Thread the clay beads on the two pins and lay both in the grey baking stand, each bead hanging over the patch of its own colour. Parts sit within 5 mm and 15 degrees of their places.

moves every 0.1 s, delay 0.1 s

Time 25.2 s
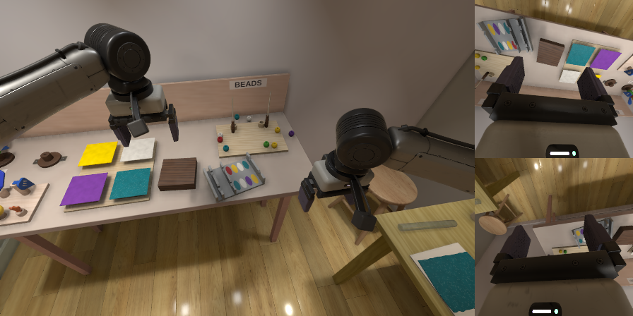C547 R551605312500600500401500483094e625572282 L454583338500600500401500483094e410549271 E490547

hold
B501500503
B504500511
B507500521
B511500532
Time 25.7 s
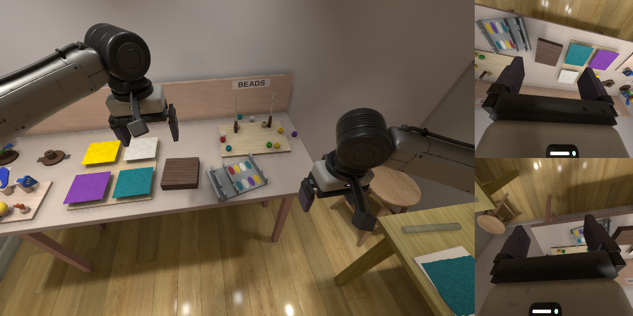C547 R545598315500600500402500482094e620564285 L449575340500600500402500482094e405541272 E490547

B515499542
B518499551
B521498559
B524497565
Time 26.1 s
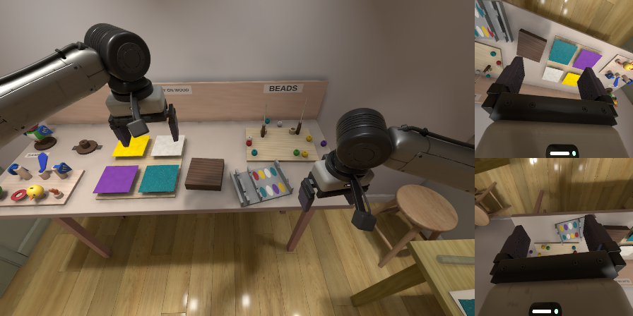C548 R540603316500600500402500479094e616570289 L443581337500600500402500478094e401547268 E490547

B526496571
B527493575
B527491578
B528490579
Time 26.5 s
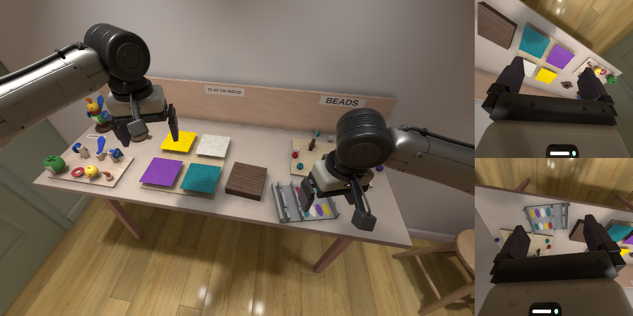C548 R546603312500600500403500477094e623570287 L448581332500600500403500476094e408547262 E490547

B527489579
B525487577
B523486573
B521486569
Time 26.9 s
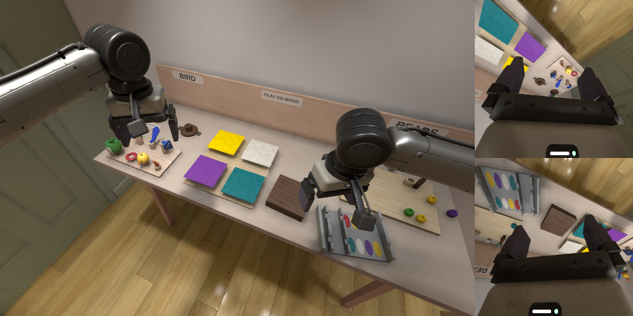C546 R545601320500600500402500478094e621568294 L447579341500600500403500478094e406545271 E490547

B518487563
B515488555
B512489547
B510490538
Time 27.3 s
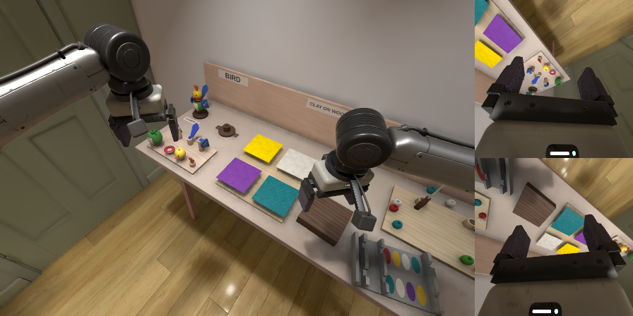C547 R543599316500600500402500480094e618566288 L445577340500600500402500480094e403543271 E490547

B507493528
B504496517
hold
hold
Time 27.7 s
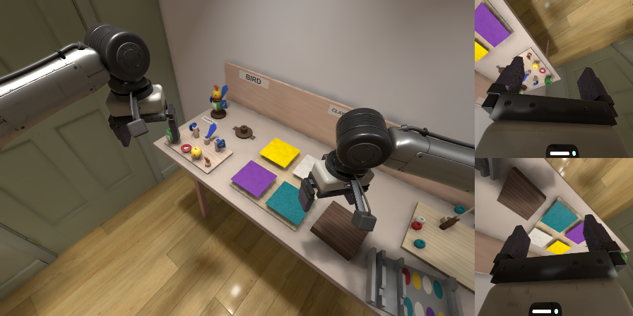C547 R547604313500600500401500483094e622570282 L451581339500600500401500483094e406547272 E490547

hold
hold
hold
E493499
E472498
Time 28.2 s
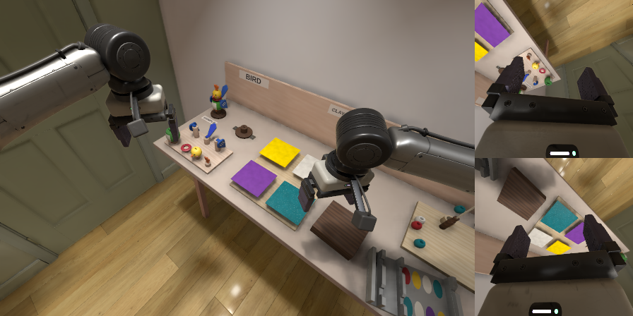C548 R547604313500600500401500483094e622570282 L451581339500600500401500483094e406547272 E490547

E442496
E408493
E380491
E361490
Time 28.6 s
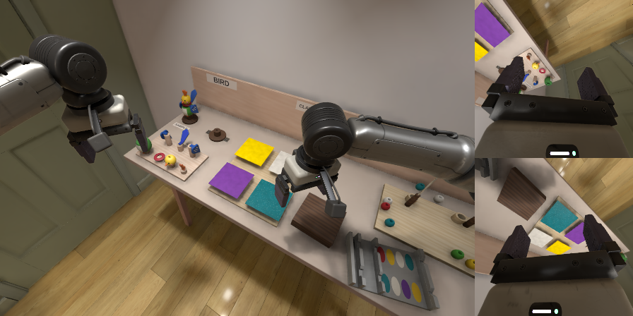C547 R536604318500600500405500469094e614570299 L437581330500600500405500469094e402547257 E475546

E353489
E358489
E374490
E401493
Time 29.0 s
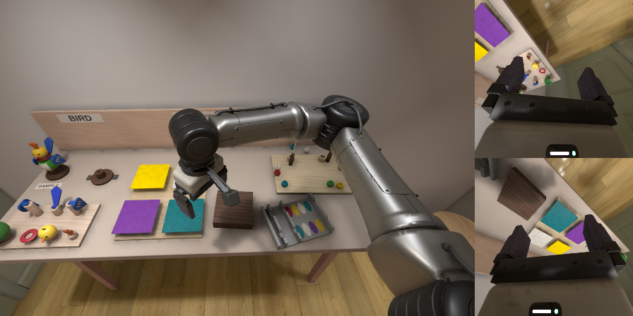C544 R478600323500600500438500421094e554567351 L389578278500600500439500421094e401544198 E440543

E436495
hold
hold
hold
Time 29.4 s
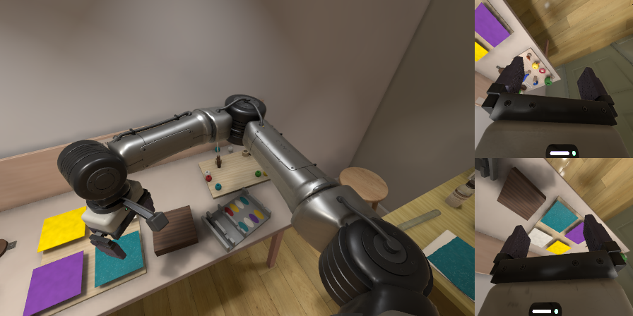C543 R443609305500600500475500403094e501575361 L380586228500600500476500403094e423552160 E423542

hold
hold
hold
R503504509500494498460
R507509519499487495460
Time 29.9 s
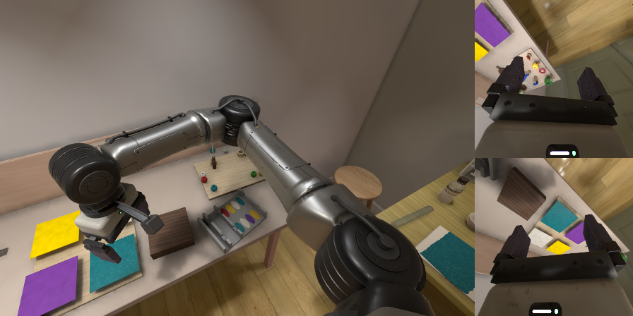C542 R443606304500600500478500402094e501573361 L382583225500600500477500403094e426549158 E423542

R510514530499479492460
R512517538500473490460
R513519543501471489460
R514520544502470490464
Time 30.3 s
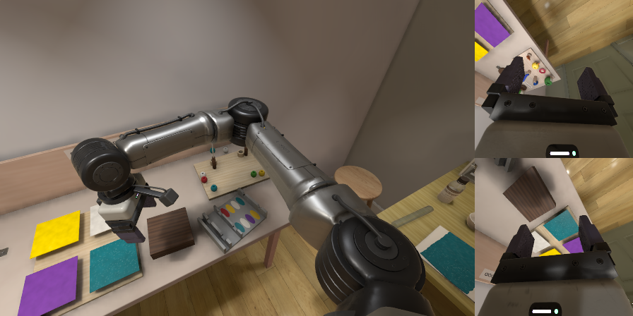C542 R448612318513599502512500401070e509576365 L382583225500600500477500403094e426549158 E423542

R513520544504470490500
R513520543505470490500
R512520543506469490500e515501505
R511520544508469491500
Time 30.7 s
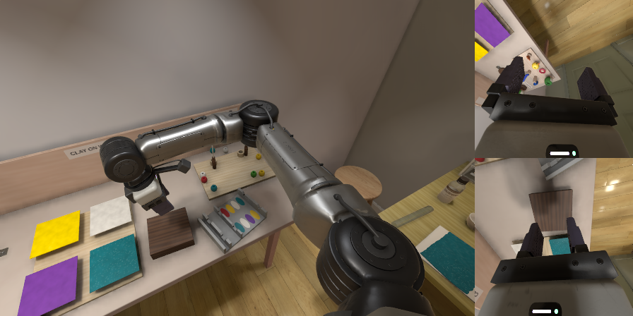C542 R454621338524596515554500416038e516578367 L382583225500600500477500403094e426549158 E423542

R510519543508469493500
R510519542509470493500
R511520542510470494500
R510520541510469496500
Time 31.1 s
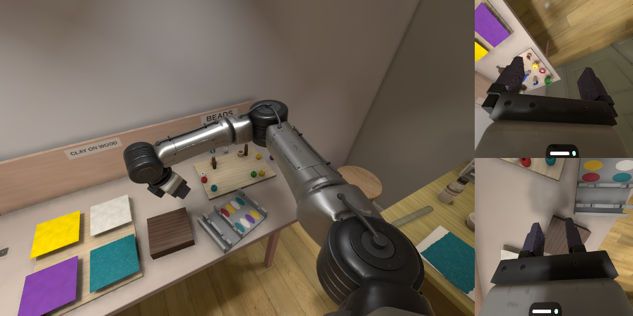C543 R459630357523589538586500449038e525580369 L382583225500600500477500403094e426549158 E423542

R510519541511469497500
R510519541511469498500
R509520539511469499500
R509519537511470501500
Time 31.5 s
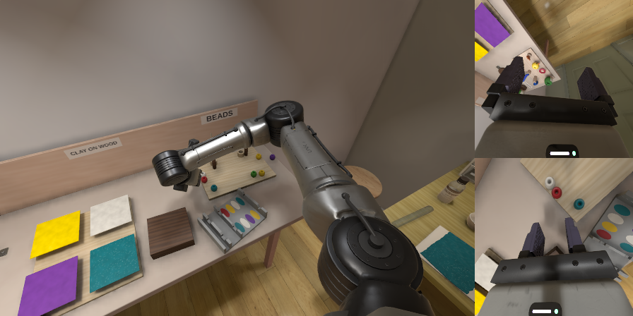C542 R463638375505581558600500492038e539581371 L382583225500600500477500403094e426549158 E423542

R507516532509474502500
R506513526508479502500
R504509519506485502500
R503506512503490502500
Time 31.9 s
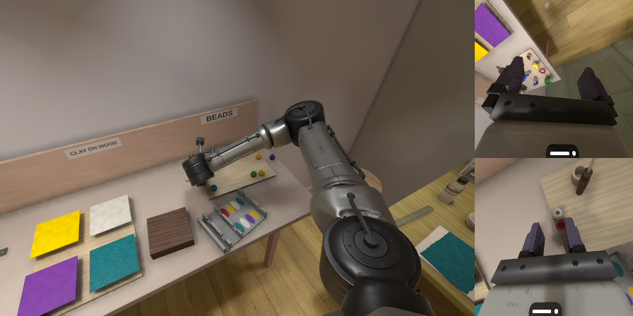C542 R467645388482573566596499527038e551581371 L382583225500600500477500403094e426549158 E423542

R501504507502494501500
R500502503501497500500
R500500501
hold
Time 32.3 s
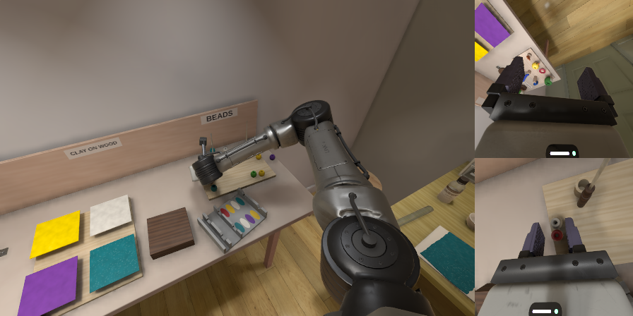C542 R467647391476571566594499535038e553581371 L382583225500600500477500403094e426549158 E423542

R500500500500500501500
hold
hold
hold
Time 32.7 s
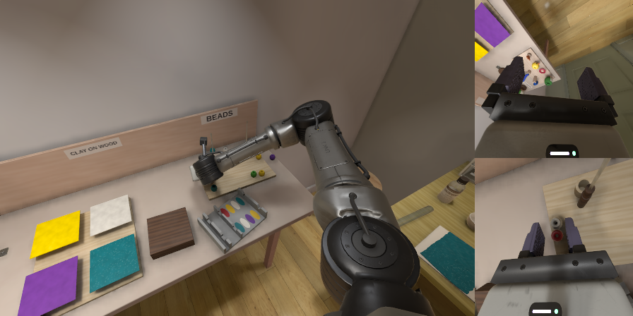C542 R467647391475571566594500535038e553581371 L382583225500600500477500403094e426549158 E423542

R500509501
R499518501
R499520500
R499517500
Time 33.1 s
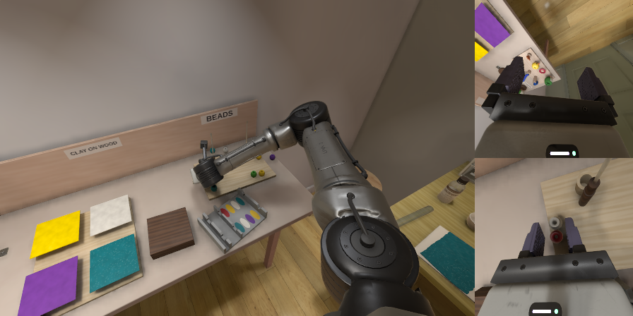C542 R467652391475570566594500535038e550582371 L382583225500600500477500403094e426549158 E423542

R500510500
hold
R500500500
hold
R500500500500500500484
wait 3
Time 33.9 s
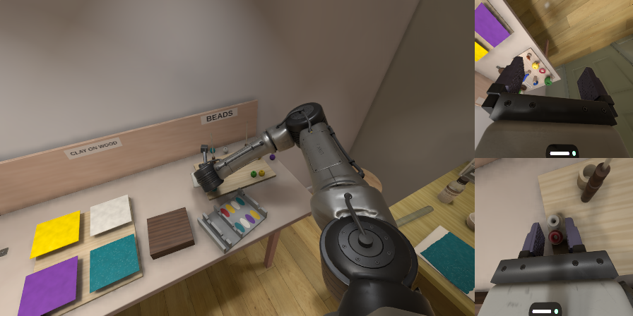C542 R467655391475570566594500535038e549583371 L382583225500600500477500403094e426549158 E423542

hold
hold
R500498500
R500489500
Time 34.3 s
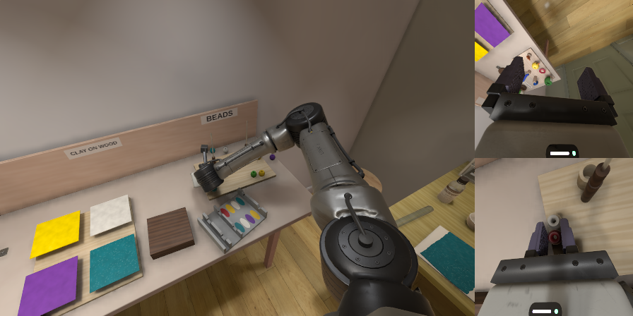C542 R467655391475570566594500535024e549583371 L382583225500600500477500403094e426549158 E423542

R500477501
R501463502
R502453502500499500500
R506449506500497500500
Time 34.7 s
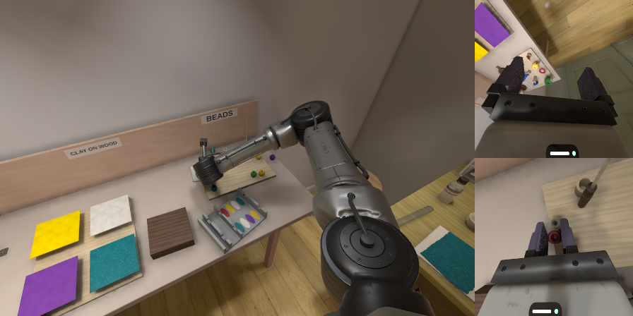C543 R467643391475571566594500535024e556580370 L382583225500600500477500403094e426549158 E423542

R511449511500496500500
R517452516500495500500e532496493 Le500500500
R519456518500494500500
R518463516500495500500
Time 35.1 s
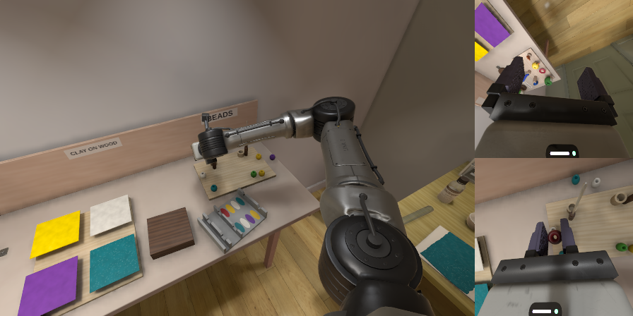C542 R473621397471571564591500541024e569577367 L382583225500600500477500403094e426549158 E423542

R515471514500496500500
R510479511500496500500
R507486507
R504492504501499500500
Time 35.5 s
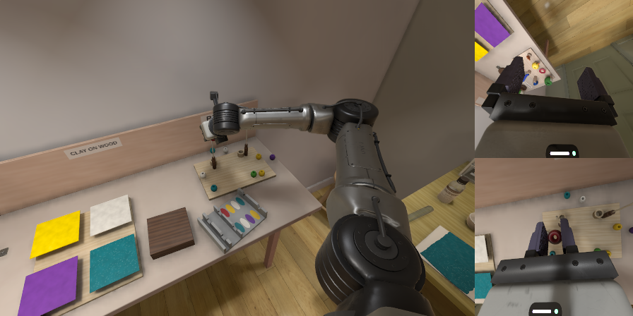C542 R479610402467571562588500547024e576577365 L382583225500600500477500403094e426549158 E423542

R502496502
hold
hold
R500500500
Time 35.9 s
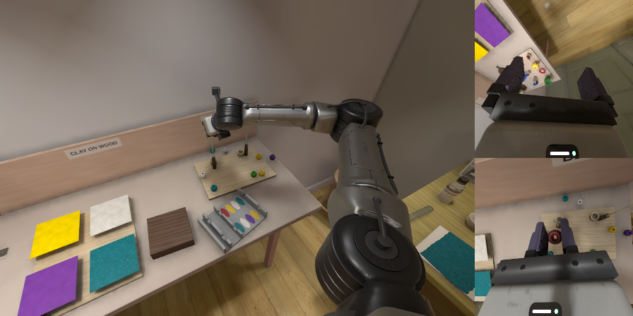C543 R480608403466570562588500548024e577577365 L382583225500600500477500403094e426549158 E423542

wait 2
R495500508
R490501515
R489503516
R492507514
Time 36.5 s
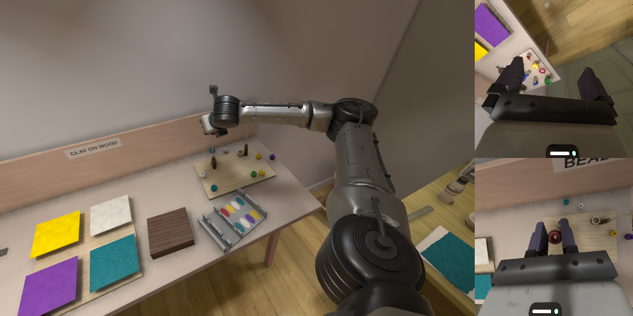C543 R476608408466570562588500548024e573576366 L382583225500600500477500403094e426549158 E423542

R496511508
R499513502
R500519500
R500526500
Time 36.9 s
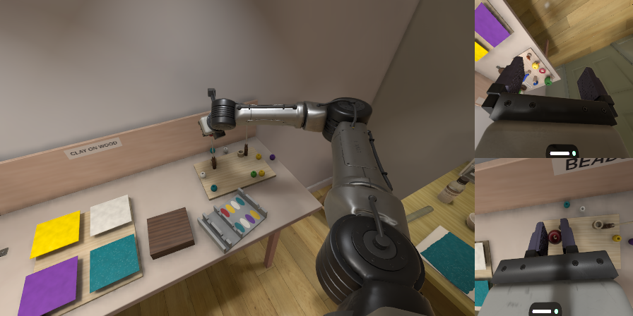C542 R475615410466570562588500548024e571576367 L382583225500600500477500403094e426549158 E423542

R500533500
R500536499
R500537499
R500535500
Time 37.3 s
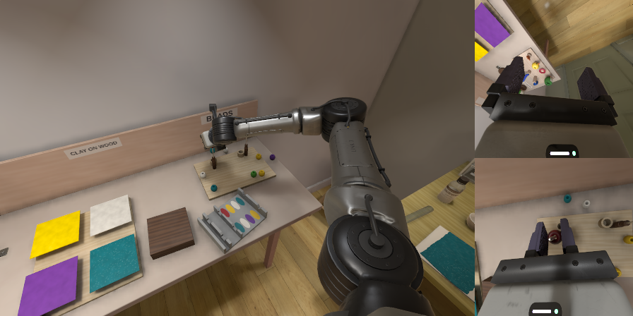C543 R475630410466570563588500548024e569577368 L382583225500600500477500403094e426549158 E423542

R500528500
R500520500
R500511500
hold
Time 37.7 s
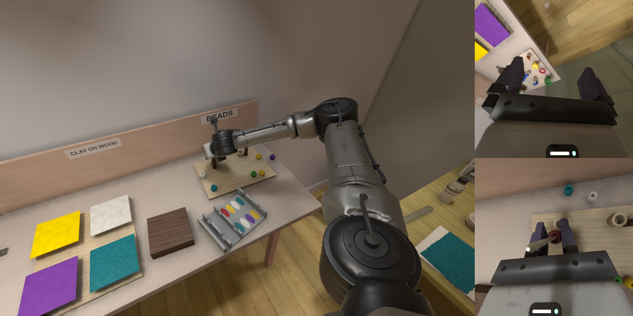C543 R475639410466570563588500548024e566577368 L382583225500600500477500403094e426549158 E423542

hold
hold
R500499500500500500514
hold
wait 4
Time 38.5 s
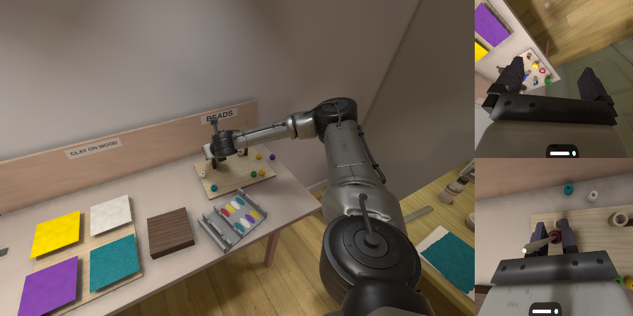C542 R475639410466570563588500548024e566577368 L382583225500600500477500403094e426549158 E423542

hold
hold
hold
hold
R503500495
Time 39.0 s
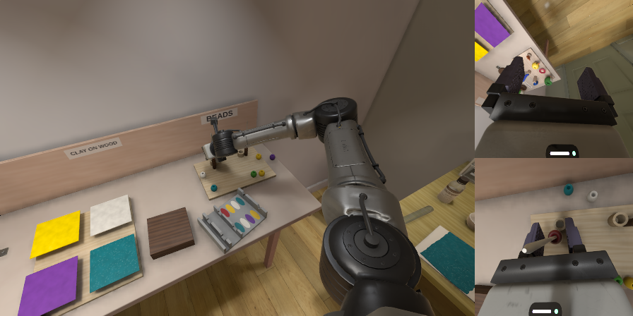C542 R475639410466570563588500548038e566577368 L382583225500600500477500403094e426549158 E423542

R508500486e511502497
R517501482500499500500e519502495 Le500502501
R527503484499498500500e526498491
R535505497499498500500e532494489
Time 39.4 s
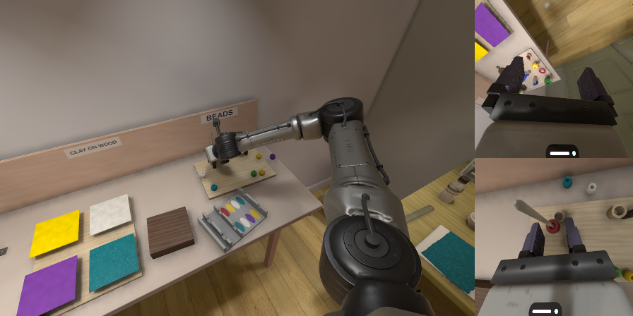C543 R477641404465570562587500549038e571579367 L380585224500600500478500402094e425552158 E423542

R540508513500497500500e534494487
R543508524500496500500e531495486
R544508527500495500500e530495485
R543508526500496500500
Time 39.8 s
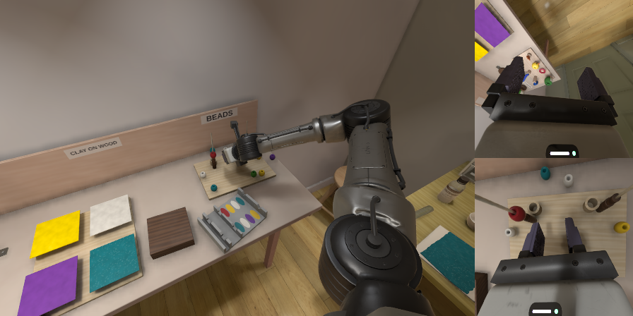C543 R498642410463571560585500553038e588575360 L382583225500600500477500403094e426549158 E423542

R542508525500496500500
R538506524500496500500
R532505520500497500500
R524504515500498500500
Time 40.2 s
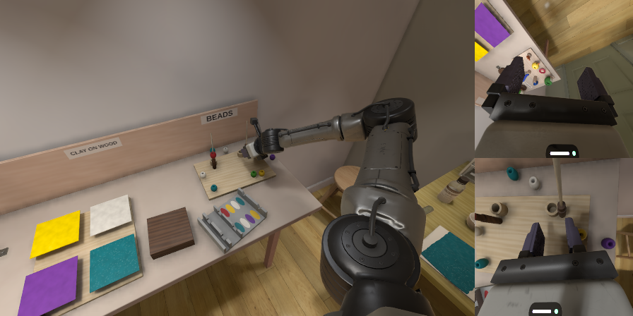C543 R516645421459571558581500558038e594570356 L382583225500600500477500403094e426549158 E423542

R516503510
R510502506500499500500
R505501503
hold
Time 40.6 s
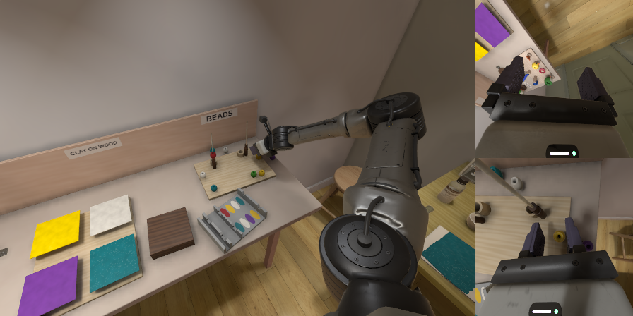C542 R522647424458571557580500560038e594568355 L382583225500600500477500403094e426549158 E423542

R500500501
hold
R500500500
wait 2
R500509500e500510501
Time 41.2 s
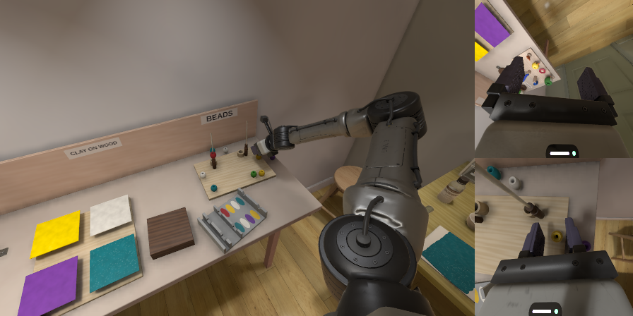C542 R522647425458571557580500560038e594568356 L382583225500600500477500403094e426549158 E423542

R500517500e499515502
R499520499e499517502
R500517500e498513502
R500510500
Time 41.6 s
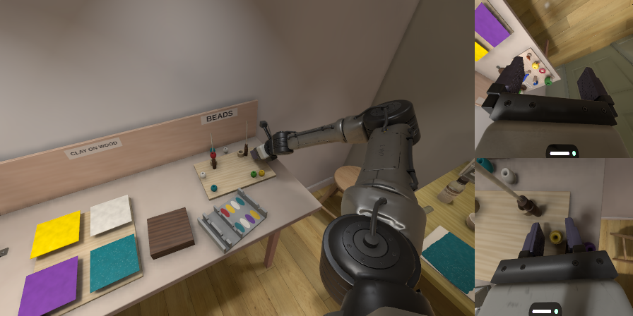C543 R522655425458571557580500560038e593575356 L382583225500600500477500403094e426549158 E423542

hold
R500500500
hold
R500500500500500500484
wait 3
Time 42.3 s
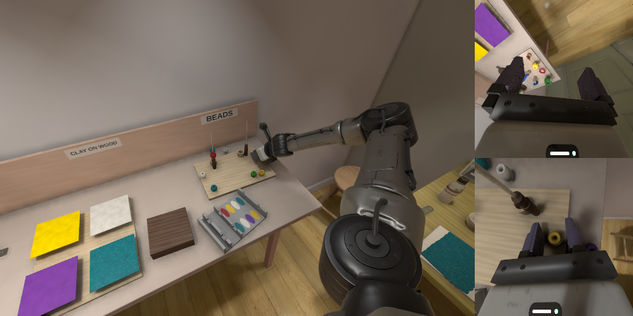C542 R522655425458571557580500560038e593575356 L382583225500600500477500403094e426549158 E423542

hold
hold
R500499500
R500490500
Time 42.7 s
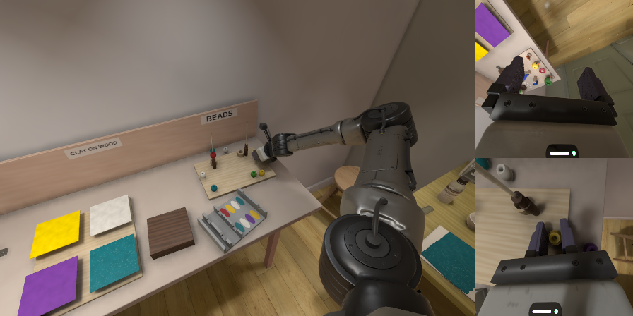C542 R522655425458571557580500560024e593575356 L382583225500600500477500403094e426549158 E423542

R499479498
R494470492
R487464485e508483493
R479464477e507490494
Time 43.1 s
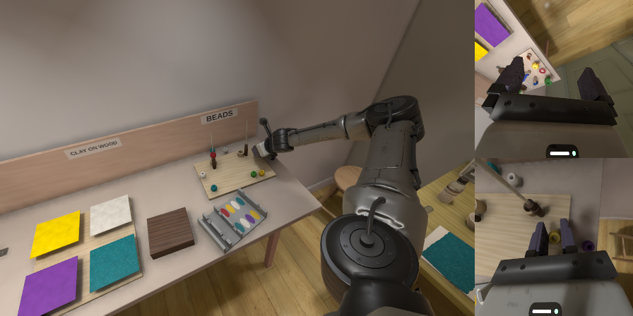C542 R520645422458571557580500560024e596568354 L382583225500600500477500403094e426549158 E423542

R473467473e505495496
R469469474e499496500
R467469477e493497504
R465468480e490502507
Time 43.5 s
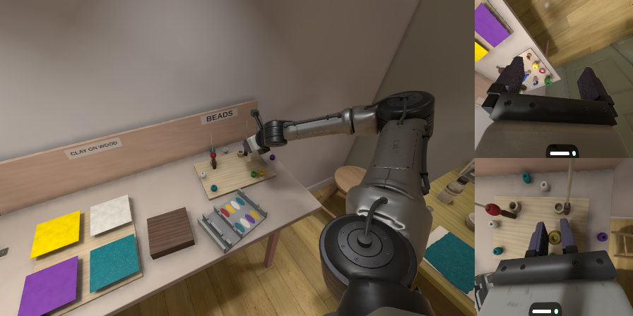C543 R509630412458571557581500559024e597565354 L382583227500600500477500403094e426549159 E423542

R464468484
R463469487
R464471490
R469476494
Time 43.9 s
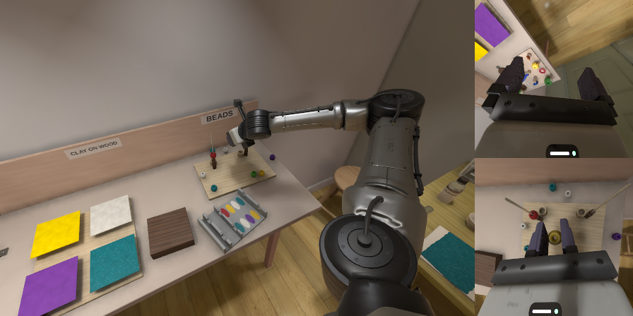C543 R493617404458571557580500560024e588567359 L382583225500600500477500403094e426549158 E423542

R475481497
R482486499
R488491499
R493495499
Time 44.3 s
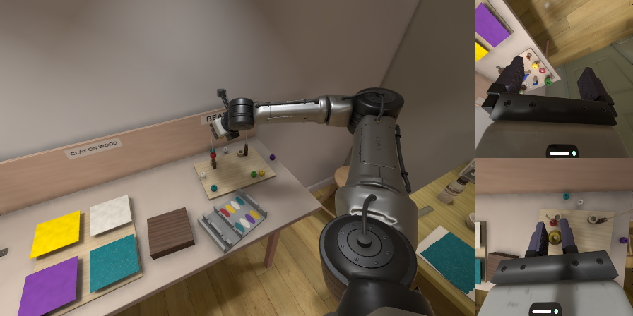C542 R483609403458571557580500560024e582568362 L382583225500600500477500403094e426549158 E423542

R497497500
hold
hold
hold
R500500500
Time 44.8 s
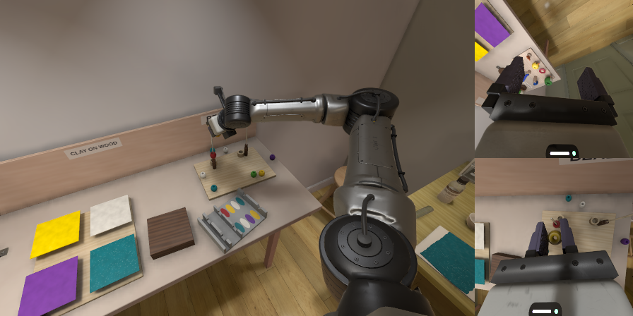C542 R481608403458571557580500560024e581568363 L382583225500600500477500403094e426549158 E423542

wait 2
R492500507
R486501514
R484504516
R487507514
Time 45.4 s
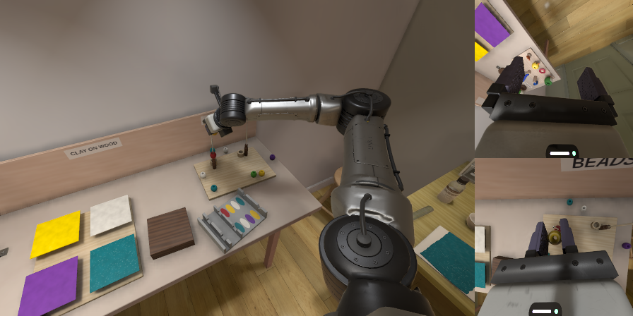C543 R477609408458571557580500560024e576570365 L382583225500600500477500403094e426549158 E423542

R493510508
R498514502
R500523500
R500531499e496506502
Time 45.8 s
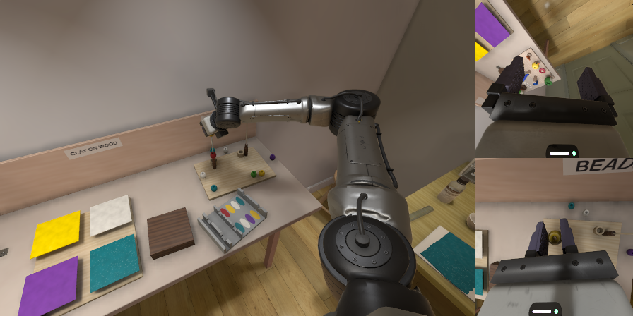C542 R475616410458571557580500560024e573571366 L382583225500600500477500403094e426549158 E423542

R500535500
R500537500
R501532499
R500523499
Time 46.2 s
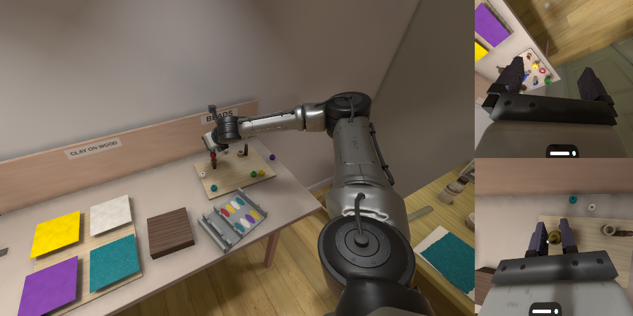C542 R475631410458571557580500560024e571573367 L382583225500600500477500403094e426549158 E423542

R500512500
hold
hold
R500500500500500500514
hold
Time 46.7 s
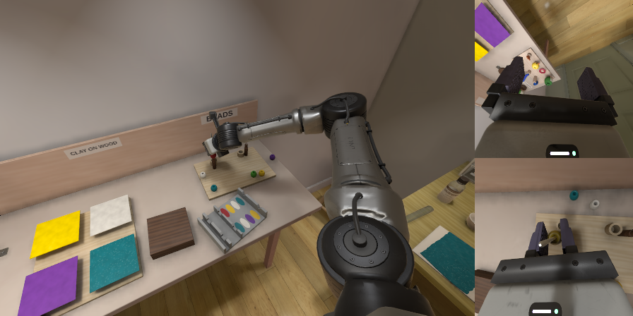C542 R475634410458571557580500560024e570573367 L382583225500600500477500403094e426549158 E423542

hold
hold
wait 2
R501500499
R506500492
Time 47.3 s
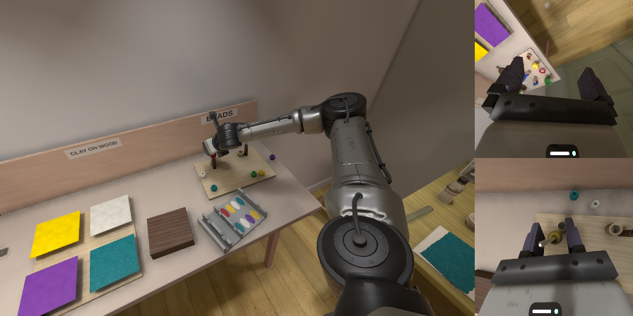C542 R475634410458571557580500560038e570573367 L382583225500600500477500403094e426549158 E423542

R512501483
R513505472
R508510466
R491519472
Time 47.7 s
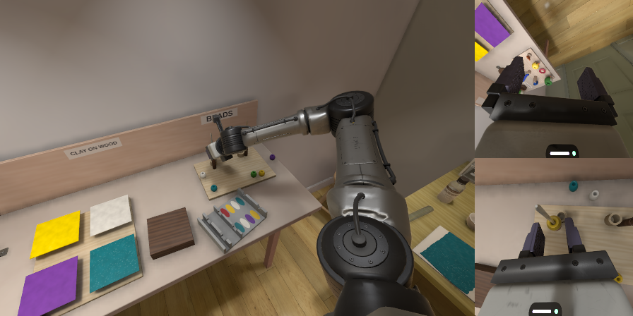C542 R479635400458570557580500560038e574572366 L382583225500600500477500403094e426549158 E423542

R475525483
R469522496
R474517505
R482511508
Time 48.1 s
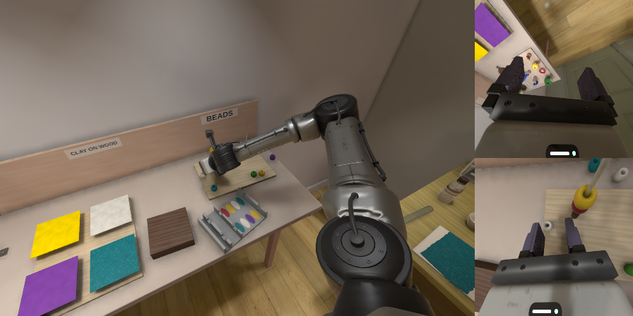C543 R466647395457570557580500560038e559580370 L380586224500600500478500402094e425552158 E423542

R488506506
R493503504
R497502502
R499501501
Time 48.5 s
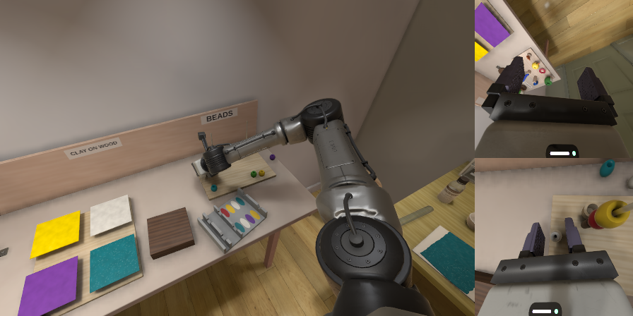C542 R465647397458571557580500560038e558579370 L382583225500600500477500403094e426549158 E423542

hold
hold
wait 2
R500508499
R499516498
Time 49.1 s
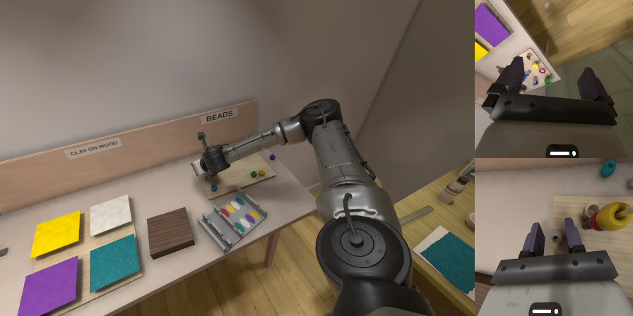C542 R465647398457570557580500560038e558580370 L382583225500600500477500403094e426549158 E423542

R499520498
R500517499
R500509500
R500503500
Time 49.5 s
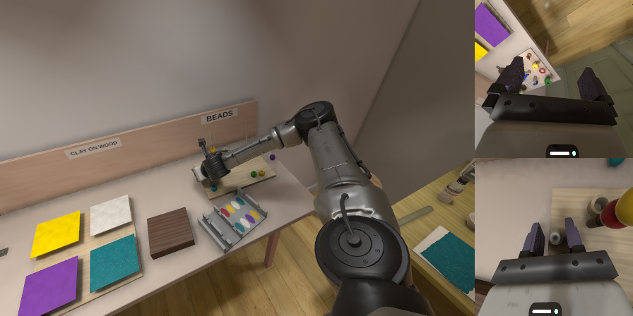C543 R464655397458571557580500560038e555582370 L382583225500600500477500403094e426549158 E423542

hold
hold
R500500500500500500485
hold
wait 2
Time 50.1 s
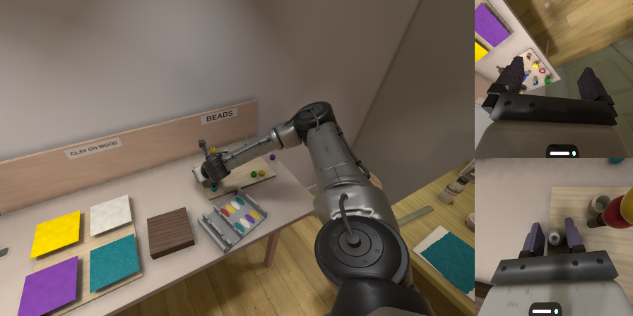C542 R464655397458570557580500560035e555582370 L382583225500600500477500403094e426549158 E423542

hold
hold
R500494499
R500483499
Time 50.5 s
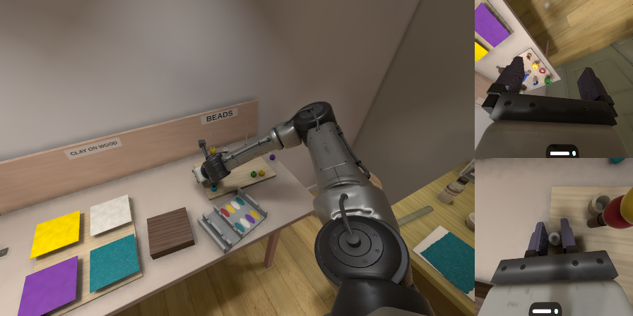C542 R464655397458571557580500560025e555582370 L382583225500600500477500403094e426549158 E423542

R505470498
R513460496
R519454495
R523452497e535486492
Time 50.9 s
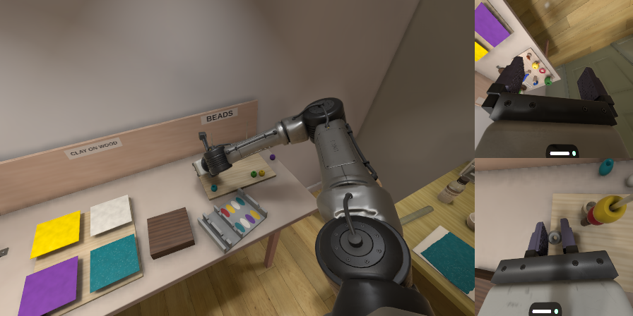C543 R465644395457570557580500560025e562578369 L380586225500600500478500402094e425552158 E423542

R523452502
R521452509
R516457515
R511464517
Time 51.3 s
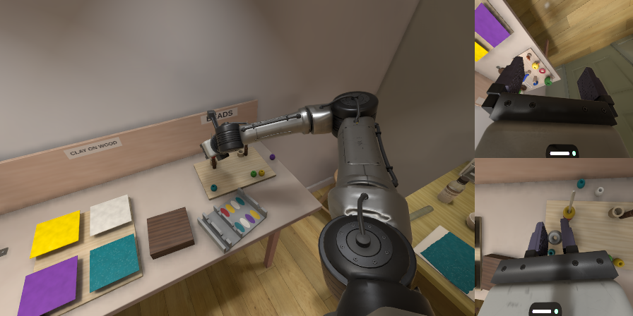C543 R478619398458570557581500559025e579570365 L382583227500600500477500403094e426549159 E423542

R507472515
R505481512
R502489508
R501494505
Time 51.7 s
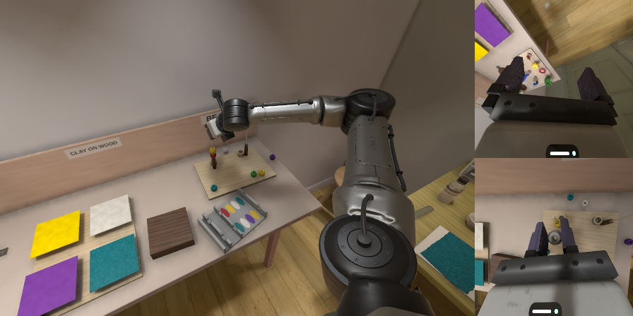C542 R481609403458571557580500560025e580569363 L382583225500600500477500403094e426549158 E423542

R500497502e501503500
Re501503500
hold
hold
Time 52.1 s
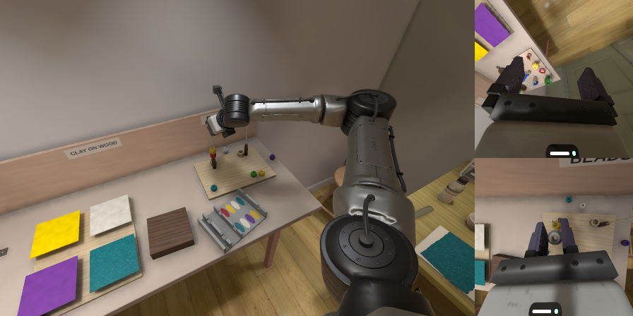C542 R481608404457571557580500560025e580570363 L382583225500600500477500403094e426549158 E423542

hold
hold
R494500506
R488501512
R486503514
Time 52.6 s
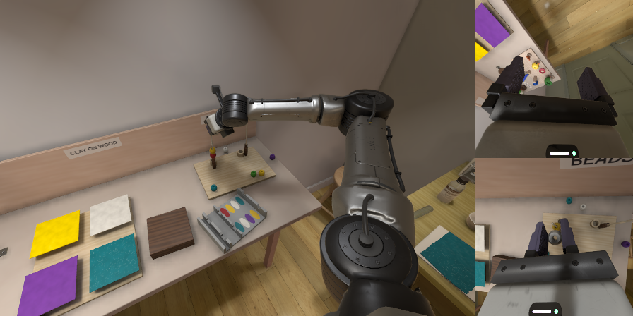C543 R479608407458571557581500559025e578570365 L382583227500600500477500403094e426549159 E423542

R488505512
R494508507
R498512502
R500517500
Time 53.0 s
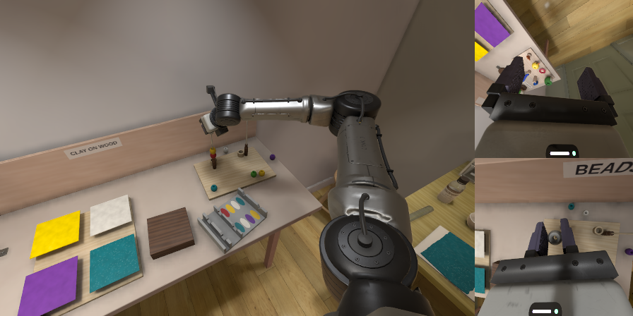C542 R475612410458571557580500560025e574571366 L382583225500600500477500403094e426549158 E423542

R500521500
R501527500
R500530500
R500526500
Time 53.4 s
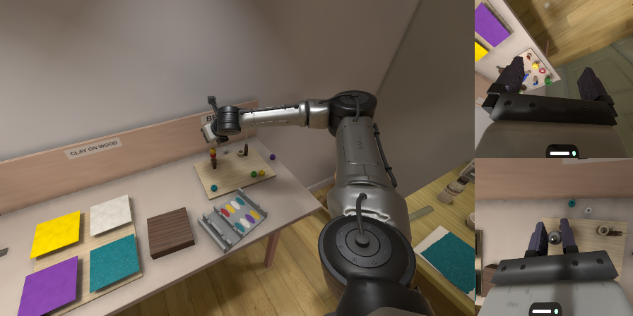C542 R475623410458570557580500560025e572572366 L382583225500600500477500403094e426549158 E423542

R500518500
R500509500
hold
R500500500
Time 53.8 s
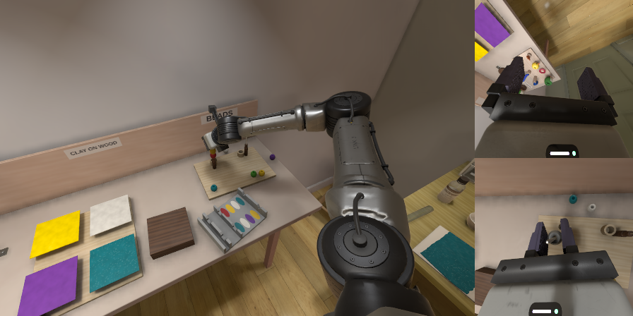C543 R475628410457571557580500560025e571572367 L382583225500600500477500403094e426549158 E423542

hold
R501500500500500499513
hold
R500500500500500500500
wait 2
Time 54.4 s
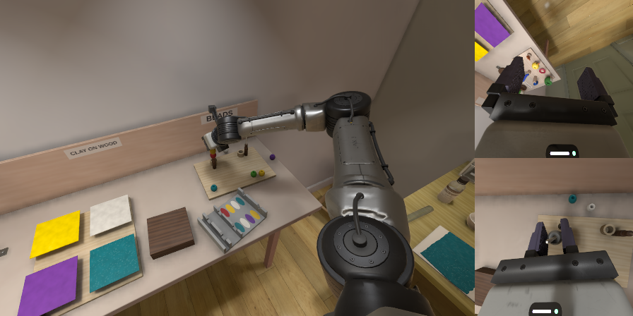C542 R475628410458571557580500560027e571572367 L382583225500600500477500403094e426549158 E423542

hold
R501500499
R506500491
R512501482
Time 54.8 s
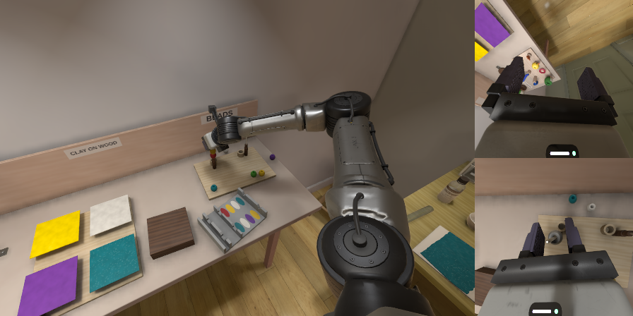C542 R475628409458571557580500560038e572572366 L382583225500600500477500403094e426549158 E423542

R514508471e515498495
R512516463e512501496
R502524460
R495531462
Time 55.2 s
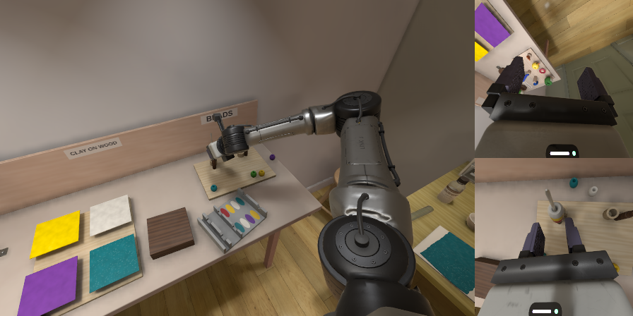C542 R480633396458571557580500560038e576572365 L382583225500600500477500403094e426549158 E423542

R492530468
R493524474
R495517482
R497512488
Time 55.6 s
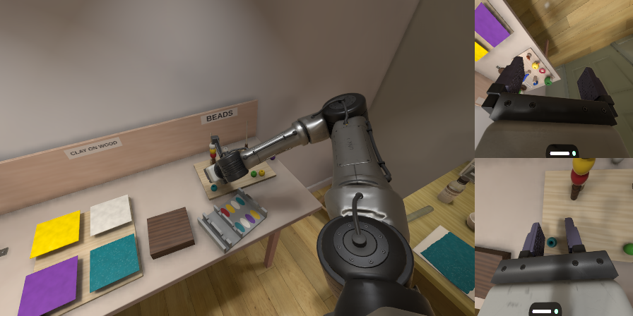C543 R474647383457571557580500560038e566578368 L380586225500600500478500402094e425552158 E423542

R498507493
R499504496
hold
hold
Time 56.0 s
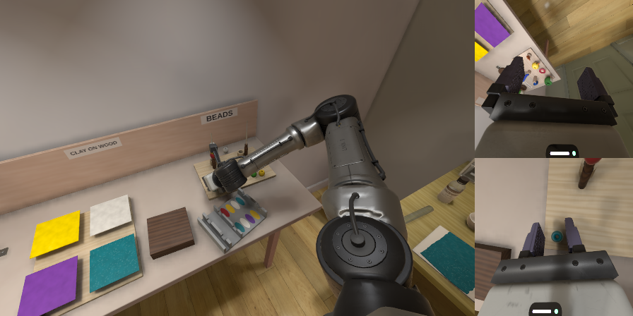C543 R477647380458571557580500560038e567576368 L382583225500600500477500403094e426549158 E423542

R500500500
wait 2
R500509500
R500517500
R500519500
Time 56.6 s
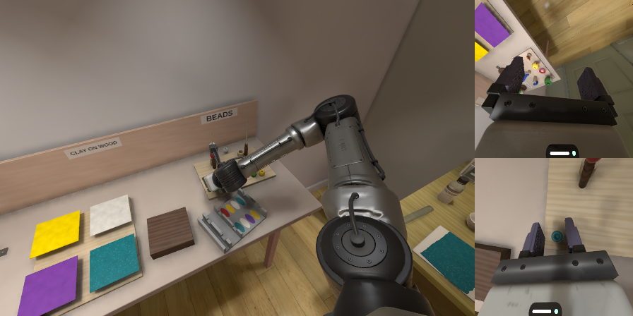C542 R477650380458571557580500560038e565577368 L382583225500600500477500403094e426549158 E423542

R500516500
R501510500
hold
hold
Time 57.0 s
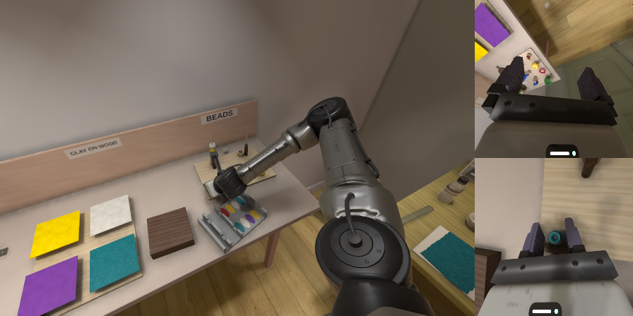C542 R477655380458571557580500560038e563578369 L382583225500600500477500403094e426549158 E423542

hold
R500499500500500500485
hold
hold
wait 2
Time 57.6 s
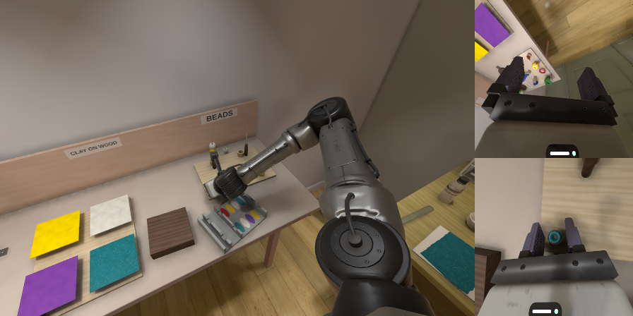C542 R477655380458571557580500560030e563578369 L382583225500600500477500403094e426549158 E423542

hold
hold
hold
R500494500
R500483500
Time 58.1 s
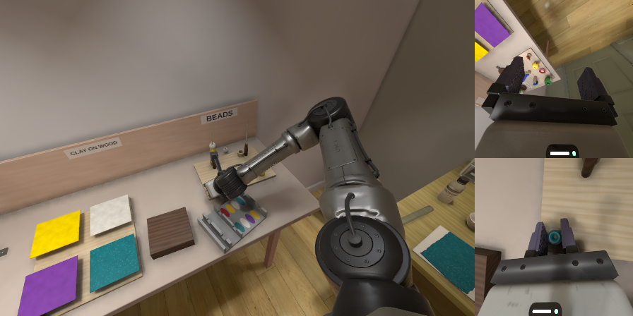C542 R477654380458571557580500560025e564578369 L382583225500600500477500403094e426549158 E423542

R500470505
R502459513
R503453521
R504452527e525491492
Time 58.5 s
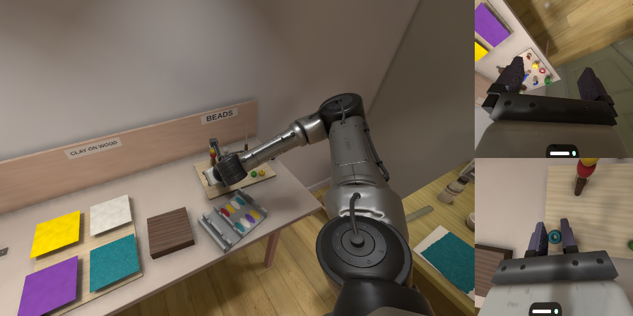C543 R478637385458571557580500560025e572573367 L382583225500600500477500403094e426549158 E423542

R504454529e520494493
R504454529e515496494
R504457528
R504464524
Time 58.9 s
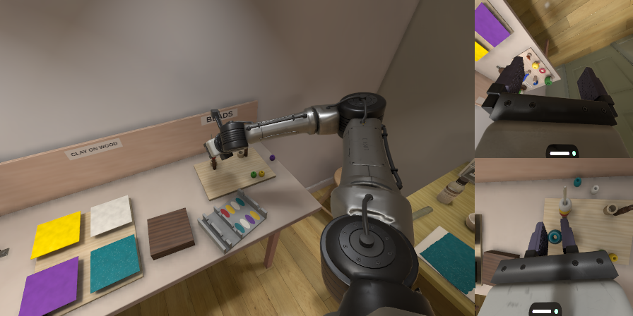C542 R479619397458571557580500560025e579572364 L382584225500600500477500403094e426550158 E423542

R503472518
R502481512
R501488507
R500494504
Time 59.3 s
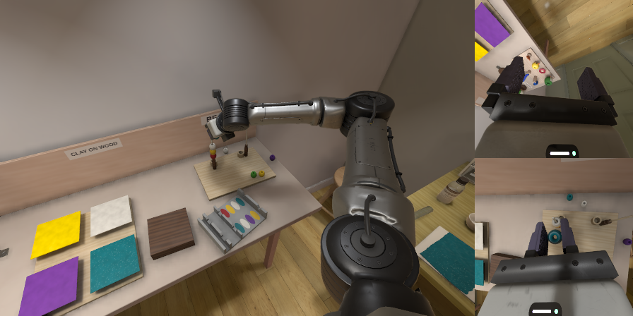C542 R480609403458571557580500560025e580570363 L382584225500600500477500403094e426550158 E423542

R500497502
R500499501
hold
hold
hold
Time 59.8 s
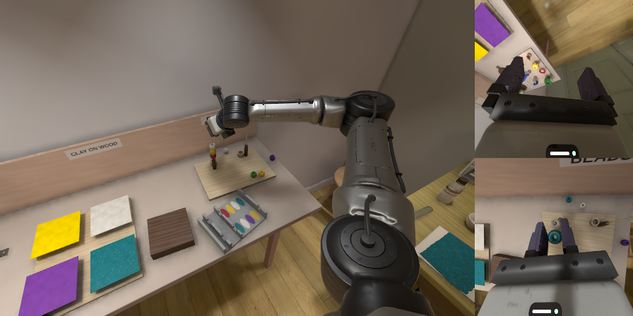C542 R480609404458571557580500560025e580570363 L382584225500600500477500403094e426550158 E423542

hold
R494500506
R488501512
R487503514
R490507511
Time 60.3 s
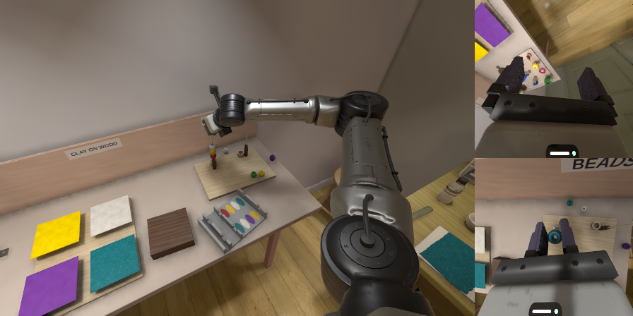C543 R476609408458571557580500560025e576571365 L382584225500600500477500403094e426550158 E423542

R495510506
R498513501
R500519500
R500523500
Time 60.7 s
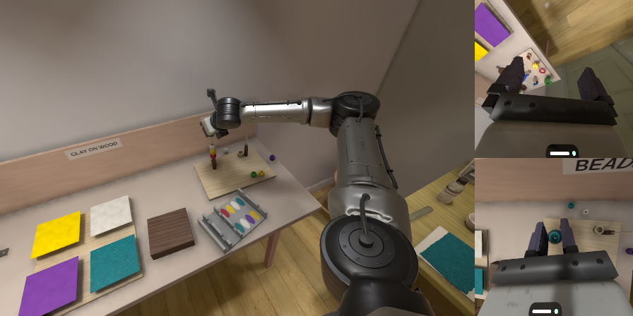C542 R475615409458571557580500560025e574572366 L382584225500600500477500403094e426550158 E423542

R500522500
R500518500
R500510500
hold
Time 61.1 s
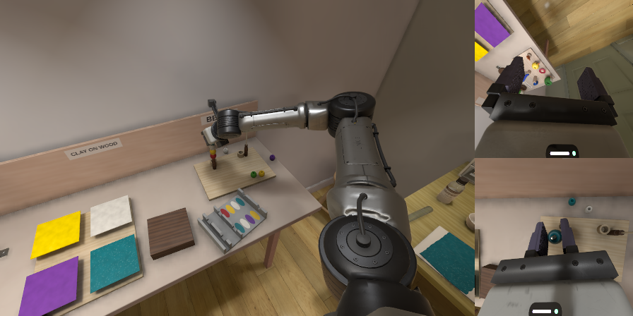C543 R475623410458571557580500560025e573572366 L382584225500600500477500403094e426550158 E423542

hold
hold
R500500500500500500515
hold
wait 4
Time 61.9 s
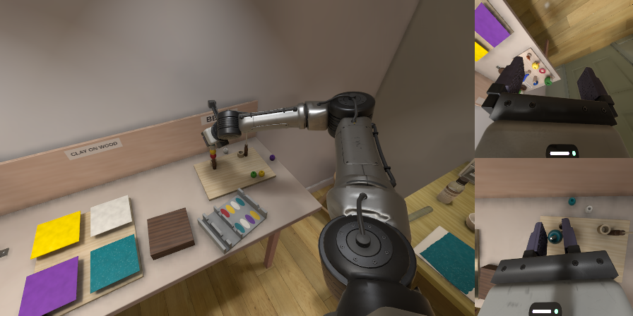C542 R475623410458571557580500560037e573572366 L382584225500600500477500403094e426550158 E423542

hold
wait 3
R503508496502500501500
R506518491503500503500
R509530488505500504500e504504499
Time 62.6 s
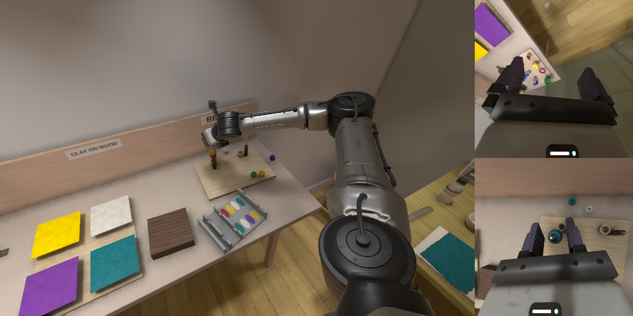C542 R476625408457569558580500560040e574572366 L382584225500600500477500403094e426550158 E423542

R509538488505500504500e501507500
R506540492504500503500
R503540497
R499535501
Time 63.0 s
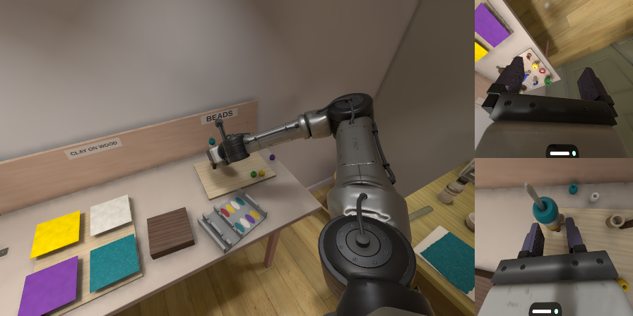C543 R480640405454563563581500559040e572574367 L382583227500600500477500403094e426549159 E423542

R498528502
R498519503
R498513503
R499508502
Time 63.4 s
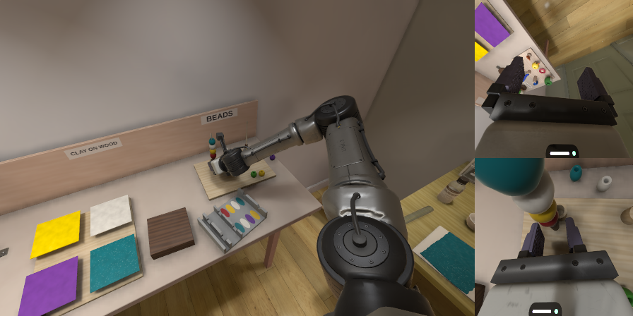C543 R478652405454563562580500559040e566577368 L382583225500600500477500403094e426549158 E423542

R499504501
hold
hold
hold
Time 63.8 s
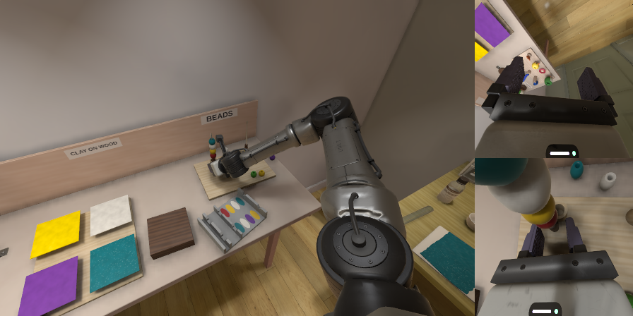C543 R478654406454563562580500559040e566577368 L382583225500600500477500403094e426549158 E423542

R500500500500500500471
hold
hold
hold
hold
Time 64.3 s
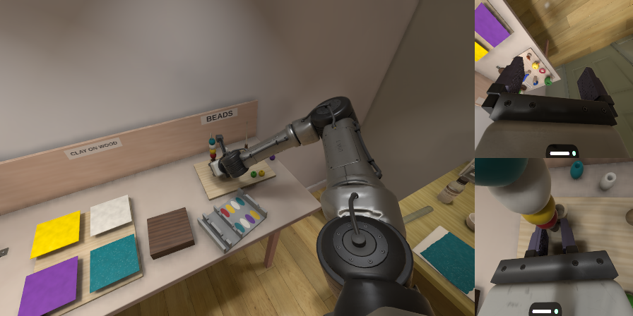C542 R478654406454563562580500559016e566577368 L382583225500600500477500403094e426549158 E423542

hold
hold
hold
R500495500
R500486500
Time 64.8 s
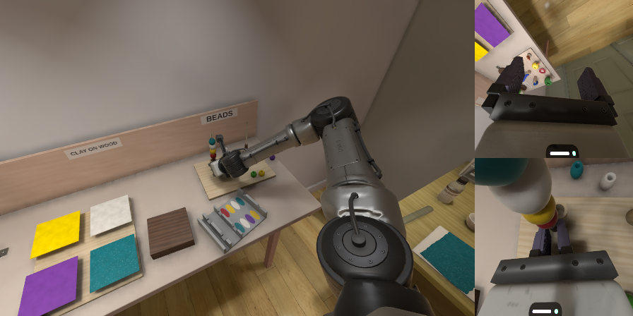C542 R478653406454563562580500559014e566577368 L382583225500600500477500403094e426549158 E423542

R500477498499501500500
R500472494497504498500
R498476486492509495500
R497487476486516492500
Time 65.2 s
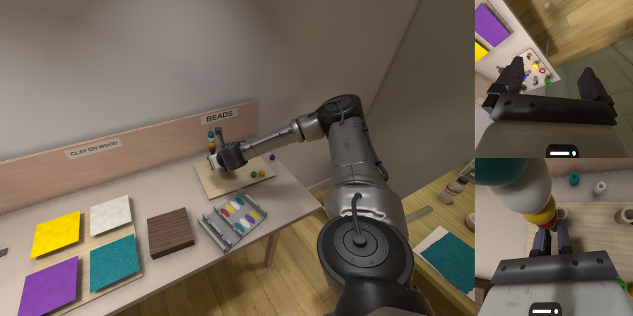C542 R478643403461568561584500554014e569575367 L382583225500600500477500403094e426549158 E423542

R497495469482520490500
R497498466480521491500
R498498467479521493500
R499498468478521494500
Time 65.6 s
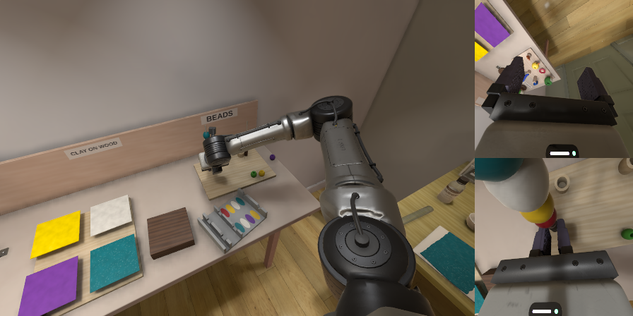C543 R477641389487588546597501526014e561577369 L382583225500600500477500403094e426549158 E423542

R500499468478522496500
R501500468478522498500
R501500468477522500500
R502500467477521501500
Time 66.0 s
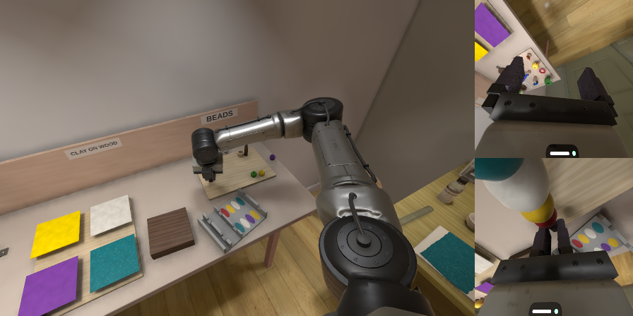C543 R477640375500599516600501493014e557578370 L382583225500600500477500403094e426549158 E423542

R502500467478521503500
R503501466479521505500
R504501466479522507500
R505502466479522509500
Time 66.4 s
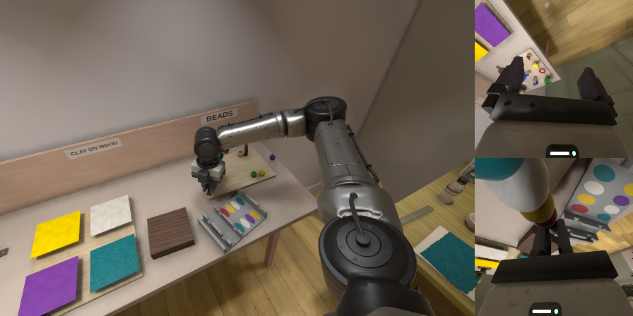C543 R478640360493599484593501462014e561577369 L382583225500600500477500403094e426549158 E423542

R505504467480521510500e524496495
R504506470482520511500e525498494 Le500502500
R503508477484519512500
R503509485487516511500
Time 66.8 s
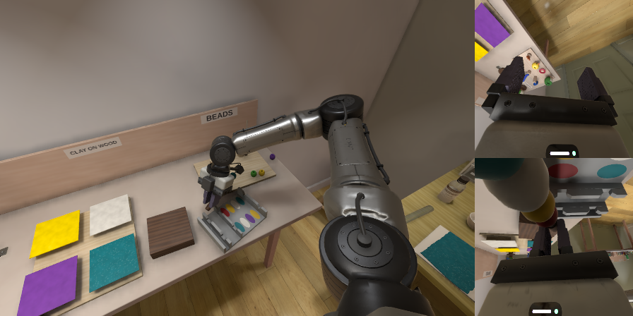C543 R479642347470588464577500436014e571574367 L382583225500600500477500403094e426549158 E423542

R503511492491512508500
R502509497494508506500
R501506499497505504500
R501503500499503502500
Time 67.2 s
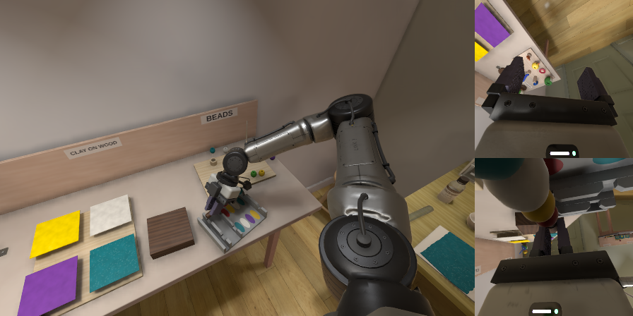C543 R481646345456581460567500426014e575573366 L382583227500600500477500403094e426549159 E423542

R501502500
hold
R500500500500500500500
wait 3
R500504500499500501500
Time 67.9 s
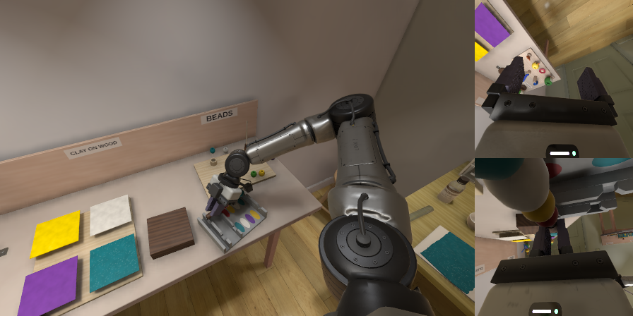C543 R481647344455580460567500425014e575574366 L382583225500600500477500403094e426549158 E423542

R500508500
R500510500499500501500
R499510501
R500509501499500501500
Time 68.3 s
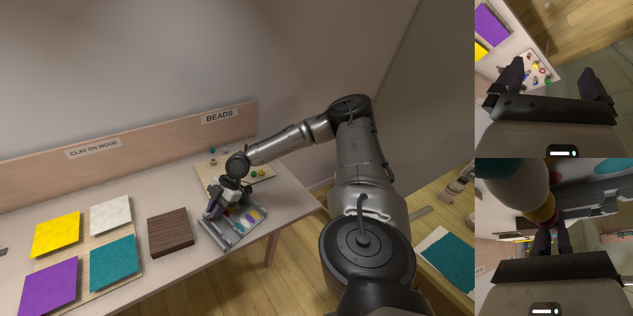C543 R480650344454579459567500425014e573575366 L382583225500600500477500403094e426549158 E423542

R500508500
R500505500
R500502500
hold
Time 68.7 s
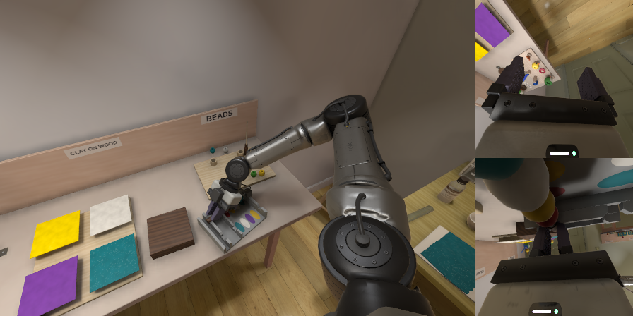C543 R480653344453578458567500425014e572575366 L382583225500600500477500403094e426549158 E423542

hold
R500500500500500500526
hold
hold
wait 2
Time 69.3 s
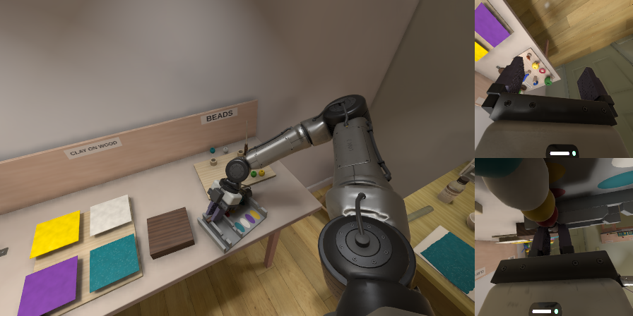C542 R480653344453578458567500425026e572575366 L382583225500600500477500403094e426549158 E423542

hold
hold
hold
R500498501
R500489501
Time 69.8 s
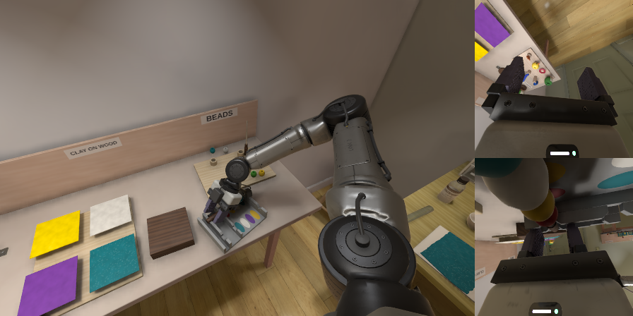C542 R480653344453578458567500426040e572575366 L382583225500600500477500403094e426549158 E423542

R500479503501499499500
R499477517506493494500
R498480533512487489500
R496487544516483486500
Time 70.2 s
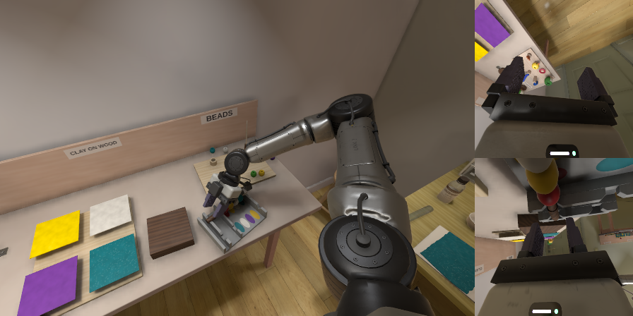C543 R481644351461583461571501430040e573574367 L382583227500600500477500403094e426549159 E423542

R496494548519481485500
R496499549521480486500
R496500550523480487500
R496501550524480489500
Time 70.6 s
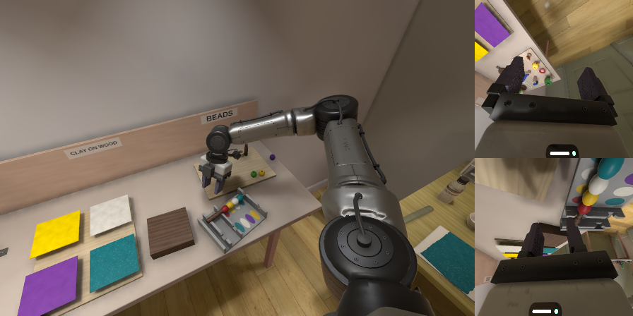C542 R479642370489597480588501453040e561577369 L382583225500600500477500403094e426549158 E423542

R495501549524480491500
R495503549525480493500
R495504549526480495500
R496505549526480496500
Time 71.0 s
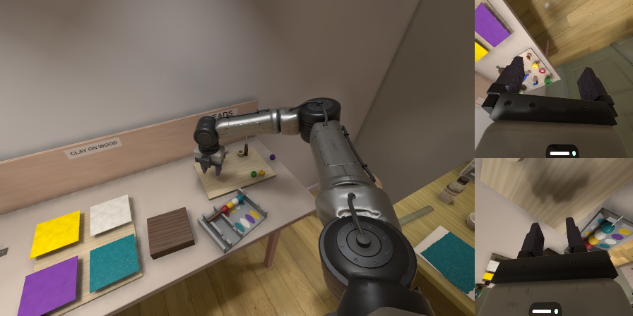C542 R477643392502599515598501482040e554579370 L382583225500600500477500403094e426549158 E423542

R496505549526480498500
R495507548526480501500
R495508547526480503500
R495508547525480504500
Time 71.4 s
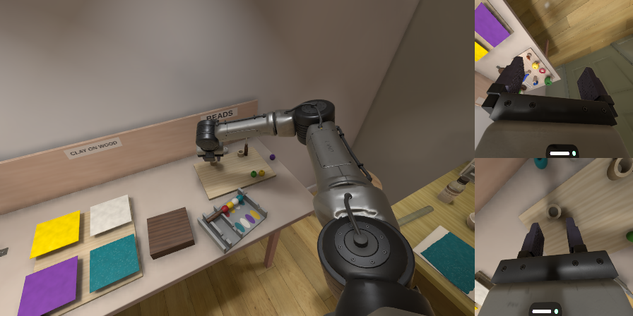C542 R475645413494586550599501511040e554580370 L382583225500600500477500403094e426549158 E423542

R496509545524481505500
R496508539521483506500
R497507530517485506500
R498505521512489505500
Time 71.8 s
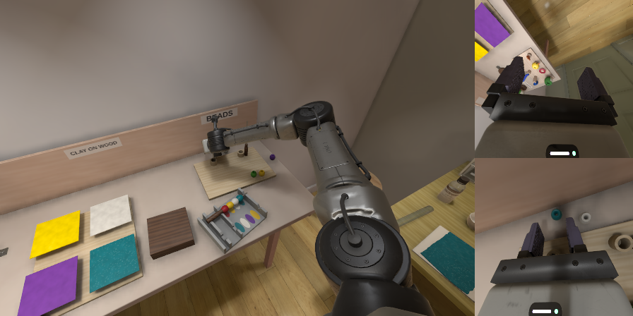C542 R473648431473565571593500536040e554582370 L382583225500600500477500403094e426549158 E423542

R499504514508493504500
R499503508504496502500
R500502504502497501500
hold
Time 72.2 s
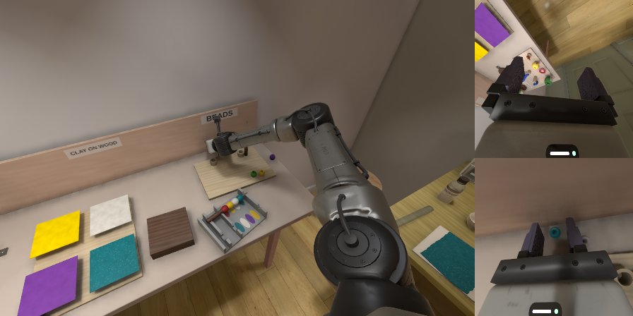C542 R473649437463556574589500545040e553583370 L382583225500600500477500403094e426549158 E423542

hold
hold
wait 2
R499507502
R498513503
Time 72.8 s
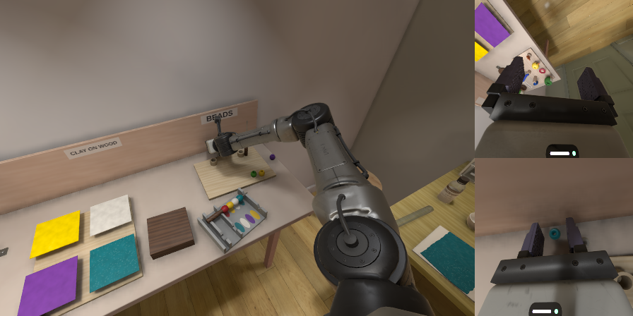C542 R473650437462555574589500545040e553583370 L382583225500600500477500403094e426549158 E423542

R498515503
R498514503
R499512503
R499509501
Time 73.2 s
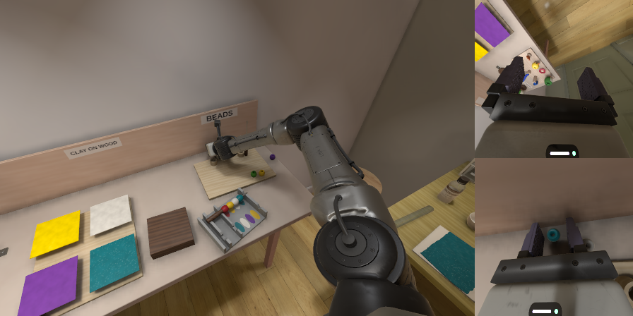C543 R472656439462555574589500545040e549586370 L382583225500600500477500403094e426549158 E423542

R500505500
hold
hold
hold
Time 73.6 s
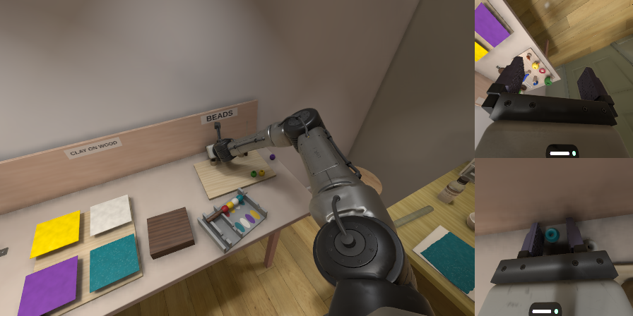C543 R472658439462555574589500545040e549587370 L382583225500600500477500403094e426549158 E423542

R500500500500500500482
hold
hold
hold
hold
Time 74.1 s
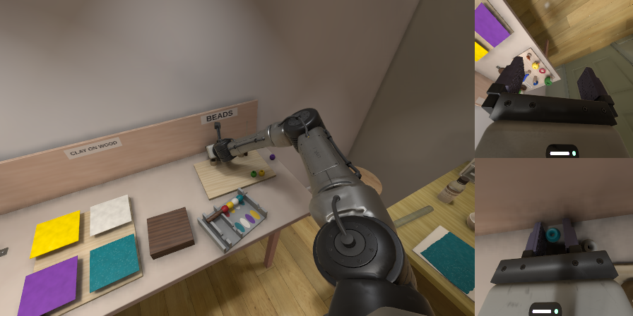C542 R472658439462555574589500545024e549587370 L382583225500600500477500403094e426549158 E423542

hold
R500495499
R501485497
R503473495
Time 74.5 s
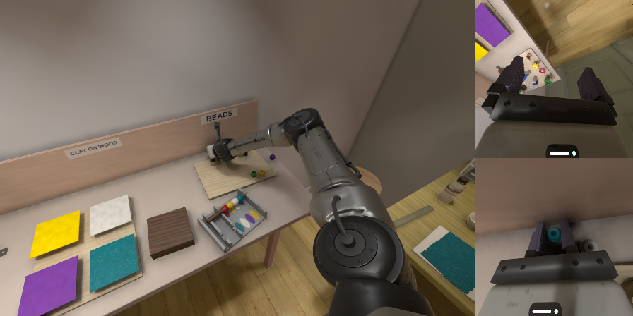C542 R472656438462555574589500546024e550586370 L382583225500600500477500403094e426549158 E423542

R505462492
R508455491
R512453493500499500500
R516453495500498500500
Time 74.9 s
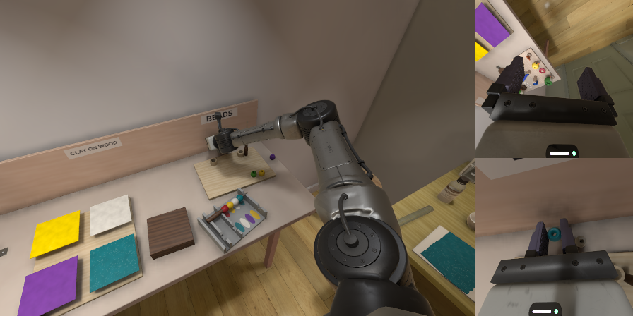C542 R475639435462555574589500546024e561577369 L382583225500600500477500403094e426549158 E423542

R520454497500497500500
R524456498500496500500
R528459499500496500500e535482487
R533464500500495500500e535482485
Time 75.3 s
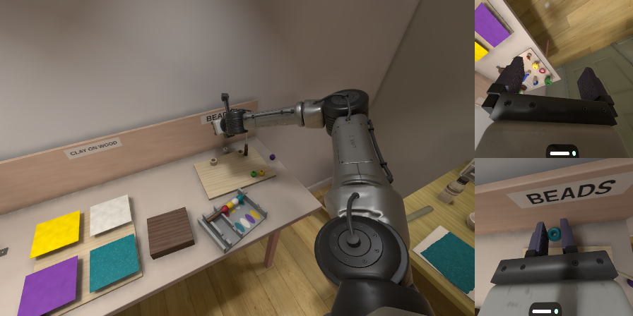C542 R485619433459555572587500550024e576568365 L382583225500600500477500403094e426550158 E423542

R537471500500494500500e535478482
R537479500500494500500e529479483
R532488499500495500500
R525495499500497500500
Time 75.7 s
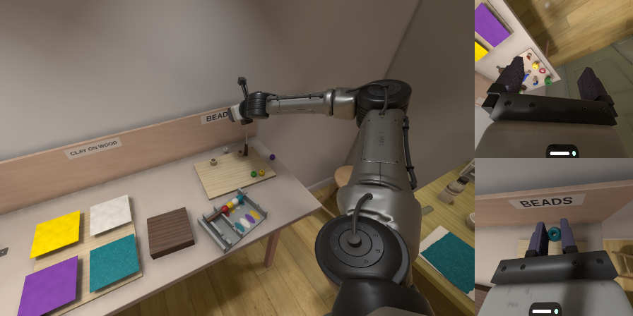C542 R500608433453555569582500557024e589560357 L382583225500600500477500403094e426549158 E423542

R517498500500498500500
R510499500500498501500
R506500500
R503501500
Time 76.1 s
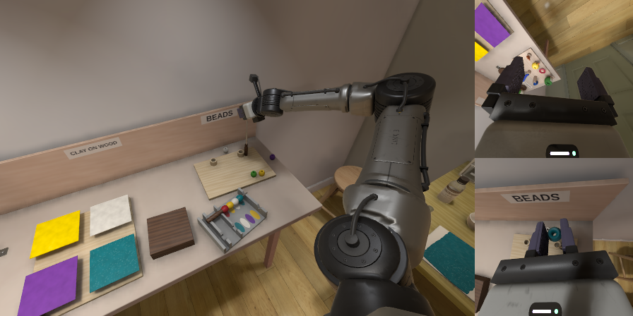C543 R507607433450555567580500560024e592557355 L382583225500600500477500403094e426549158 E423542

hold
hold
hold
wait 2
R504502493
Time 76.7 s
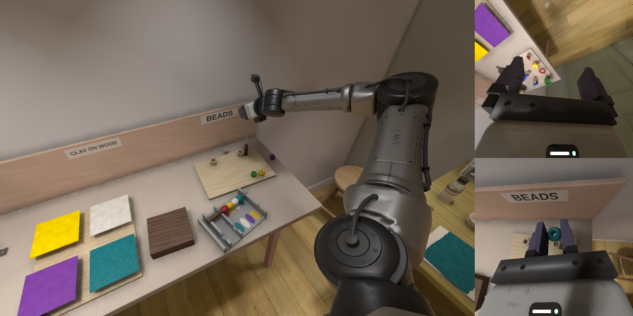C542 R507607433450555567580500560024e592557355 L382583225500600500477500403094e426549158 E423542

R506505487
R505509490
R502513496
R500519499
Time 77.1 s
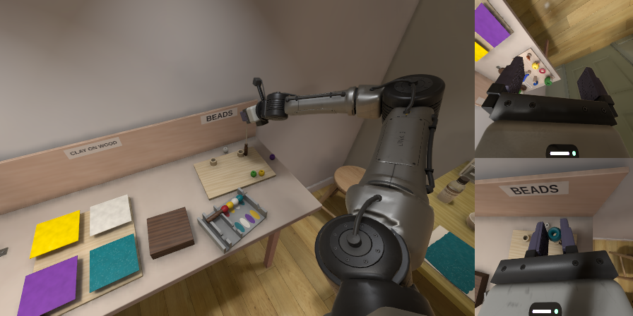C543 R510610430450555567581500559024e596558354 L382583227500600500477500403094e426549159 E423542

R499525500
R499531500e498520505
R500537500e498524505
R500539500e497526505
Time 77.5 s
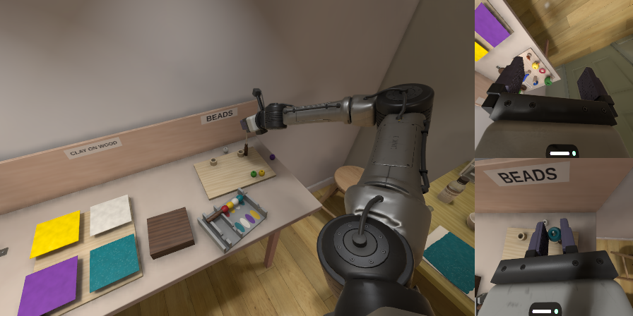C542 R509622429450555567580500560024e594567355 L382583225500600500477500403094e426550158 E423542

R500537500e497523504
R500531499e496519504
R501522500e498512502
R500512500e498508502
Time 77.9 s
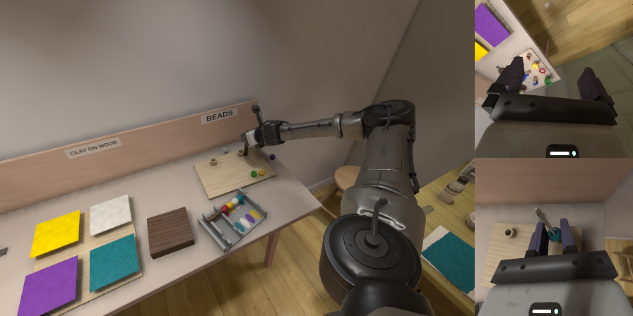C543 R509637429450555567580500560024e593575357 L382583225500600500477500403094e426549158 E423542

Re500503500
hold
hold
hold
R500500500500500500514
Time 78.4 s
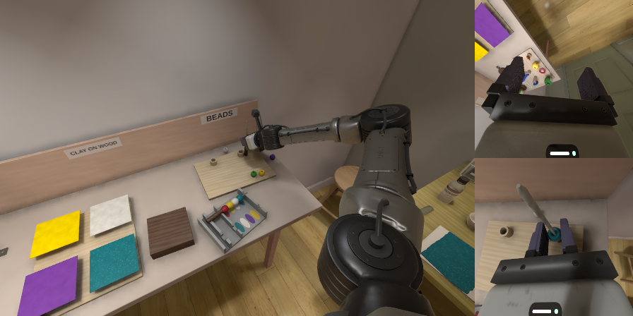C542 R509639429450555567580500560024e592576357 L382583225500600500477500403094e426549158 E423542

hold
hold
hold
hold
hold
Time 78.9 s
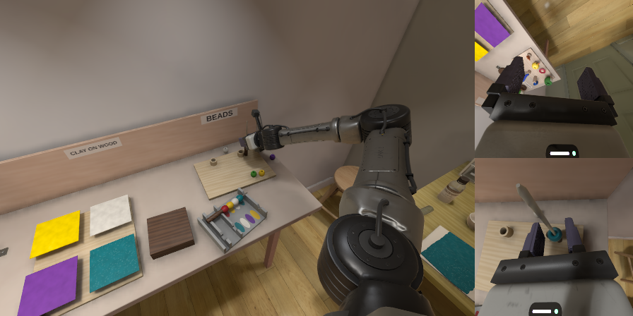C542 R509639429450555567580500560038e592576357 L382583225500600500477500403094e426549158 E423542

R502500499
R507500492
R512500483
R511500474498503498500
R504501471496506497500
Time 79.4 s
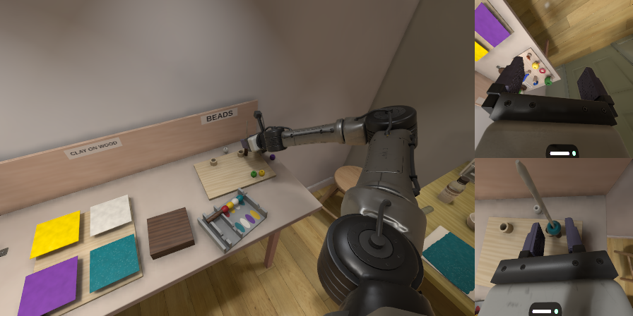C542 R513639424451555567581500559038e598575354 L382583225500600500477500403094e426549158 E423542

R485502481494510496500e490499507
R466504495492513495500e465503521
R455509505491514495500e451505529
R456513512491513496500
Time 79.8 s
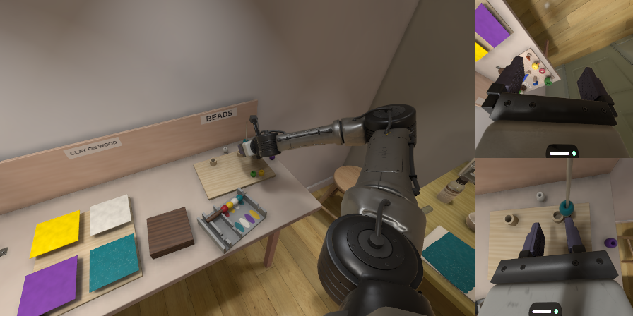C543 R505640419466565568589500545038e586576361 L382583227500600500477500403094e426549159 E423542

R466515524494509498500
R476516535497504499500
R484514536
R488510530
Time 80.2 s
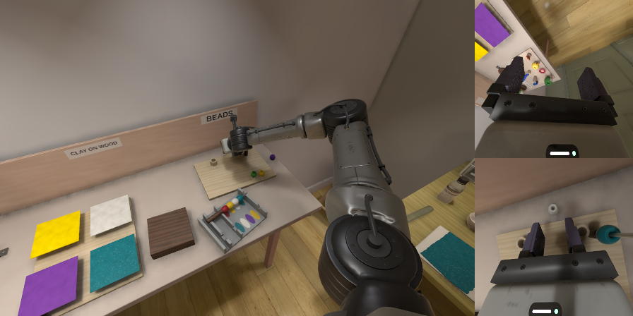C543 R487650430475571566593500536038e563581369 L380586225500600500478500402094e425553158 E423542

R492507522
R495505515
R498503509
R499501504
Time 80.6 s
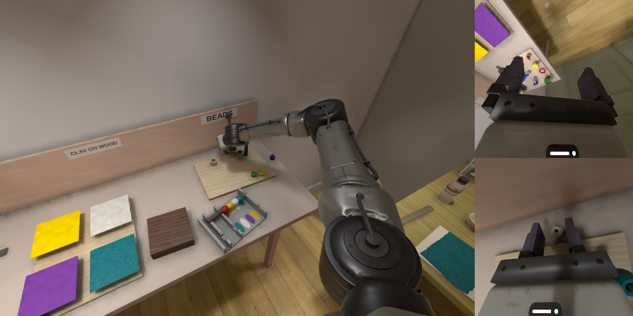C542 R487650438475571566594500535038e560580370 L382583225500600500477500403094e426550158 E423542

hold
R500500501
hold
hold
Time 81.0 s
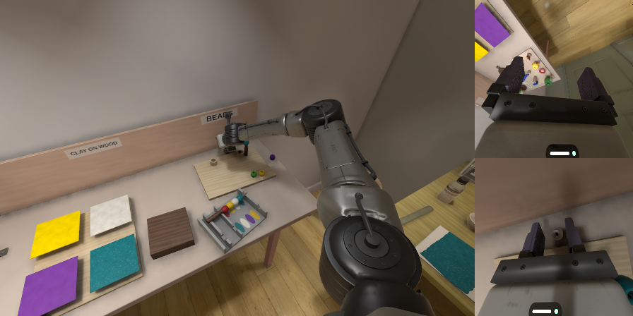C543 R487650439475571566594500535038e560580370 L382583225500600500477500403094e426550158 E423542

hold
R499509502
R499517504
R499519502
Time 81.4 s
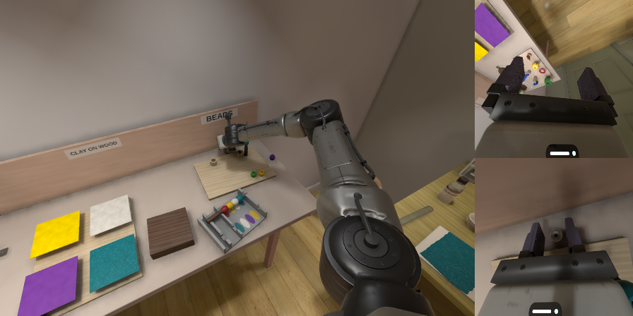C542 R486654440475571566594500535038e557581370 L382583225500600500477500403094e426550158 E423542

R499516500
R500510500
hold
hold
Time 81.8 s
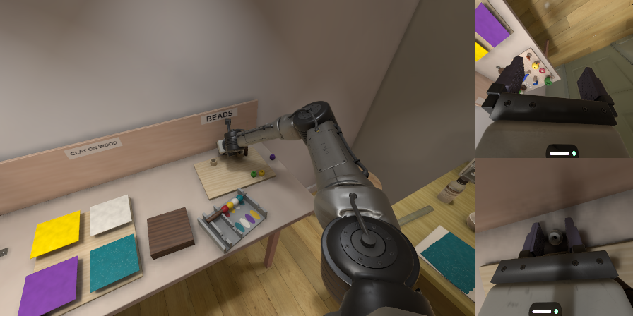C543 R486658440475571566594500535038e555582370 L382583225500600500477500403094e426550158 E423542

R500500500
R500500500500500500485
hold
hold
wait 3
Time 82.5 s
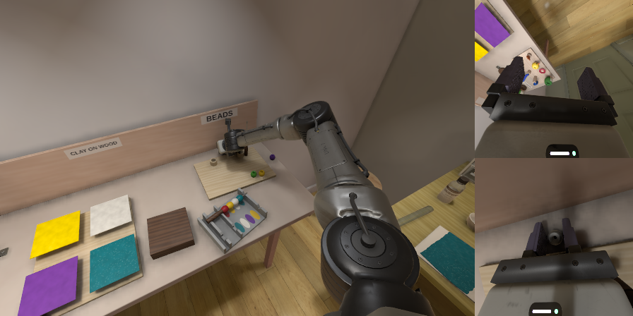C542 R486658440475571566594500535024e555582370 L382583225500600500477500403094e426550158 E423542

R500499500
R500490500
R501480498
R505474488
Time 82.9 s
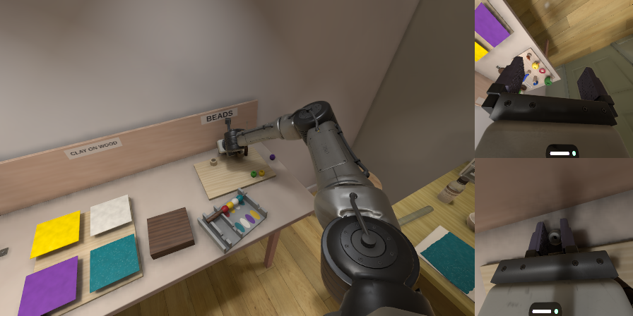C543 R486655440475571566594500535023e557581370 L382583225500600500477500403094e426550158 E423542

R510471476
R515470468
R518469468500499500500e541495488
R520464474500498500500e541496487
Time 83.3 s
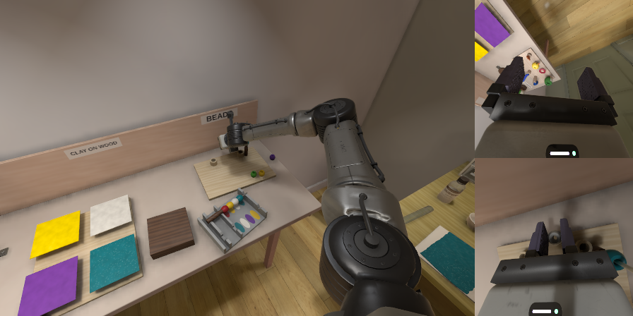C542 R491643429475571566593500535023e573577366 L382583225500600500477500403094e426550158 E423542

R520459481500498500500e538497485
R520457486500497500500
R522457489500497500500
R524458493500497500500
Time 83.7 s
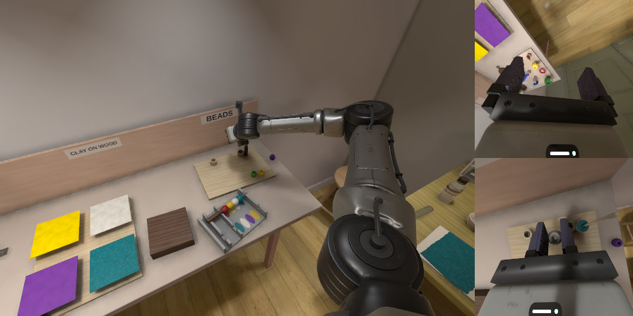C542 R500625421472571565592500539023e588575359 L382583225500600500477500403094e426550158 E423542

R524461497500496500500e526497484
R523470502500495500500
R520479506500495500500
R515489508500497500500
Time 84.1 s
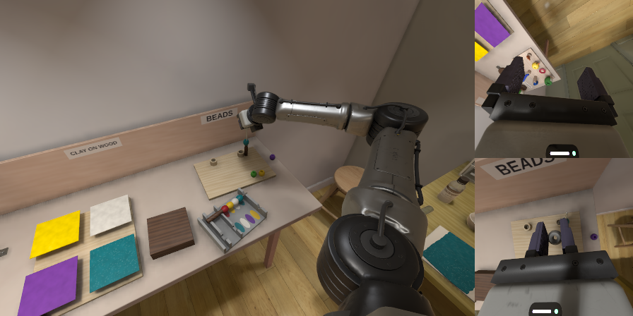C542 R510610420468571563589500545023e598573353 L382583225500600500477500403094e426550158 E423542

R510495508500498500500
R506499505
R503500503500499500500
hold
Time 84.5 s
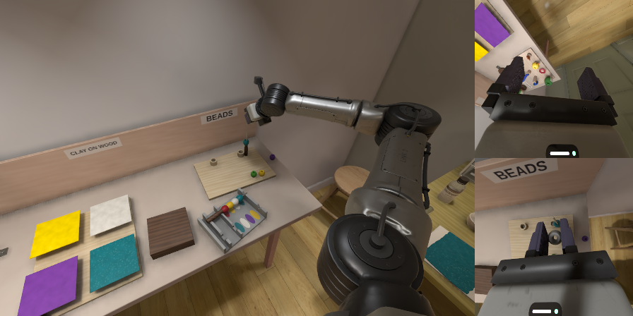C542 R514608423466571562588500547023e600572352 L382583225500600500477500403094e426550158 E423542

hold
hold
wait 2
R495500509
R489501517
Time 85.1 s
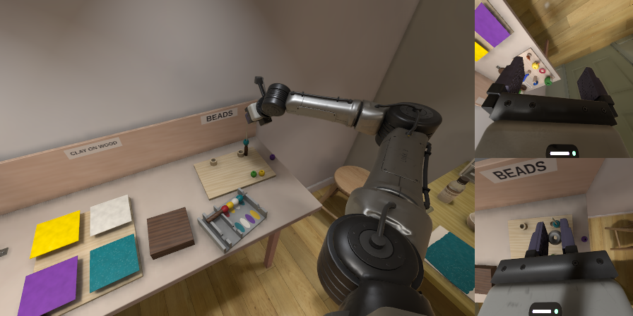C542 R514608424466571562588500548023e599572353 L382583225500600500477500403094e426549158 E423542

R487504518
R489507515
R495511509e493506505
R498514503
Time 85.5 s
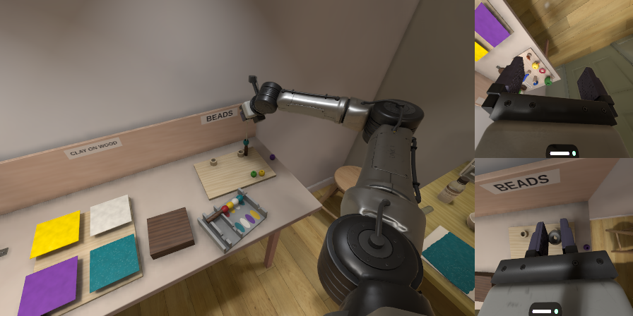C542 R509611431466571562588500548023e593574357 L382583225500600500477500403094e426549158 E423542

R500522500
R500530499
R500535499
R500537500
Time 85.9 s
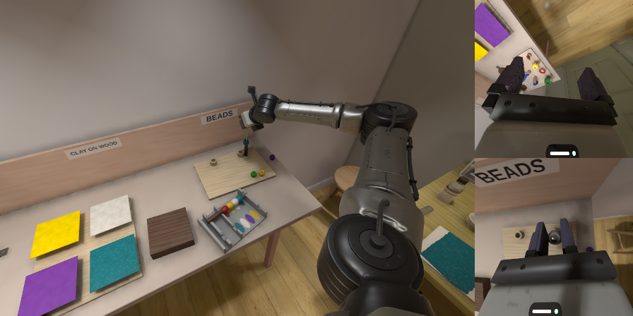C542 R509623431466571562588500548023e591574358 L382583225500600500477500403094e426550158 E423542

R500532500e494505504
R500523500e497505502
R500512500e499504501
hold
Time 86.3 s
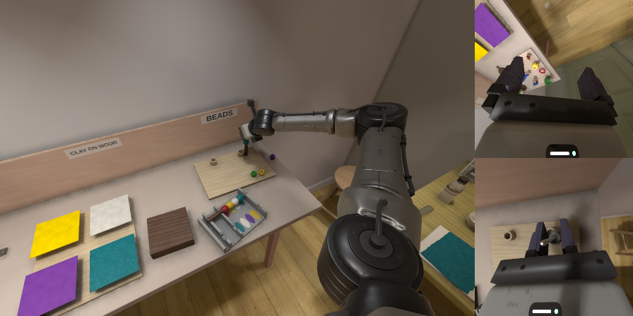C543 R509633431466571562588500548023e590576359 L382583225500600500477500403094e426549158 E423542

hold
hold
R500500500500500500514
hold
hold
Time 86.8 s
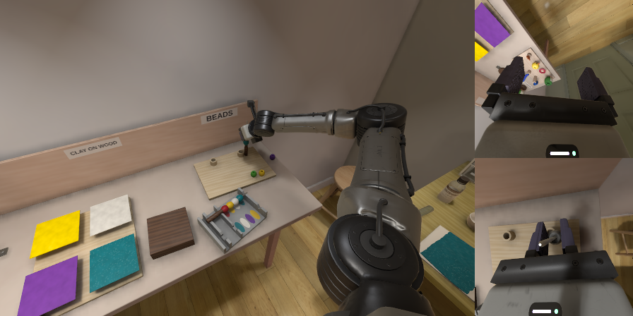C543 R509633431466571562588500548030e590576359 L382583225500600500477500403094e426549158 E423542

hold
hold
hold
R503500494
R508500485
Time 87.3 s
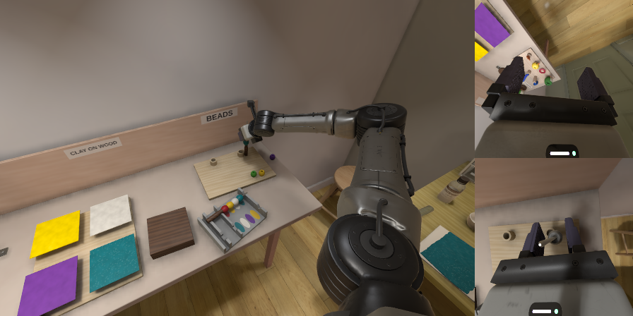C542 R509633431466571562588500548037e590576358 L382583225500600500477500403094e426549158 E423542

R518504480500499500500
R529510481500497500500
R536518489500496500500e524498483
R540525502500494500500e517498487
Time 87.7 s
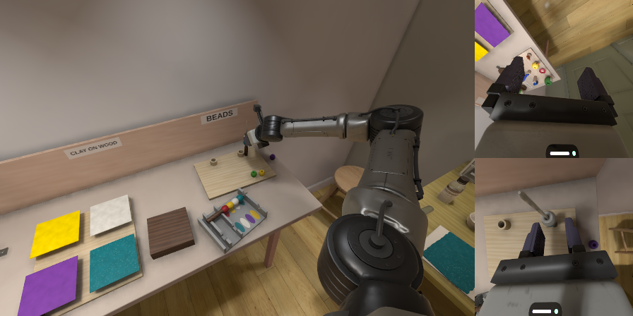C542 R519636423464570561586500550037e600575352 L382583225500600500477500403094e426549158 E423542

R538526509500493500500e510495492
R533523510500494500500e503491497
R525518508500496500500e499491500
R518512506500497500500e497493502
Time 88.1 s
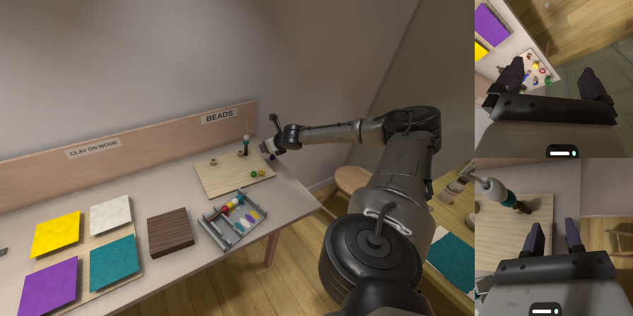C542 R534647426459570558582500558037e602572350 L382583225500600500477500403094e426550158 E423542

R511507503e497494502
R505504501e499498501
R502503501e499500501
Re499500501
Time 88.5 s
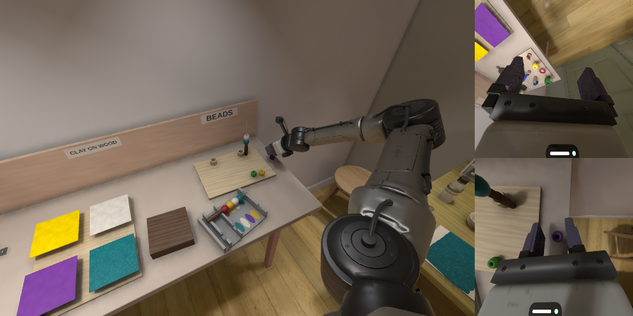C542 R538649427458570557581500559037e602570350 L382582225500600500477500403094e426549158 E423542

hold
hold
hold
hold
R500508500e500506500
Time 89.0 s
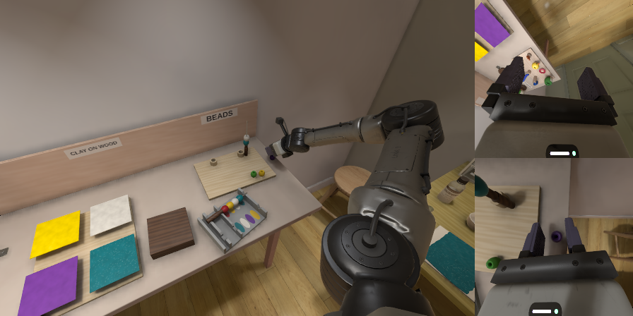C543 R538650427458570557581500559037e601570350 L382583225500600500477500403094e426550158 E423542

R500517499e500515501
R499519499500499500500e500517501
R499516500e499515501 Le500499499
R500510500e499510501
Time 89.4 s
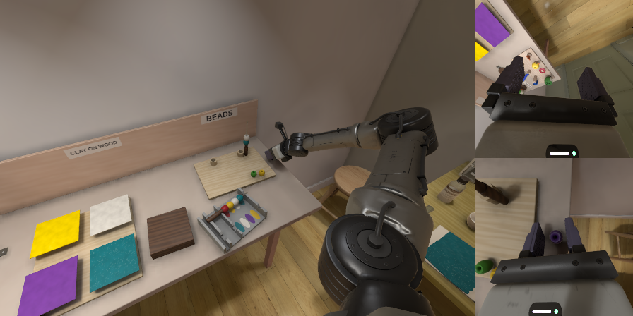C543 R539657428458570557580500559037e602576351 L382582227500600500477500403094e426549159 E423542

Re500503500
hold
hold
R500500500500500500485
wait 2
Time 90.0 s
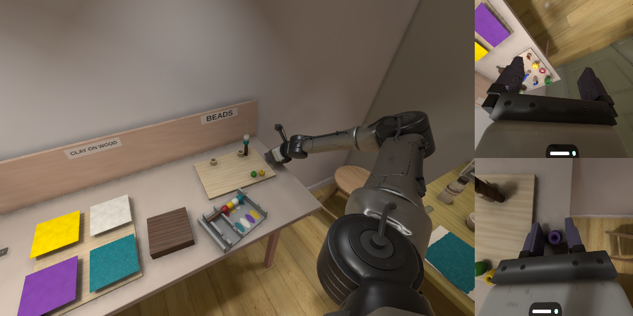C542 R538658427457570557580500560037e601577351 L382583225500600500477500403094e426549158 E423542

hold
hold
hold
R500499500
R500491500
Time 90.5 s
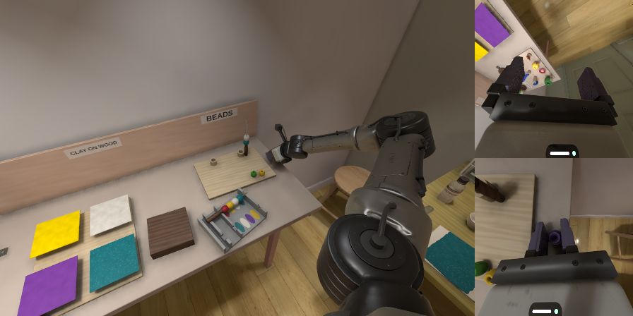C542 R538658427457570557580500560024e601577351 L382583225500600500477500403094e426549158 E423542

R499480500
R495468500e501475498
R489459499e500473498
R482456498e498472498
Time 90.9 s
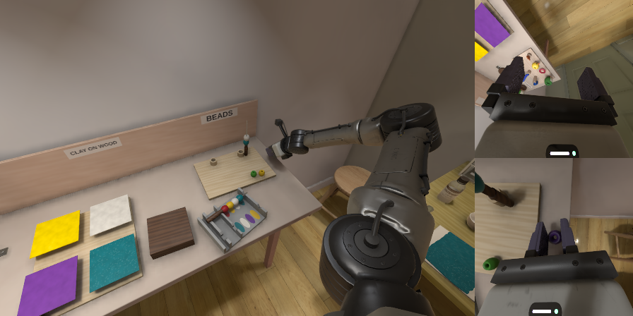C543 R537647427458570557580500560024e602568350 L382583225500600500477500403094e426549158 E423542

R476457497e497478499
R474457497e497483499
R475457498e497488500
R476459498e497490500
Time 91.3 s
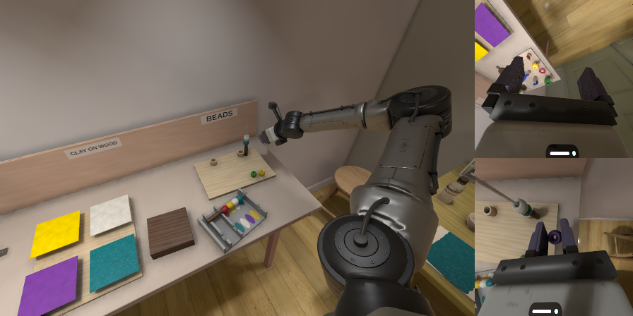C542 R527629426458570557580500560024e600560350 L382583225500600500477500403094e426550158 E423542

R477460498500500500500e496491501
R481467498e495493502
R484474498e496496502
R489482499
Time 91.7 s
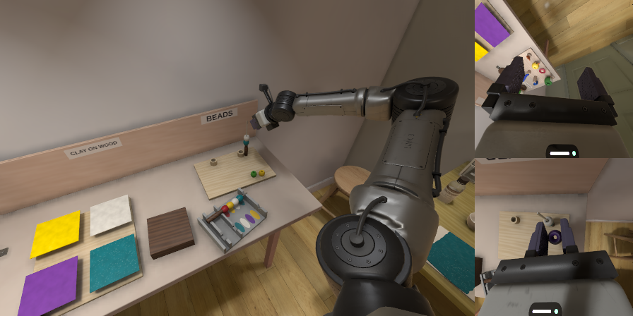C542 R518613425458571557580500560024e598557350 L382583225500600500477500403094e426550158 E423542

R493488499
R496493500
R498497500
hold
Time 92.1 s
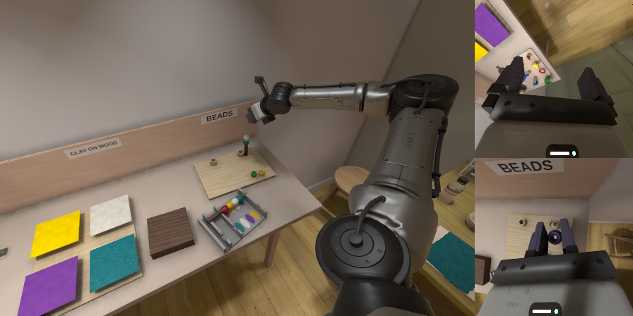C542 R515608425458571557580500560024e598556351 L382583225500600500477500403094e426550158 E423542

R500499500
hold
hold
hold
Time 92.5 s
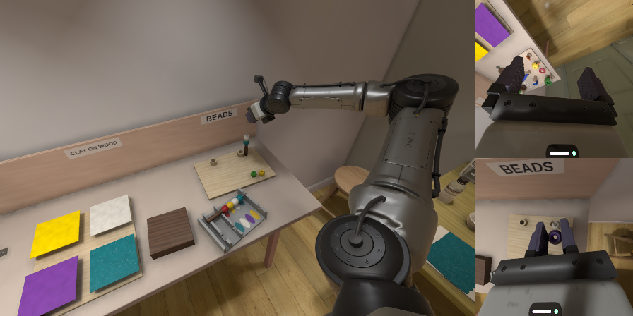C543 R515608425458570557580500560024e598556351 L382583225500600500477500403094e426550158 E423542

R494501506
R488501512
R486503513
R488506512
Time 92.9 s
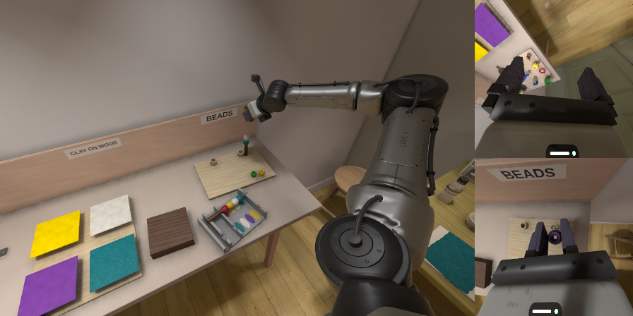C543 R512608429458571557580500559024e594557354 L382583227500600500477500403094e426549159 E423542

R493509507
R498511502
R500516500
R500521500
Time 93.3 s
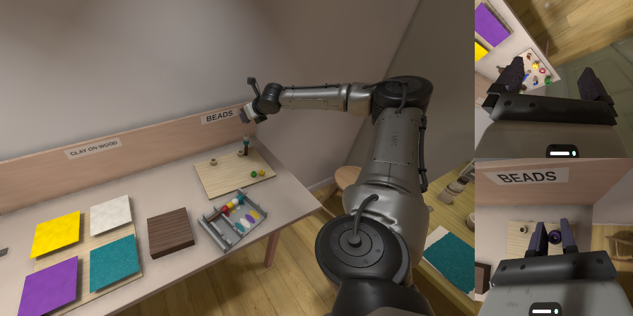C542 R509613430458571557580500560024e591559356 L382583225500600500477500403094e426550158 E423542

R500527500e496509504
R500530500e495510505
R500526500e496509504
R500518500e496505503
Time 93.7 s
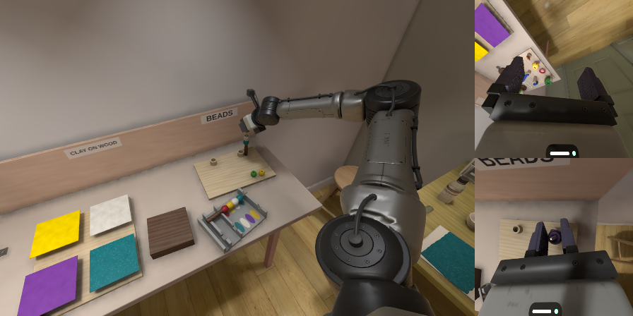C543 R509625431458570557580500560024e589563358 L382583225500600500477500403094e426549158 E423542

R500510500
hold
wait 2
R500500499500500500514
hold
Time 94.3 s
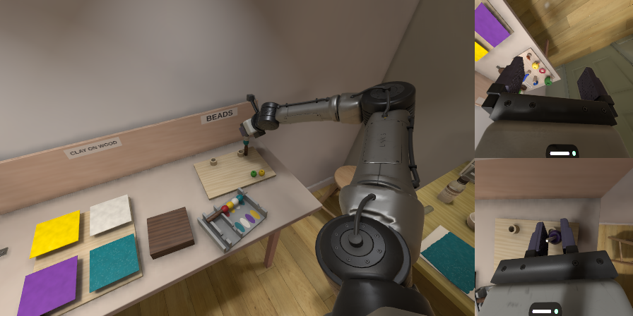C542 R509627430458570557580500560024e588563358 L382583225500600500477500403094e426549158 E423542

hold
hold
hold
hold
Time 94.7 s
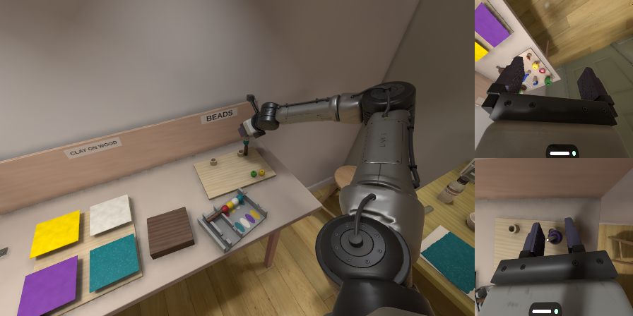C542 R509627430458570557580500560038e588563358 L382583225500600500477500403094e426549158 E423542

R503500496
R509500489
R515501480500498500500
R518503473500495500500
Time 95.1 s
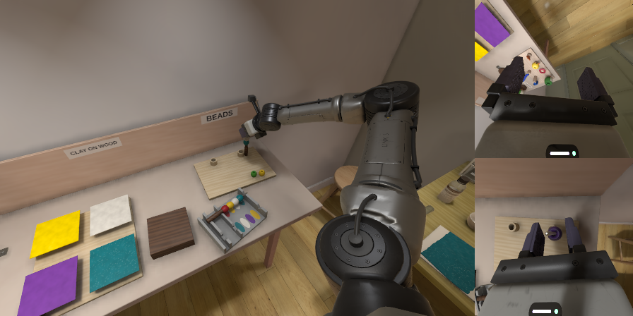C542 R511627427458570557580500560038e592561356 L382583225500600500477500403094e426549158 E423542

R515507473500490500500
R509511479499486500500e507486492
R504510486499485500500
R502507491500489500500
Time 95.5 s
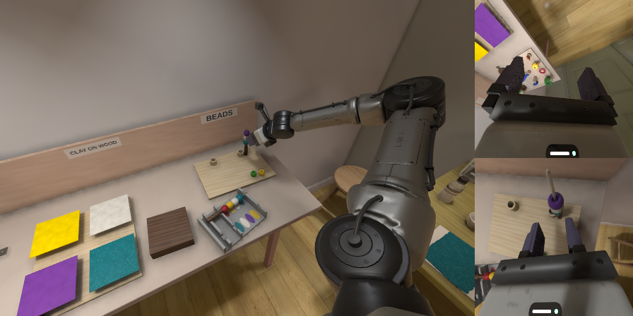C543 R518630417449571549570500572038e596554352 L382582227500600500477500403094e426549159 E423542

R502505494500492500500
R502505493500492500500
R502505494500492500500
R502507492500490500500
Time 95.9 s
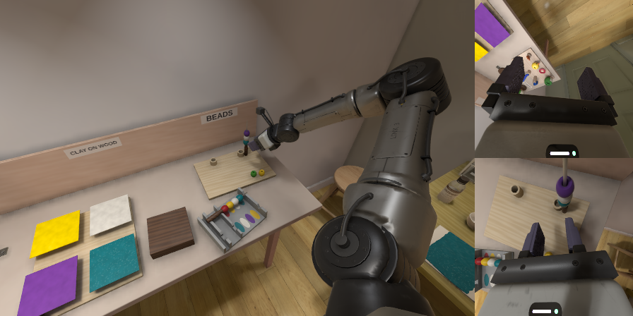C543 R519633414443570542559500580038e587543354 L382583227500600500477500403094e426549159 E423542

R502510488500487500500
R503512485500485500500
R504512485500483500500
R504512485500482499500
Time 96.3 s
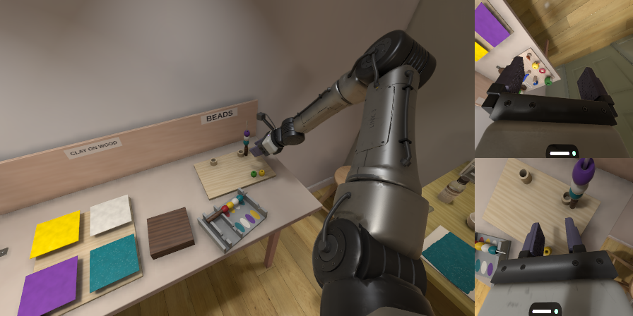C542 R519637409435570530542500591038e575538357 L382583225500600500477500403094e426550158 E423542

R504512484499482499500
R505513484499483500500e487504507
R505512485500483500500
R504510487500485500500
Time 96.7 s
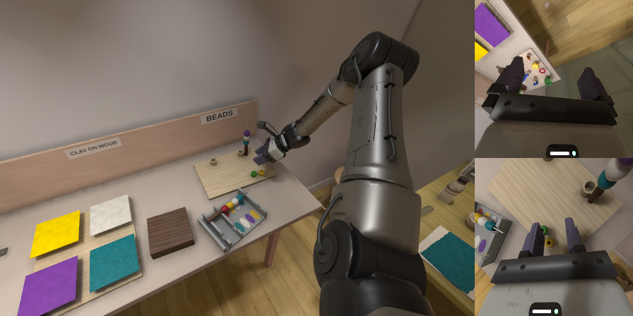C543 R521643402430571511516500599038e570540359 L382583225500600500477500403094e426549158 E423542

R504508490500488500500
R503507492500491500500
R502505494500493500500
R501503496500496500500
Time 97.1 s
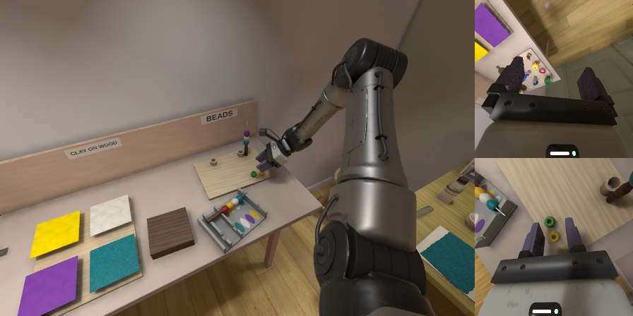C542 R522646397429571499499500600038e569542361 L382583225500600500477500403094e426550158 E423542

R500501499500498500500
R500500499
R500500500
hold
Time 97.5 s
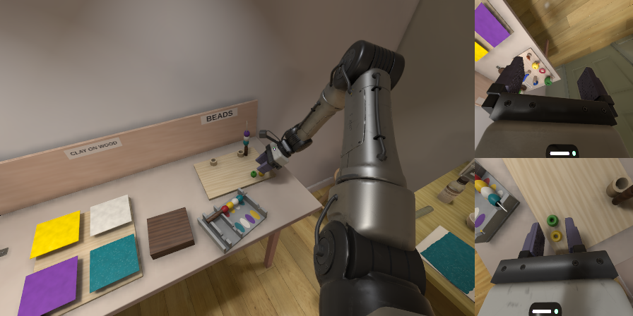C543 R522647397429571497496500600038e568542361 L382583225500600500477500403094e426550158 E423542

hold
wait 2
R500509500
R500517499
R499519499
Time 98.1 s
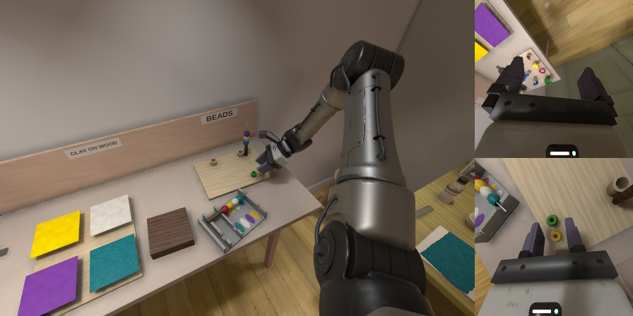C542 R522649397429571497496500600038e569546362 L382583225500600500477500403094e426550158 E423542

R499516500
R500510500
hold
hold
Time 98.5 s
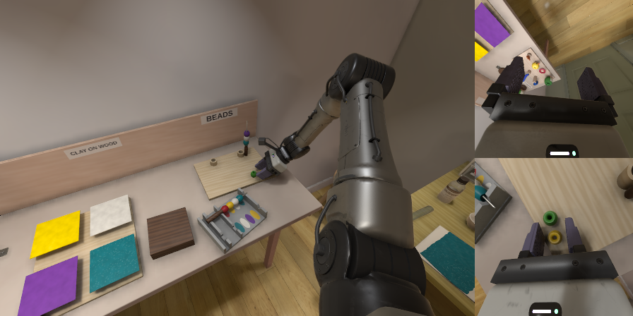C542 R522655397429571497496500600038e569550363 L382583225500600500477500403094e426550158 E423542

hold
R500500500500500500484
hold
hold
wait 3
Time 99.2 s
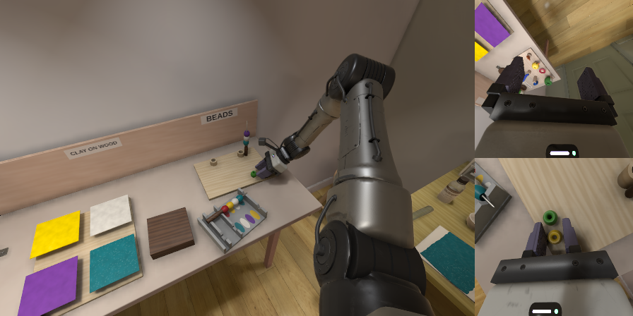C542 R522655397429571497496500600025e569549363 L382583225500600500477500403094e426550158 E423542

hold
hold
R500494500
R500483500
R499472505500503500500
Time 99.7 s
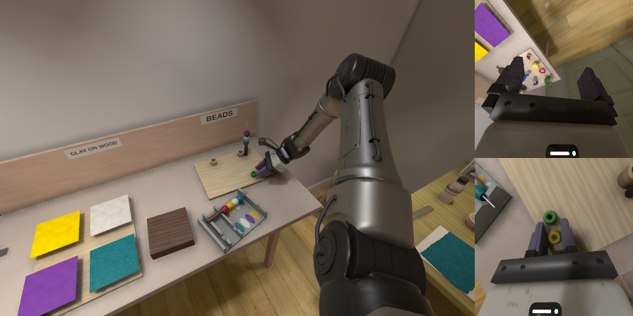C543 R522653396429571497496500600024e569547362 L382583225500600500477500403094e426550158 E423542

R497463512500509500500
R495461518500514500500e499470487
R494466521500517500500e498475488
R493470522500519500500e499479489
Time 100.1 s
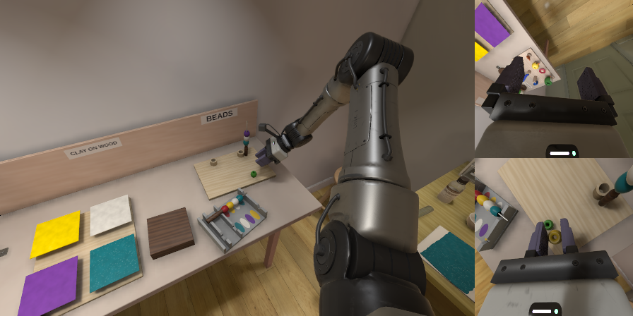C542 R521638402430571508511500599024e569535357 L382583225500600500477500403094e426550158 E423542

R493471523500519500500
R494470523500519500500
R494470523500519501500
R495470522500519500500
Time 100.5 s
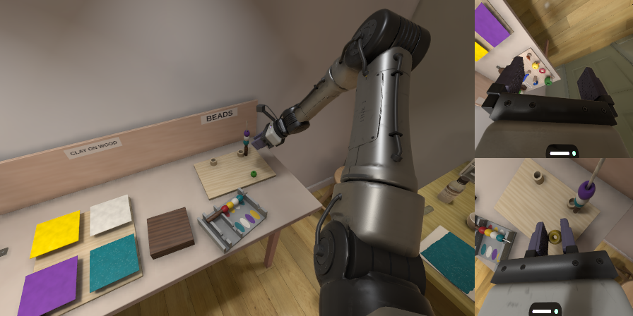C543 R518625412435571528539500592024e568527353 L382583225500600500477500403094e426549158 E423542

R495471522500519500500
R495473521500518500500e490485492
R496477518500515500500e488487494
R497483513501511500500e490490495
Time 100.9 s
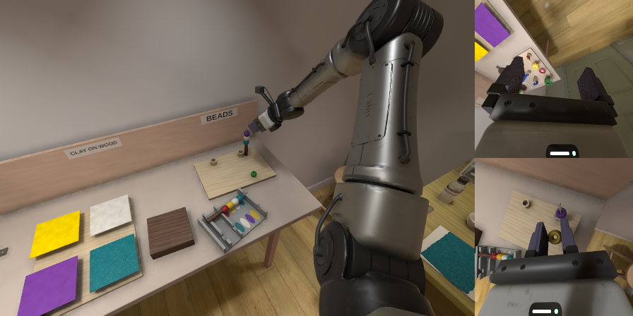C542 R516613421445571544563500578024e564520349 L382583225500600500477500403094e426550158 E423542

R498488509501508500500e494494497
R498492506500505500500e496496498
R499496503e497498499
R500499501500501500500
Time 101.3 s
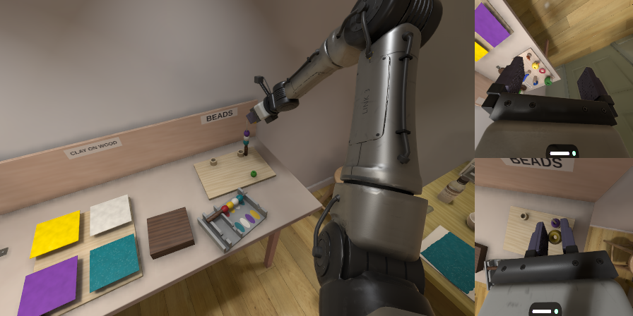C543 R515608425450571550571500571024e561518348 L382583225500600500477500403094e426550158 E423542

hold
R500499501
hold
hold
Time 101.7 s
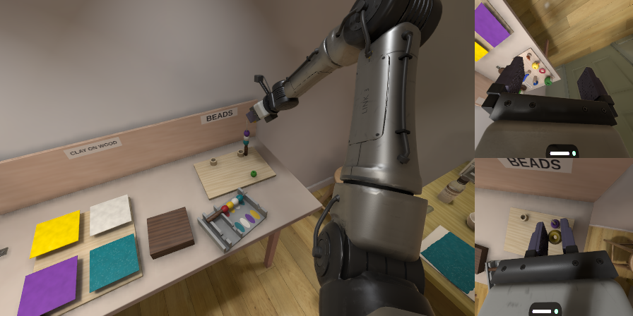C543 R515607425450571550571500570024e561518348 L382583225500600500477500403094e426549158 E423542

hold
R493501505
R486501510
R484504511
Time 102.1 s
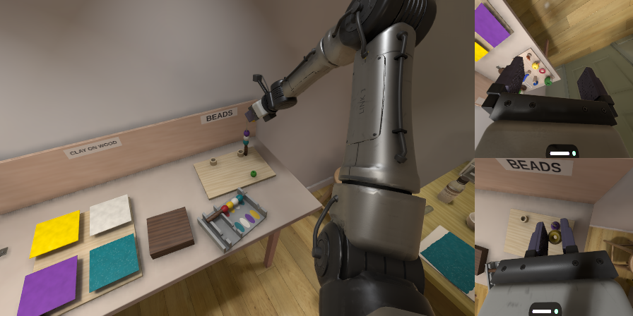C543 R513607428450571551571500570024e558518350 L382582227500600500477500403094e426549159 E423542

R488507510
R494510506
R497512502
R500518500
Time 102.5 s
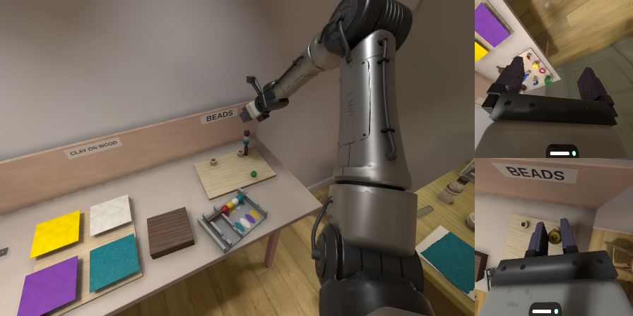C542 R508612430450571550571500570024e556523353 L382583225500600500477500403094e426549158 E423542

R501523500
R500523500
R500518500
R500510500
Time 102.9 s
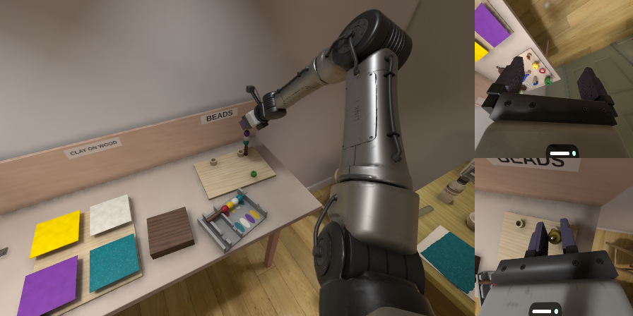C543 R510621431451571551572500570024e566532358 L382582227500600500477500403094e426549159 E423542

R500503500
hold
hold
R500500500500500500516
hold
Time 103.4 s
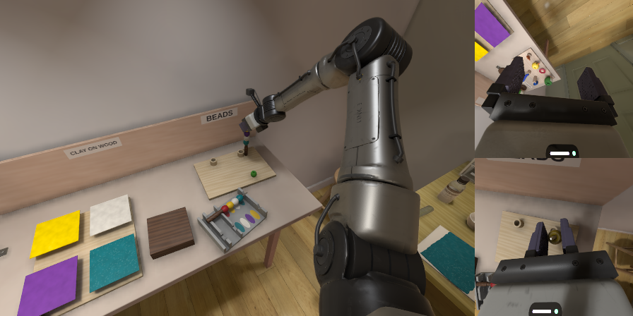C542 R508622430450571550571500570024e566534358 L382583225500600500477500403094e426549158 E423542

hold
hold
hold
hold
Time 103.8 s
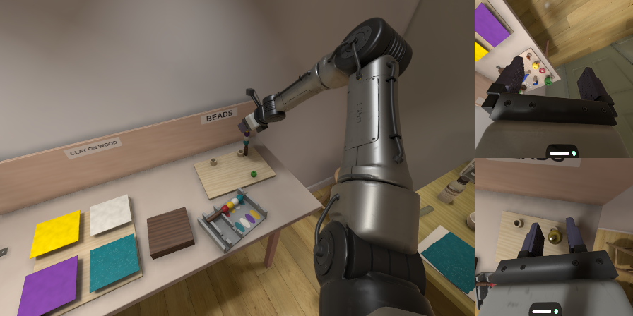C542 R508622430450571550571500570040e566534358 L382583225500600500477500403094e426549158 E423542

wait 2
R504503499501501501500
R505508496
R504511494501501502500
R502511495502502502500
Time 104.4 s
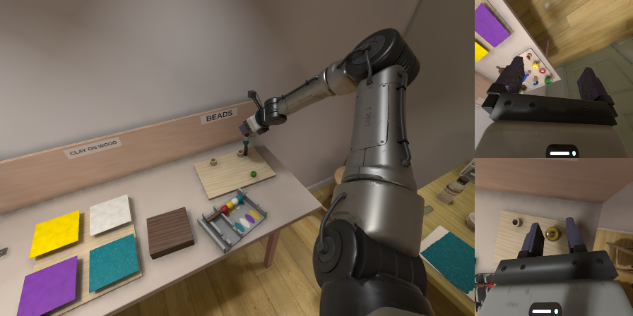C542 R510624429450569552572500569040e577542358 L382583225500600500477500403094e426549158 E423542

R503516494503502502500
R505520494503503502500
R505522493503503503500e520533498
R504525494503502503500e512530500
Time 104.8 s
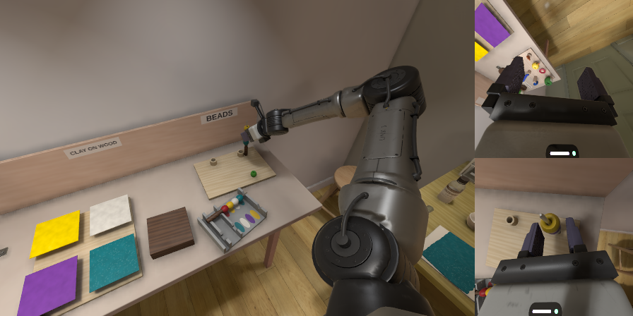C543 R512633426450565557575500566040e589558357 L382583225500600500477500403094e426549158 E423542

R503532497502502502500e507534502
R500536499501501501500e503535503
R498532501e498529504
R498525502e494520505
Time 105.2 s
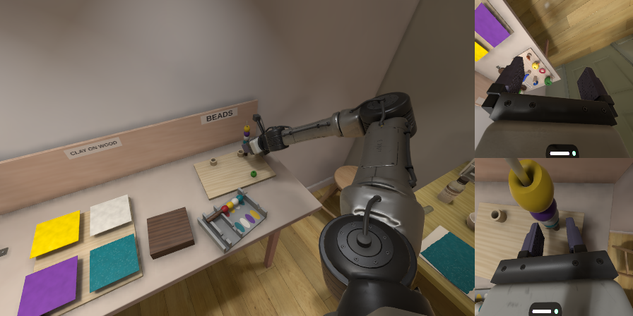C543 R512647426449563559576500565040e590572358 L382583225500600500477500403094e426549158 E423542

R498517503
R498511502
R499506502
R500503501
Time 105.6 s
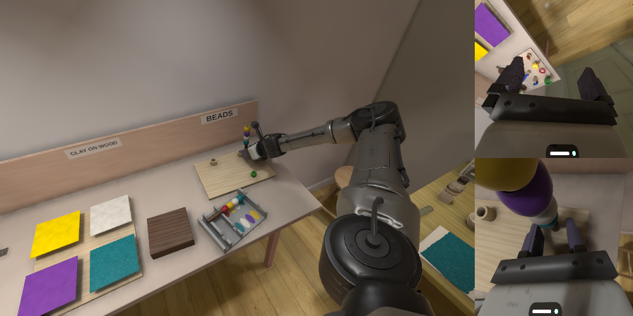C542 R511653427449563559576500565040e588576359 L382583225500600500477500403094e426550158 E423542

hold
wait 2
R500500500500500500471
hold
hold
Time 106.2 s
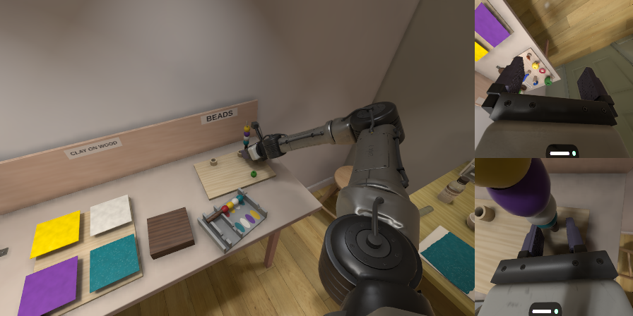C542 R512653427450563559576500565040e588576360 L382583225500600500477500403094e426550158 E423542

hold
hold
hold
hold
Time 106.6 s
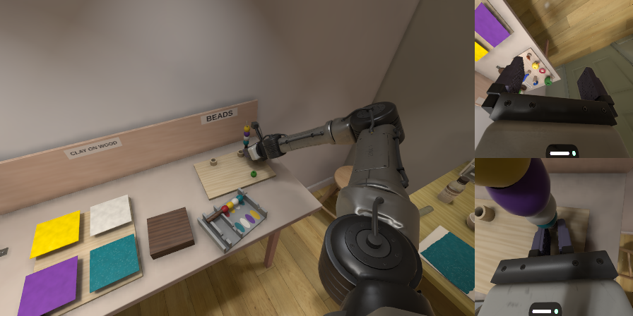C542 R512653427450563559576500565015e588576360 L382583225500600500477500403094e426550158 E423542

hold
R500496500
R499487500
R499478498499501499500
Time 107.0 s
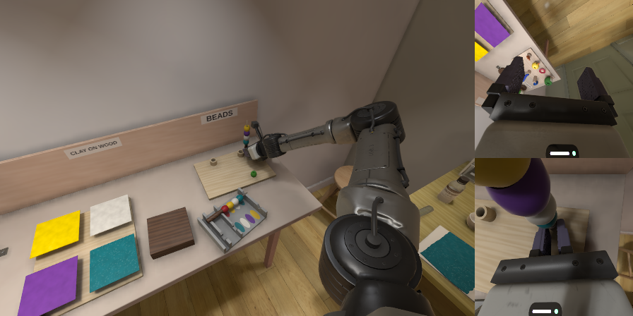C543 R513650427450563559576500565014e589574360 L382583227500600500477500403094e426549159 E423542

R497473491497504498500
R493476479493509496500
R489485464488516492500e494482501
R486494453483520490500e490493504
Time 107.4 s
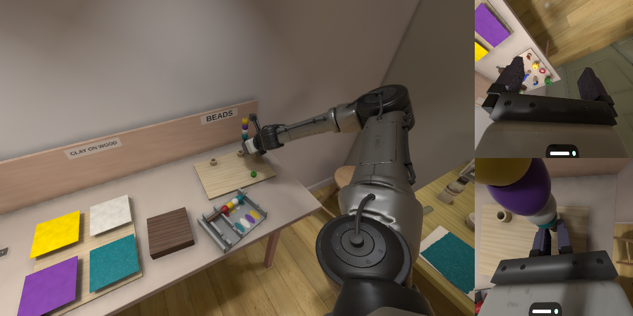C542 R509641418463572558584501554014e587564359 L382583225500600500477500403094e426549158 E423542

R486498449481521490500e486501507
R487499449480521491500e486504508
R488498450479521493500e483509509
R488499450479521495500
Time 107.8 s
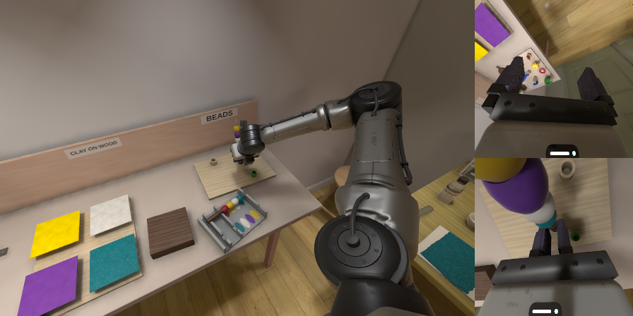C543 R503640395489591541597501525014e582565362 L382583225500600500477500403094e426549158 E423542

R489499450478522497500
R489500450478522498500
R490500450478522500500
R490501450478522502500
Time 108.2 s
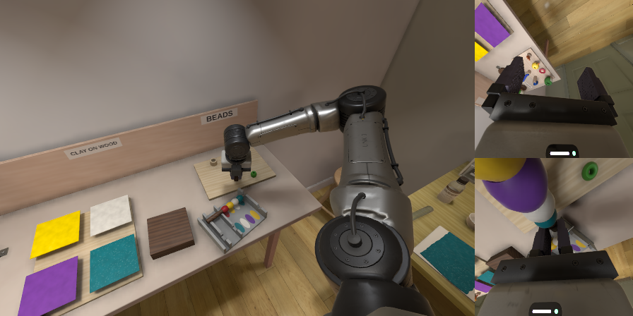C542 R499640374500599511600500492014e576568365 L382583225500600500477500403094e426550158 E423542

R491501449479522504500
R491500449479522505500
R492500448479522507500e506502498
R492502448480522509500e510501497
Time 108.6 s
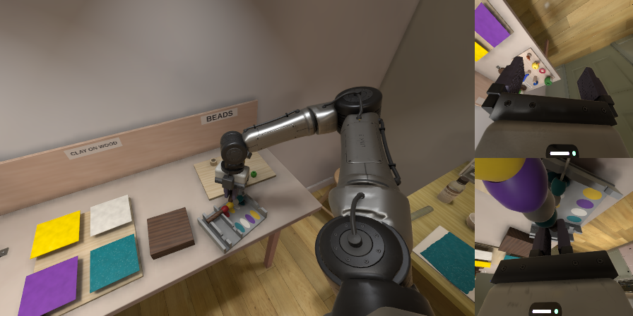C543 R495640351492598481592500461014e576569365 L382583225500600500477500403094e426550158 E423542

R493504451480523511500e512500495
R494507458481522512500
R497510470485519512500
R499510482489516510500
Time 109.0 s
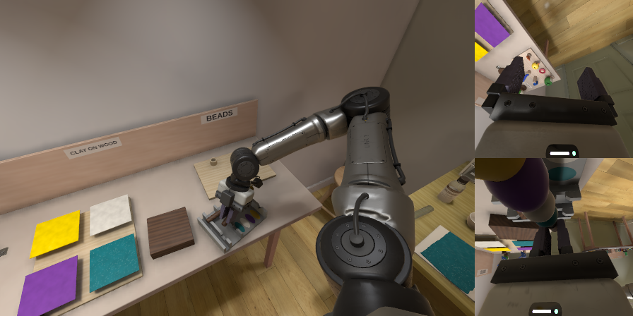C543 R493643333467587463576500435014e581568363 L382583225500600500477500403094e426549158 E423542

R500509492492512508500
R500507497495507505500
R500505499498504503500
R500503500499502501500
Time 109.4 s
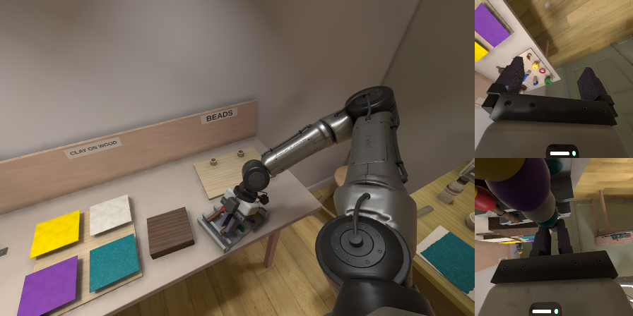C543 R493646330456580460567500426014e583568362 L382583225500600500477500403094e426549158 E423542

hold
hold
hold
hold
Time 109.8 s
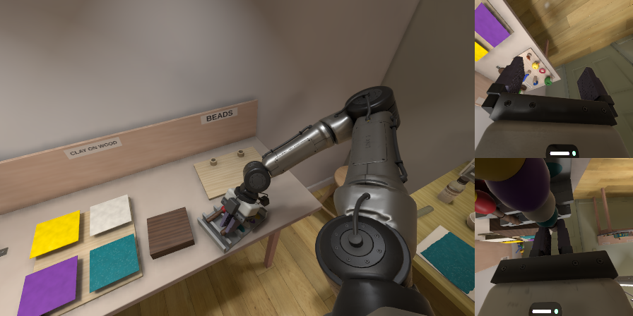C542 R493646330455580460566500425014e583568362 L382583225500600500477500403094e426549158 E423542

hold
R500504500500500501500
R500508500499500501500
R501510500499500501500
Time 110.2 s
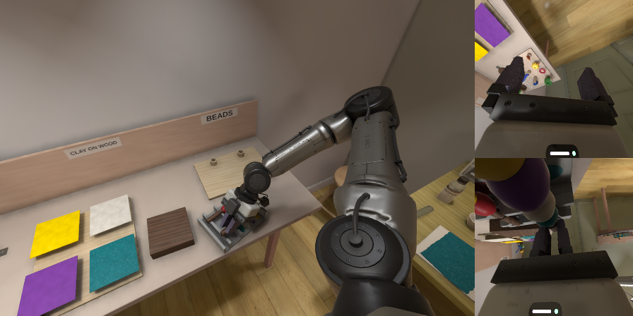C542 R493648330454579460566500425014e582568362 L382583225500600500477500403094e426549158 E423542

R501509501499500501500
R500509501499500501500
R500508501
R500505500
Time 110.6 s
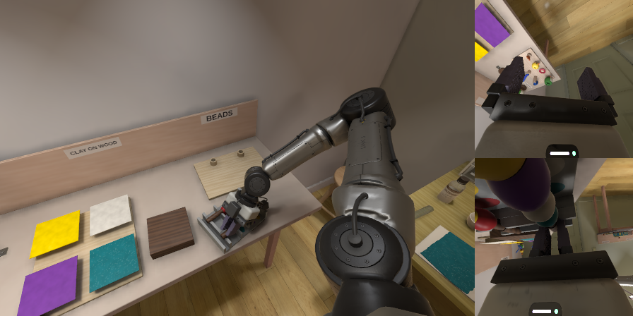C543 R493652331453578458567500425014e580569363 L382583225500600500477500403094e426549158 E423542

hold
R500500500
hold
hold
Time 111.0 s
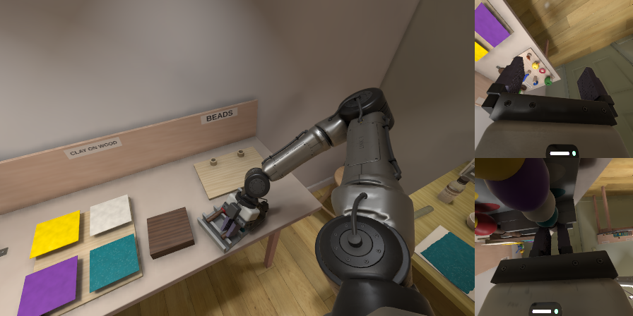C542 R493653330453578459567500425014e580569363 L382583225500600500477500403094e426549158 E423542

R500500500500500501527
hold
hold
hold
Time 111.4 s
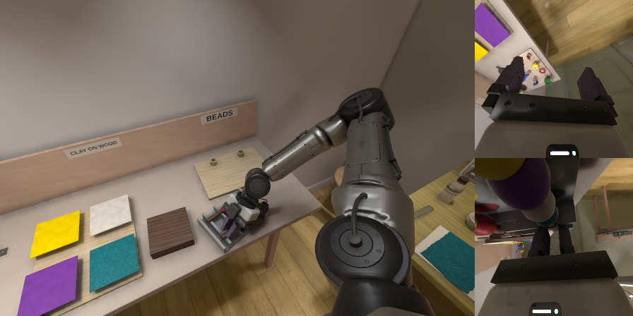C543 R493653330453578459566501425027e580569363 L382583225500600500477500403094e426549158 E423542

hold
hold
R500496500
R500487500
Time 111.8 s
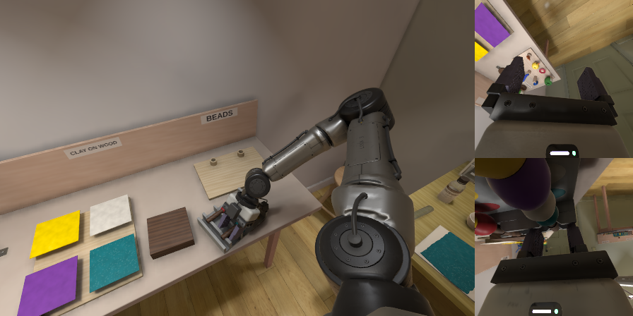C542 R493652330453578459567501425041e581569363 L382583225500600500477500403094e426549158 E423542

R500476500500500499500
R501465500503500496500
R501459501505500494500e515492491
R501460502507500492500
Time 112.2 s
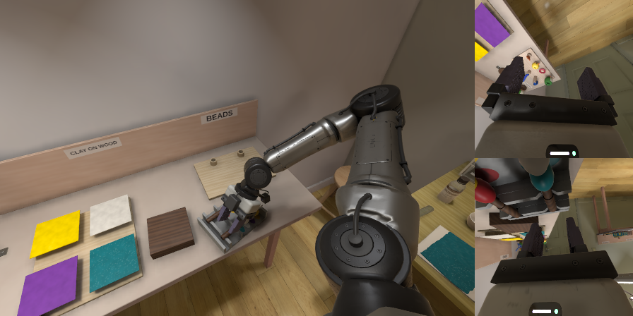C543 R493638331457582462567500425041e586565360 L382583225500600500477500403094e426550158 E423542

R501465501508500491500
R501474500506500493500
R501484501504500496500
R501493500
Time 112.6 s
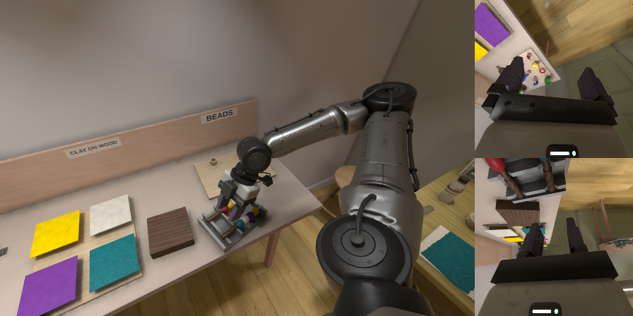C542 R494626331466589470567501425041e588563359 L382582225500600500477500403094e426549158 E423542

hold
hold
hold
hold
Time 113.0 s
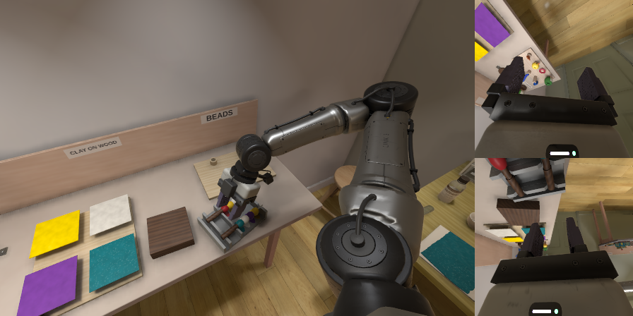C543 R494625331466589470567501425041e588563359 L382582225500600500477500403094e426549158 E423542

hold
hold
hold
hold
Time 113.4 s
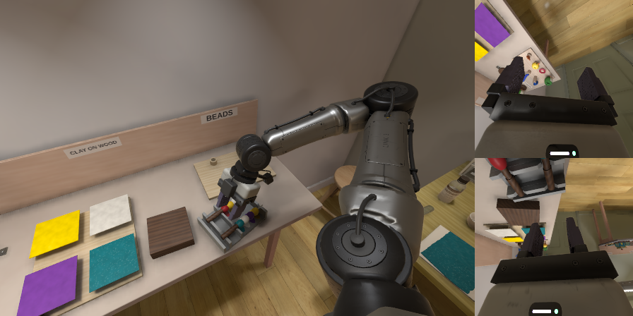C542 R494625331466589470567501425041e588563359 L382583225500600500477500403094e426549158 E423542

done
